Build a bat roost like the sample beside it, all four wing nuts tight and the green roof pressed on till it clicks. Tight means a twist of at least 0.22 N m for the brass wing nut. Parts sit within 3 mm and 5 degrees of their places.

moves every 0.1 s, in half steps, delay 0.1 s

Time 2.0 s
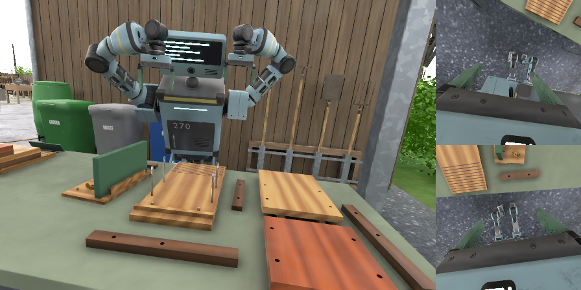C513 R436505489499600500400499499110e368476513 L521494523501600500400501499110e581459567

hold
B503500501
B512500505
B525499510
B537499516
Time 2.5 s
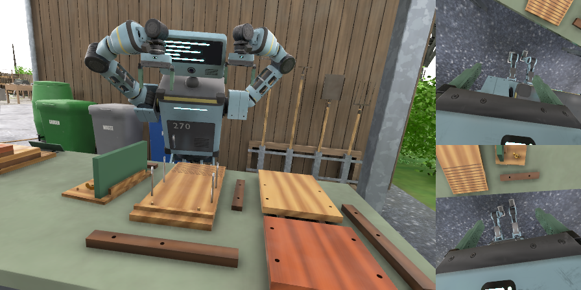C513 R437505487499600500400499498110e368476510 L522493521501600500400501498110e581459565

B548499520
B556499523
B561499525
B563500526
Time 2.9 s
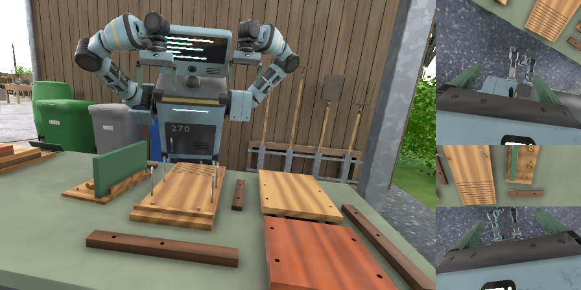C513 R444505463499600500400499492110e373476486 L526494502501600500400501492110e583459553

B564500526
B563499526
B558499524
B551499521
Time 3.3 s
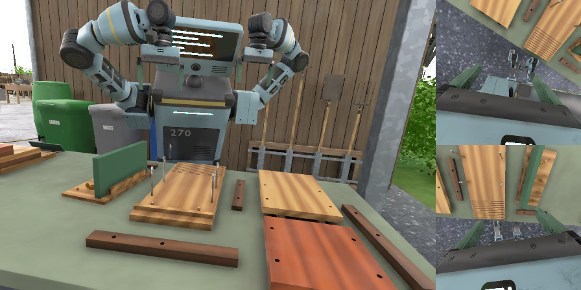C513 R455505433499600500401499484110e382476451 L534494479501600500401501484110e586459534

B542499518
B532500514
B520500508
B508500503
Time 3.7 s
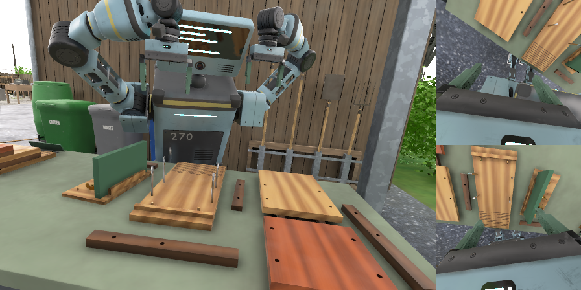C513 R463505416499600500402499479110e391476427 L540494465501600501402501479110e589459522

hold
hold
B501500500
L500502496501498502500
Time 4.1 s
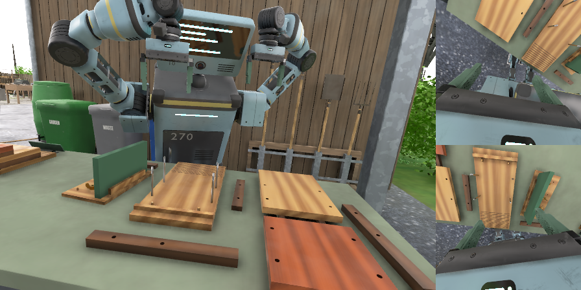C513 R463505416499600500402499479110e392476425 L540494466501600500402501479110e590459521

L498504496500494504500
L494502501499490507500
L491502504501486511500
L491504500502484513500e504504512
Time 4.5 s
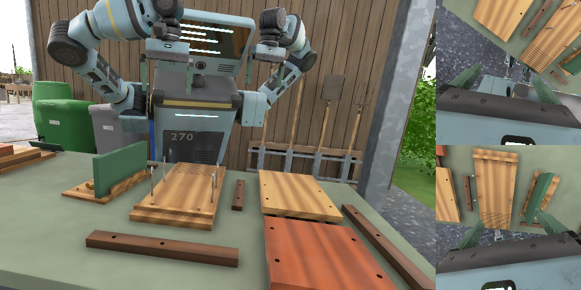C513 R463505415499600500402499479110e392476425 L539494465497600500404497474110e590459521

L489506496501480515500e504504513
L486506498501474520500e507508514
L484504499503470523500e510510515
L481502498504466527500e509510518
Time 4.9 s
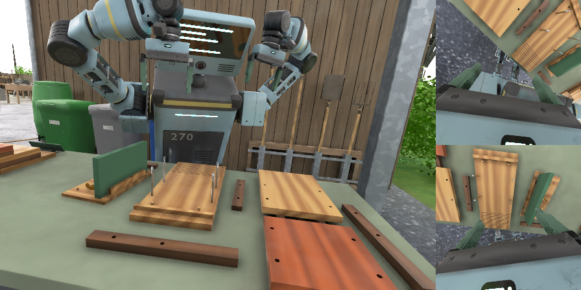C513 R463505415499600500402499479110e392476425 L536495465484599500411485457110e592461523

L478502495506462530500e510512520
L477500494509460531500e512514519
L478494491511456535500e514516520
L479490488513452540500e513518522
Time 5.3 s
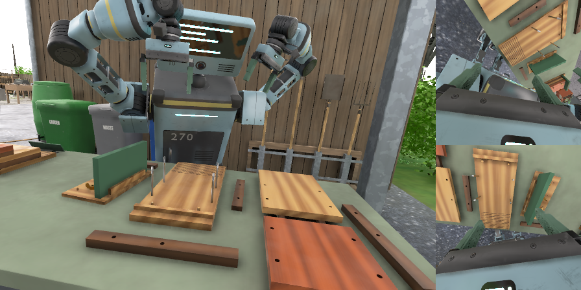C513 R463505415499600500402499479110e392476424 L532495464462593497432470433110e594463527

L478488487517450543500e516522523
L480482483520448546500e516522523
L482476478525444550500e516524523
L488472475531442554500e516526523
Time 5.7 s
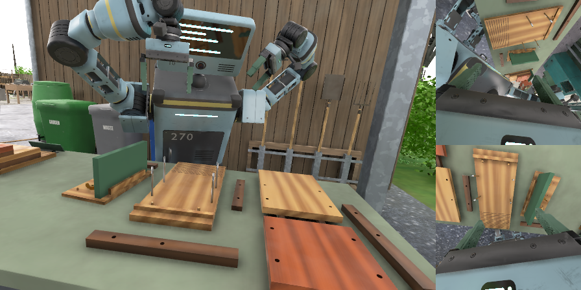C513 R463505415499600500402499479110e392476425 L527492460437576488475465409110e597467532

L493468472535442556500e518530522
L499464467539444561500e518532522
L510462462544444565500
L519462457550444569500
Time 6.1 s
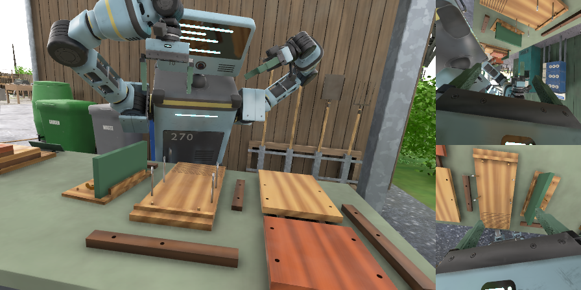C513 R463505415499600500402499479110e392476424 L526485453417549473527493404110e600473537

L529464454554446573500
L539468452556450577500
L550474448561454581500
L560484446564456584500e521544512
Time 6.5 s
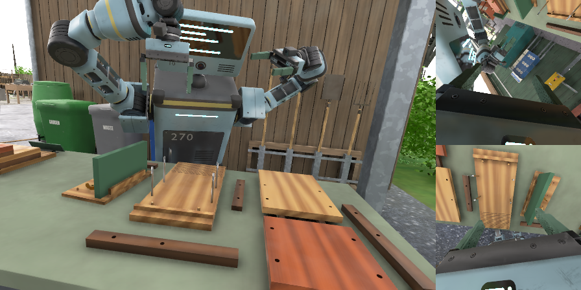C513 R463505415499600500402499479110e392476425 L534477443414515451549553430110e604481542

L569494446567458590500e521548510
L575506445569462593500e520548508
L583520443569464598500e521550505
L589536445570466604500e521554503
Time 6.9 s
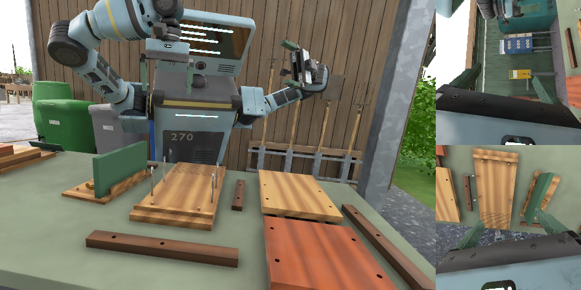C513 R463505415499600500402499479110e392476424 L549477431432491428507598481110e608491544

L588552447570468606500e521560498
L579566452567470603500
L565570456562472597500
L543572461557478583500e521558470
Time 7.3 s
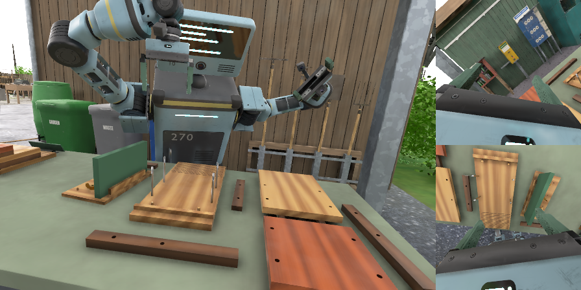C513 R463505415499600500402499479110e392476424 L567489420461490409434573520110e613504543

L522572467553484570500e519554462
L502572472549488558500e518552455
L482568478547492550500e514542448
L467566483548496543500
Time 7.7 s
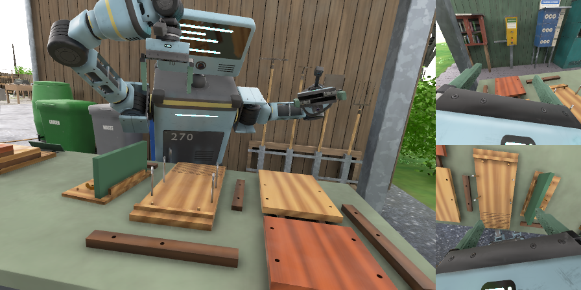C513 R463505415499600500402499479110e392476425 L571505414472510404407520529110e617516535

L455568491551500535500
Re502500499 L445566498552504528500e505516439
L439562508551504522500e504504436
L431562519555506517500e502498432
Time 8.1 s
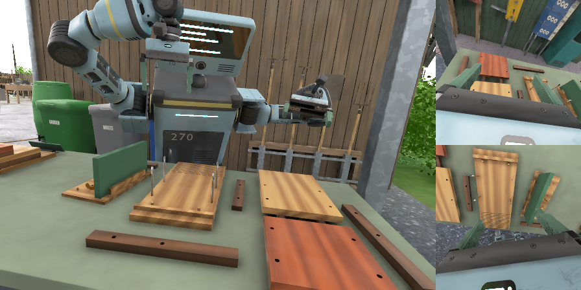C513 R463505415499600500402499479110e392476424 L562518412467535412406486530110e619522523

L433560527553506512500e500492437
L443552533549506505500e496486442
L449546541548506498500e494482443
Re499496503 L457542544546504493500e491476446
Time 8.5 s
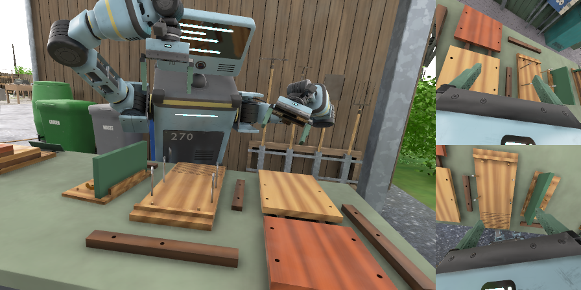C513 R463505415499600500402499479110e392476424 L548531419460563434409468524110e619520510

Re499502503 L465538546544504489500e489472452
L474532551540504487500e487472455
L481526552538502483500e489470461
L487522551536502482500e488464466
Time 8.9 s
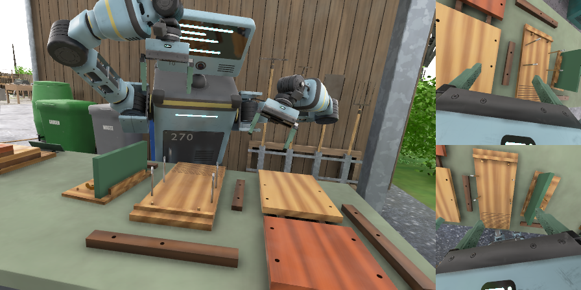C513 R463505415499600500402499479110e392476425 L541539429465584458406469516110e617515500

L495518547532500479500e487464469
L502512544528500479500e486470471
L505508542526500480500e487470478
L508506538523500479500e486466480
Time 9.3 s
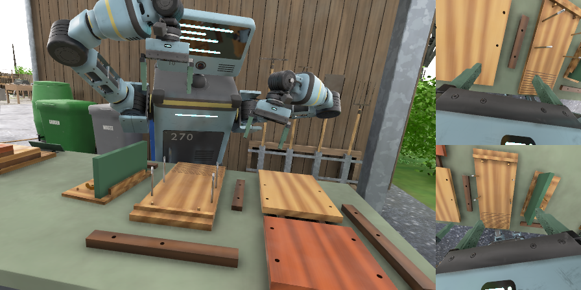C513 R463505415499600500402499479110e392476425 L540542440478595479403480510110e615508493

L508504534520498481500e487472482
L508500530516498483500e488476486
L511498526514498484500e490478489
L511498521512500487500e489480492
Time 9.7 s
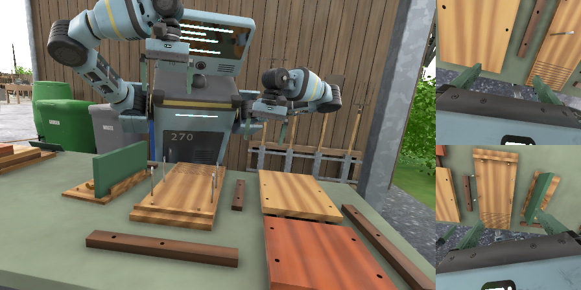C513 R463505415499600500402499479110e392476425 L542542447492599493401492507110e612502489

L508498516509500491500
L506498513507498492500
L504498509505498493500
hold
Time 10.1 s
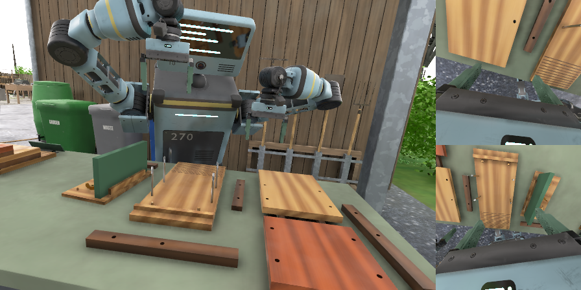C513 R463505415499600500402499479110e392476425 L544542450499600499400499505110e610498488

hold
R503500483500518500460 L513500487500500500460
R505500462500538500460 L527500469500500500460
R510500435500562500460 L546502448500500500460
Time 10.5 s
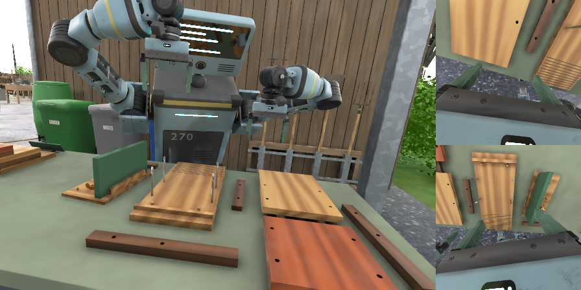C513 R463505412499600500401499488099e392476425 L546542449500600500400500505101e610498487

R512500416500584500464 L562502431500500500463e504512503
R514500402500598500500 L572502420e503508501
R513500395499604498500 L577500412
R514500393499608498500e562492494 L581500411
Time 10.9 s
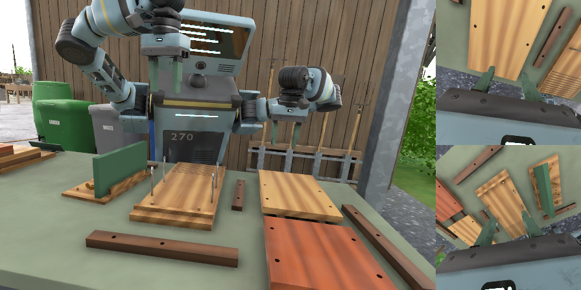C513 R466505394499600501413499550055e399475424 L559542434499600501400499505056e611501488

R514502393500608500500 L579500412
R514502402498600501500 L573502417
R511506414498592501500 L569502423
R509526424498576501500 L569500423
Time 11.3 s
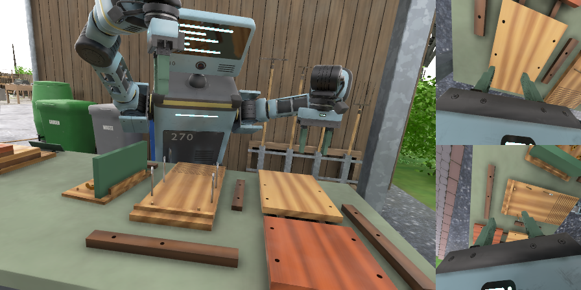C513 R469506372500600501473499596055e414475422 L576542415499600501400499505056e610503483

R508560431498554501500 L573498417e474494457
R508590445497530499500 L574510412e467496447
R505610462499512498500 L573526412498500496500e463506443
R502620472 L564546426e465520444
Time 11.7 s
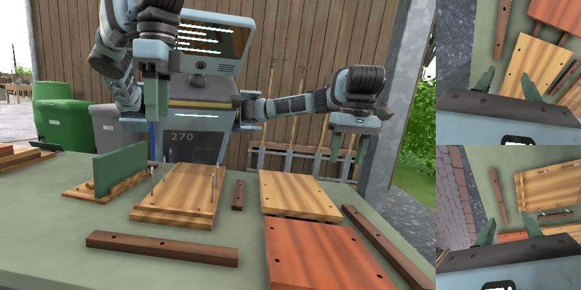C513 R471520359500600500508500600055e424483418 L592543398499600501400499505056e604503473

R504622476 L549562442e472528458
R505616478 L534564461e481526467
R504610480 L522550476
R503586483 L511528486
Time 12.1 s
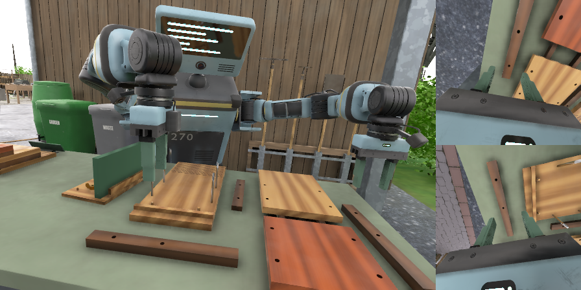C513 R471546354500600500508500600055e421494412 L602556387500600501400500505056e598508463

R501562488 L504512494
R501534493
R501514497
L500500500
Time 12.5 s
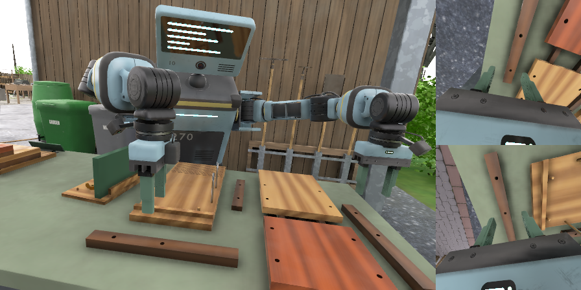C513 R472558352500600500508500600055e421502410 L602558386500600500400500505056e597510462

hold
hold
B502498499
B508493497
B514488496
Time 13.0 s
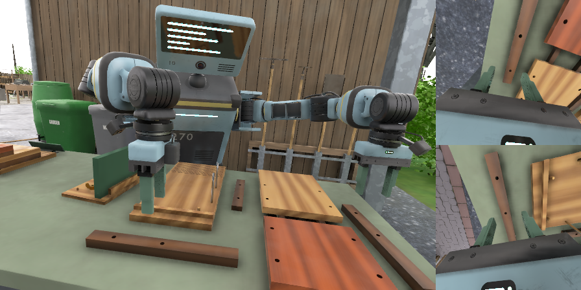C513 R471558351500600500508500600055e421502410 L602558385500600500400500505056e597510461

B513489496
hold
hold
R504494509498500501500
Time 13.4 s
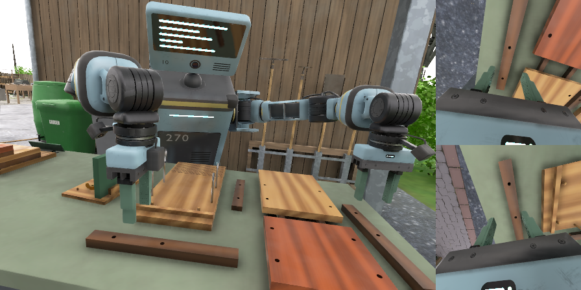C513 R466558345500600501509499600055e417502405 L597558378500600500400500507056e593510455

hold
hold
hold
R501498502
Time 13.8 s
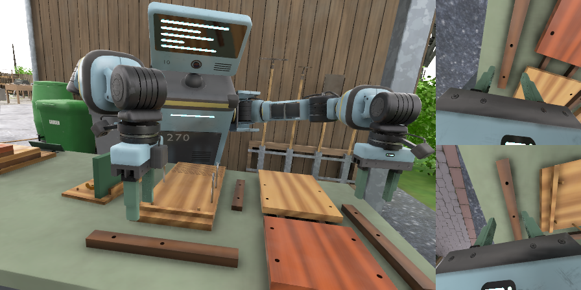C513 R467558346500600500509500600055e417502405 L598558379500600500400500506056e594510455

hold
hold
R493520504 L501518497
R488540508 L503538496
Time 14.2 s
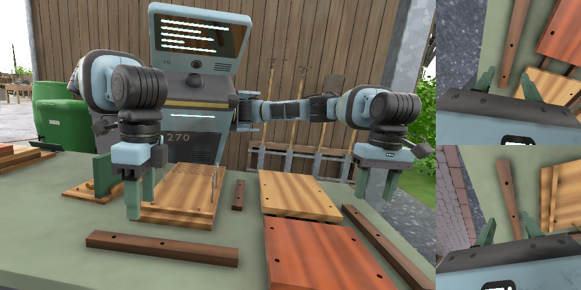C513 R467558346500600500509500600055e417502405 L598558379500600500400500506056e594510455

R481560512500502500500 L503558496
R479568512 L503566496
R483564511502502499500 L503562496
R491554504 L501550497
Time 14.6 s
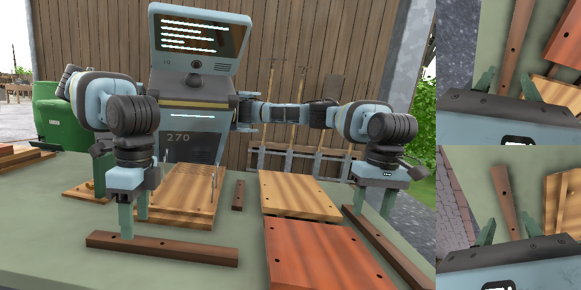C513 R463571349500600500510500600055e410505404 L599571378500600500400500506056e594515455

R496544502 L500542500
R498536501 L500534500
R500522500 L500520500
hold
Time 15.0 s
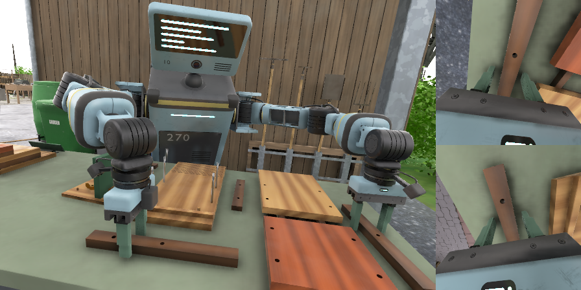C513 R462580349500600501510499599055e409510403 L599579378500600500400500506056e594520454

hold
hold
R500500500500500500460 L500498500500500500460
R500500500500500500460 L500500500500500500460
R500500500500500500460 L500500500500500500460
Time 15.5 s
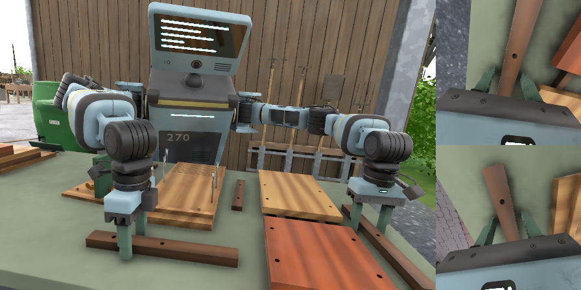C513 R462581349500600500510500599047e409511403 L599580378500600500400500506048e594520454

R500498500500500500467 L500500500500500500466
hold
hold
R500500500
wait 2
R500478500 L500480500e499486498
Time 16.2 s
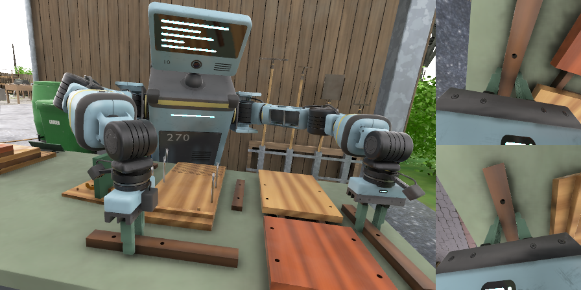C513 R462580349500600500510500600029e409511403 L599580378500600500400500506029e594520454

R500454500 L500456500e499472503
R500424500 L500428500
R499406503 L498412501
R496400515500498500500e491444513 L488404504500502500500
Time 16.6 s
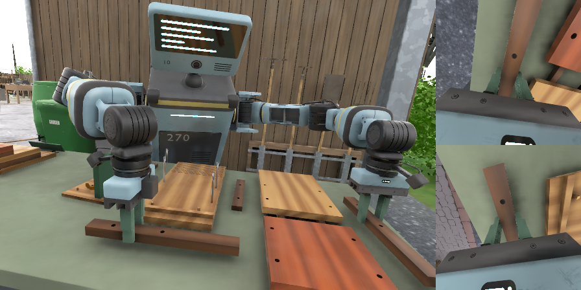C513 R462572349500600500510500600029e408506404 L599571378500600500400500506029e594516454

R491410531500490500500e473444518 L475412508500508500500
R485438555500464500500e449456519 L464438513500532500500
R480470577500436500500e429470520 L459468516500560500500
R477488592500424500500 L449488519500572500500
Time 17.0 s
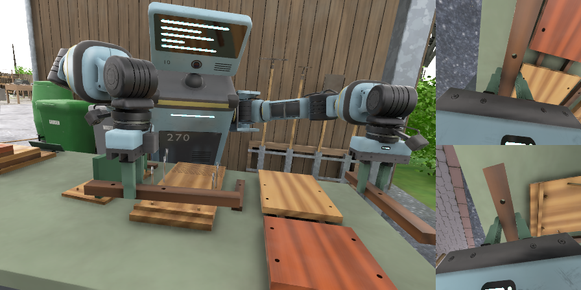C513 R460553356500600500498500600029e403495407 L594553380500600500401500517029e594508456

R475496602500420500500 L441494520500574500500
R471500608500420500500 L436498523500576500500e510498511
R472502610502420499500 L434498524501576502500e505496506
R472502610502422499500 L434500524501574502500e504494507
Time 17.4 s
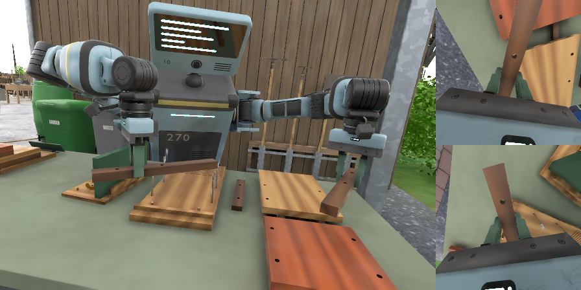C513 R455552377500600499443501582029e385492412 L582552384501600500426501567029e596507458

R471502608501422502500 L436502525500574500500
R474498600501426502500e453498523 L434498524500576500500
R477500589503434501500e461500520 L434498524500576500500
R483502569502450499500e476502514 L434500524500574500500
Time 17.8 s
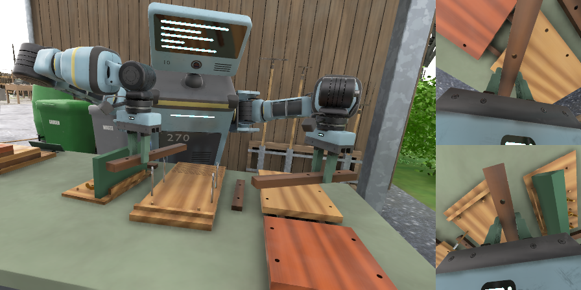C513 R448552400500600499407500538029e373493417 L568552389500600500474500597029e597507459

R489502546502466499500 L434500524500574500500
R495500522 L433500522500574500500
R499500507501496502500 L434500524501574502500
L434500524501576502500
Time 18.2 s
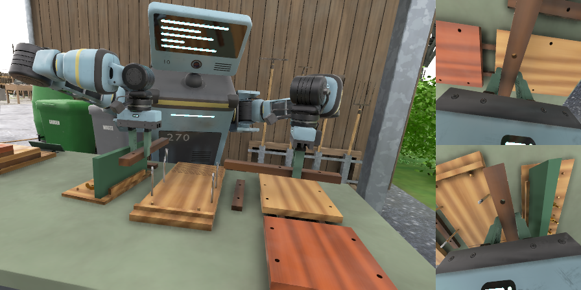C513 R445552411500600500401500512029e369493419 L553552394501600499530500595029e595507457

L434498524500576500500e482496482
L434500524500574500500e479492481
L432498525500574500500
R500500500 L435500526500576500500
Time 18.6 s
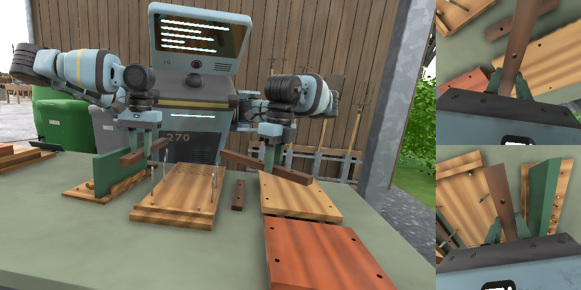C513 R446552411499600500401499511029e369493419 L539552399500600500577500564029e592507454

L436500525500574500500
L440500523501568502500e473496478
L445498520501560502500
L458498514500546500500
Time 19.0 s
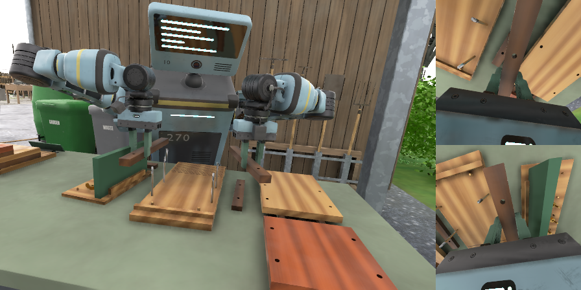C513 R446552411499600500401499511029e369493419 L525552405500600500599500514029e587507449

L473500509500530500500
L488500504500514500500
hold
hold
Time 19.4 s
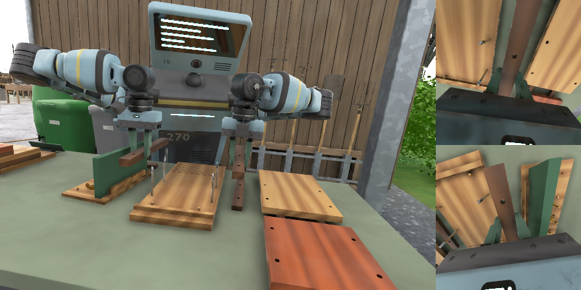C513 R445552411499600500401499511029e369493419 L518552407500600500599500489029e583507446

hold
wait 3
R517500498502498499500 L482498504
R533500495 L461498506
R547500492 L445498507
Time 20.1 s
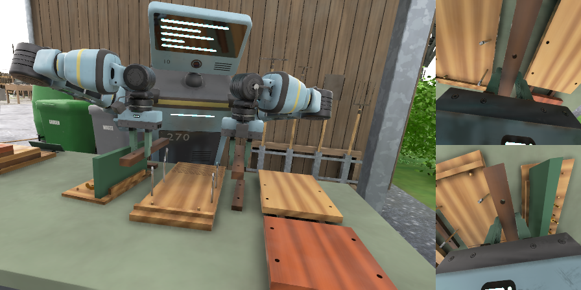C513 R447552411500600500401500511029e370493418 L517552407500600500599500489029e583507446

R554500491 L439498508
R544502494 L446500509
R527506496499498498500 L461502506e473492487
R513510498 L478508504
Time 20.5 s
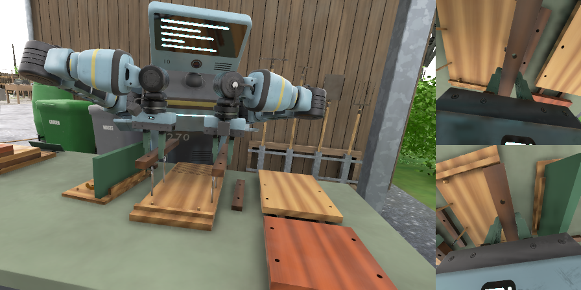C513 R457552409499600501401499511029e380492414 L505552408500600500599500489029e574506440

R504514500 L492512502
R500516500 L500518500
R500518500 L502518499
R500516500e502502499 L500518500
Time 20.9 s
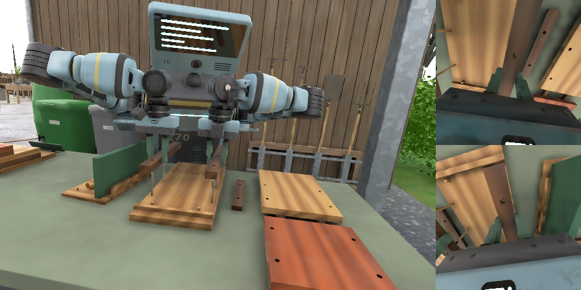C513 R459555409500600500400500510029e382493413 L503554409500600500599500489029e572507439

R500514500e506500499 L500516500
R500508500 L500510500
hold
hold
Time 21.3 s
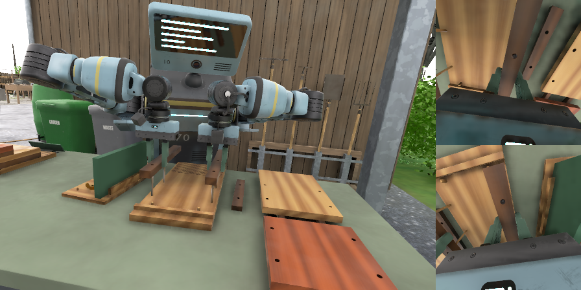C513 R459558409500600500400500510029e382494412 L503558409500600500599500489029e573509439

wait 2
R500502500 L500502500500498500500
R500506500 L500504500
R500508500 L500508500
R500508500 L500508500
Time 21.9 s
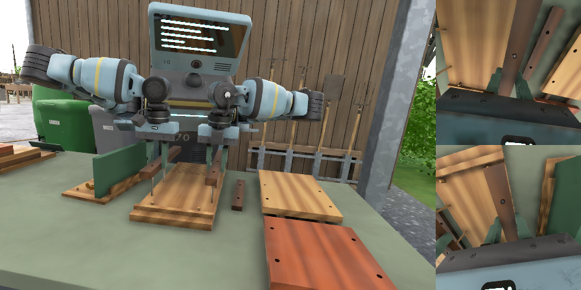C513 R459559409500600500400500510029e382494412 L503558409500600500600500490029e573509439

R500506500 L501506502
hold
hold
hold
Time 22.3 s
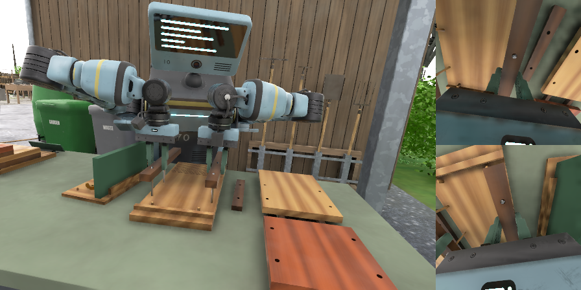C513 R459560409500600500400500510029e382495412 L503559409500600499600500490029e573510439

R500512500 L500514500
R500528500 L500530500
R500544500 L500544500
R500552500 L500550500e498522496
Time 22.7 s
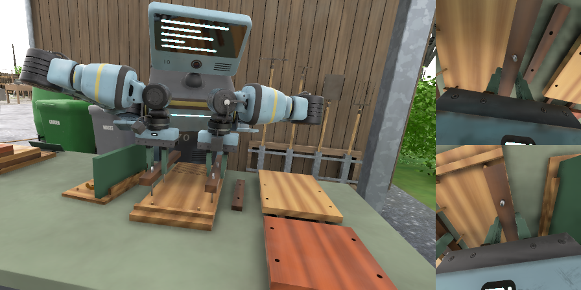C513 R459564409500600500400500510029e382496411 L503564409500600500600500490029e573512439

R500550500e507518492 L500548500e501520497
R500540500 L500540500e502518499
R500528500 L500528500
R500520500 L500520500
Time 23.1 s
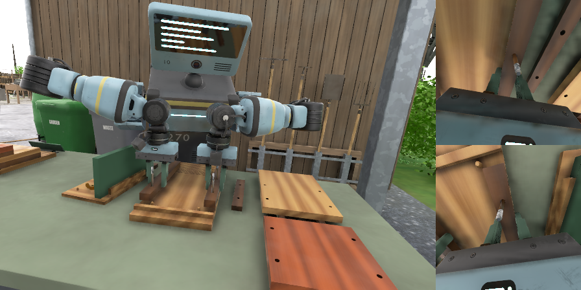C513 R459574409500600500400500510029e383501410 L503574409500600500600500490029e573516438

L500508500
R500502500
hold
hold
R500502500498502501527 L500502500498500501540
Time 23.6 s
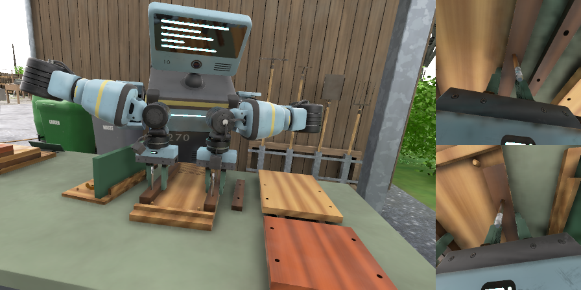C513 R459576409500600501400500510029e384502409 L503575409500600500600500490029e573518438

L500502500498500501540
L500500500500500500540
L500500500500500500540
R500500500 L499500498500500500540
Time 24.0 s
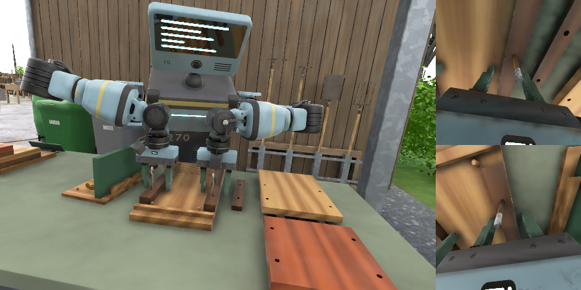C513 R459576409500600500401500511056e384502409 L503575409500600500600500490066e573518438

L502500499500500500531
hold
L500500500
hold
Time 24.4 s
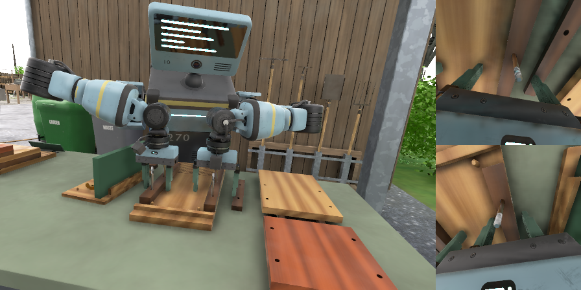C513 R459576409500600500401500511056e384502409 L503575409500600500600500490104e573518438

hold
L500488500
L500468500
L500442500
L500416500
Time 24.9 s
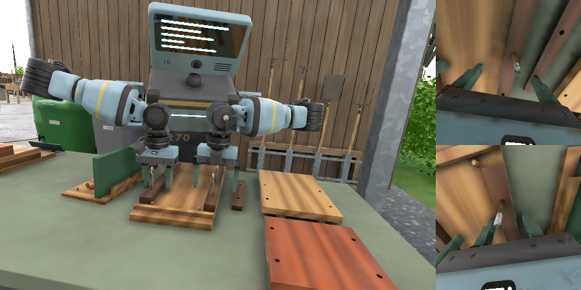C513 R459576409500600500401500511056e384502409 L503571409500600500600500490104e573516438

R500490500e500502500 L508408494500490500500e500448509
R500470500e496486506 L521418485500474500500e507450510
R498446501e495470512 L536442473500448500500e511466513
R500420500e492460515 L547470465500418500500e517480516
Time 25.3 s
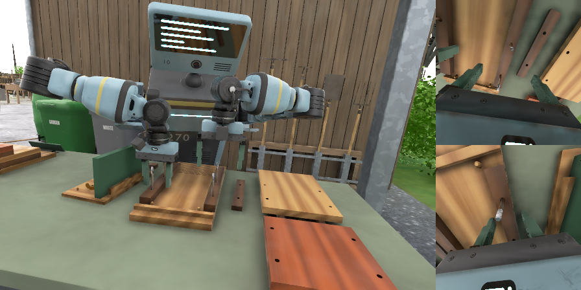C513 R459572409500600500401500511056e383501410 L506553406500600500600500504104e574507440

R516412492501500497500e504462512 L556488459500398500500e521486516
R544422476500500491500e521470503 L560498454500390500500e519492515
R575446458498500483500e540486491 L564502453500390500500e516494514
R598472445497502477500e554504482 L565502452500390500500e515496513
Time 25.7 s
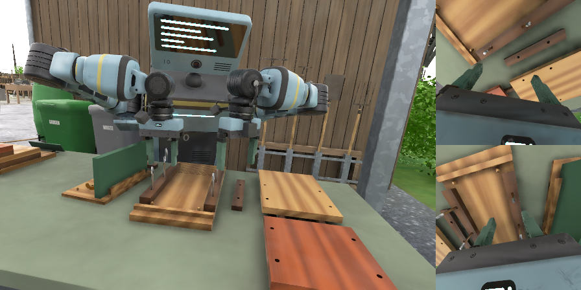C513 R465555405505600500401505511056e385493412 L518550397500600500570500572104e578503443

R609488437496502475500e563516478 L565500452500390500500e512496510
R613494435496502473500e567520478 L564500450500390500500e506494508
R613494435496502473500 L564500453501390502500e504494504
R613494435496504473500 L562500454504390504500
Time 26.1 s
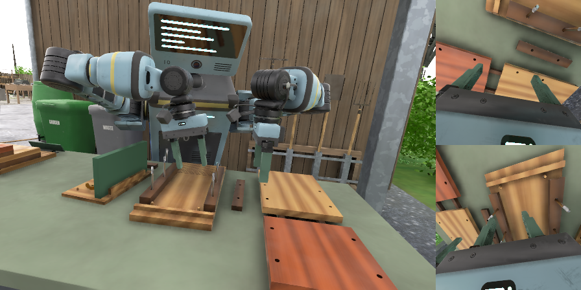C513 R488552392523597498403523512056e398496408 L532550387500600500494500600104e580502445

R607494438496504473500 L560500454509392509500
R598496442495502476500 L558500455514394515500
R580496454496502479500 L555502457516398519500e496508496
R557498467497502486500 L549500460513406518500
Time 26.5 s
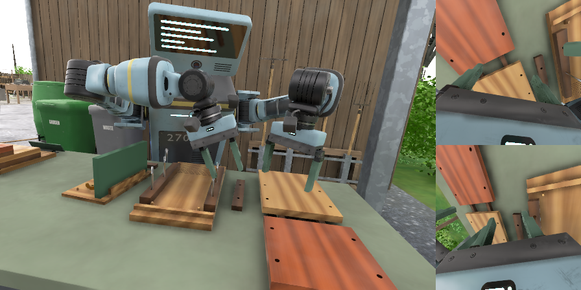C513 R511550379540592495409540513056e413502405 L545550377489599505424488564104e580504445

R533498481497500490500 L539498467512422514500
R513502491 L529502477508444512500
L517500485504468507500
L506498495501488502500
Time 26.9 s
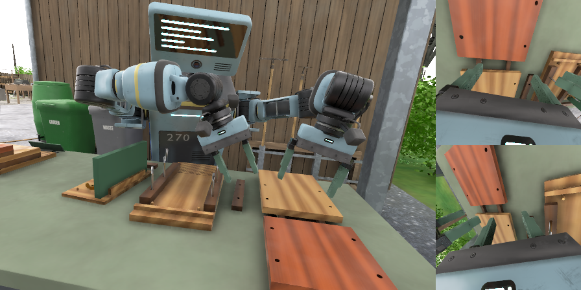C513 R517550376545589494412545513056e419504405 L553550371476597504404476516104e579506444

hold
hold
hold
B498502500
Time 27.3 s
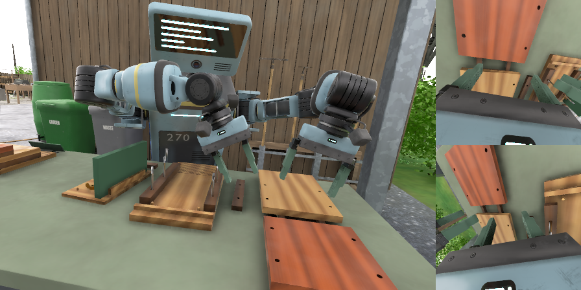C513 R517550376545589494412546513056e419504405 L553550371476597504404476514104e579506444

B491507500
B482514500
L503498505 B472521500
B465526500
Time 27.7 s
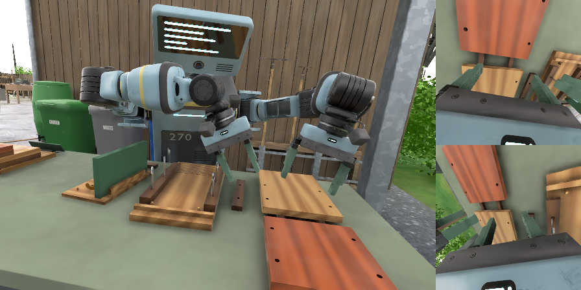C513 R519550381545589494412546513056e421505409 L556550376476597504404476514104e582506448

B459530500
B456533500
B456533500
B458532501
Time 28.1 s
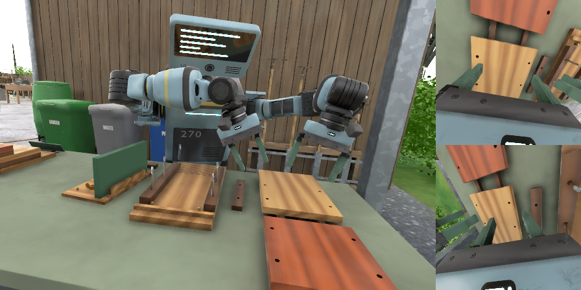C513 R529550402545589494412546513056e430505428 L565550397476597504404476514104e591506467

B462529501
B468524500
B476518500
B485512500
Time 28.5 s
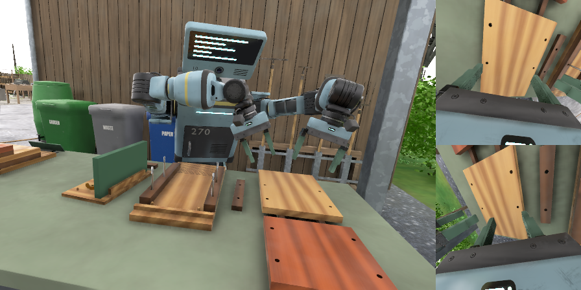C513 R538550420545589494412545512056e440504447 L574550415476597503404476514104e600506486

B494505500
hold
hold
hold
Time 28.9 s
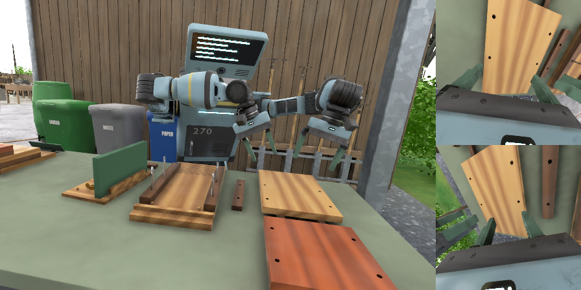C513 R539550423545589494412545512056e442504452 L576550418476597503404476514104e602506491

hold
hold
R500500500
hold
hold
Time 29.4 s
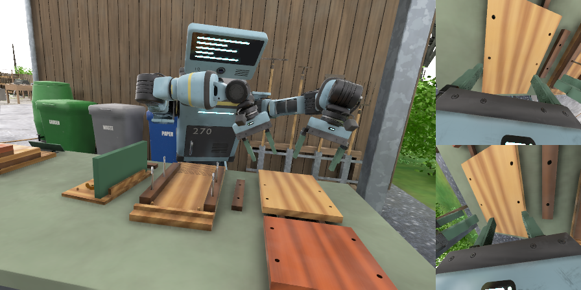C513 R539550423545589494412546513056e442504452 L576550418476597503404476514104e602506491

R504518498 L503518501
R505540497 L507538501
R510564497 L511560499500498500500
R513574496 L513570500
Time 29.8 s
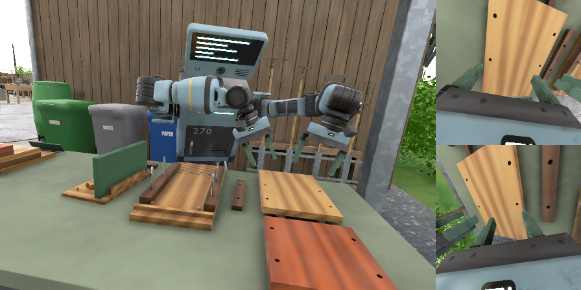C513 R540556422545589494412545512056e442507451 L577555418476597503404476514104e603509491

R513570496 L507568501
R510558497 L503554501
R511540499 L494538501e502514499
R513528498 L487526502e500504500
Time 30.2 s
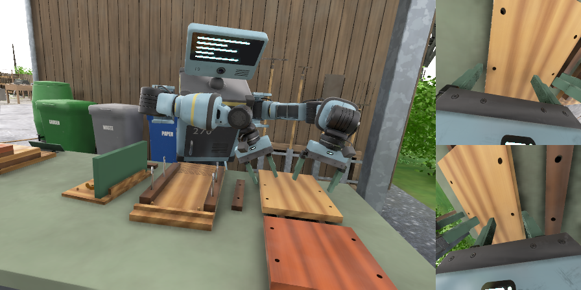C513 R543570422545589494412545512056e445514450 L578569418476597503404476513104e605516491

R517514498 L482512504
R519504497 L481502503
R521502498 L478500504
R528500497 L470500504
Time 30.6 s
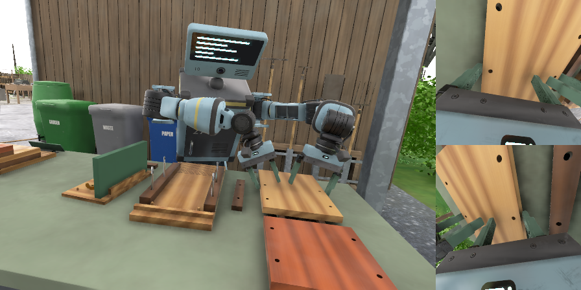C513 R545573421544590494411544513058e448517451 L576571418478597503403477513107e605516491

R529498499 L470500504
hold
hold
R525498501497500490506 L470498502503502510506
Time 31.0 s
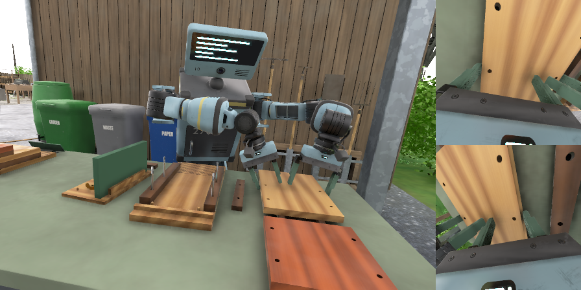C513 R545573421541591495410541513060e451517451 L576572418480598502403480512108e605516491

hold
hold
R525480501496498488500 L470482504
R525462501 L470462504501504511500
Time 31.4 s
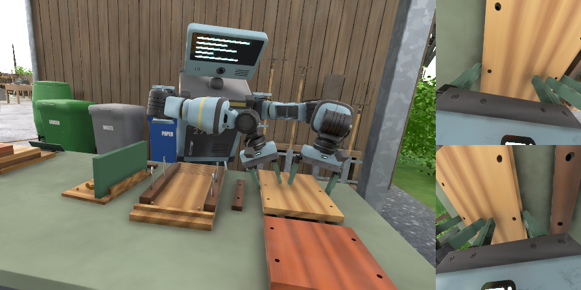C513 R545573421540591495409540512060e452517452 L576571418480598502403480512109e605516491

R521436503 L468438503
R518418505 L464422504
R512406505498498487500 L456414506e485462496
R503406505e482454504 L447412506e479456495
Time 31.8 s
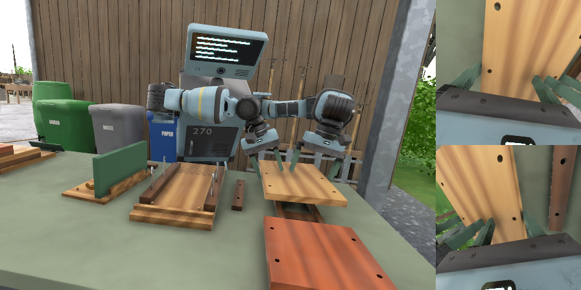C513 R545561421540591495409541511060e451512452 L575558418480598502403480512109e604511491

R487410506 L432414507501502511500
R472416507499494489500 L418420510501498511500
R451424504499486489500 L396430516501492511500
R432434503498478487500 L377436519501484511500
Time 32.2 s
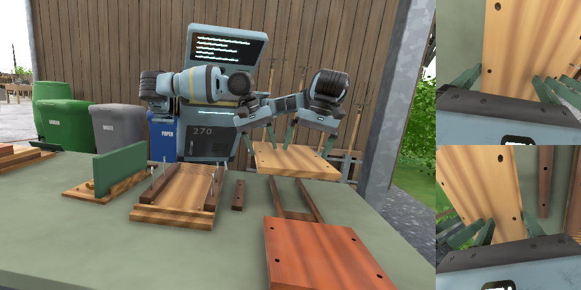C513 R536544421540591496409540508060e444502453 L566542420481598502402480508109e600502491

R419448503500476487500 L363450521499482512500e466468490
R416462506501478488500 L360464520499484512500e461472488
R428472507499480489500 L371476519499486512500
R442478509499484489500 L385482517499488512500
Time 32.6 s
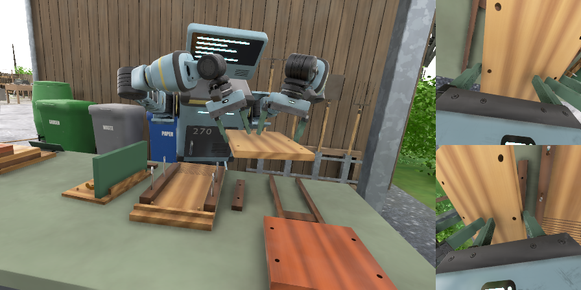C513 R514535420541591502409541495060e426500452 L545534423481598499402481494109e594495489

R464484509501488488500 L408484512499492512500
R485488510501490488500 L427488510499496512500
R504490509 L449492505
L463494503
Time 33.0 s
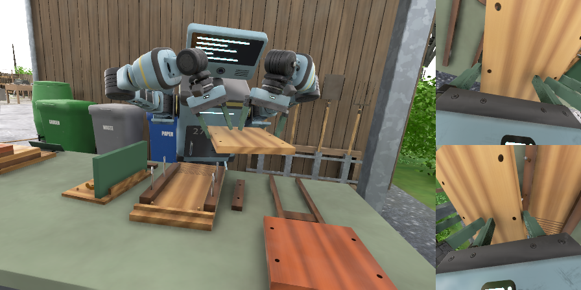C513 R502533420541591505410541488060e415502454 L533532425481598498403481487109e587493487

hold
hold
B500500499
B500500489
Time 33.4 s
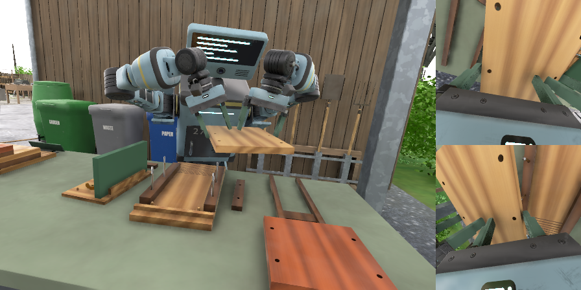C513 R502533420541591505410541488060e414502454 L532531425481598498403481487109e587493487

B500500472
R525494510 B500501455
B500502444
B500502442
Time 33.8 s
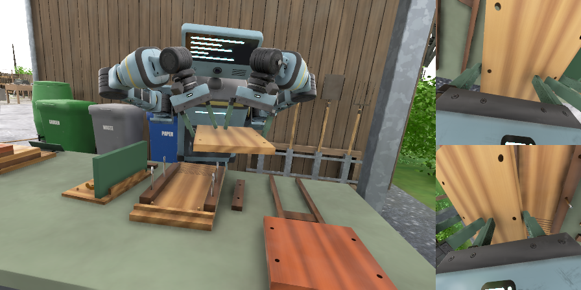C513 R488533420541591501409541497060e406502460 L519532421481598500402481496109e581493480

R529492508499498489500 B501501447
B501501460
B500500478
hold
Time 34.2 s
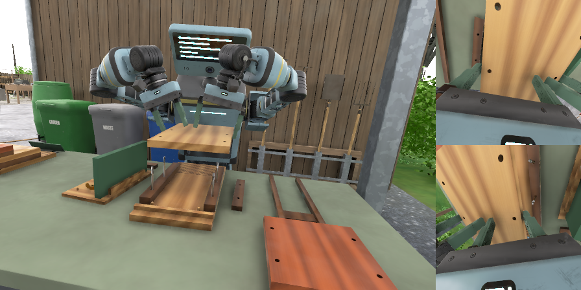C513 R468533421541591496409541510060e392502474 L498532419481598502402481510109e567493467

hold
R529494504
hold
hold
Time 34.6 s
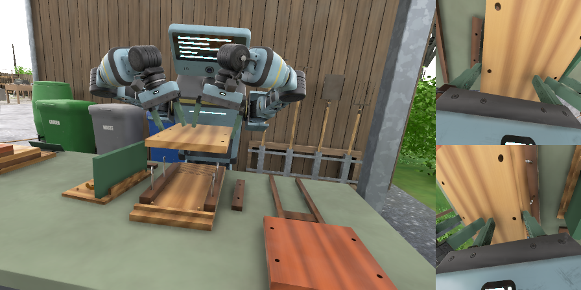C513 R468533421540591495409541510060e391502475 L498531419481598502402481510109e566493466

hold
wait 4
R524508504 L467510510
R519524506497498490500 L463526512500502513500
R515538508 L458544514
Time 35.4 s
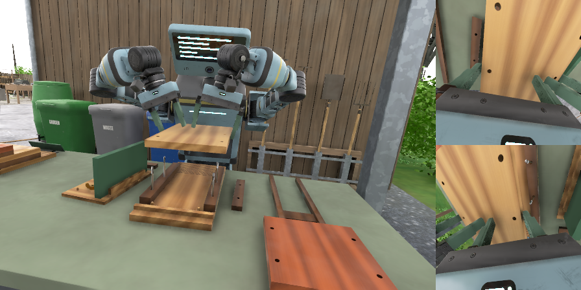C513 R467534421540591495409541510060e390502475 L498532419481598502402481510109e566493466

R513544509497498490500 L456550515500502513500
R513544507 L458546514498502514500
R517534507497498490500 L462536512
R521524505 L465524511
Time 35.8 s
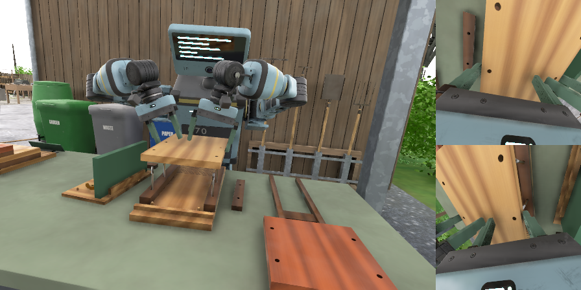C513 R464544422539592495409540510060e386507476 L495543420479598501403479510109e568498464

R526516503 L470516511
R526512503 L471512510e499506498
R529510504 L471512510
R529510504 L470512508
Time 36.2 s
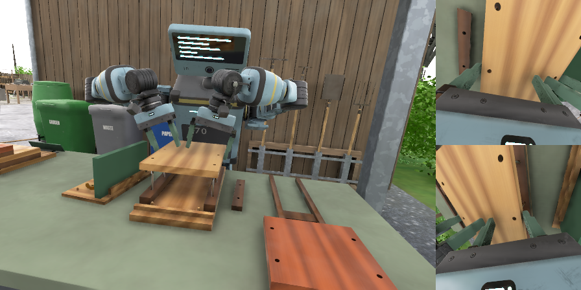C513 R464550423539592495408539510060e385510476 L494549420479598501403479510109e568501464

R528510502 L470512508
R528510502 L470512508
R528508502 L471510510
R529502504
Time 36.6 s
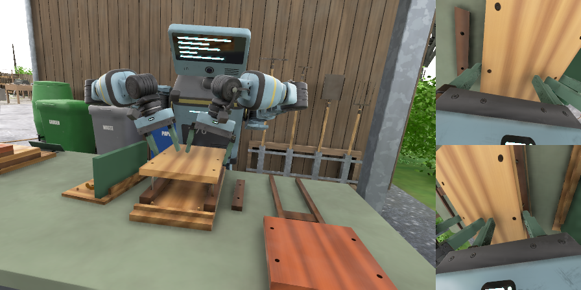C513 R464553423539592495408539510060e385512476 L494552420479598501403479510109e569502463

hold
hold
R528494502 L470494508
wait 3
R526494503 L470496508
R526496503 L470498508
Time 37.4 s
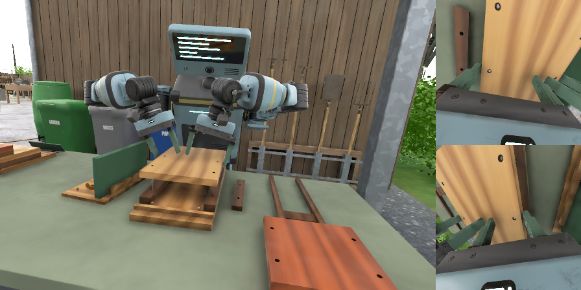C513 R464555423539592495408539510060e385512476 L494554420479598501403479510109e569503463

R528500502 L470500508
R528502502 L470502508
R528500502
L471498510
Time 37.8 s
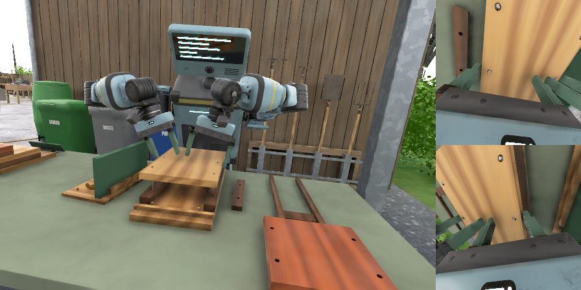C513 R463556423539592495408539510060e384513476 L494555420479598501403479510109e569503463

hold
hold
R528508502e498506501 L470508508
R528524502 L470524508
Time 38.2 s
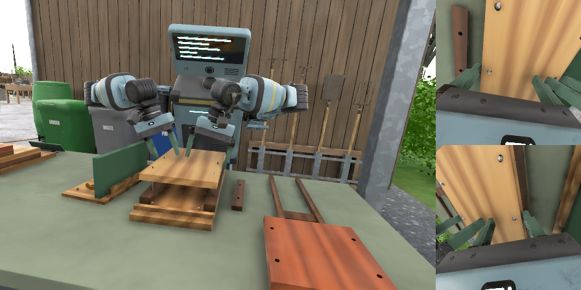C513 R463556423539592495408539510060e384513476 L494555420479598501403479510109e569504463

R528534502 L471536510
R529534504 L471536510
R529528504 L470528508
R528516502 L470516508
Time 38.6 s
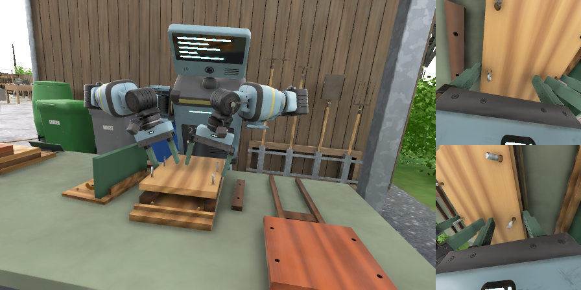C513 R463564423539592495408539510060e384516476 L494563420479598501403479510109e569508462

R528504502 L470504508
L471498510
R528492502496498488500
hold
R525492501 L474496506
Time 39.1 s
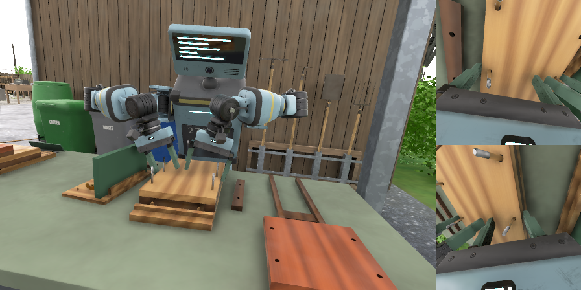C513 R463567423539592495408539510060e384518476 L494566420479598501403479510109e569509462

R513494500 L483496502e505502502
R499492498 L494492496e510500502
R490482498 L498472496e511494504
R486464498 L499444498e504480504
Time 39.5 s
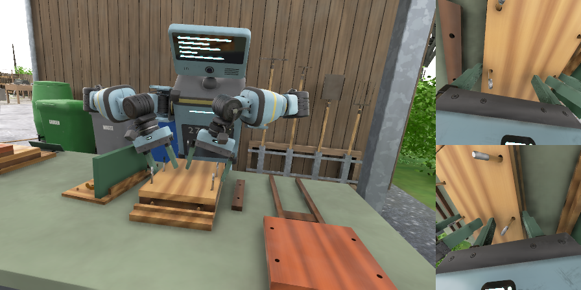C513 R463567423542590494410543509056e382518477 L494565420476597502404475511105e570509462

R487438502 L500420500e499466507
R490412503 L502408499e493456508
R487408511500502500500 L504406500e492454511
R480418523504510503500 L504404500e487454511
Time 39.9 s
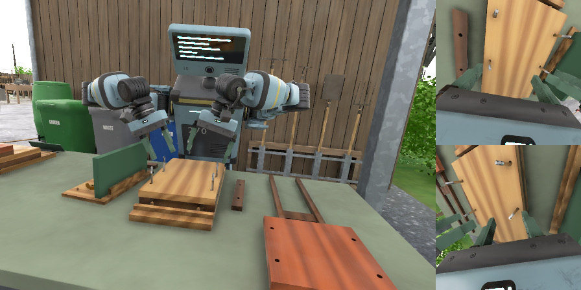C513 R460552423543590494411544509056e381513478 L494548419474597501404474511105e571503464

R464450540513542507500e469448536 L518412500501502493500
R450480552520574513500 L533422499499504485500
R437496567524590517500 L560458499496504475500
R431502577527594518500 L586502497495506462500
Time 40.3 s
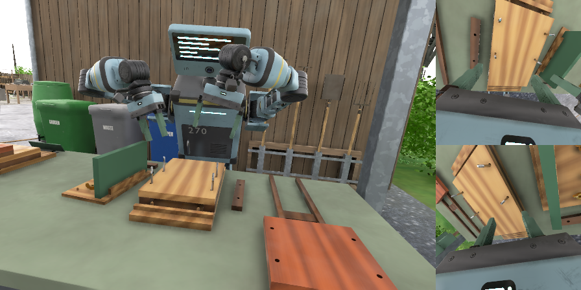C513 R451543432533594488418535546056e375503485 L500530419481598501403481513105e568493466

R425504582527598518500e461466555 L588548497496504466500
R419504589527602518500 L561584497500502482500e536522500
R419506594529604519500 L537600497
R422516590529604519500 L524596499
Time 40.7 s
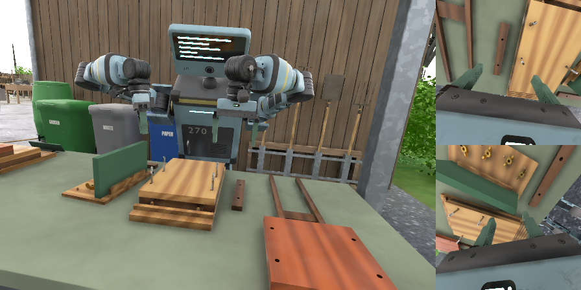C513 R434543451511599490470513594056e365497497 L516542419500600500401500516105e573493467

R431534581523580515500 L518578500
R444558568511538508500 L512556501
R458564550504510503500 L506530499
R473552531 L504528500
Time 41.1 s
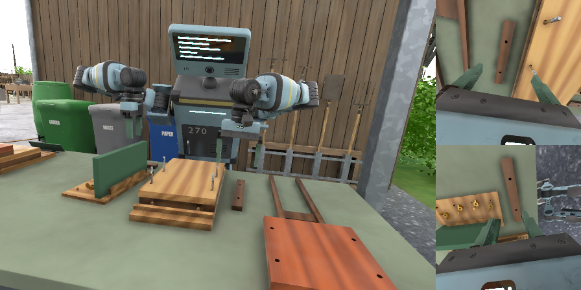C513 R421552467500600499515501599056e357500508 L518555419498600499401498516105e579501467

R487532515
R496514504
L504524500502500490500
hold
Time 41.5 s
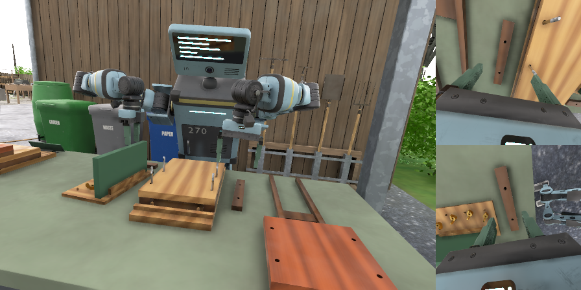C513 R418558471500600500515500599056e353505512 L518555419495600499401496516105e581502467

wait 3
R500500496
R499500494
R499502494
R500502496
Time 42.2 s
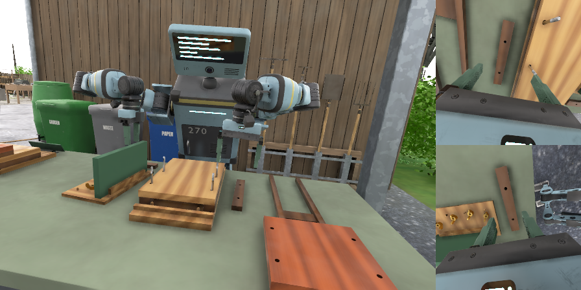C513 R418558470500600500515500599056e353505512 L518555419495600499401496516105e581502467

hold
hold
R497520499 L509542496502500490460e491506496
R493540499 L511564490502500490460
R488562499 L519592484502498486460
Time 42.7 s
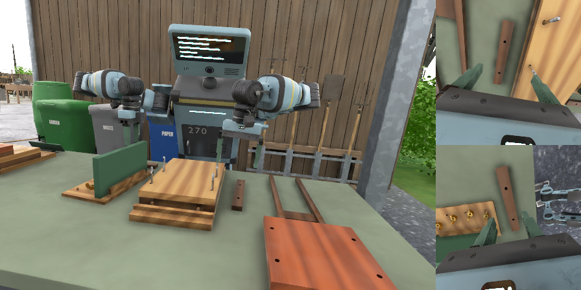C513 R418559470500600500515500599056e353505512 L518555419494600499402494516102e581501467

R487574497 L535622476504496480467
R508486489 L508506489501500497507
hold
hold
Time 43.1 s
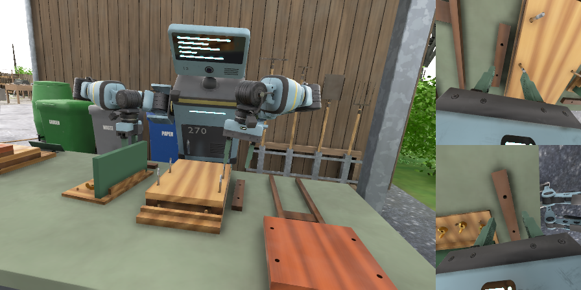C513 R416567470500600500515500599056e352509513 L518555418487599498402488517059e584503468

hold
L498496501
L502498499501498497494
L502488499
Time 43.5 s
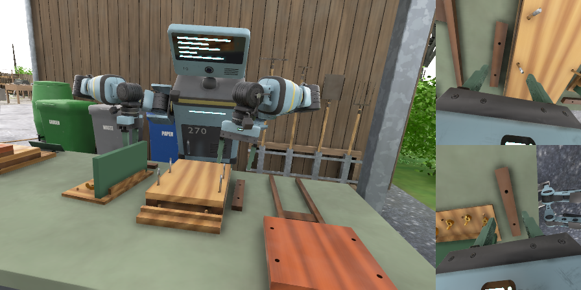C513 R417564470500600500515500599056e352508512 L516556418490599498402490518082e582503467

L503478501
L513478507501500493500
L525486510503498487500
L529492508502496486500e501480506
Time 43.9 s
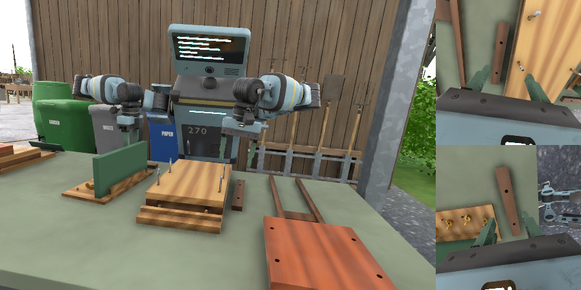C513 R417564470500600500515500599056e352508512 L517553419492600499402493517076e581501467

L526498507503496487500
L516500505501498493500
hold
hold
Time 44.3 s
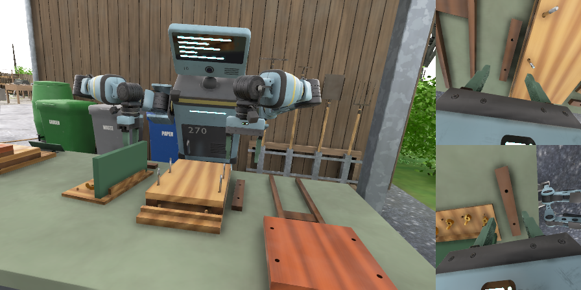C513 R417564470500600500515500599056e352508512 L522552420501600500401501515076e582498468

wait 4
L498500501
L497502499
hold
L500500500
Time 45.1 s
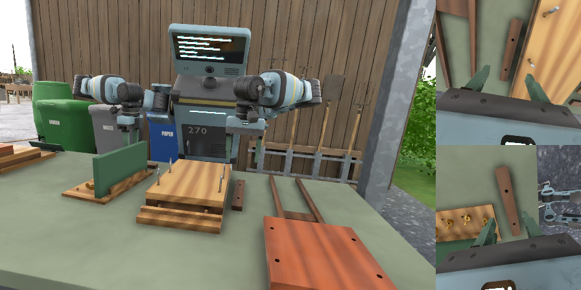C513 R417564470500600500515500599056e352508512 L522552420501600500401501515076e582498468

hold
L500500500500500500464
R498510501 L502502513
R497524504 L506506530
R496536506 L512510541
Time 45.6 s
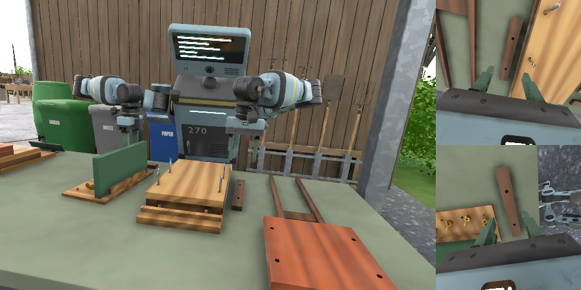C513 R417565470500600500515500599056e352508512 L523553422501600500401501515054e582498468

R497546508e496512504 L512518547
R498548505e496514502 L509538536
R499544503e499510498 L504560518
R498538501e499510498 L500572504
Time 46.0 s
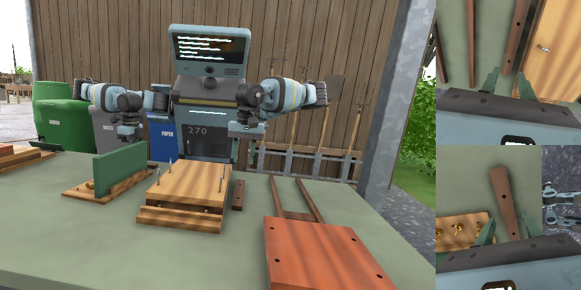C513 R416575472500600500515500599056e352511513 L525559431501600500401501515040e589500471

R500532500 L500574500
R500522500 L500564500e499524494
L500552500
L500540500
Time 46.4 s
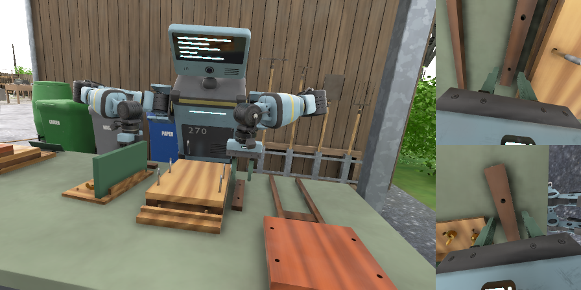C513 R416581472500600500515500599056e352513512 L525573431501600500401501515040e589506469

L500536500
L500524500
L500512500
hold
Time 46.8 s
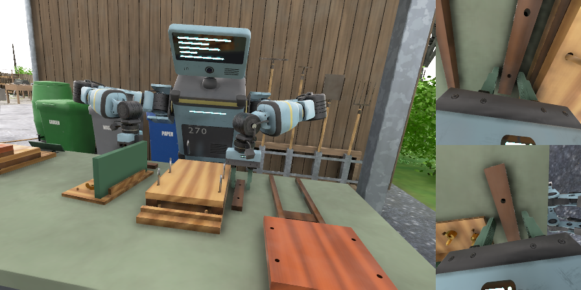C513 R416581472500600500515500599056e352513512 L525580431501600500401501515040e589510468

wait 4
R499500503 L500498500
R498500505
R499500503
hold
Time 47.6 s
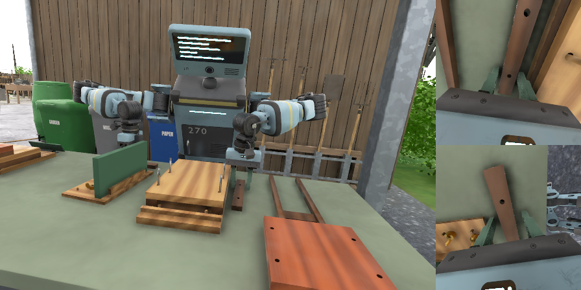C513 R416580472500600500515500599056e351513513 L525580431501600500401501515040e589510468

hold
R500500500500500500460 L500500500500500500460
R500500500500500500460
R500500500500500500460
R500500500500500500466
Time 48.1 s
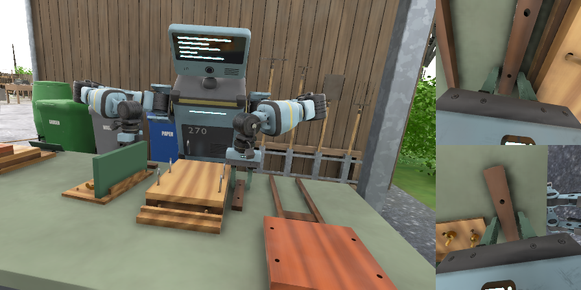C513 R416580472500600500515500599033e351513513 L525580431501600500401501515040e589510468

hold
hold
hold
hold
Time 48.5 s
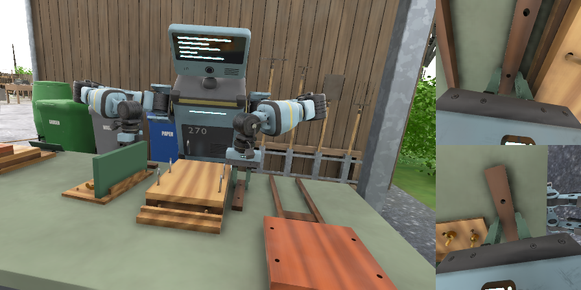C513 R416580472500600500515500599029e351513513 L525580431501600500401501515029e589510468

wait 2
R500482500 L500480500
R500458500 L500458500
R501432502 L500432500e499464507
R501414502 L502418499e498454510
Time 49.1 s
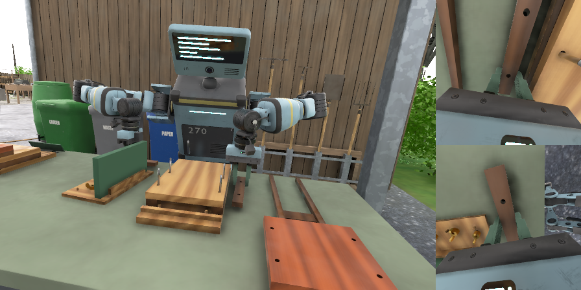C513 R416576472500600500515500599029e351512513 L525575431501600500401501515029e589508469

R500402500 L499410489
R503400496500502500500 L494418474500498500500
R510410479500512500500 L487444437
R521426461500528500500 L480468402500496500500
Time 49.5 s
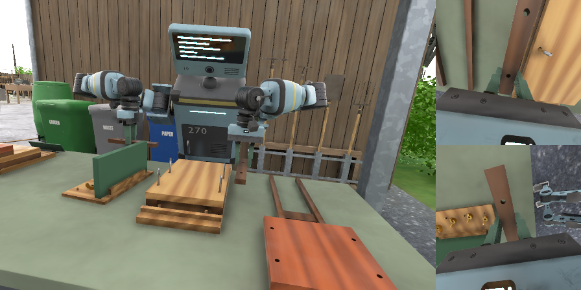C513 R416556472500600500516500599029e352506515 L524557428501600500401501514029e588500470

R532454435502554499500 L480484394502496499500
R541476417502578499500 L483486403499496498500e414506476
R547492405500588500500 L488490430497496499500e431504483
R551498401498590501500 L493492454e450500489
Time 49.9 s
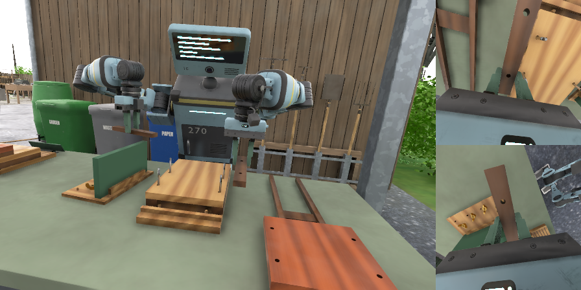C513 R422545459500600501551499586029e360498503 L520552407501600501401501512029e571501464

R554500397499590498500 L497496477e475502495
R553502395499590498500 L498500492e492504497
R550506399498590501500
R549510402498584501500
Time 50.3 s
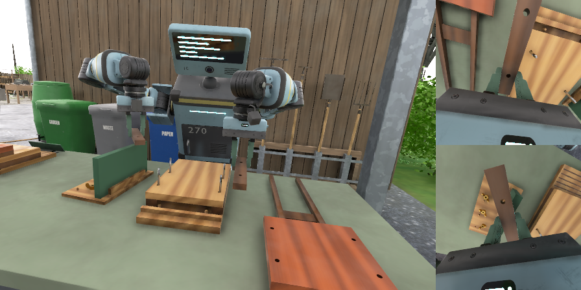C513 R434544437500600501594499535029e376492488 L519550401501600500401501511029e564501463

R544522409497558499500
R539534420498532501500 L500500500
R527534442
R517526462
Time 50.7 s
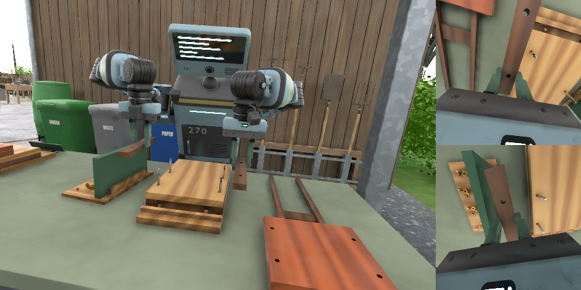C513 R444548418500600501600500490029e394494476 L519551401501600500401501511029e564502463

R507516483499500498500
hold
hold
hold
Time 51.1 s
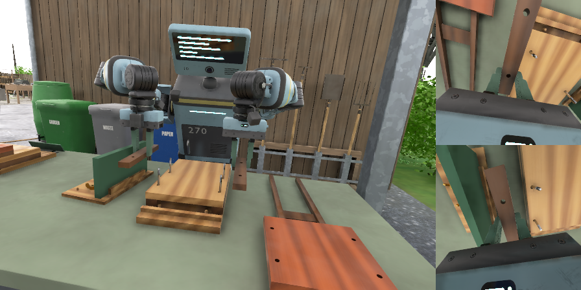C513 R446552413500600500599500489029e398497473 L519551401501600500401501511029e564502463

hold
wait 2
R517500498 L490500516
R538500495 L478500533
R557500494 L470500546
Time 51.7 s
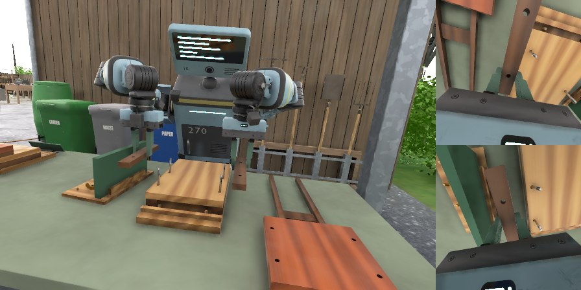C513 R447552413500600500599500489029e399497473 L518551402501600500401501510029e565501463

R564500493 L464500554e515484508
R560502495 L464500554
R549502496 L471502546
R531508496 L482508527
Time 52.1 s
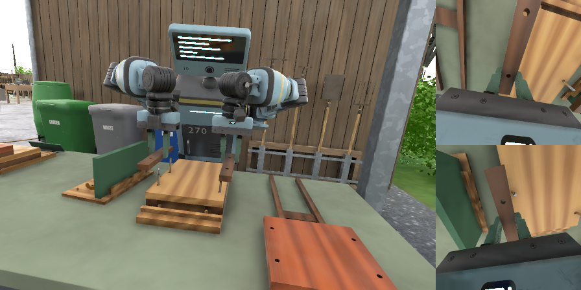C513 R460552412500600500599500489029e409497470 L511551413501600500401501511029e568499464

R514514497 L492512511
R502516499 L497516504500502500500
R500516500 L498518501
R500518500 L500518500
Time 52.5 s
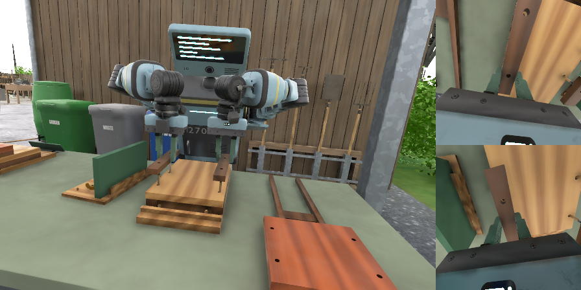C513 R464555411500600500599500489029e413499469 L509553417501600500401501511029e569499464

R500518500 L500518500
hold
hold
R500500500 L500500500
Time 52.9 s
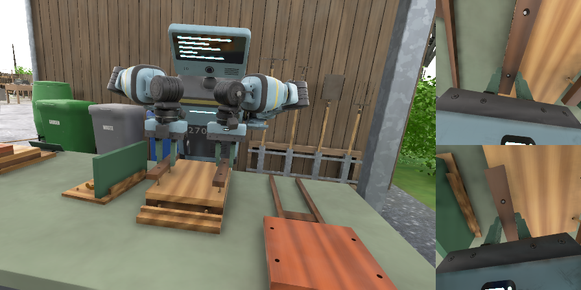C513 R464558411500600500599500489029e412500468 L509557417501600500401501511029e569501464

hold
L500500500
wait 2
R500502500 L500502500
R500506500 L502508499
R500510500 L502512499
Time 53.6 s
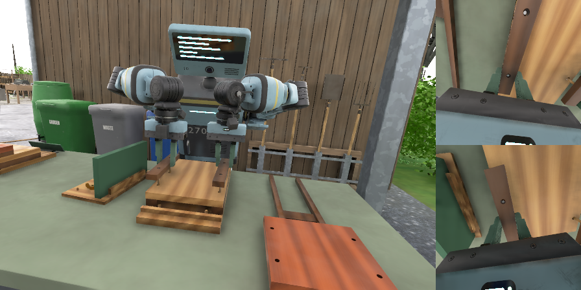C513 R464558411500600500599500489029e412500468 L509557417501600500401501511029e569501463

R499512498 L500512500
L500508500
R500502500
hold
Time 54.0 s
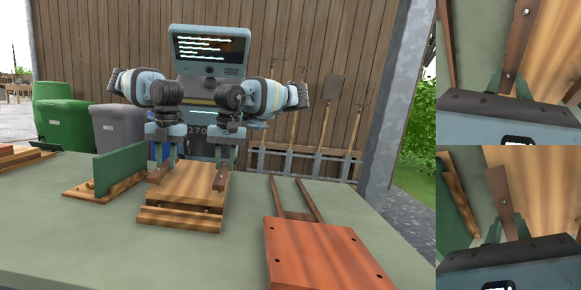C513 R464560411500600500599500489029e412501468 L509559417501600500401501511029e569502463

hold
R500516500 L500516500
R500532500 L500530500
R500534500 L500532500e501512497
R500522500 L500524500e500502500
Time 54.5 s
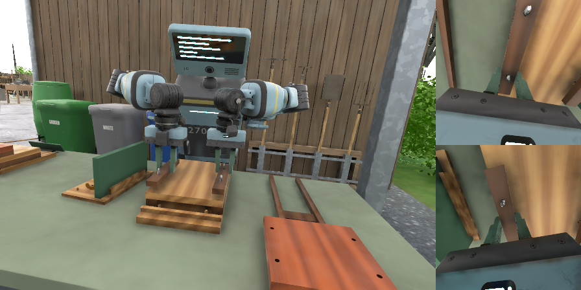C513 R464564411500600500599500489029e412503468 L509563417501600500401501511029e569504463

R500510500 Le500500500
hold
R500502500 L500502500
hold
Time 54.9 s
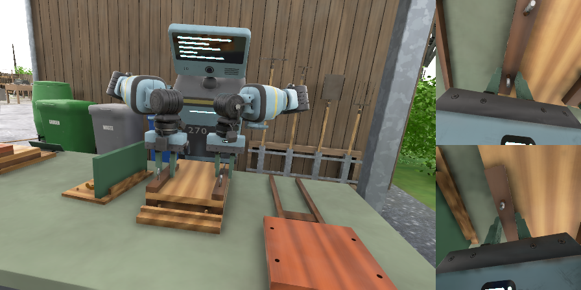C513 R464567411500600500599500489029e412504467 L509565417501600500401501511029e569505463

hold
hold
R500502500500500500527 L500500500500500500540
L500500500500500500540
L500500500500500500540
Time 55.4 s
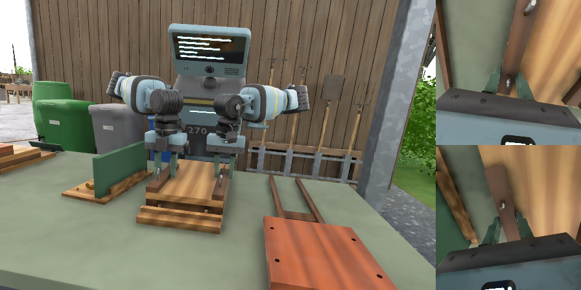C513 R464567411500600500599500489041e412504467 L509566417501600500401501511040e569505463

L500500500500500500540
L500500500500500500540
L500500500500500500528
hold
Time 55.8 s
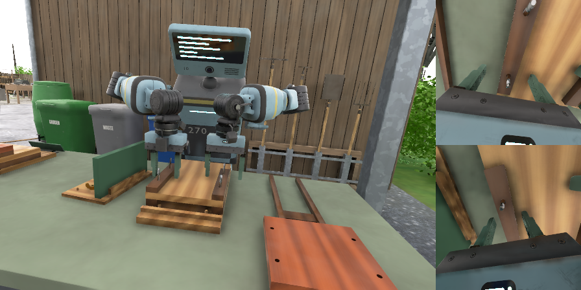C513 R464567411500600500599500489056e412504467 L509566417501600500401501511098e569505463

hold
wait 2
L500490500
L500472500
L502448499
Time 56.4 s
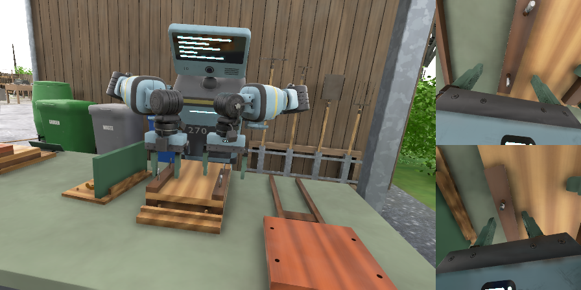C513 R464567411500600500599500489056e412504467 L509564417501600500401501511104e569504463

L502424499
L511428495500520500500
L524456490500558500500e510484506
L537484484500588500500e517498503
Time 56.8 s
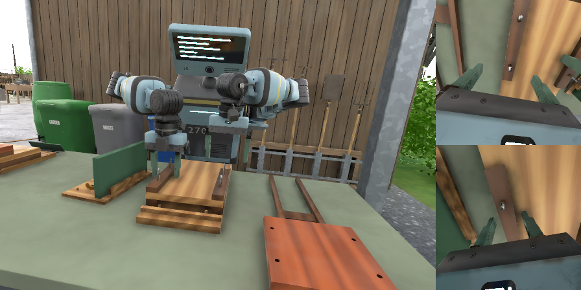C513 R464567411500600500599500489056e412504467 L511550416501600500403501523104e569499464

L542496481499600498500e523510502
L542500481499604498500e523512502
L542502481499604498500e523514502
L542500481500604500500e524514504
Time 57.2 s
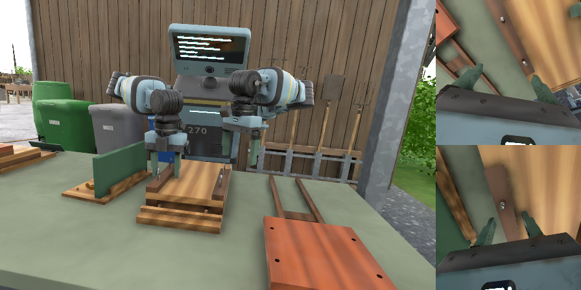C513 R464567411500600500599500489056e412504467 L520549412501600499444501583104e574500465

L544500480500604500500e521512503
R500490500 L544502480499604498500e520510504
R500470500 L543500483499604498500e520512504
R521456496498500492500 L543500483498604501500e522512505
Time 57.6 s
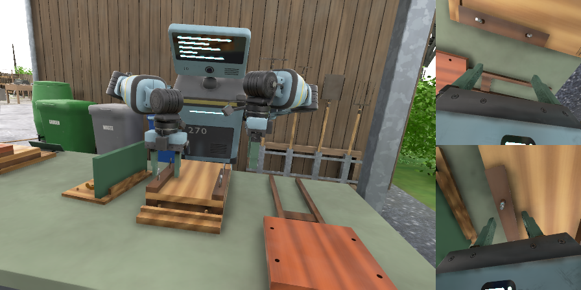C513 R464565411500600500599500489056e412504467 L529549408500600499518501598104e579503466

R554452491496500479500 L542500481496602504500e529514508
R587456486497500468500 L539500480493600513500e534516510
R612468482495502458500 L538502481491600518500e537520511
R620474481493502454500 L534502483490596521500
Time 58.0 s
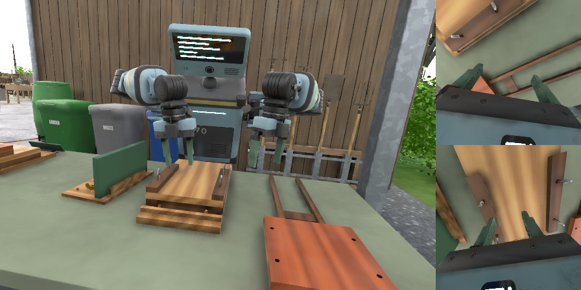C513 R478556409518598498598482489056e415502467 L538549405492600498581508559104e585506467

R620472481495502453500 L532504484490594521500
R615474481495502453500 L538510483491584518500
R609476481494502456500 L550520480495558512500
R595478484495500462500 L554528478496534506500
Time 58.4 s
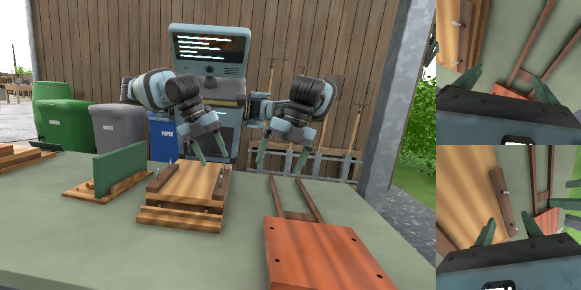C513 R504550405550587494586450489056e423508465 L546551401477597501597523498104e590512469

R571482489495500471500 L545528482
R543488492497502481500 L531520487
R519494497 L514510493500500500500
R504500500499500498500
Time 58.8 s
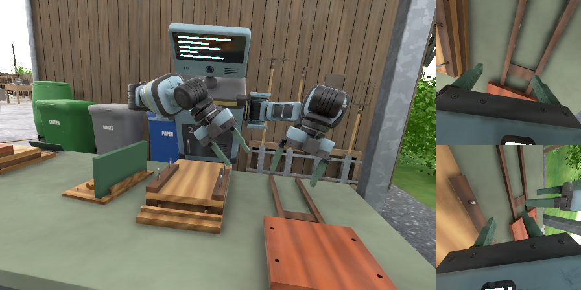C513 R517547403565576492575435490056e430512464 L555556397475597503596525488104e590515468

R500500500
hold
L500500500 B501500499
B509502499
B521505500
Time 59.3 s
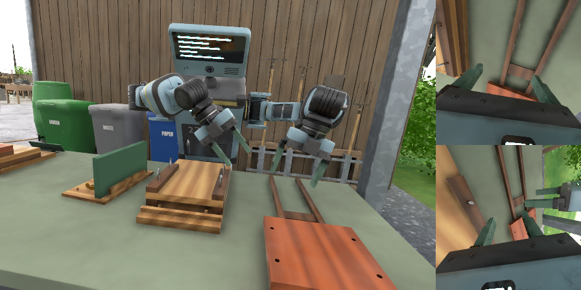C513 R517547403565576491575435490056e430513464 L554556397475597503596525488104e590515468

B534509500
B546512500
B554514500
B559514500
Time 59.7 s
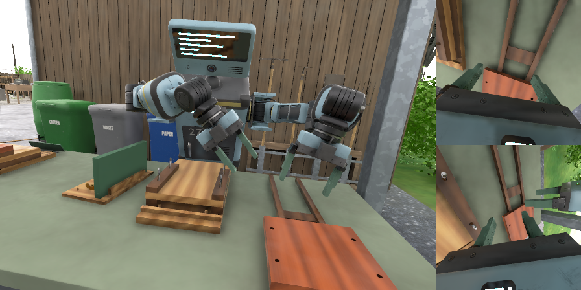C513 R521547386565576491575435490056e433513451 L558556381475597503596525488104e593515454

B560515499
B559515499
B554514500
B547512500
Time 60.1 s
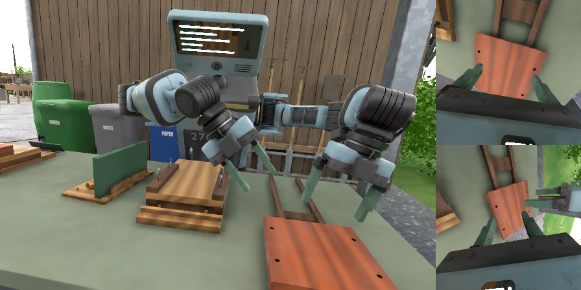C513 R526547360565576491575435490056e438513425 L563556354475597503596525487104e598515428

B537509500
B525506500
B512503500
hold
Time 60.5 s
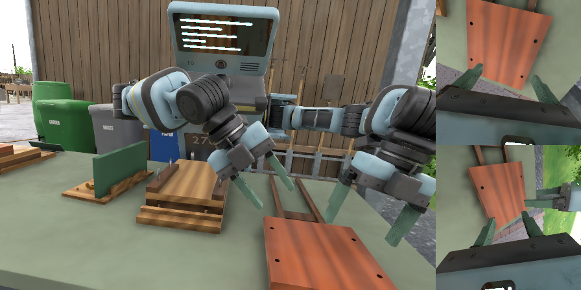C513 R529547345565576491575435490056e442513408 L566556339475597503596525488104e601515411

hold
hold
hold
hold
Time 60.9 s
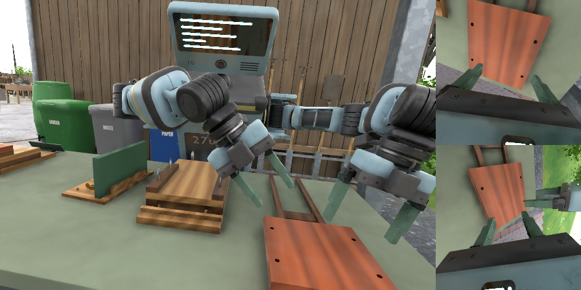C513 R529547346565576491575435490056e442513407 L566556340475597503596525487104e602515411

hold
hold
R504516494 L504502496
R506532486 L509502491501500497500
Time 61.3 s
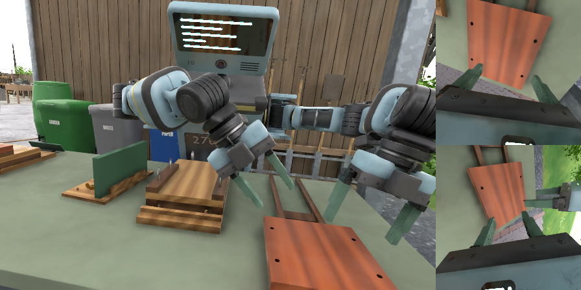C513 R529547345565576491575435490056e442513407 L566556340475597503596525487104e602515410

R505538488 L507502492
R504534494
R501520497
hold
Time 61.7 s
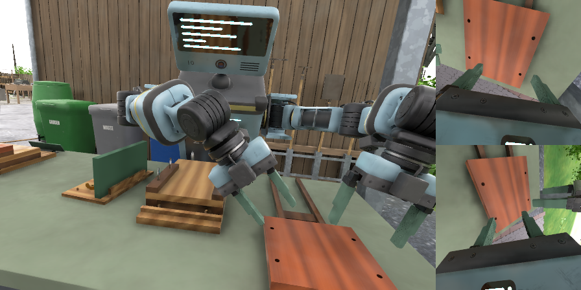C513 R530554343565576491575435490056e445517407 L567556338476597503596524488104e600515410

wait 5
L503502501
hold
hold
hold
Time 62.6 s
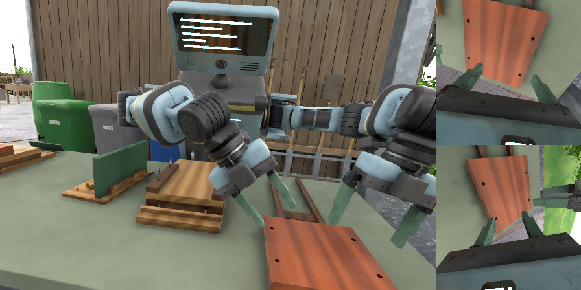C513 R530555343565576491575435490056e445517407 L568556338476597503596524488104e600515410

R502516508 L502512508
R504532518 L504526518
R507546523 L509540527
R509552527 L508548530500502500500
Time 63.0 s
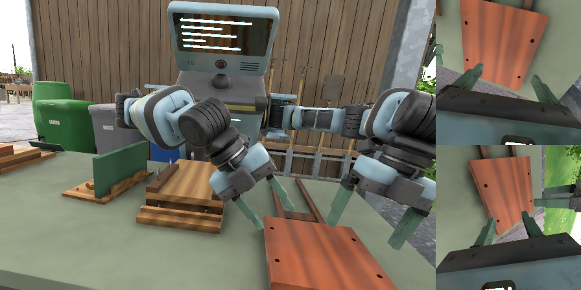C513 R530558345565576491575435490056e443519407 L568559340476597503596524488104e603517411

R507552519 L503548523
R507544510 L496540511
R510530502 L491528504
R515520499 L486518503
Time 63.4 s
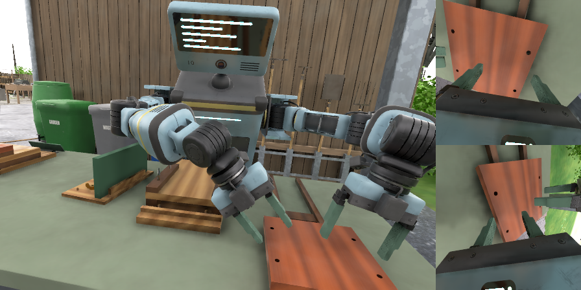C513 R532569349565576491575435490056e440524407 L569569345476597504596524487104e609522414

R517508498 L483506502
R519502497 L481502503
R521500498 L479500504e497494499
R527498500 L473498504
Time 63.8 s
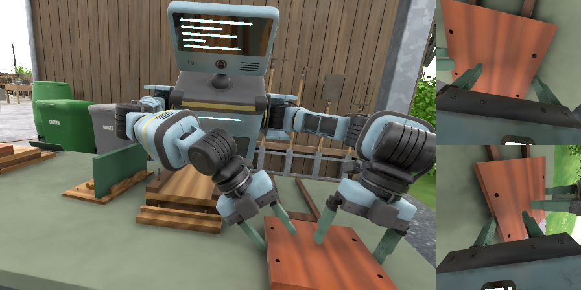C513 R534571349564576491576435490057e444525407 L566571345477597503596523487106e609523414

R528498502 L473498504
hold
hold
R526480503 L469482504500502509506
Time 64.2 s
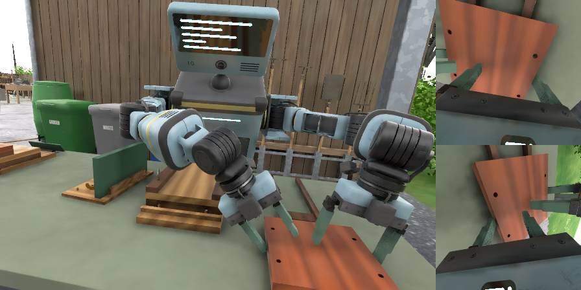C513 R535572348562578492577438489058e446525407 L566571345480598503597520488108e608522414

R526460503497498490500 L466462504
R526432507499498489507 L465436506501504511500
R523418511499498489500 L464420509
R520408517 L460412513
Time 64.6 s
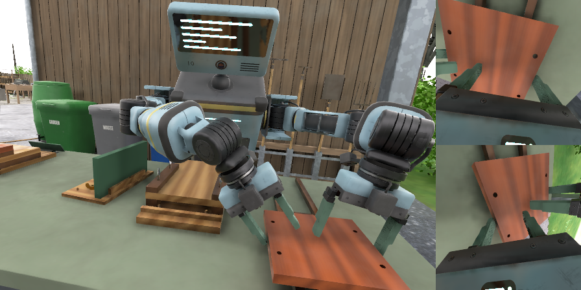C513 R534565348561579492578439490060e446521407 L566565346481598503597520488108e608519413

R512406523498498487500 L453410521
R499410534 L440414532e493460499
R487418546 L427422543e496464504
R474432560 L413434559e496474502
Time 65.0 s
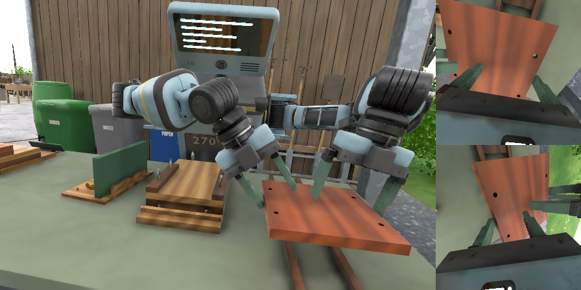C513 R530547351561579492578439490060e440511407 L562547349481598503597520488108e607512414

R463446570 L402450569e496482502
R455460576e402482522 L395462577502502513500
R452470580e401486529 L391474581
R451480580498496487500e404498532 L392482583
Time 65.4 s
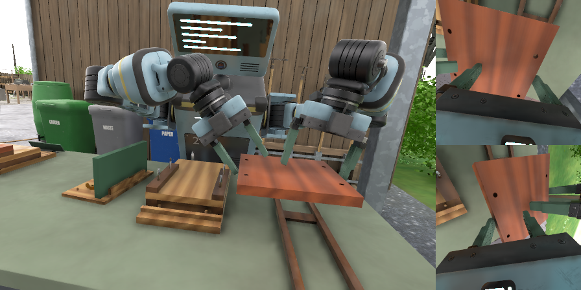C513 R517537364561579491578439490060e420503411 L548536362481598502598519489109e607506415

R451484580e411504536 L392486583
R451484580e414502543 L390486584
R449486581 L390488584
R451484580500496487500 L390488584
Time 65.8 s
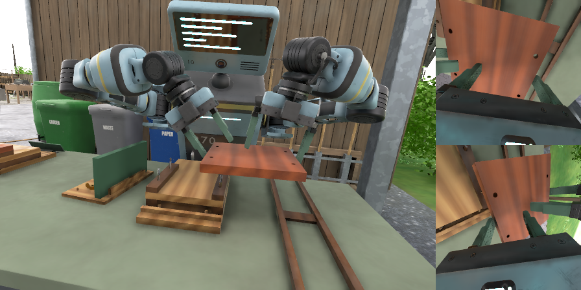C513 R500535380560579492579439490061e399501420 L531534378482598502598518489109e604502414

R452484578 L393488582
R461486569 L401488574501502515500
R471488559 L411490564
R486490543 L427492550e469492491
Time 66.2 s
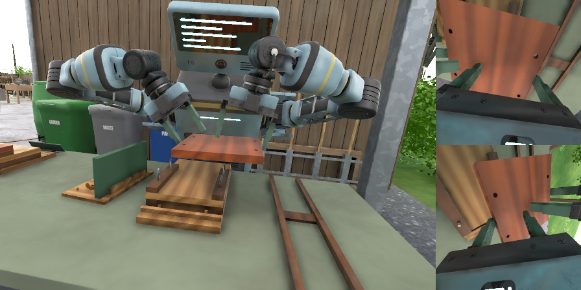C513 R483533396560579492579439490061e382502433 L515532393482598502598518489109e595499411

R499492530 L442494536e479494495
R514492515 L456496520
L465498511
hold
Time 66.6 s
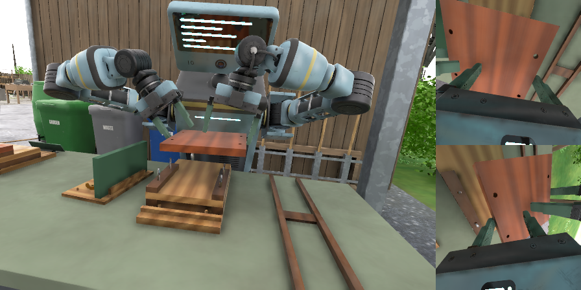C513 R476532402560580493579439490061e375503439 L508531400482598503598518489109e591497410

R530494501
hold
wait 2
R521506505497498486500 L463512512
R513520512 L453526517500500518500
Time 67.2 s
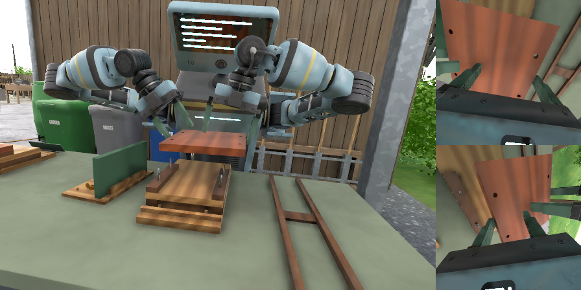C513 R476532402560580493579440490061e375503439 L508531400482598503598518489110e590497410

R502534517496496488500 L442540522
R496542520 L437544527500500518500
R496542520e476526528 L439544526e483524488
R502538517498498487500 L443540524501502520500e484522490
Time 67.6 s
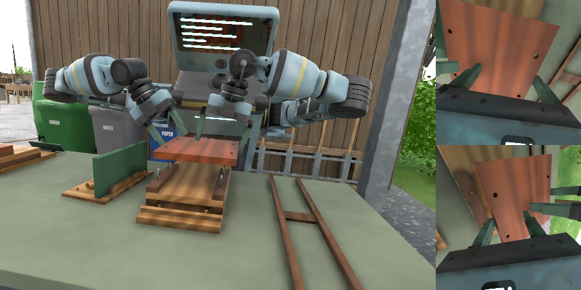C513 R471539405559581493580441491061e371507444 L502539403481598502598519489110e588500408

R511528513 L451530518
R521522505 L462522512
R526516503497498486500 L468516507
R528516502 L470516506
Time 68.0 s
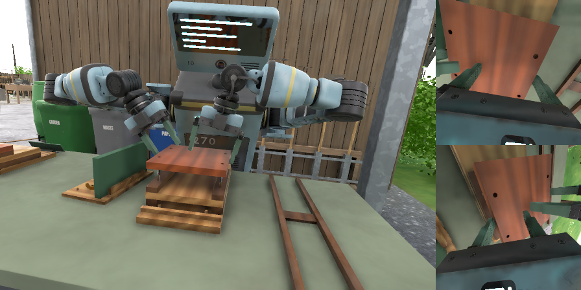C513 R467546408558581493581442492061e368510448 L498547406480598502597520489110e585503407

R530516501 L470514506
R530516501 L470514506
R530514501 L471514505
R529512499 L471512505
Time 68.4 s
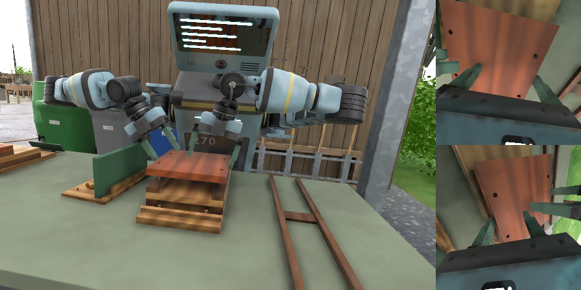C513 R467551408558581493581442492061e367512448 L498551406480598502597520489110e585505406

R529506499 L471506505
hold
R530496501
hold
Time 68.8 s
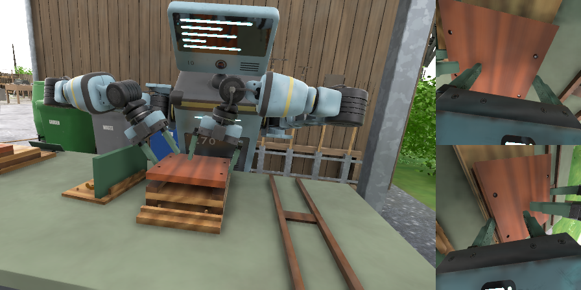C513 R467553408558581493581442492061e367513448 L498553406479598502597521489110e586506406

hold
R530500501 L470498504
R530504501 L470502504
R530506501 L469506504
R529506499 L470506506
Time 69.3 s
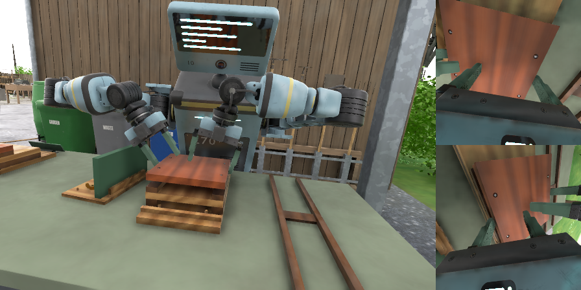C513 R467554408558581493581442492061e367513448 L498554406480598502597521489110e586507406

hold
R530498501
hold
hold
R530502501 L470502504
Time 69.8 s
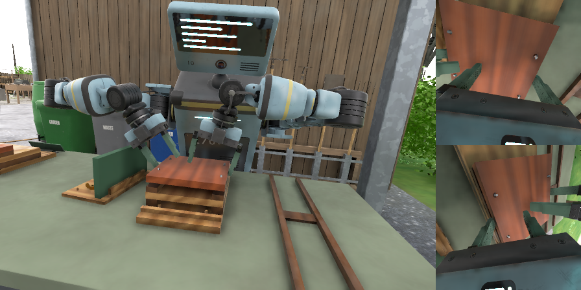C513 R467555408558581493581442492061e367514448 L498556406480598502597521489110e586507406

R530508501 L470506504
R530510501 L471508505
R530506501 L471506505
R530502501
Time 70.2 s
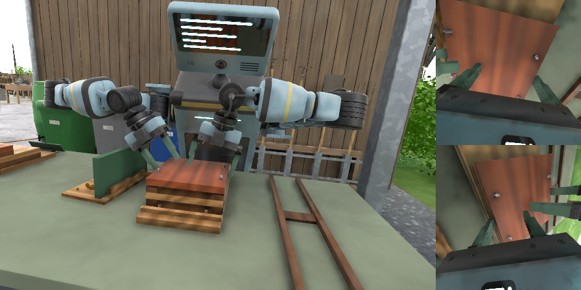C513 R467557408558581493581442492061e367515448 L498558406479598502597521489110e586509405

hold
hold
hold
R513496500 L486498503
R500492500 L498494501
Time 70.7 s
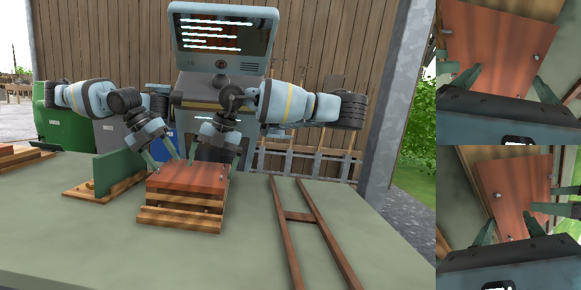C513 R467558408558581493581442491061e367515448 L498558406480598502597521489109e586509405

R496474500e494510514 L506478499e527496509
R484456499499500498500e491484518 L507456496500500504500e513476509
R447448493503500519500 L495434485501490493500e479452504
R411448484504500540500 L477422471503478483500
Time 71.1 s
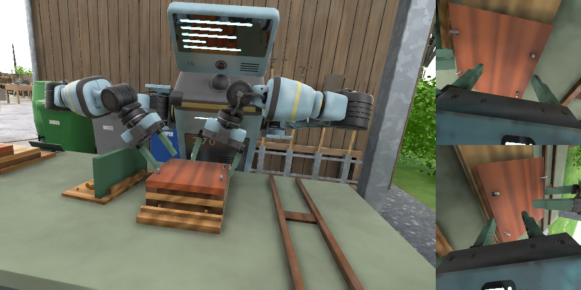C513 R465552408562578493578438493056e365515452 L500553405473596502596527489104e590508407

R386454478506500553500 L463426458504464471500
R377458477509502558500 L457434454504456467500
R379460477508502556500 L464450464502464472500
R392462480506500553500e515462490 L477466476500476482500
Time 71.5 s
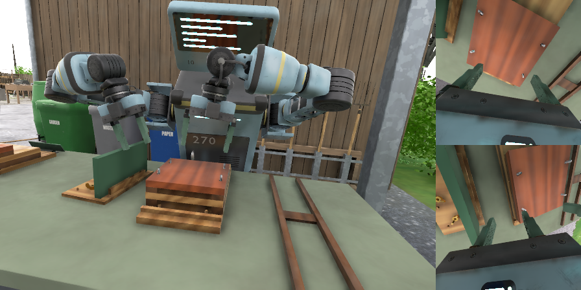C513 R442542403531595496594469490056e366507452 L493537397491600500599509513104e573494407

R420470486504500540500 L491484487500488491500
R446480491504500527500
R472492494503500514500
R490498498 L499500498
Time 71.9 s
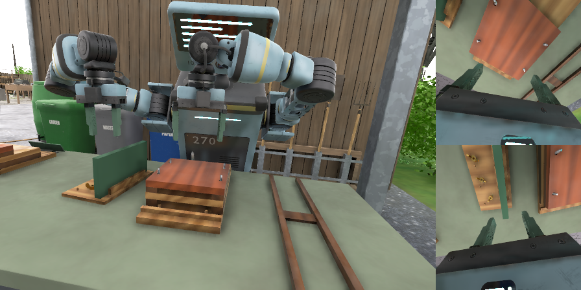C513 R425536400503600500599497490056e368501451 L490533394500600501597500524104e564490408

hold
hold
B499500499
B498498492
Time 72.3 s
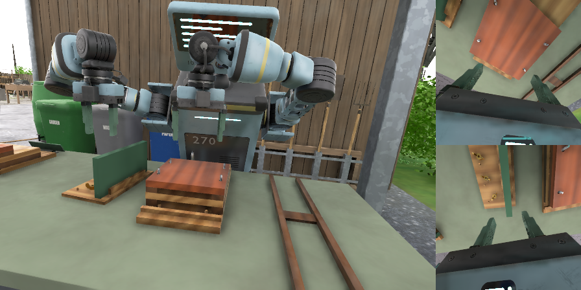C513 R423536400500600500599500490056e369501451 L490533394500600500597500524104e564490408

B497496479
B495493464
B492490450
B490488440
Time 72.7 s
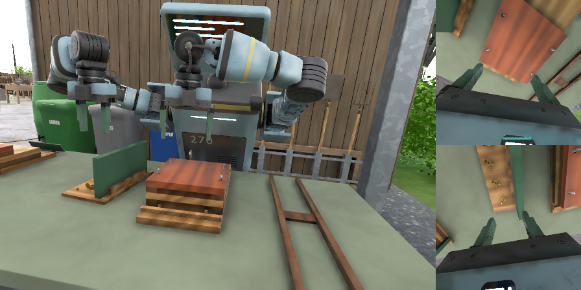C513 R413536408500600500598500482056e364501460 L479533397500600500599500516104e556490406

B489487433
B488486429
B488486428
B489487431
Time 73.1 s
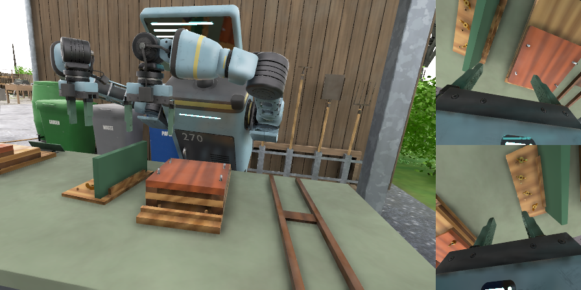C513 R389536434500600500593500462056e352501493 L451533409500600500600500496104e530490403

B490489437
B491490447
B493492460
B496495474
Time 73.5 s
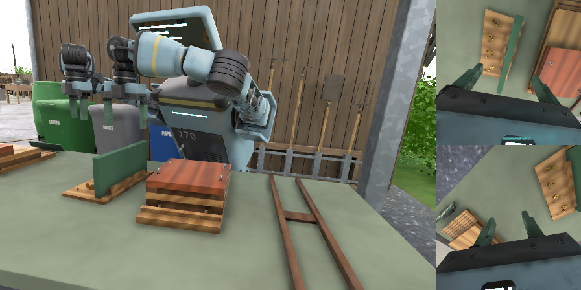C513 R374535460500600500584499446056e347501527 L430533425500600500598500478104e505490404

R501500497 B499498488
hold
hold
hold
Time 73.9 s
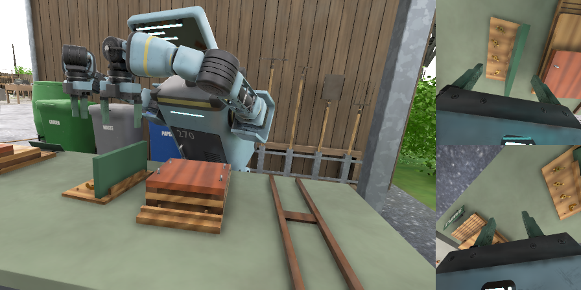C513 R371536465500600500582500443056e347501536 L426533428500600500597500475104e498490405

hold
hold
hold
L504514494500500500460
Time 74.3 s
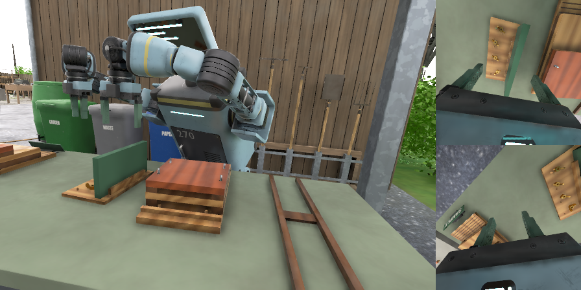C513 R371535465500600500582500443056e347501535 L427533428500600500597500475104e499490405

L508528489500500500460
L513546482500498500460
L515558477500498500463
L514560479
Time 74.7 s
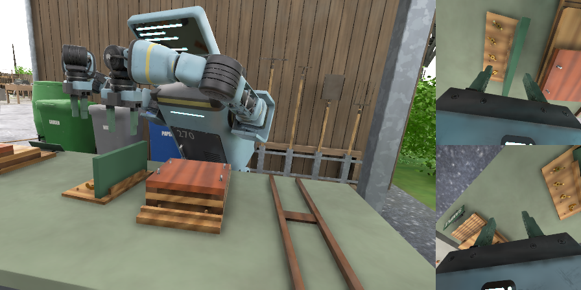C513 R371535465500600500582500443056e347501535 L429540425500600500597500475060e500493403

L511556486e515520486
L504550491e511516490
L501546497
L500540500
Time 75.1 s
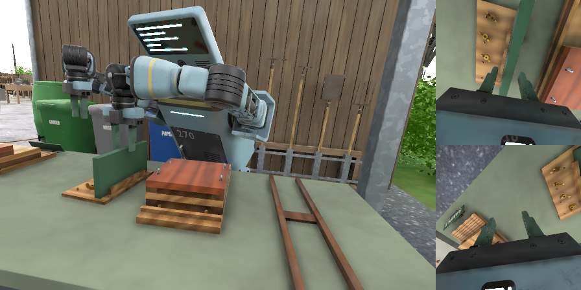C513 R371536465500600500582500443056e347501535 L430552422500600500597500476044e503499399

L500532500
L500516500
hold
L500500500
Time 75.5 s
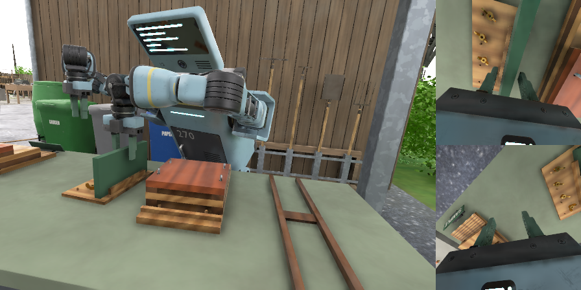C513 R371535465500600500582500443056e347501535 L431558422500600500597500476044e503503398

hold
L500500500500498500460
L500500500500498500460
L500500500500500500460
L500500500500500500470
hold
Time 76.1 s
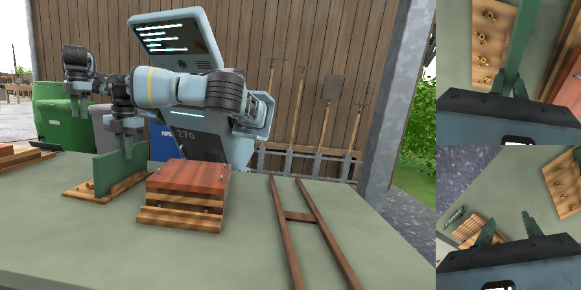C513 R371535465500600500582500443056e347501535 L431558422500600500597500476018e503503398

hold
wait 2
L500480500
L500458500
L500436500
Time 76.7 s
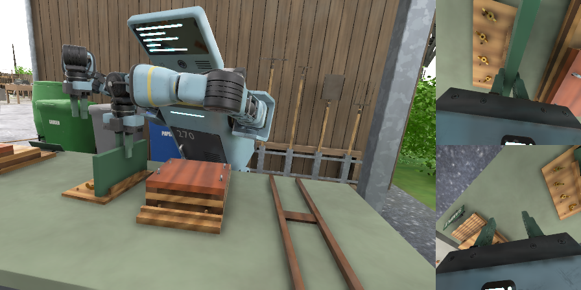C513 R371536465500600500582500443056e347501535 L430555422500600500597500476018e503502398

R502500499500498500500 L500422500e504460512
R514500493500482500500 L504408496e507452514
R530500483500464500500 L513408489498496501500e511454513
R549500473500440500500 L530430476500476500500e532464502
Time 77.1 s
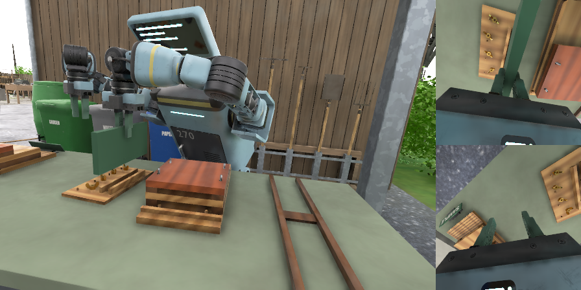C513 R373536464500600500587500451056e347500534 L431538422500600500597500477018e504494401

R564500463501418502500 L548456463500454500500e551474490
R577500457501404502500 L564478450500438500500e567486482
R583500452498398501500 L574490443500428500500e584490480
R584502454500394500500 L580498440502426499500e588494483
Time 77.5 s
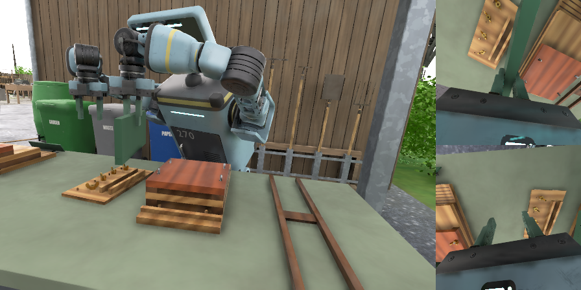C513 R388535456500600500599500512056e349498522 L443529413500600500599500514018e514489399

R584500454500392500500 L581498438500426500500e585498487
R584500454500394500500 L581498438500426500500e585500491
R583498452500394500500 L581498438500428500500e583500497
R583500452500394500500 L581498438500428500500e580504500
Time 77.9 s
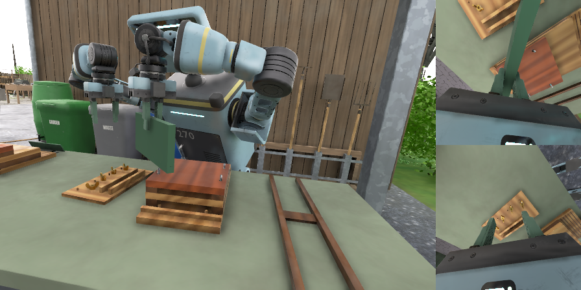C513 R406536445500600500560500580056e355497504 L460529400500600500576500565018e533488396

R581500453497394499500 L581498438500426500500e575506503
R581500453496394502500 L580500440502426499500e570508505
R581500453495394507500e559482435 L578504441499430498500e564510508
R579500452486396516500e561472447 L576512442499450498500e562518507
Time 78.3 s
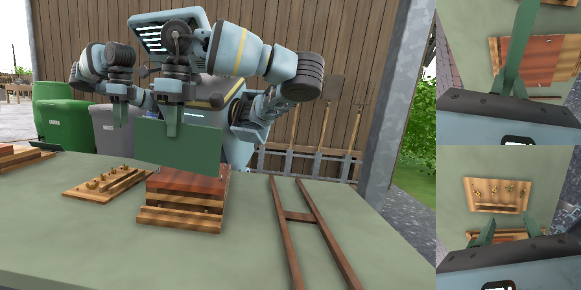C513 R424536435499600499485501599056e366498486 L478530387500600500531500595018e550489397

R575498449476400523500e557478454 L568518448500472500500e555522506
R576500446470402526500e553488458 L550518462500488500500e540520505
R578500446470402526500e547494463 L532516475e527514505
R574506447470402526500e537504471 L516508488
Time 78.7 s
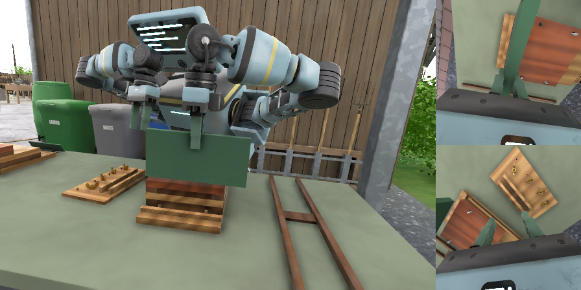C513 R441535424490597477421506560056e379493476 L491534377500600500512500599018e562494398

R574516452473410522500e531510473
R569538459484444512500e538520468 L498498501
R560554463e544530463
R545552473498498501500e537524471
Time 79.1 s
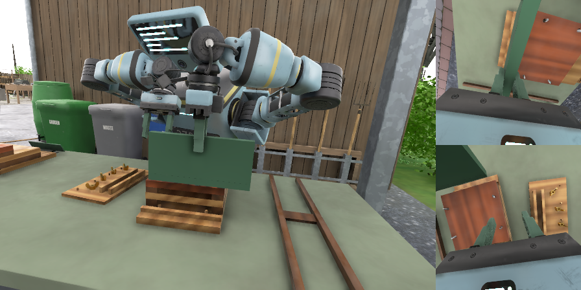C513 R457541414495591459401500511056e388495469 L492535376500600500512500599018e564495399

R528538484e526518480
R511520495
hold
hold
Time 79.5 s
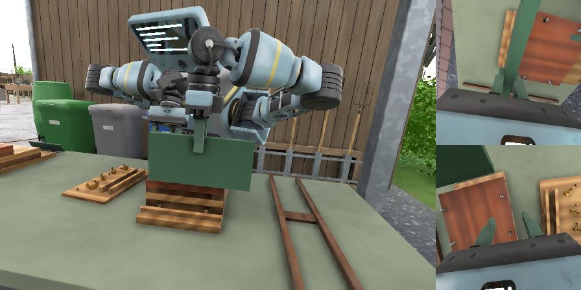C513 R462548411495591458401500512056e394499464 L492535376500600500512500599018e564495399

hold
hold
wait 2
L482506504
L462516510
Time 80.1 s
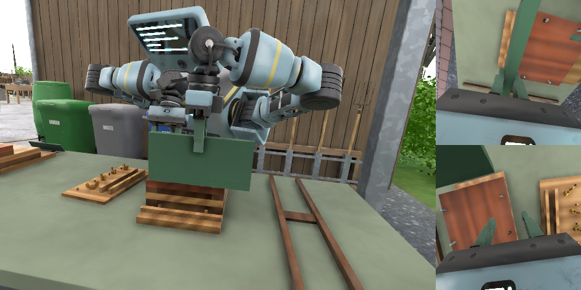C513 R462548411495591458401500512056e394499464 L492535376500600500512500599018e564495399

R500500500 L455532513500498500500
L462546512
L478552509
L493548504
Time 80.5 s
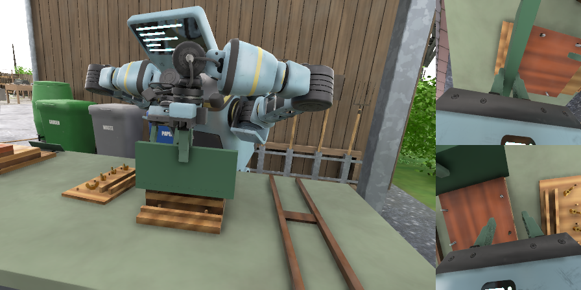C513 R462548411495591458401500512056e394499464 L483543379500600500511500599018e558496396

L499536503e504508498
L502524504
L500510504
L501504502
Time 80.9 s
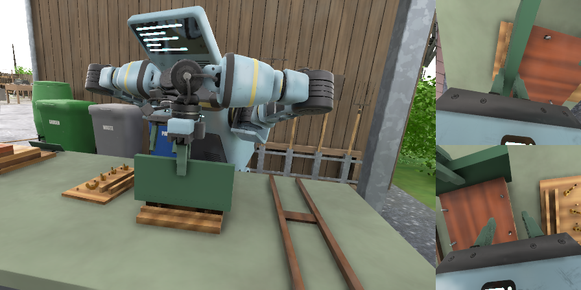C513 R462548411495591458401500512056e394499464 L483550379500600500511500599018e558499395

hold
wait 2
L500502500
L500506500
L500510500
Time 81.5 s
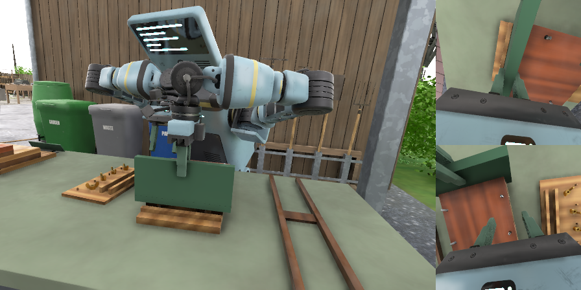C513 R462548411495591458401500512056e394499464 L483551379500600500511500599018e558499395

L500510500
L500510500
L500508500
L500508500
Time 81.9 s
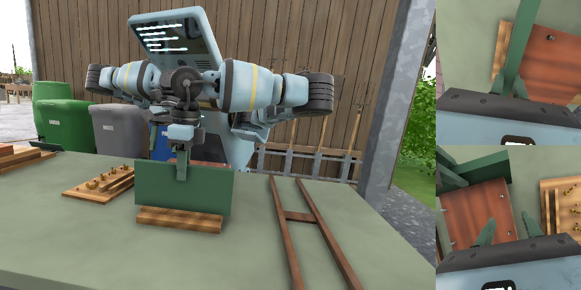C513 R462548411495591458401500512056e394499464 L483553379500600500511500599018e558500395

L500508500
L501510502
L500508500
L500512500
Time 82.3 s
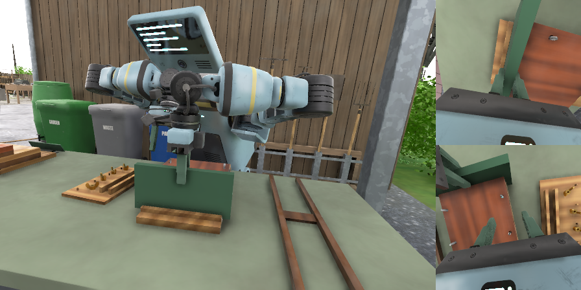C513 R462548411495591458401500512056e394499464 L483555379500600500511500599018e558501395

L500516500
L500520500
L500524500
L500528500
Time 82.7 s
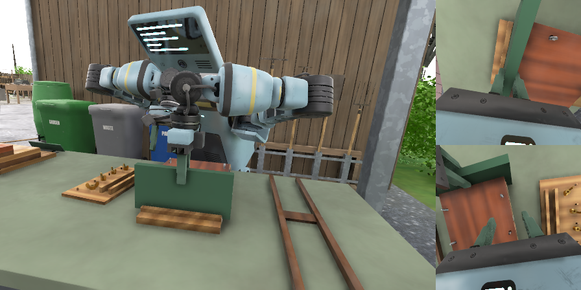C513 R462548411495590458401500512056e394499464 L483556379500600500511500599018e558501394

L500532500
hold
L500532500
L502528499
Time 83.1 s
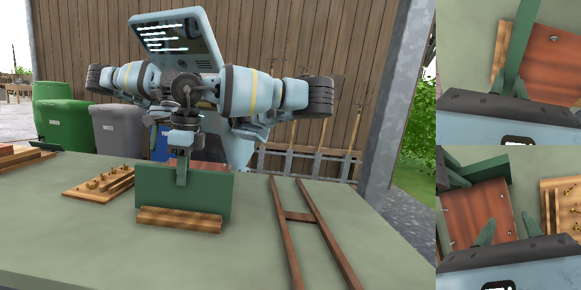C513 R462548411495590458401500512056e394499464 L483556379499600500511500599018e558502394

hold
L502524499
L500518500
L500508500
L501500502
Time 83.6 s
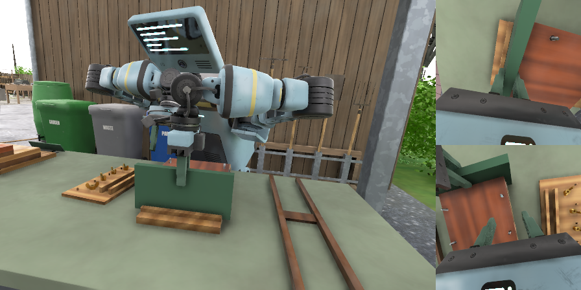C513 R462548411495591458401500512056e394499464 L483557379499600500511500599018e558502394

L503494501
hold
L500492500
hold
hold
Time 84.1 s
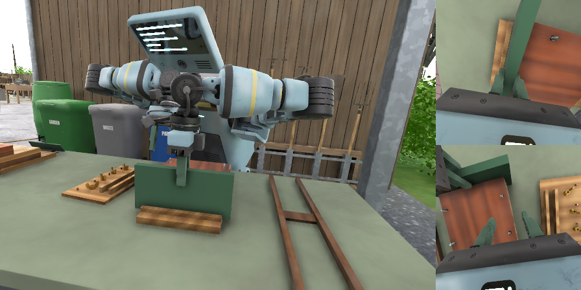C513 R462548411495591458401500512056e394499464 L483557379499600500511500599018e558502394

L500498500500500500500
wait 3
R485498510502500499500 L500498500500500500526
R466496521506500499500 L500500500
R444492535508500498500
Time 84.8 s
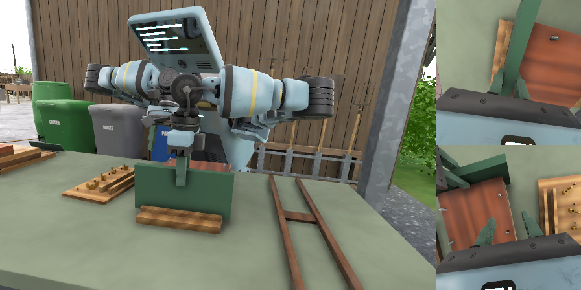C513 R460548412495591459401500512056e393499465 L483556379499600500511500599029e558502394

R426490544511500499500 L501498502
R410488552513500498500 L501480502499500498500
R402488558513500498500 L500456500
R399486562513500500500 L496432502
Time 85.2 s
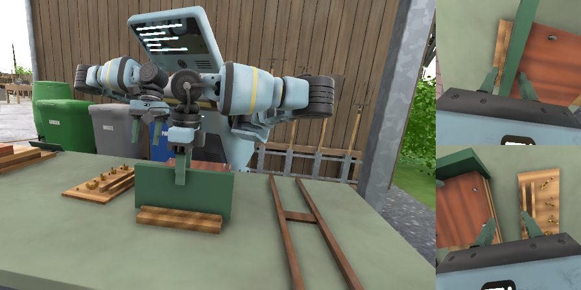C513 R443545422497594466401501512056e378500473 L483553379500600500511500599044e558502394

R399488562515500499500 L488422508
R401488561515500499500e434504582 L456444533500502500500e459464503
R400488559515500499500e440502586 L422474554500506500500e432468498
R398486560515500499500 L405492565500506500500e416474497
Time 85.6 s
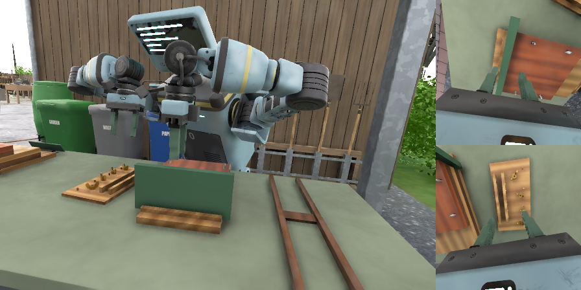C513 R421543435497597476401500511056e362502490 L476540384500600500512500599044e554495395

R398484560515500499500 L402500567502506499500e408482499
R401486561515500499500 L401502570500506500500e406484504
R401486561514500497500 L401502571500506500500e402486511
R401486561513500498500 L401500570501506502500e402486518
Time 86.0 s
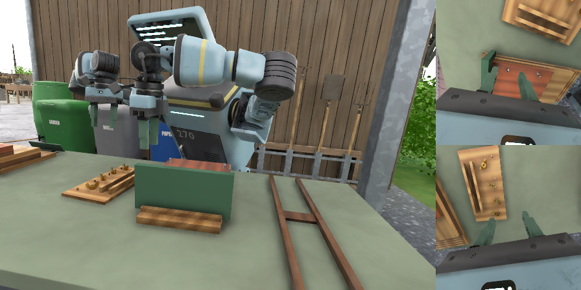C513 R399539448499599487401500511056e351504509 L455540398500600500517500599044e534491395

R402486558513500500500 L401500570501506502500e401488525
R409488554513500500500 L402500569500506500500e399496530
R421490548512500501500 L404506568500506500500e400500537
R442492536509502500500 L407524564501506502500e405508538
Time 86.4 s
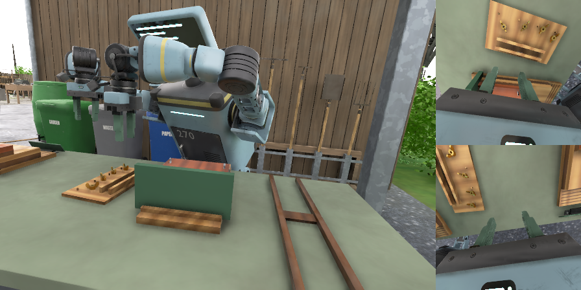C513 R378537461500600496401500511056e347506526 L433540413501600500521500598044e511488400

R462494521506502499500 L415544558501504502500e415520536
R482498509 L435564544
R496500502 L455574531
L472560521
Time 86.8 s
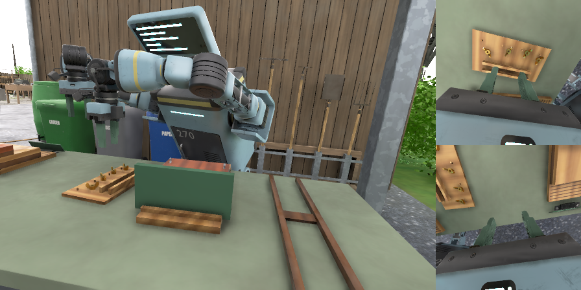C513 R371536465501600500401501512056e346507532 L417551424501600500524500597044e493492408

L482540513
L491520504
R500500500 L498506501
hold
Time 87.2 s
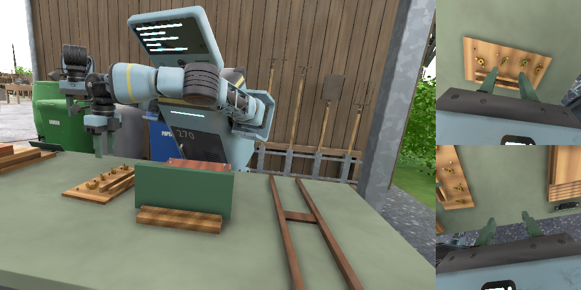C513 R371536465500600500401500512056e346507532 L413558426500600500524500597044e488498409

hold
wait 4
L499510485500486500480
L498520470500466500500e503504496
L498532452500446500500e505510493
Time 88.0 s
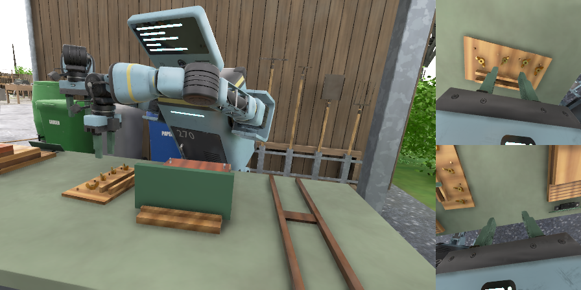C513 R371536465500600500401500512056e346507532 L413559425500600500520500598042e488498409

L497538439500430500500e507514492
L497542432500424500500e501518493
L497542436500428500500e501522493
L499542453500446500500e497522495
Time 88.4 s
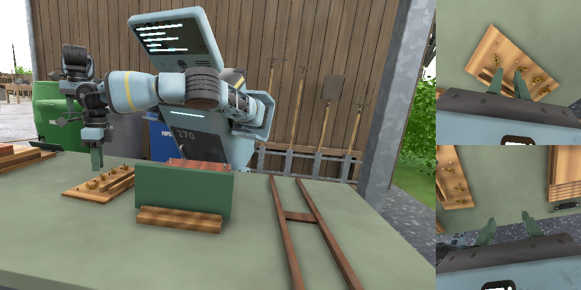C513 R371536465500600500401500512056e346508532 L413566413500600500472500596024e488501407

L498542474500468500500
L499536489
L499530498
L500516500
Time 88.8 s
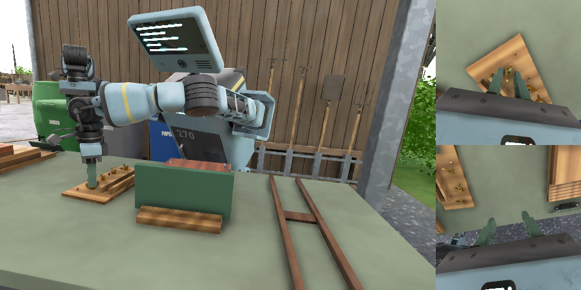C513 R371536465500600500401500512056e346507532 L413575406500600500447500585024e488506406

hold
L500500500
hold
L500500500500500500476
hold
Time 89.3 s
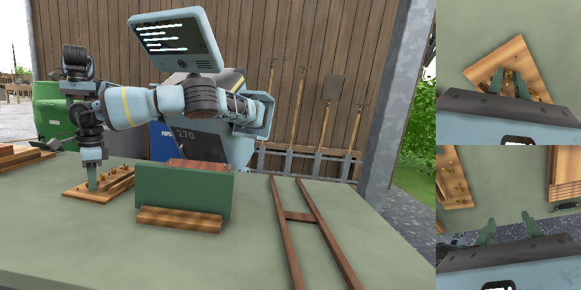C513 R371536465500600500401500512056e346507532 L413577406500600500447500585024e488507406

hold
hold
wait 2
R510500497500514500468 L500480500
R521500492500534500500 L500458500
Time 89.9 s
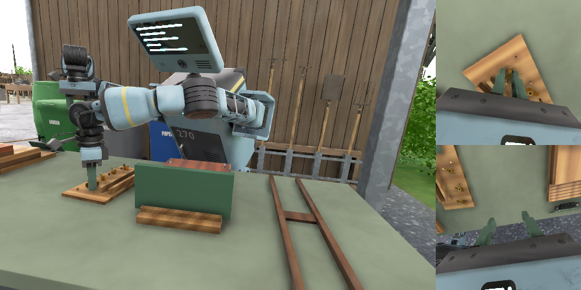C513 R371536465500600500401500512056e346507532 L413577406500600500447500585015e488507406

R535500489500556500500 L500432500
R547500486500574500500e505480475 L502414499e509456509
R554500482502586499500e511468472 L512406496500498500500e516446505
R557498480502594499500e511468468 L526412494e529450499
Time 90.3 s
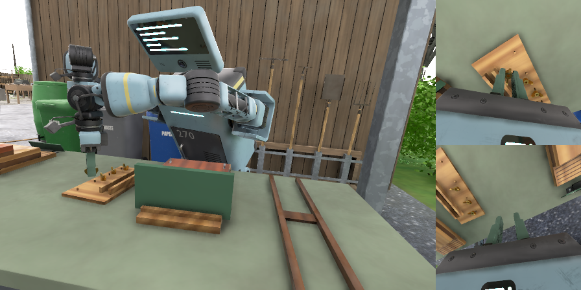C513 R378536462500600500413500549024e347505528 L413564406500600500447500585015e489501407

R559498480500596500500e512472465 L557434485500486500500e557456480
R560500481499596498500e513474464 L587458477500474500500e586462466
R560500481499598498500e516472465 L606476470500468500500e604470462
R562500480499602498500e521468461 L614488468502468499500e611476467
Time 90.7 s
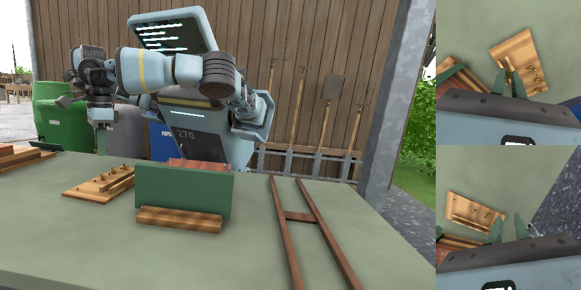C513 R391536458500600500465500594024e349498521 L424549403500600499438500579015e501491403

R559502480500602500500e523466462 L617492466502468499500e614482472
R555508481502600499500e524468463 L618492468502468499500e615486481
R555526481501586497500 L618492468502468499500e614498486
R554546482499564498500 L616494469501468497500e615520485
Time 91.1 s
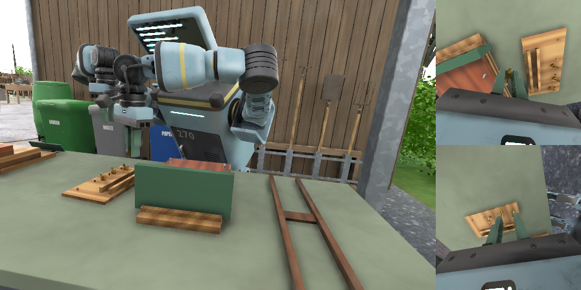C513 R404536454500600500539500592024e354491512 L450547397499600500421500562015e526486398

R547574483500538500500 L616494469499470498500e615538488
R539596485 L617494466500470500500e615538498
R530600489 L617492466502468499500e613530511
R525590492 L616490469501468497500e606524521
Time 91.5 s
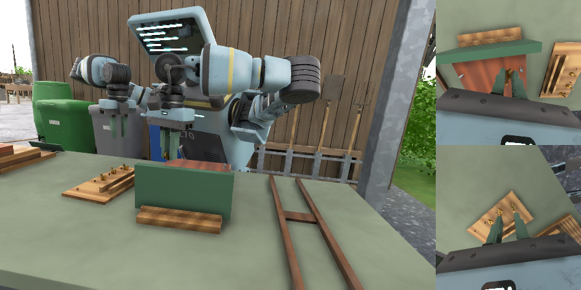C513 R414551451500600501565500576024e358493503 L475546390499600500409499542015e552493396

R520568495 L616492469499470498500e602536525
R514546497 L616492469500470500500e597544530
R508524498 L618494468500468500500
L616492469499468498500
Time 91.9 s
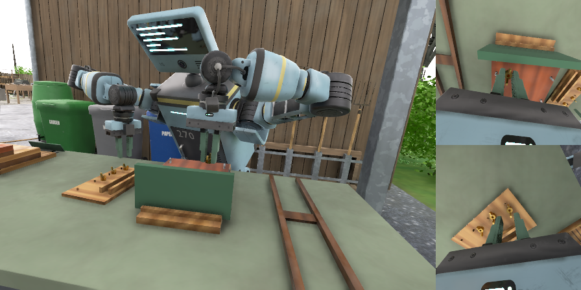C513 R419567450500600500565500576024e359499496 L501544384499600500402499519015e575500402

L608492471501470497500
L597494474501474497500
L574496479499480498500
L551496486500488500500
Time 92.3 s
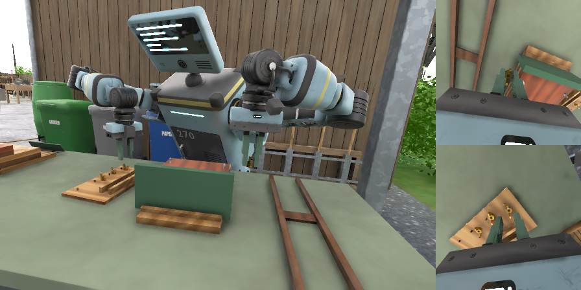C513 R419568450500600500565500576024e359500496 L524542378500600500400500497015e590508410

L527496491500494500500
hold
L500500500
hold
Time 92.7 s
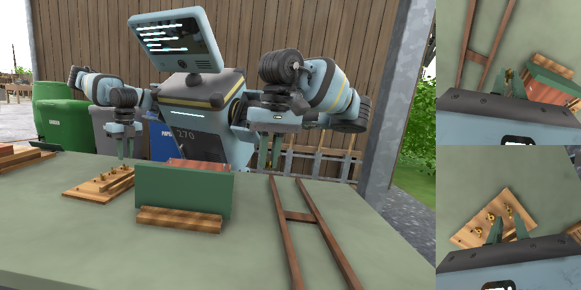C513 R419568450500600500565500576024e359500496 L531542376500600500400500491015e594511413

hold
R499514503
R497526504
R497534504
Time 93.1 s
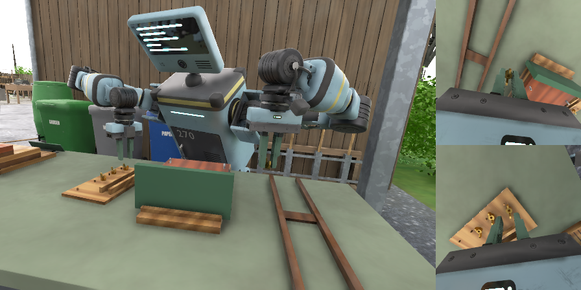C513 R419569450500600500565500576024e359500496 L531542376500600500400500491015e594511413

R500536504
R501534502
R500528500
R500516500
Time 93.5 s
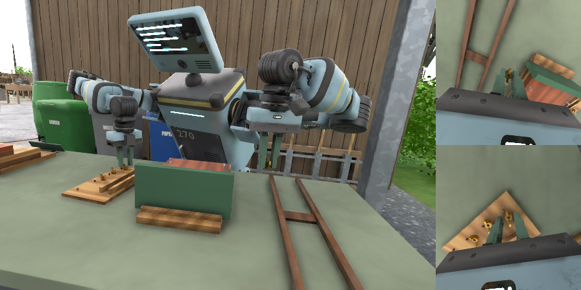C513 R419576450500600500565500576024e358505495 L531542376500600500400500491015e594511413

R500504500
hold
hold
R500500500500500500476
hold
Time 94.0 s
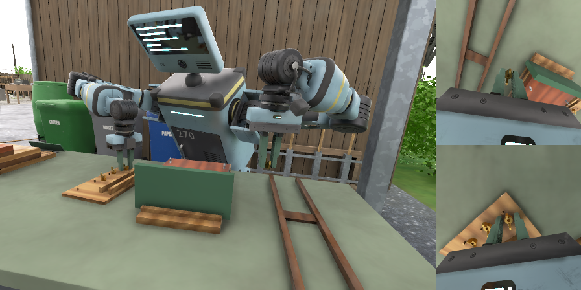C513 R419578450500600500565500576024e358506494 L531542376500600500400500491015e594511413

hold
hold
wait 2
R500480500 L484500508
R502456499500498500500 L464500518
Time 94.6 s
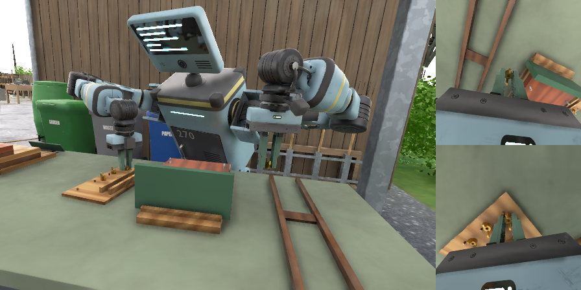C513 R419578450500600500565500576014e358506494 L531542376500600500400500491015e594511413

R512438492500494500500 L439502530
R525432483500482500500e520462486 L421506539
R541444471500448500500e532468466 L418518541
R556464459500412500500 L427530538
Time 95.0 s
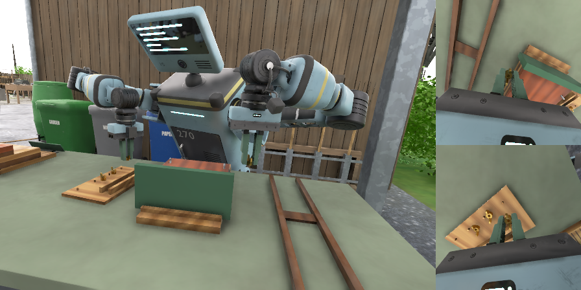C513 R422566449500600500560500580014e360500494 L519542382500600500400500491015e588507409

R569474450500394500500 L447532529501498502500
R577474444498390501500 L466524517
R581474444498390501500e568504430 L484512508
R583474443500390500500e572498438
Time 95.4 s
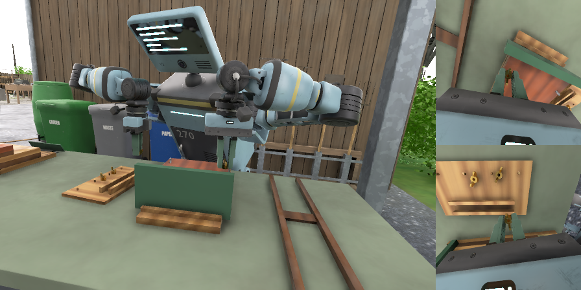C513 R436559438500600500492500600014e371499480 L507548388500600500400500490015e581506404

R581474442500390500500
R579476443499392498500
R574478447499400498500
R566478454498410501500
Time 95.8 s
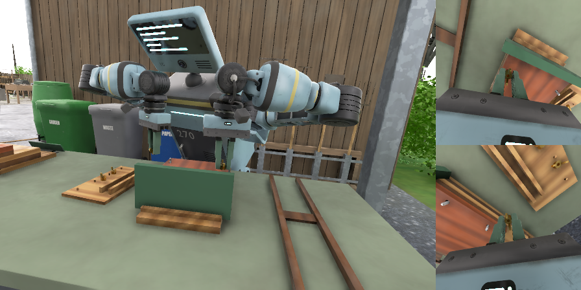C513 R453554426500600501422500562014e388500467 L506549388500600500400500490015e581506404

R550484466498432501500 L500500500
R531490478497454499500
R514496488499476498500
hold
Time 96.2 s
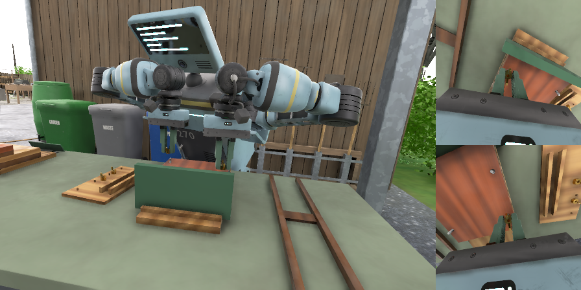C513 R465550418500600500401500514014e401502461 L507549388500600500400500490015e581506404

R500500500
hold
hold
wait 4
R500508509 L500510509
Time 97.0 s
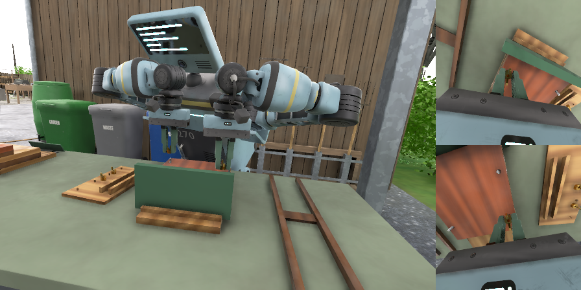C513 R465550418500600500401500511014e401502460 L506549388500600500400500490015e581506404

R501518515 L497520517
R501520515 L499522516
R501518511 L499518512
L500512504
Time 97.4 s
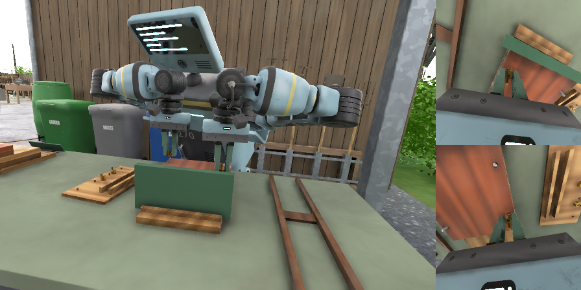C513 R465553420500600500401500511014e400503461 L506552391500600500400500490015e581507404

hold
R500500500 L500500500
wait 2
R500504500 L500504500
R500508500 L500508500
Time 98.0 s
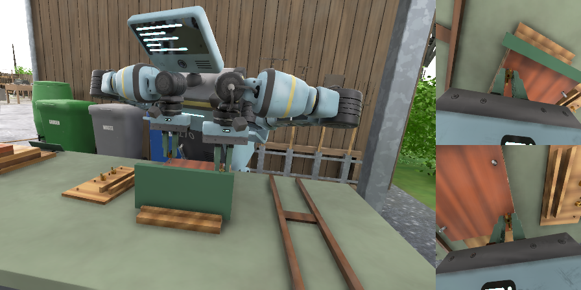C513 R465554421500600500401500511014e399504461 L506554392500600500400500490015e581507404

R500510500 L500510500
R500510500e502498499 L500508500
R500508500 L500508500
R500508500 L500510500
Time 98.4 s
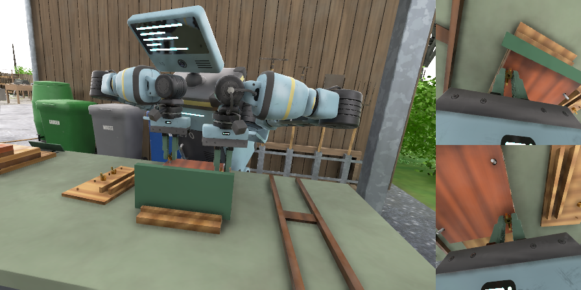C513 R465556421500600500401500511014e399504460 L506555392500600500400500490015e581508404

R499510498 L500510500
R499508498 L500508500
hold
hold
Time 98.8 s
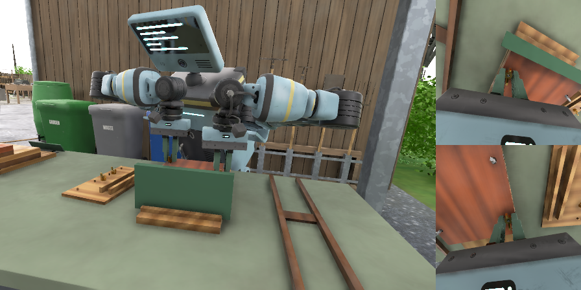C513 R466558421500600500401500511014e399505460 L506557392500600500400500490015e581508404

R499502498498500501529 L502502499500500500529
R499500498 L500500500
R500500491 L499498507
R498498483500500500500 L498498519
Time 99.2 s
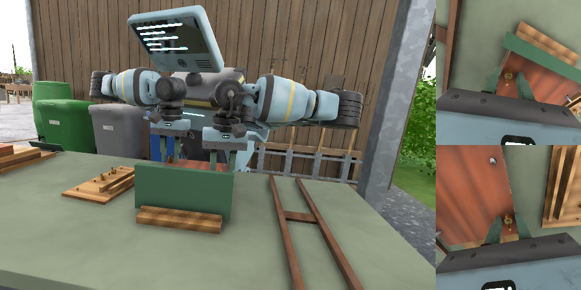C513 R465558421500600500401500511036e399505460 L506557392500600500400500490042e582508404

R488500468 L505498533
R475500459 L516500546
R455500473 L539500534
R440500501 L558500514
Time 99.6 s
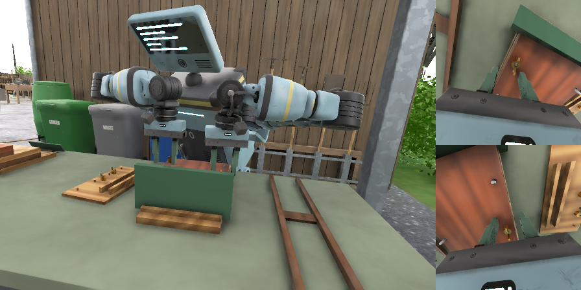C513 R462558414500600500401500511043e400506460 L509557399500600500400500490044e584509405

R454500529 L551498481
R479500548 L530500458
R498500550 L513502449
R509500545 L501502453
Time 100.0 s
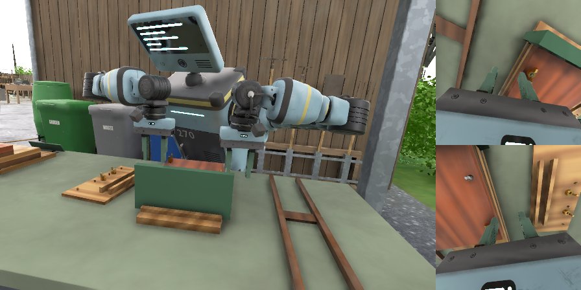C513 R454558421500600500401500511043e391506464 L517557395499600500400499490044e592513411

R519500533 L490500462
R522500522 L482500473
R532500511e521490492 L472500485
R536500500 L463500494e471480481
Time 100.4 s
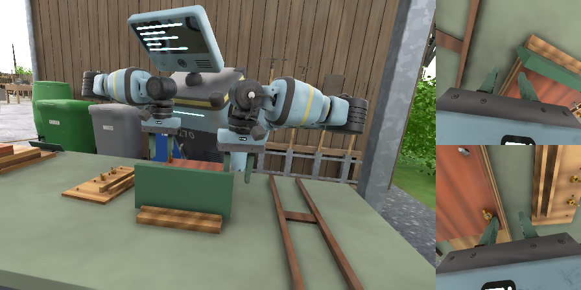C513 R458558427500600500401500511043e390505464 L515557387500600500400500490044e589512408

R533500490 L467500505e475478486
R521500479 L477500516e485486492
R507500461 L486502538e494498496
R496500446 L493500553
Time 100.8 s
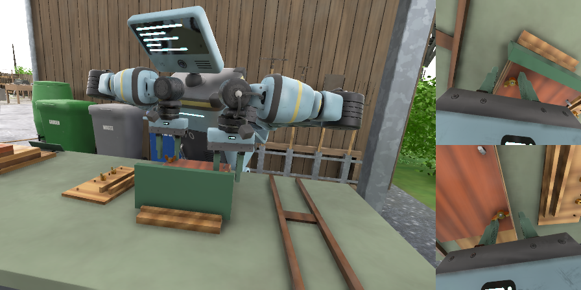C513 R463558424500600500401500511043e396504462 L509557389500600500401500490044e584509405

R486500453 L504500547
R480502474 L512500530
R471500492 L525500514
R463500503 L536500505
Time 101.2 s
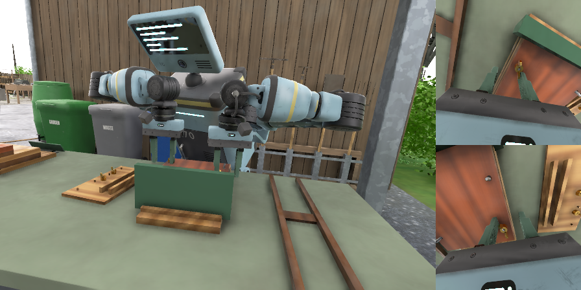C513 R460558416500600500401500511044e398505461 L510557397500600500400500490044e585509406

R467500514 L535500494
R478500522 L530500483
R492500538 L518500464
R502500548 L507500452
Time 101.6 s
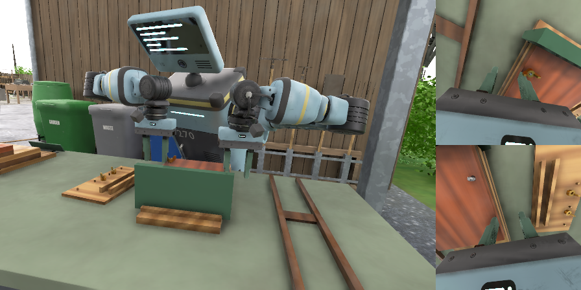C513 R455558419500600500401500511044e392505463 L517557395499600500400499490044e591512410

R512500541 L496500455499500498500
R522500527 L485502470
R532500511 L471502483
R538500499 L464500491
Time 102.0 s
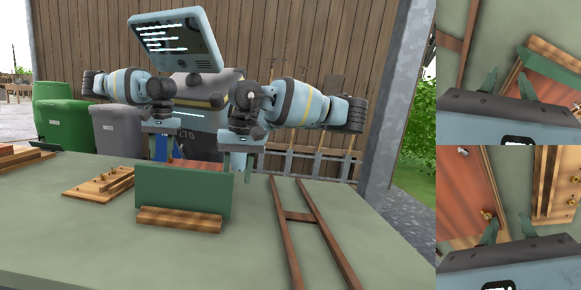C513 R458558427500600500401500511043e390505465 L515557387500600500400500491044e589512408

R533500490 L468500503
R521500480 L475500517e485484492
R507500461 L484500539e495488498
R497500448 L494500555
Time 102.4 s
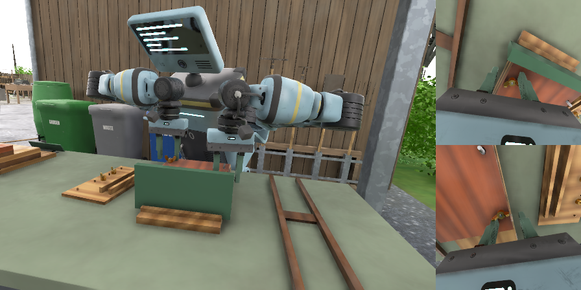C513 R463558424500600500401500511043e396505462 L509557389500600500400500490044e584509405

R486500453 L504500547
R480502474 L512500530
R471500492 L527500513
R463500503 L536500505
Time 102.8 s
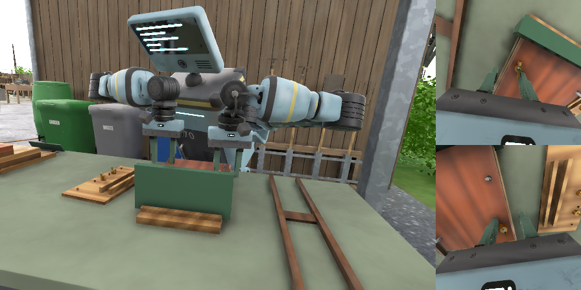C513 R460558416500600500401500511044e398506461 L510557397500600499400500491044e585509406

R467500514 L535500494
R476500523 L530500483
R492502538 L518500464
R504502549e481492512 L507500452
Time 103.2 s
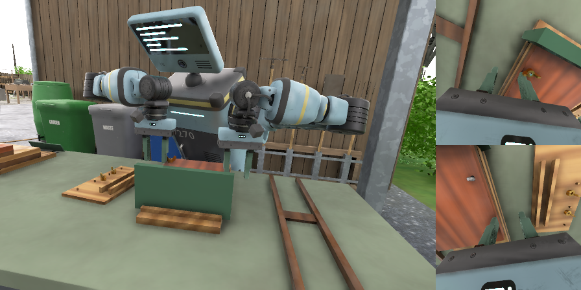C513 R454558419500600500401500511044e392506463 L517557395500600500400500491044e591512410

R514500542e494490505 L497502454
R521500525e508490498 L485502470
R532500511e520498490 L471500483
R537500502e529500486 L463500494
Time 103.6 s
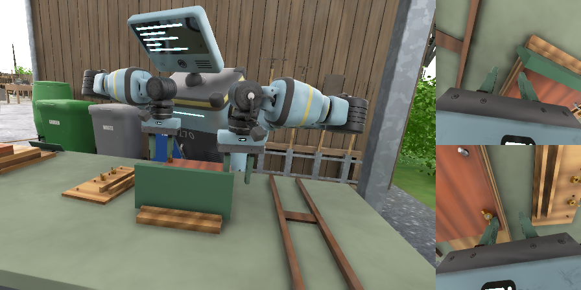C513 R458558427500600500401500511043e390504465 L515558387500600500400500491044e589512408

R534500492 L466500504
R521500480 L477500516
R507500461 L486500538e495490498
R496500446 L491500554e506492504
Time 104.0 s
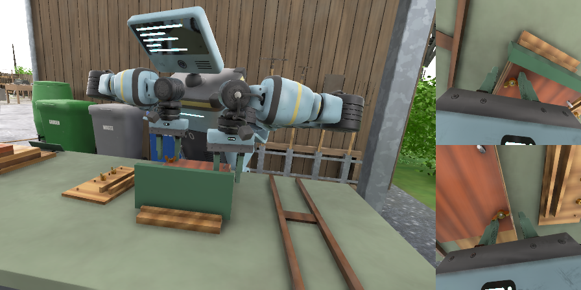C513 R463558424500600500401500511043e396504462 L509557389500600500400500490044e584510405

R486500453 L502500548e513500507
R479502472 L513500531e517502512
R470500490 L527500513
R463500503 L535500503
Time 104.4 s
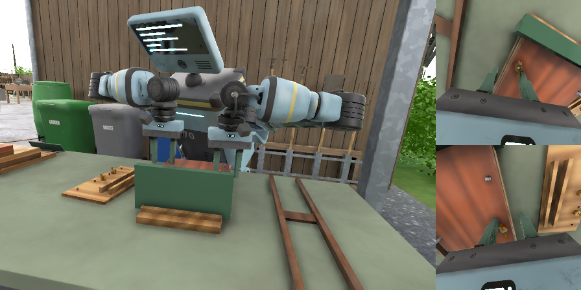C513 R460558416500600500401500511044e398506461 L510557398500600499400500491044e585509406

R467500514 L537500493
R478500522 L530500483
R492500538 L518500464
R504500549 L507500452
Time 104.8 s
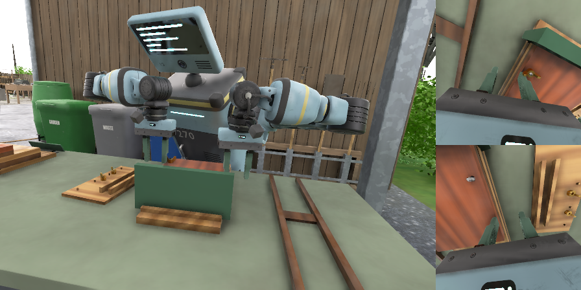C513 R455558419500600500401500511044e392506463 L517558395500600500400500491044e591512410

R512500543 L496500455
R522500527 L485500470
R530500510 L471500483
R536500500 L464502491
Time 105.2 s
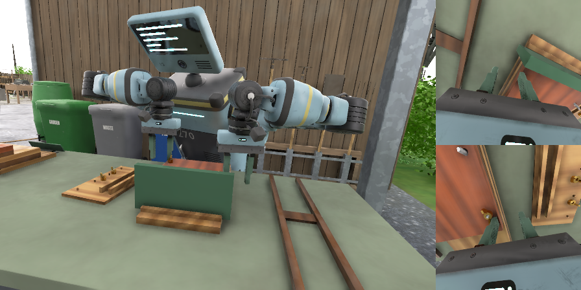C513 R458558427500600500401500511043e390505465 L515558387500600500400500491044e589512408

R534500492 L468502503
R524500481 L477500516
R509500469 L487500531
R499500462 L492500538
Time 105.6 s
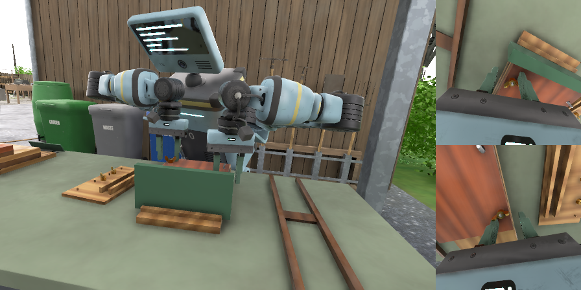C513 R463558424500600500401500511043e395505462 L509558389500600500400500490044e584510405

R505500475 L488500521
R516500496 L482500500
R513500504 L487500493
hold
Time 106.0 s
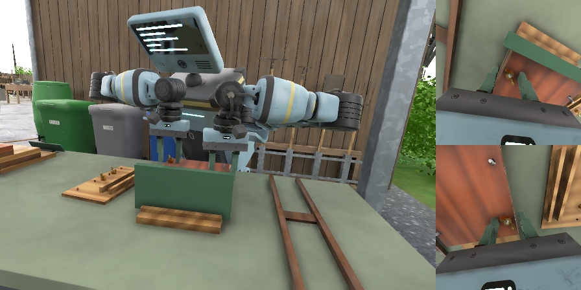C513 R465558421500600500401500511043e399506460 L506558392500600500400500491044e582509404

hold
hold
R500500500500500500460 L500500500500500500460
R500500500500500500460 L500500500500500500460
R500500500500500500460 L500500500500500500464
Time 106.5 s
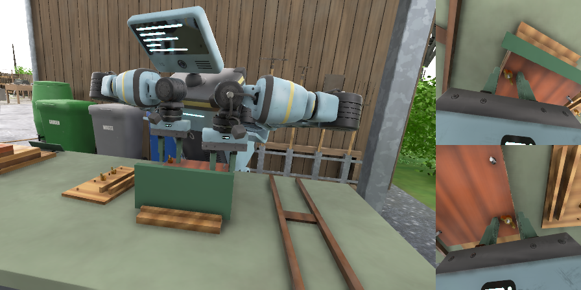C513 R465558421500600500401500511034e399506460 L506558392500600500400500491029e581509403

R500500500500500500473
hold
hold
R500502500500524500500 L502500499500524500500e504494503
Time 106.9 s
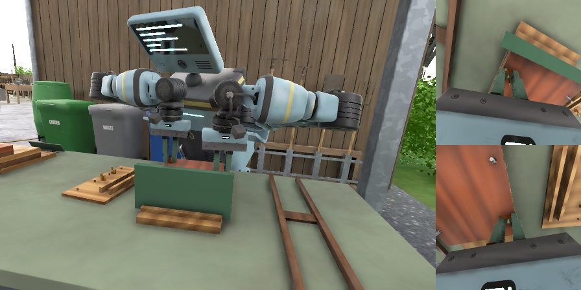C513 R466558421500600500401500511015e399506460 L506558392500600500400500491015e581509403

R500502500500568500500 L502500499500568500500
R500502500500598500500e504482503 L502500499500600500500
R500502500502606499500 L502500499500610500500
R500502500502606499500 L502500499499610498500e500498500
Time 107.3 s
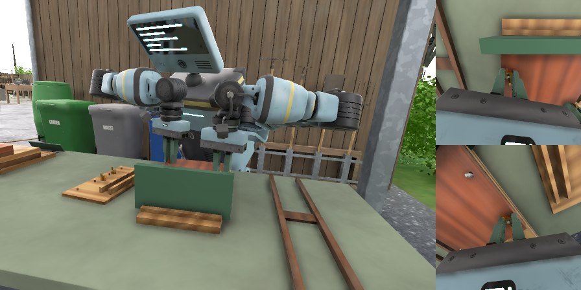C513 R465558421500600500420500560014e399503461 L506558392500600500410500543015e582509403

R502502499500608500500 L502500499499610498500
R502502499500608500500e506478504 L502500499499610498500
R502502499500608500500 L502500499499610498500
R502502499500608500500 L502500499497610499500
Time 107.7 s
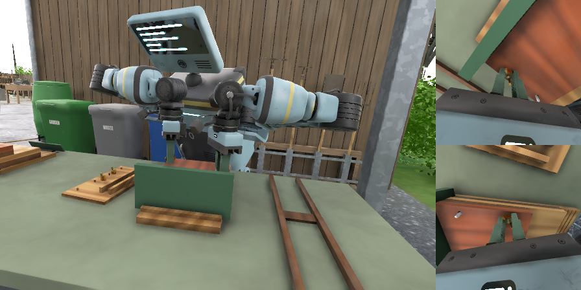C513 R465558421500600500487500599014e400499461 L506558392500600500470500595015e581510403

R501502497500606500500 L502500499497612499500
R501502497501606497500e507476505 L504500498499612498500e501500502
R501502497499608498500 L504500498499610498500
R501502497500608500500 L504500498499610498500
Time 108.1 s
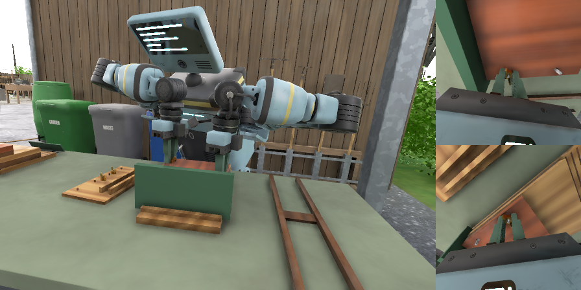C513 R465558421500600500562500578014e401495463 L506558392500600500550500587015e581511403

R501502497500608500500 L503500496497610499500e500502500
R501502497500608500500 L503500496497610499500
R501502497500608500500 L503500496497610499500
R500502496500608500500 L501500497497610499500e503500501
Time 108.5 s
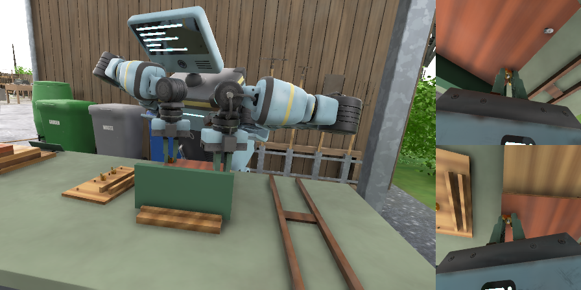C513 R465558421500600500600500509014e403490464 L506558392500600500597500523015e581512403

R500502496500608500500 L501500497498610501500
R500502496500608500500e519468511 L501500497500610500500
R500502496500608500500 L501500497499612498500
R501502497500594500500 L501500497498596501500
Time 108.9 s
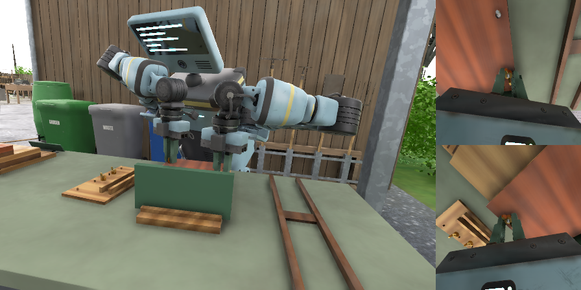C513 R465558421500600500576500435015e406484466 L506558392500600500583500445015e581512403

R501502497500566500500 L501500497498566501500
R500500500500468500500 L500500500500468500500
hold
L499500498
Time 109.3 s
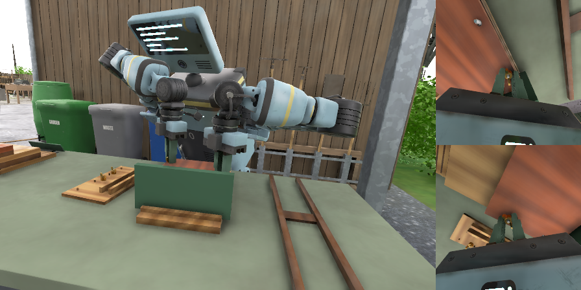C513 R465558421500600500567500426015e408481467 L506558392500600500575500434015e581513403

hold
L499500498500500500500
R499500498500522500500e496506497
R499500498500562500500e497504499
R500500500500590500500e496506497
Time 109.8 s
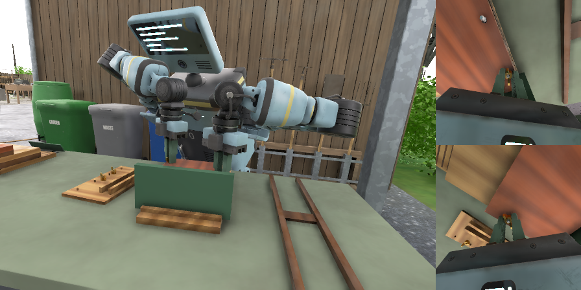C513 R465558421500600500564500423014e407483466 L506558392500600500576500435015e581513403

R502500499500598500500
R500500500500480500500e501496502 L500500500
hold
hold
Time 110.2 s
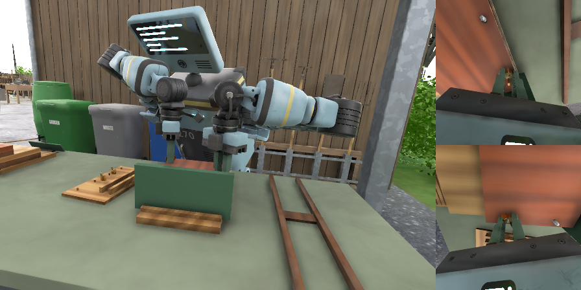C513 R465558421500600500529500404015e407483466 L506558392500600500576500435015e581513403

hold
hold
R500500500500500500513 L500500500500500500513
hold
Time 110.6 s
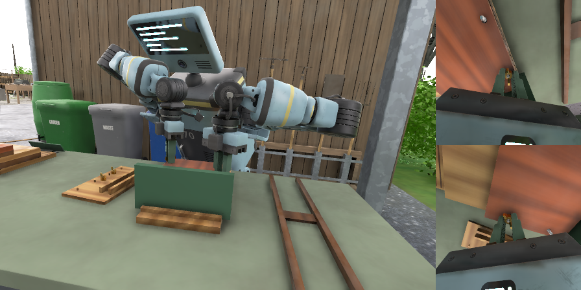C513 R465558421500600500544500410014e406483466 L506558392500600500576500435015e581513403

hold
hold
R500496500
R500480500
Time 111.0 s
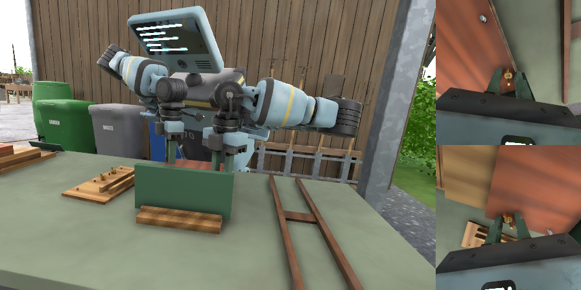C513 R465558421500600500544500410027e406483466 L506558392500600500576500435028e581513403

R496462502500498500500
R486450507500490500500e474498511 L500500500
R470450515500476500500e455506513 L500496500
R451466522500444500500e441508520 L500478500
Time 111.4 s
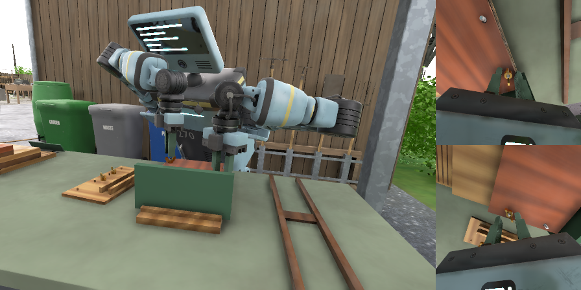C513 R464551422500600500547500412027e404482468 L506558392500600500576500435028e581513403

R436482529500412500500 L496458502
R426490535500398500500 L483444506500496500500
R419490538500396500500 L464442513500484500500e463466485
R417490539500398500500 L432462525500454500500e437456476
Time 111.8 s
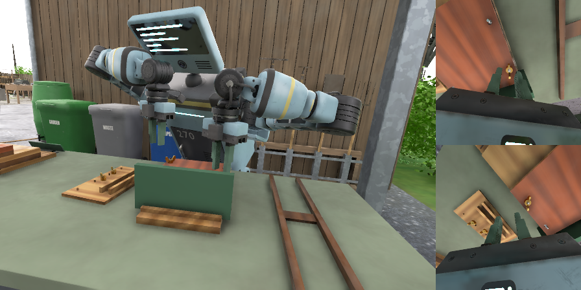C513 R451546428500600500587500451027e389485473 L505550392500600500577500436028e579511402

R419490538500400500500 L405486534502426499500e413456469
R419490538500400500500 L392498538502416499500e395460469
R419490538501398502500 L386500541500416500500e392462476
R422490537499400503500e443514560 L390500539500420500500
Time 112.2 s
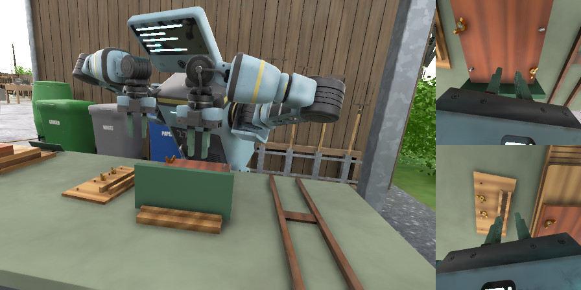C513 R433544436501600500597499524027e372491483 L487545399501600501597500477028e562502396

R426490535500406500500e450512561 L396500538501426502500
R426490535500406500500e452522560 L396500538501426502500
R422490537501404502500e453530559 L393500540501422502500
R420490537501402502500e458530559 L393500540500422500500
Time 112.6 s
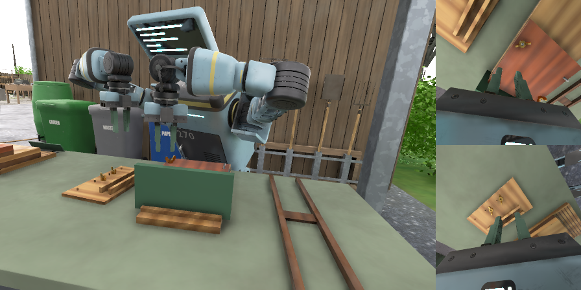C513 R417541444501600500556500583027e360495496 L463545407500600501594499534028e538495394

R422490537500404500500e463528561 L394500539500424500500
R424490536500404500500e468528561 L396500538500424500500
R424490536499404503500e472526561 L395504537501422502500
R426490535499406503500e475526562 L400510537499428503500
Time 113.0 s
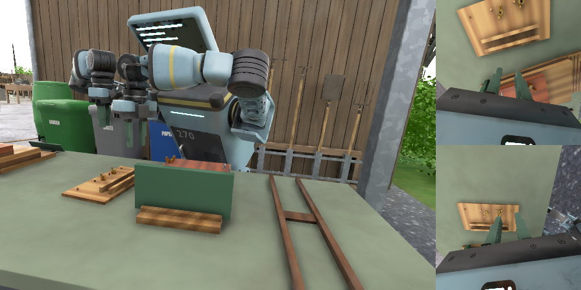C513 R399539452500600500488500599027e352502510 L440545415501600500560499580028e514489399

R427490537501408502500e480522559 L410534534498446501500
R428492536501408502500e483520560 L422556528500462500500
R431492532500412500500e490502561 L439574521501478502500
R436492528500418500500e495494556 L454580516
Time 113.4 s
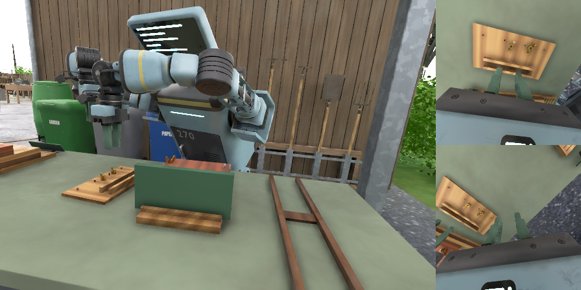C513 R383537459500600500427500569027e347507523 L420552422501600500522500598028e494491407

R449492523501436502500e496498542 L471568510
R466494517499456503500 L481546507
R484498508501476502500 L490524503
R495500503 L498508501
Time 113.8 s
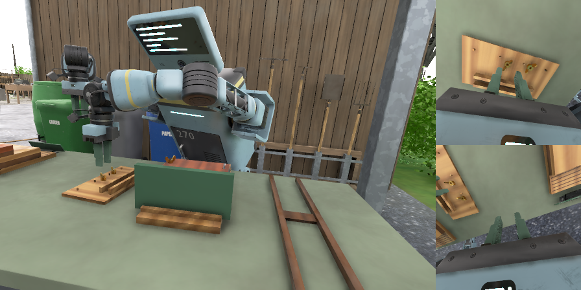C513 R372536464500600500404500527027e346506532 L412566424500600500518500598028e486499409

hold
hold
hold
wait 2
R502500499 L500500500
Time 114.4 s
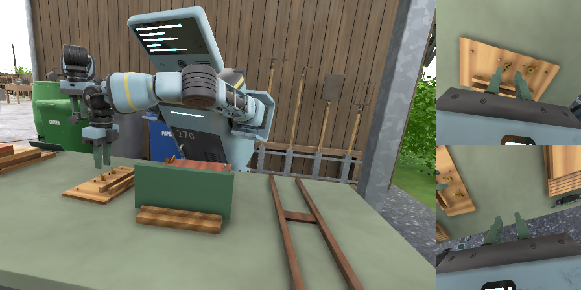C513 R371536465499600500403499523027e346507532 L412567424500600500518500598028e486499409

hold
R501500497
hold
hold
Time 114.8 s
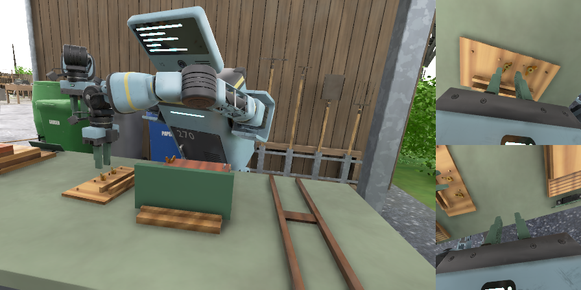C513 R371536464499600500403499523027e346507532 L412567424500600500518500598028e486499409

hold
L501514497500498500496
L504528494
R500500500 L504536494500498500500
L503536496500498500500
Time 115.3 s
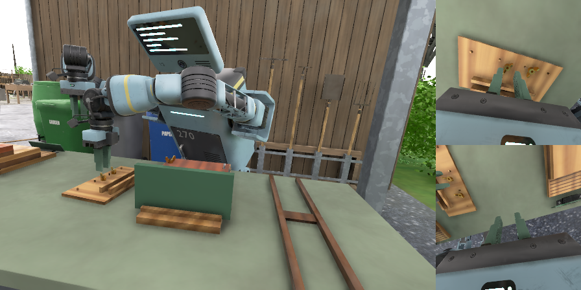C513 R371536464499600500403499524027e346507532 L412570424500600500518500598024e486501409

L502534499
L500526500
L500516500
hold
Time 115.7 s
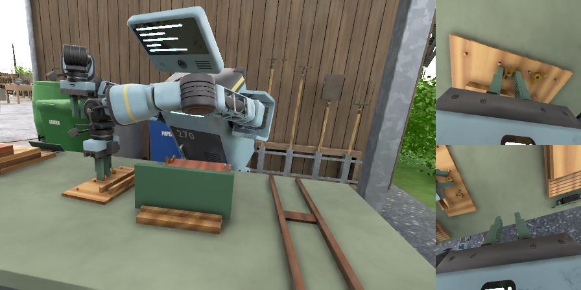C513 R371536464499600500403499524027e346507532 L413577423500600500517500599024e486505408

L500500500
hold
L500500500500500500476
hold
hold
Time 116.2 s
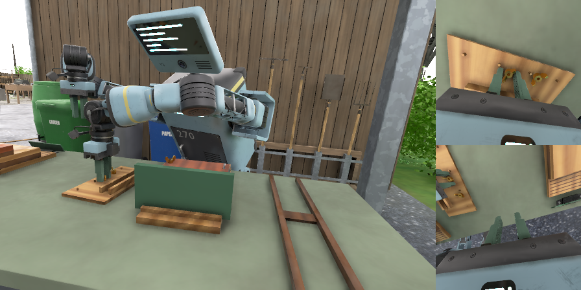C513 R371536464499600500403499524027e346507532 L413577423500600500517500599017e486505408

hold
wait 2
R517500489500494500496 L500480500
R536500478500488500500 L500458500e501472506
R559500462500480500500 L500434500
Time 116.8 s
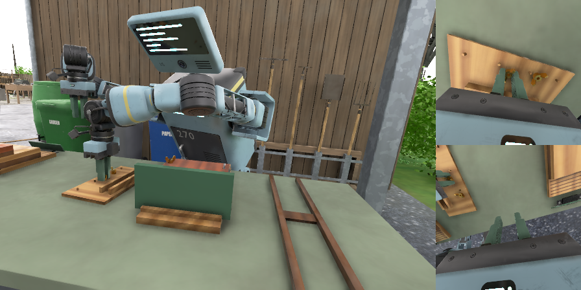C513 R373536464500600500402500522025e346506531 L413576423500600500517500599015e486505408

R578498450500474500500 L505420497500498500500
R591500441500468500500e523478412 L533422486500488500500
R598504438500468500500 L563436473502478499500
R597522438500470500500 L589456463502470499500e586456466
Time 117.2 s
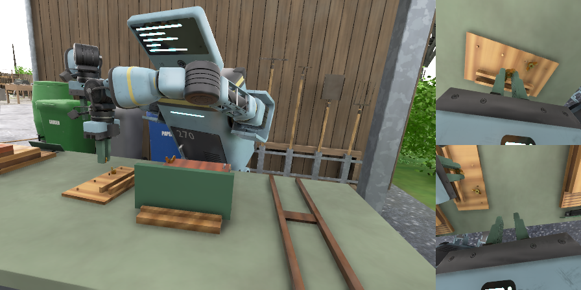C513 R388536454499600500400499503023e349503516 L415560422500600500513500599015e490496408

R586548444499474498500 L601474456500464500500
R563580460499486498500 L607482455500460500500
R542602472 L607484455501460497500e609480472
R529604481 L607484455501462497500e609482481
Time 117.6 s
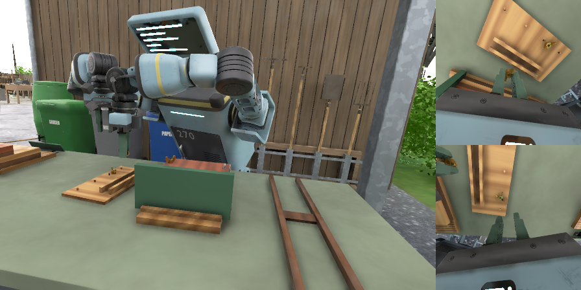C513 R407546442500600500401500485023e356506498 L437553414499600500487500599015e512489400

R521592485 L609484455502462499500
R517568489e505528484 L609484455500460500500e615516483
R512544492 L609486455499460498500e613536484
R505520497 L609486455501462497500e611536494
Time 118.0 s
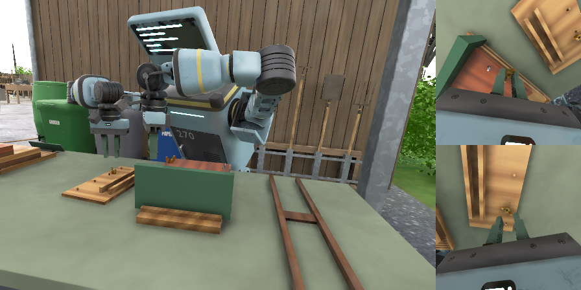C513 R412565439500600500401500485023e357515493 L460550405499600500459500591015e536488396

R502506499 L608484453502462499500e610532506
L608484453500462500500e609538513
L609484455499462498500
L609484455501462497500
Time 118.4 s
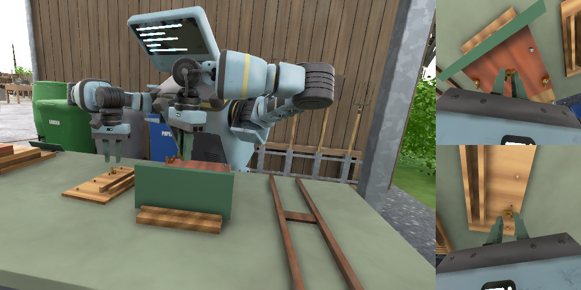C513 R413568438500600500401500485023e358516492 L484546395499600500435499576015e561496397

L607484455501462497500
L598486460499464498500
L585486464499470498500
L563490473500478500500
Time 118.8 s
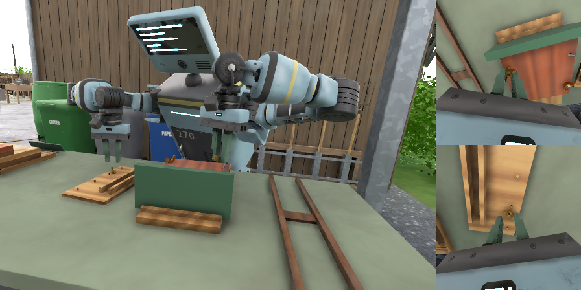C513 R413568438500600500401500486023e358516492 L507543386500600500416500554015e580503404

L542494481500484500500
L520496490
L505498497
hold
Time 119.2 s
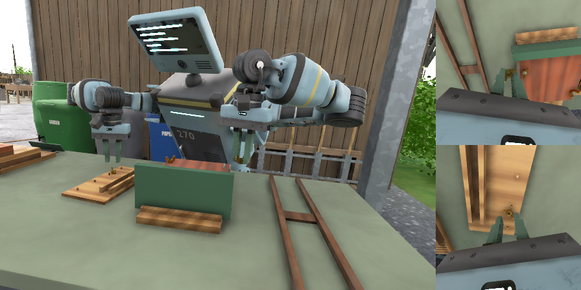C513 R413568438500600500401500486023e358516492 L517542382499600500410499543015e586506408

hold
hold
R498514505500498500507
R497528508500496500500
R497534508
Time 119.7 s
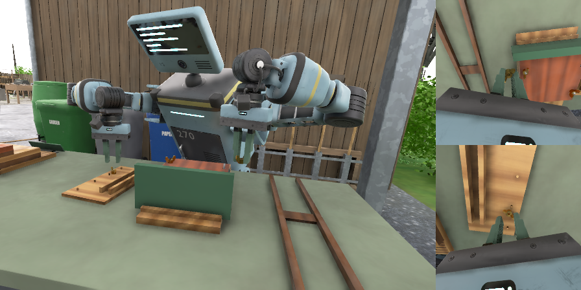C513 R413569439500600500401500485025e357516492 L517542382500600500410500544015e586506408

R500534504498498501500
R501534502
R500528500
R500516500
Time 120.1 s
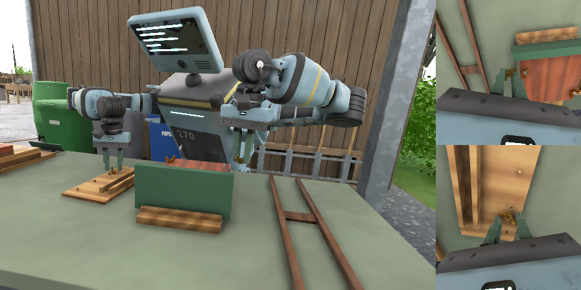C513 R413576440500600499401500483030e357520493 L517542382500600500410500544015e586506408

hold
hold
hold
R500500500500500500469
hold
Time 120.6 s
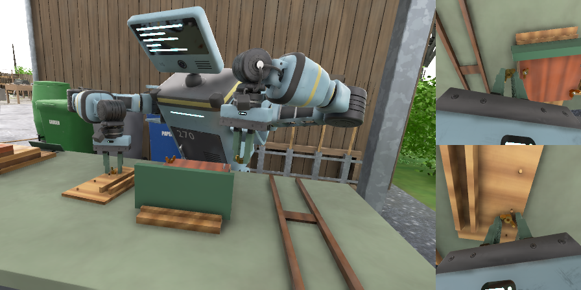C513 R413578440500600499401500483030e357521493 L517542382500600500410500544015e586506408

hold
hold
hold
hold
R500480500 L484500508
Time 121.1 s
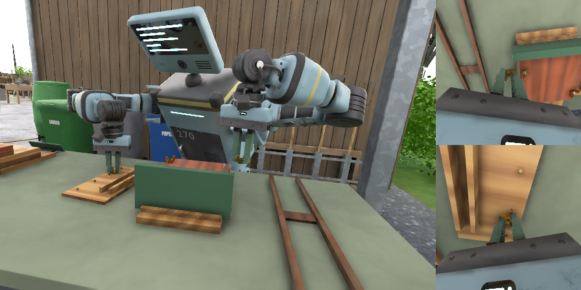C513 R413578440500600499401500483014e357521493 L517542382500600500410500544015e586506408

R500456500 L462500519
R499430498 L438500533
R501416493502502499500e508452494 L420500542
R507416465502508499500 L405500552
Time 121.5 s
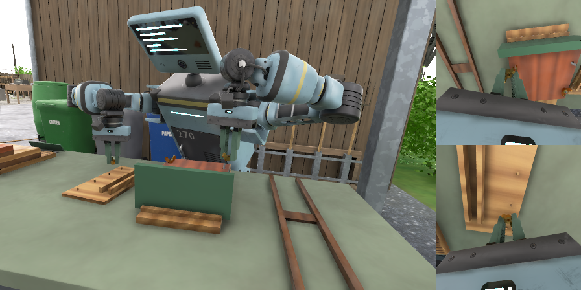C513 R412567440500600499401500483014e357517493 L507542387500600500410500543015e582504405

R513428431500516500500 L398500555
R518446406500522500500 L396504556
R520458392500526500500 L395508554e403470477
R522464386498528501500 L406518549e409476483
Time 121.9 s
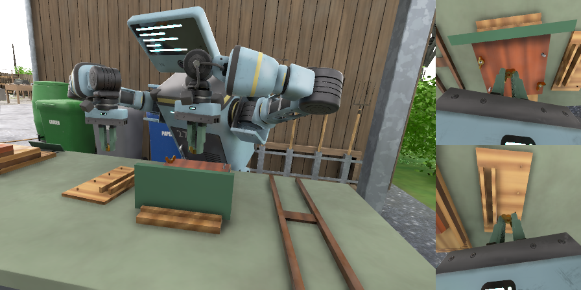C513 R416553424500600501400500496014e365509484 L485542398501600500410501544015e564497398

R522466386498528501500 L421526544501500502500e422488487
R521468394498526501500 L444526532
R518472406498522501500 L464520518
R513480431498516501500 L482510509
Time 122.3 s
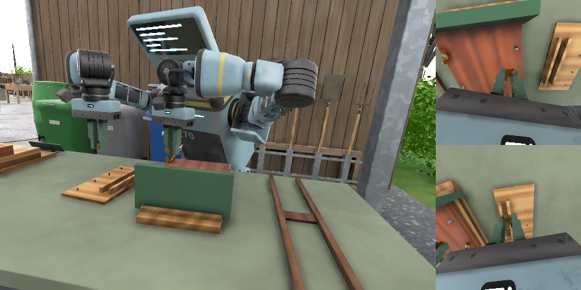C513 R420545400500600501401500516014e383504469 L470547406500600500410500543015e546494394

R508488454498512501500 L495504503
R502494477
hold
hold
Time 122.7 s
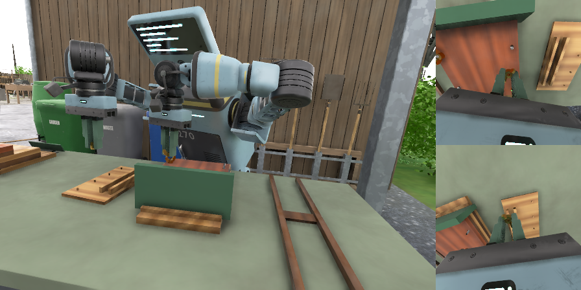C513 R422543392500600500403500523014e395502463 L469548407500600500410500543015e544494394

hold
hold
B496505505
B490512512
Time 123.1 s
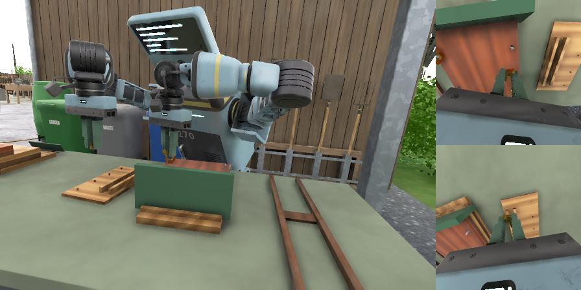C513 R422543392500600500403500523014e395502463 L469548407500600500410500543015e544494394

B483520519
B478526525
B476529528
B477528527
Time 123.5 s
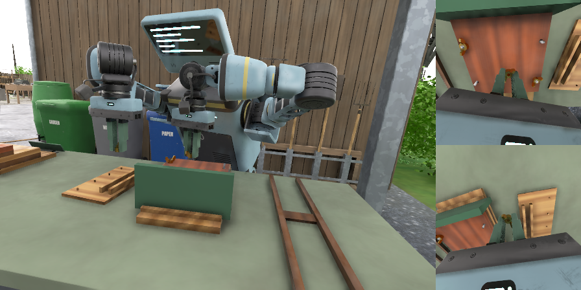C513 R442543390500600500401500517014e408502459 L488548408500600500407500538015e560494399

B481524523
B486517517
B493509509
hold
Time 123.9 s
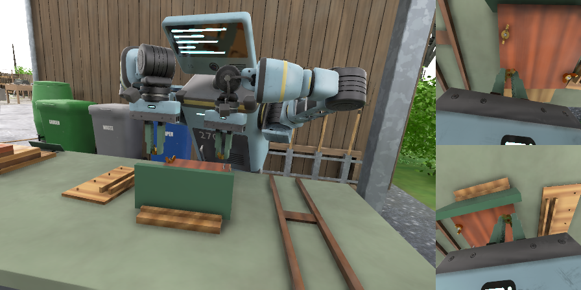C513 R463543389499600500401499511014e426502456 L508548410499600500405500532015e583494406

hold
hold
hold
hold
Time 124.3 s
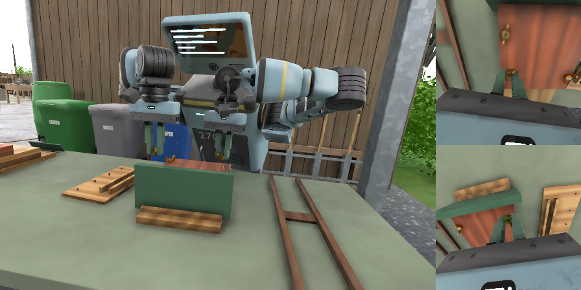C513 R462543389500600500401500511014e427502456 L507548410500600500405500532015e583494406

hold
hold
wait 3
R501514511 L503506510
R500528522 L506510521
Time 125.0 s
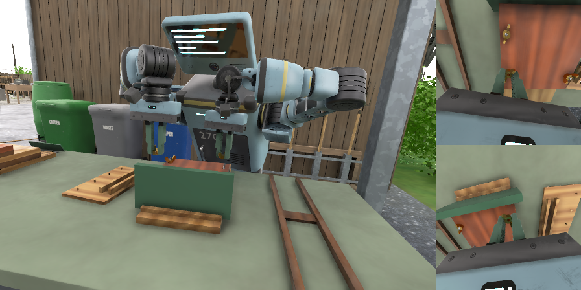C513 R463543389500600500401500511014e427502456 L507548410500600500405500532015e584494406

R499538530 L508514530
R500540531 L509518531
R501538524 L509518522
R500528513 L505514511
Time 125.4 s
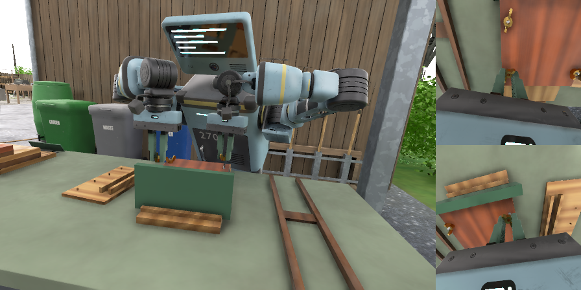C513 R463551395500600500401500511014e419506457 L509551415500600500405500532015e585495406

L502508504
R500504500 L501504502
R500500500
L500500500
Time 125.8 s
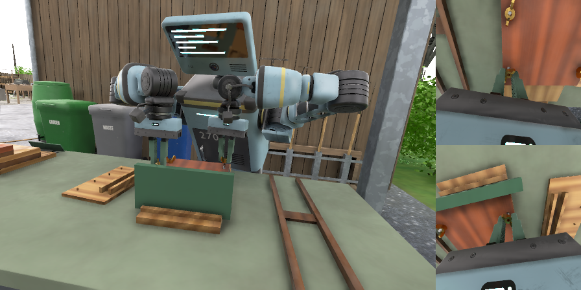C513 R463554396500600500401500511014e417508458 L509553417500600500405500532015e585496406

hold
hold
hold
L497500499
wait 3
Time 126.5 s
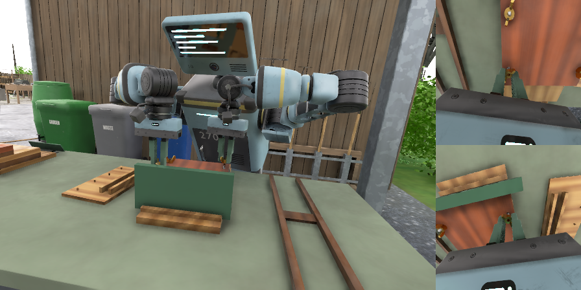C513 R462554396500600500401500511014e417508458 L509553417500600500405500532015e585496406

L500502500
R500504500 L500506500
R500508500 L500508500
R500510500 L502508499
R500510500 L502510499
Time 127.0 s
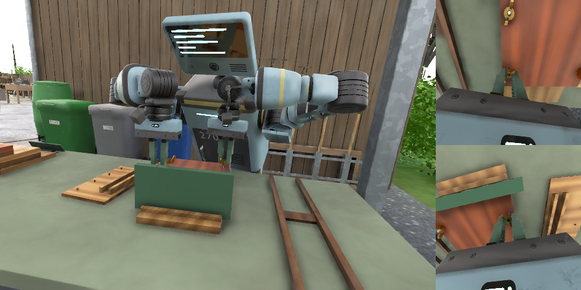C513 R463555396500600500401500511014e417508458 L509554417500600500405500532015e585497406

R500510500 L500514500
R500510500 L500512500
R500510500 L500508500
R500508500 L500506500
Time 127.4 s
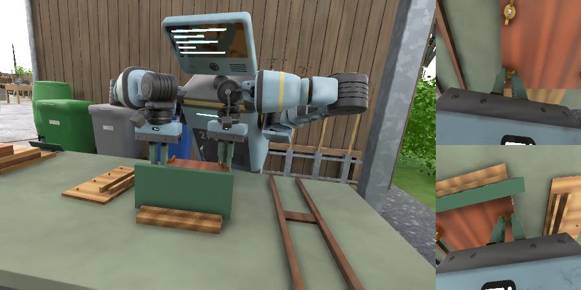C513 R463557396500600500401500511014e417510458 L509556417500600500405500532015e585498405

hold
hold
R499500498500500500529 L498500496500500500529
R498500496 L498498496
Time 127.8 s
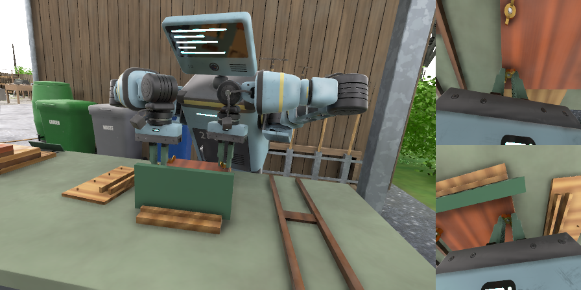C513 R463558396500600500401500511014e417510458 L509557417500600500405500532016e585498405

R497498490 L500498504
R498498483 L505498515
R490500467 L519500529e514492506
R475500459 L533500535e530492510
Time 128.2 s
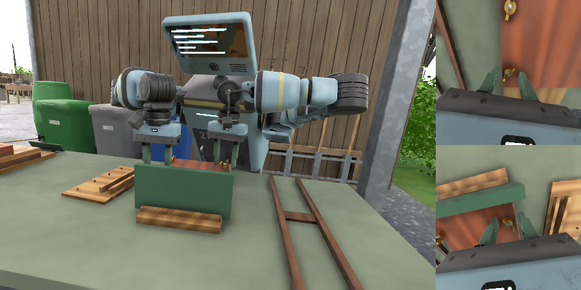C513 R462558393500600500401500511043e418510457 L510557419500600500405500532044e585498405

R454500474 L550500515e549504513
R439500499 L559498488e564514517
R453500526 L539498462e546516513
R478500546 L511500450e515510504
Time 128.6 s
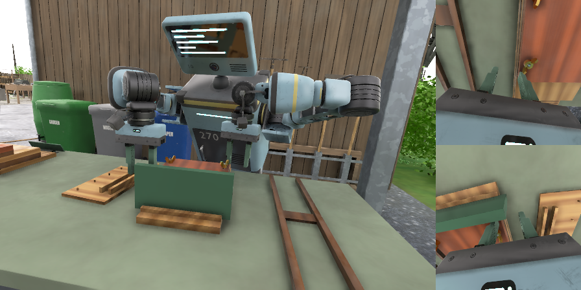C513 R452558390500600500401500511043e418510457 L521556420500600500405500532044e595498408

R499500552 L489502447e491504496
R509500545 L478502455
R517500534 L476502470
R522500522 L474500484
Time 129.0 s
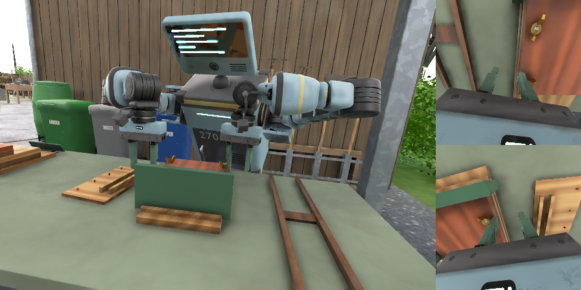C513 R452558400500600500401500511043e408510462 L518557410500600500405500532044e595500408

R532500511 L468500498
R538500501 L464500509
R534500492 L472500516
R524500481 L487500524
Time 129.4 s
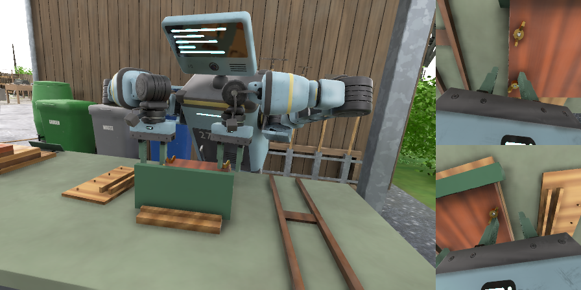C513 R458558402499600500401499511043e409510462 L511557410500600500405500532044e589499406

R510500462 L504500540
R497500445 L515500553e507492505
R488500453 L521500543e515490508
R480500474 L526500521
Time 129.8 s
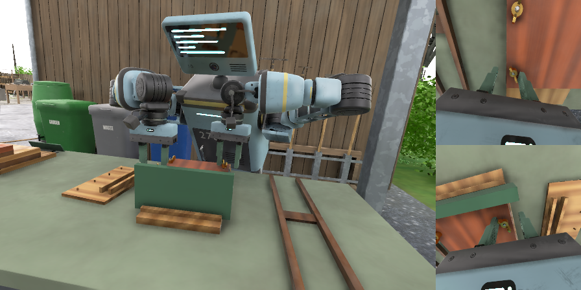C513 R460558393500600500401500511043e417510458 L512557418500600500405500532044e587498406

R469500491 L530500503
R462500504 L535500489
R466500512 L530500479
R476500523 L517500471
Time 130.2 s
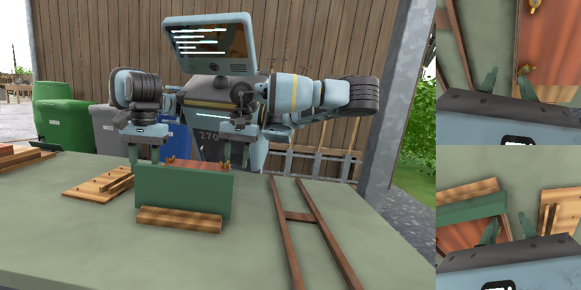C513 R454558392500600500401500511044e416511458 L519557418500600500405500532044e594499408

R489500537 L501500462
R502502548 L488502453
R512502541 L479502462
R521500525 L474500479
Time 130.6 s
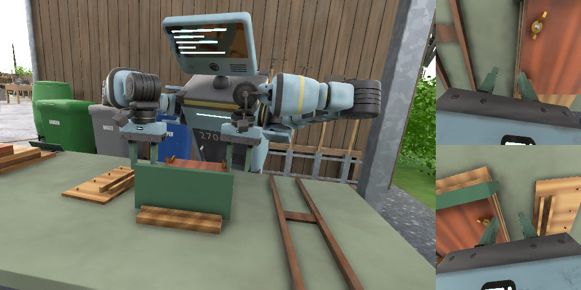C513 R452558400500600500401500511043e408511462 L518557410500600500405500532044e595501408

R532500511 L467500496e467488492
R539500503 L463500507
R534500492 L470500515
R523500479 L486500525
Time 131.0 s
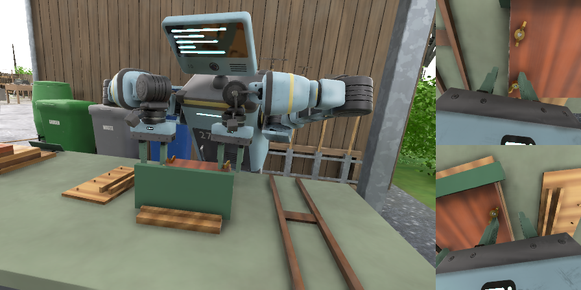C513 R458558402499600500401499511043e409510462 L511557410500600500405500532044e589499406

R509500460 L503500541
R498500447 L515500553
R487500455 L523500542
R480500474 L527500522
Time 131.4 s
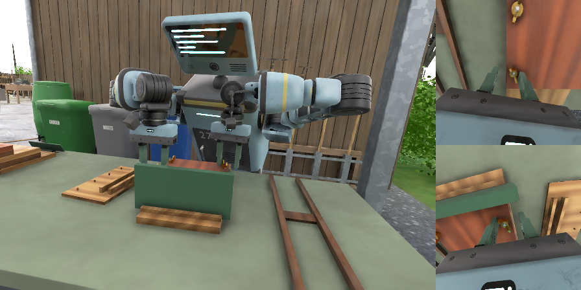C513 R460558393500600500401500511043e417511458 L512557418500600500405500532044e587498406

R470500490 L530500503
R463500503 L533500490
R466500512 L528500479
R476502523 L519500471e520502508
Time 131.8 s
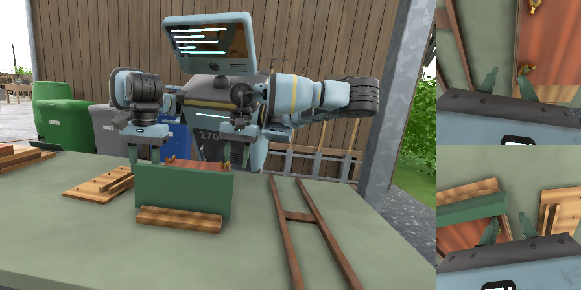C513 R454558392500600500401500511044e416511458 L519557419500600500405500532044e594499408

R489502537e462494521 L502500459e504498503
R502500548 L488500453
R512500541 L479500462
R522500527 L472502480
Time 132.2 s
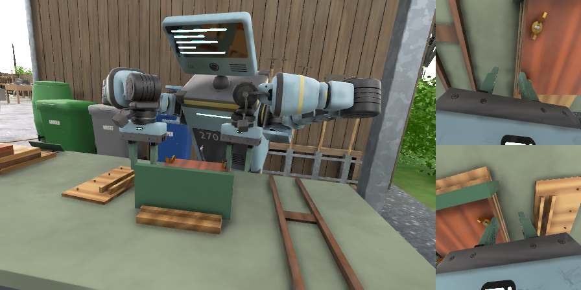C513 R452558400500600500401500511043e408510462 L518557410500600500405500532044e595500408

R532500511 L467500496
R538500501 L463500507
R534500492 L470500517
R523500479 L484500526
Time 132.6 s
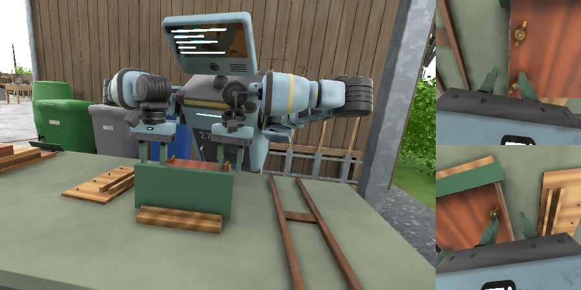C513 R458558402499600500401499511043e409510462 L511557410500600500405500532044e589500406

R509500460 L503500541
R496500446 L515500553
R487500455 L523500542e517492507
R480502474 L526500521e522494509
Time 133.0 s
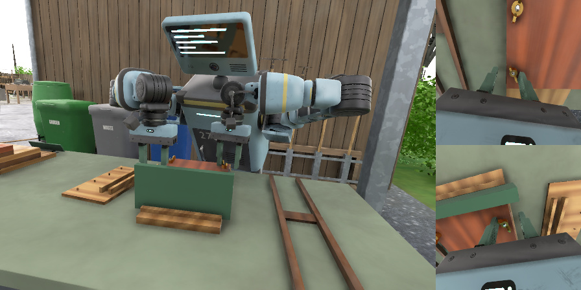C513 R460558393500600500401500511044e417510458 L512557418500600500405500532044e587499406

R469502491 L530500503
R462500504 L535502489
R466500512 L528500479
R478500522500500500500 L517500471
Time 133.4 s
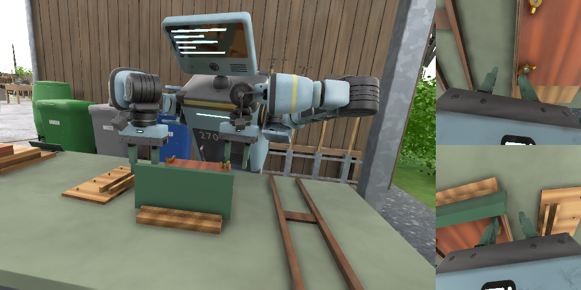C513 R454558392500600500401500511044e416511458 L519557418500600500405500532044e594499408

R490500538 L502500459
R502500548 L488502453
R512500541 L479500462
R521500525 L474500479
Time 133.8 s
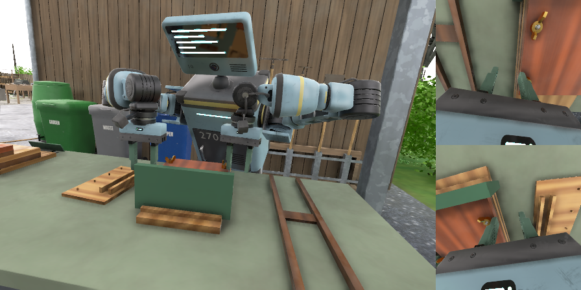C513 R452559400500600500401500511043e408511462 L518557410500600500405500532044e595501408

R532500511 L467500496
R538500501 L463500507e462488492
R534500492 L470500517e469486495
R522500482 L485500523
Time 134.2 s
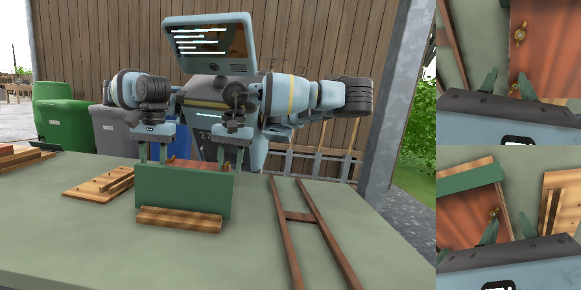C513 R458559402500600500401500511043e409511461 L511557409500600500405500532044e589500406

R509500469 L501502533
R500500464 L509500536
R506500477 L499500525
R516500496 L484500508
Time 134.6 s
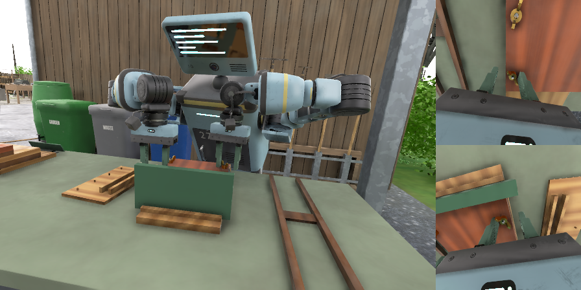C513 R460559396500600500401500511043e415511458 L511557416500600500405500531044e587498406

R513500503 L485500501
hold
hold
hold
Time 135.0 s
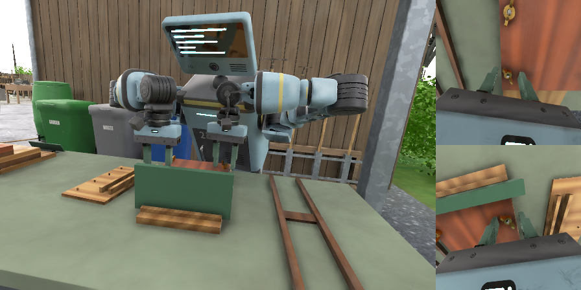C513 R462559396500600500401500511043e417511458 L509557416500600500405500532044e585498405

hold
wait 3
R498500501500500500460 L500500500500500500460
R498500501500500500460 L500500500500500500460
R500500500500500500460 L500500500500500500460
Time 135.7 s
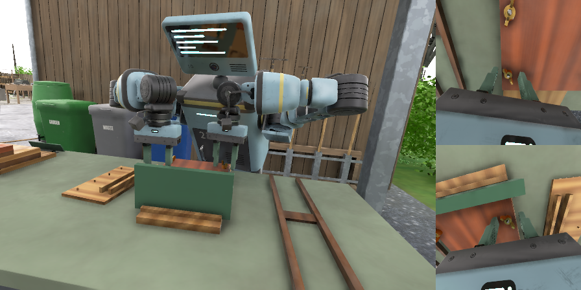C513 R462559396500600500401500511041e416511458 L509557416500600500405500532044e585498405

R500500500500500500473
hold
L500500500500500500462
hold
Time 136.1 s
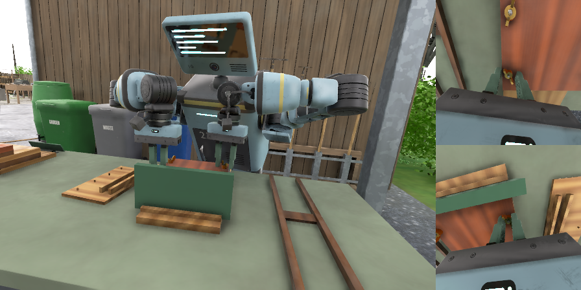C513 R463559396500600500401500510014e417511458 L509557416500600500405500532024e585498405

hold
R497500499500524500500 L499500498500524500500
R497500499500568500500 L499500498499566498500e501506497
R497500499502598499500e497490504 L499500498499596498500
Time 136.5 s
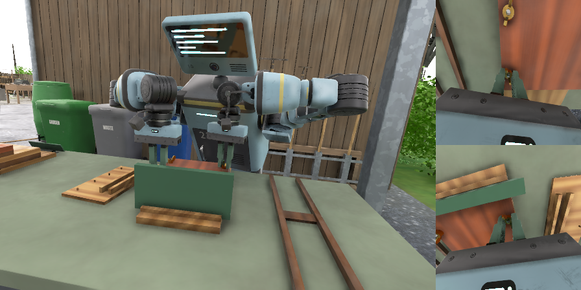C513 R463559396500600500401500517014e417511458 L509557416500600500408500538015e585499405

R497500499502606499500 L499500498499606498500
R497500499500608500500 L499500498498608501500
R497500499500610500500 L499500498498608501500e501512497
R497500499500608500500 L499500498497606499500
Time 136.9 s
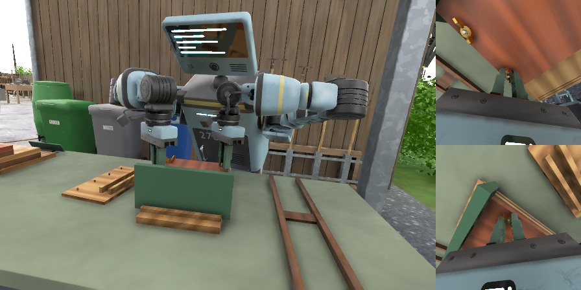C513 R462559396500600500440500580014e417509458 L509557416500600500459500591015e585502404

R497500499500608500500 L499500498497606499500
R499500498502608499500 L499500498498608501500e501512497
R499500498502610499500 L499500498498608501500
R499500498500610500500 L499500498498608501500
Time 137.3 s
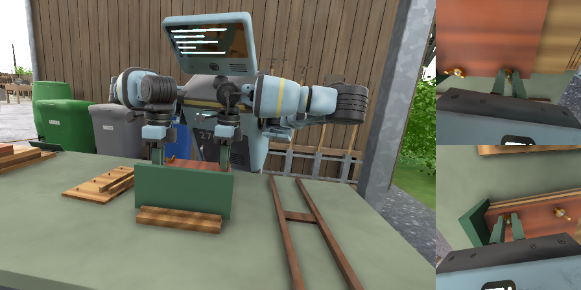C513 R462559396500600500516500599014e417508458 L509557416500600500537499593015e584505404

R499500498500608500500e501486502 L499500498498608501500e499510498
R498500496500608500500 L499500498498606501500
R498500496500608500500 L499500498498606501500
R498500496500608500500 L499500498498608501500e501512497
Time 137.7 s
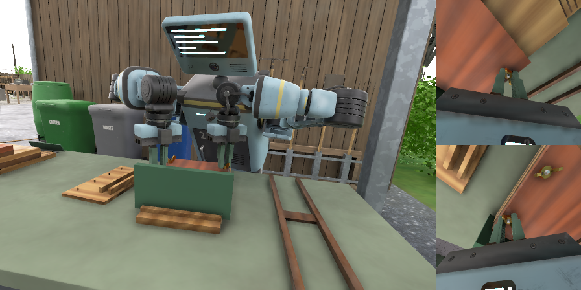C513 R462559397500600500582500557014e417506458 L509558416501600501592499538015e584507403

R498500496500608500500 L499500498499608503500
R498500496500610500500 L499500498499608503500
R498500496500610500500 L499500498498608501500e502510499
R496500497500608500500 L499500498498606501500
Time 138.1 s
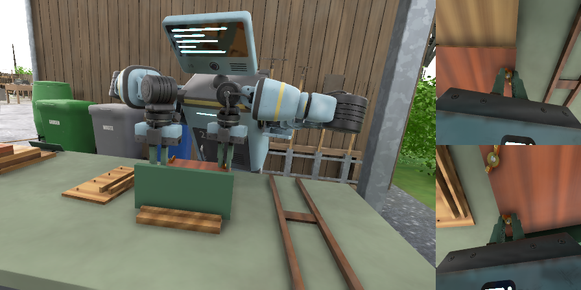C513 R463559397500600500598500480014e417504459 L509558416500600500592500460015e584511402

R496500497500610500500 L499500498498606501500
R500500500500500500500 L500500500500500500500e502500499
hold
hold
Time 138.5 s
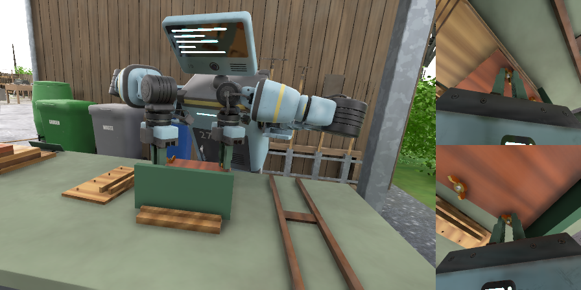C513 R463559396500600500577500436015e417503459 L509558416500600500562500421015e584512402

hold
hold
L500500500500506500500
L500500500500546500500
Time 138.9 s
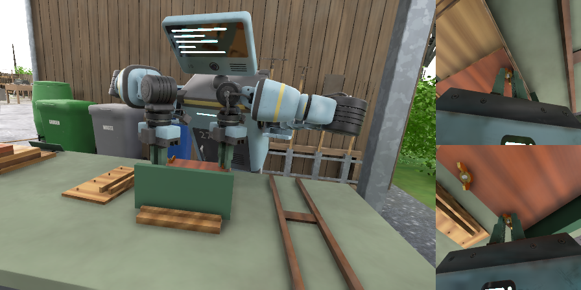C513 R463559396500600500583500444014e417503459 L509558416500600500568500427015e584512402

L500500500500588500500
L500500500500606500500e499510498
L500500500498602501500
L500500500498564501500
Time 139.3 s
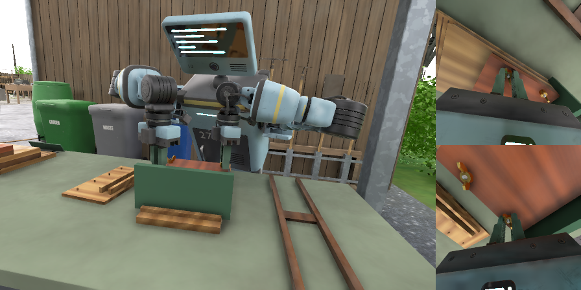C513 R463559396500600500583500444014e417503459 L509558416501600500513500401015e583514402

L500500500500524500500
L500500500500500500500
hold
hold
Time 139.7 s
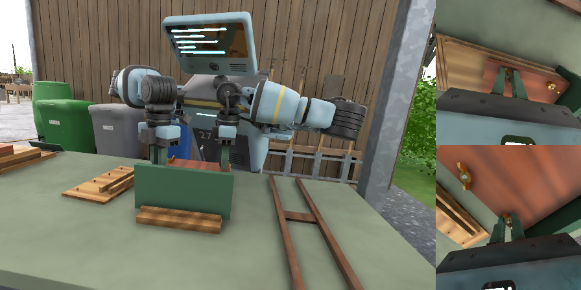C513 R463559396500600500583500444014e417503459 L509558416500600500496500400015e583515402

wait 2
R500500500500500500525 L500500500500498500525
hold
L500500500500500500500
hold
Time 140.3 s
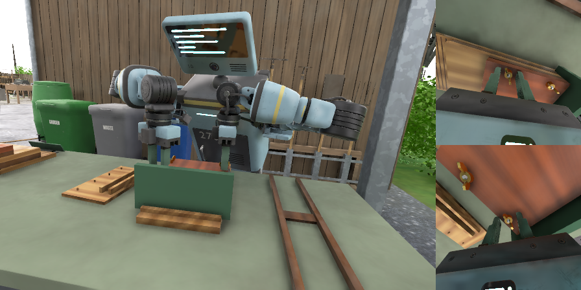C513 R463559396500600500583500444039e417503459 L509558416500600500497500400040e583515402

hold
R500490500 L500490500
R500476500 L500476500
R501456502 L500458500
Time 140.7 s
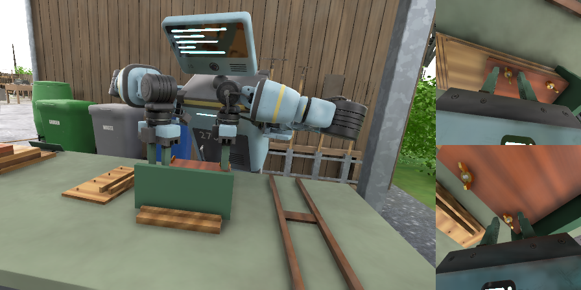C513 R463557396500600500583500444039e418503459 L509556416500600500496500400040e583514402

R501440502 L501440502
R491434513 L501432502
R477440534 L500432500e494462505
R468450547 L498442501e492462506
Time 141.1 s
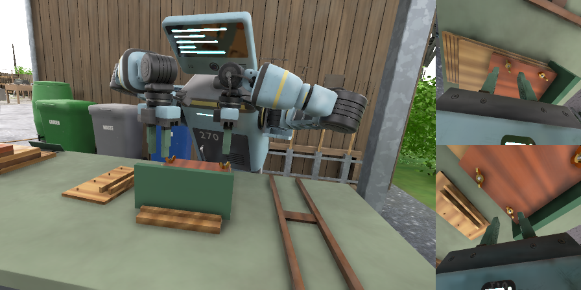C513 R461545398500600500583500444039e418497460 L510543416500600500496500400040e582509402

R466458553 L498458501
R471468546 L500476500
R478478533
R488490517
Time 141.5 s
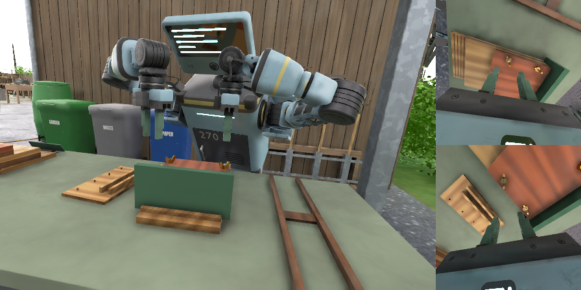C513 R455536409500600500583500444039e408492468 L509535416500600500496500400040e581503403

R496496504
hold
R500500500
hold
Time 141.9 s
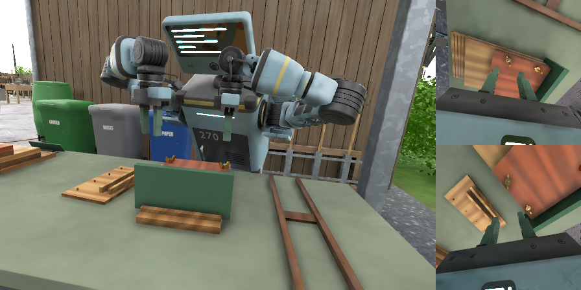C513 R454535410500600500583500444039e406491469 L509535416500600500496500400040e581503403

hold
hold
hold
hold
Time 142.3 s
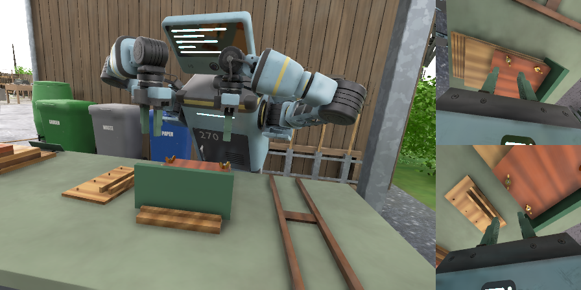C513 R454535410500600500583500444039e406491470 L509536416500600500496500400040e581503403

hold
hold
hold
hold
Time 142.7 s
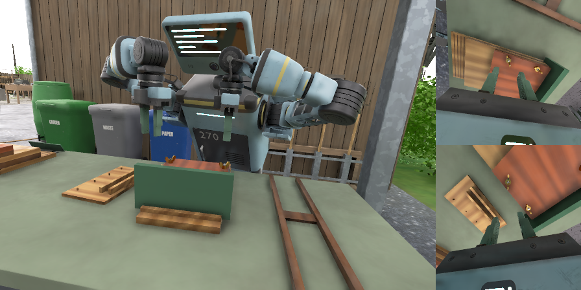C513 R454535410500600500583500444039e406491470 L509536416500600500496500400040e581503403

done
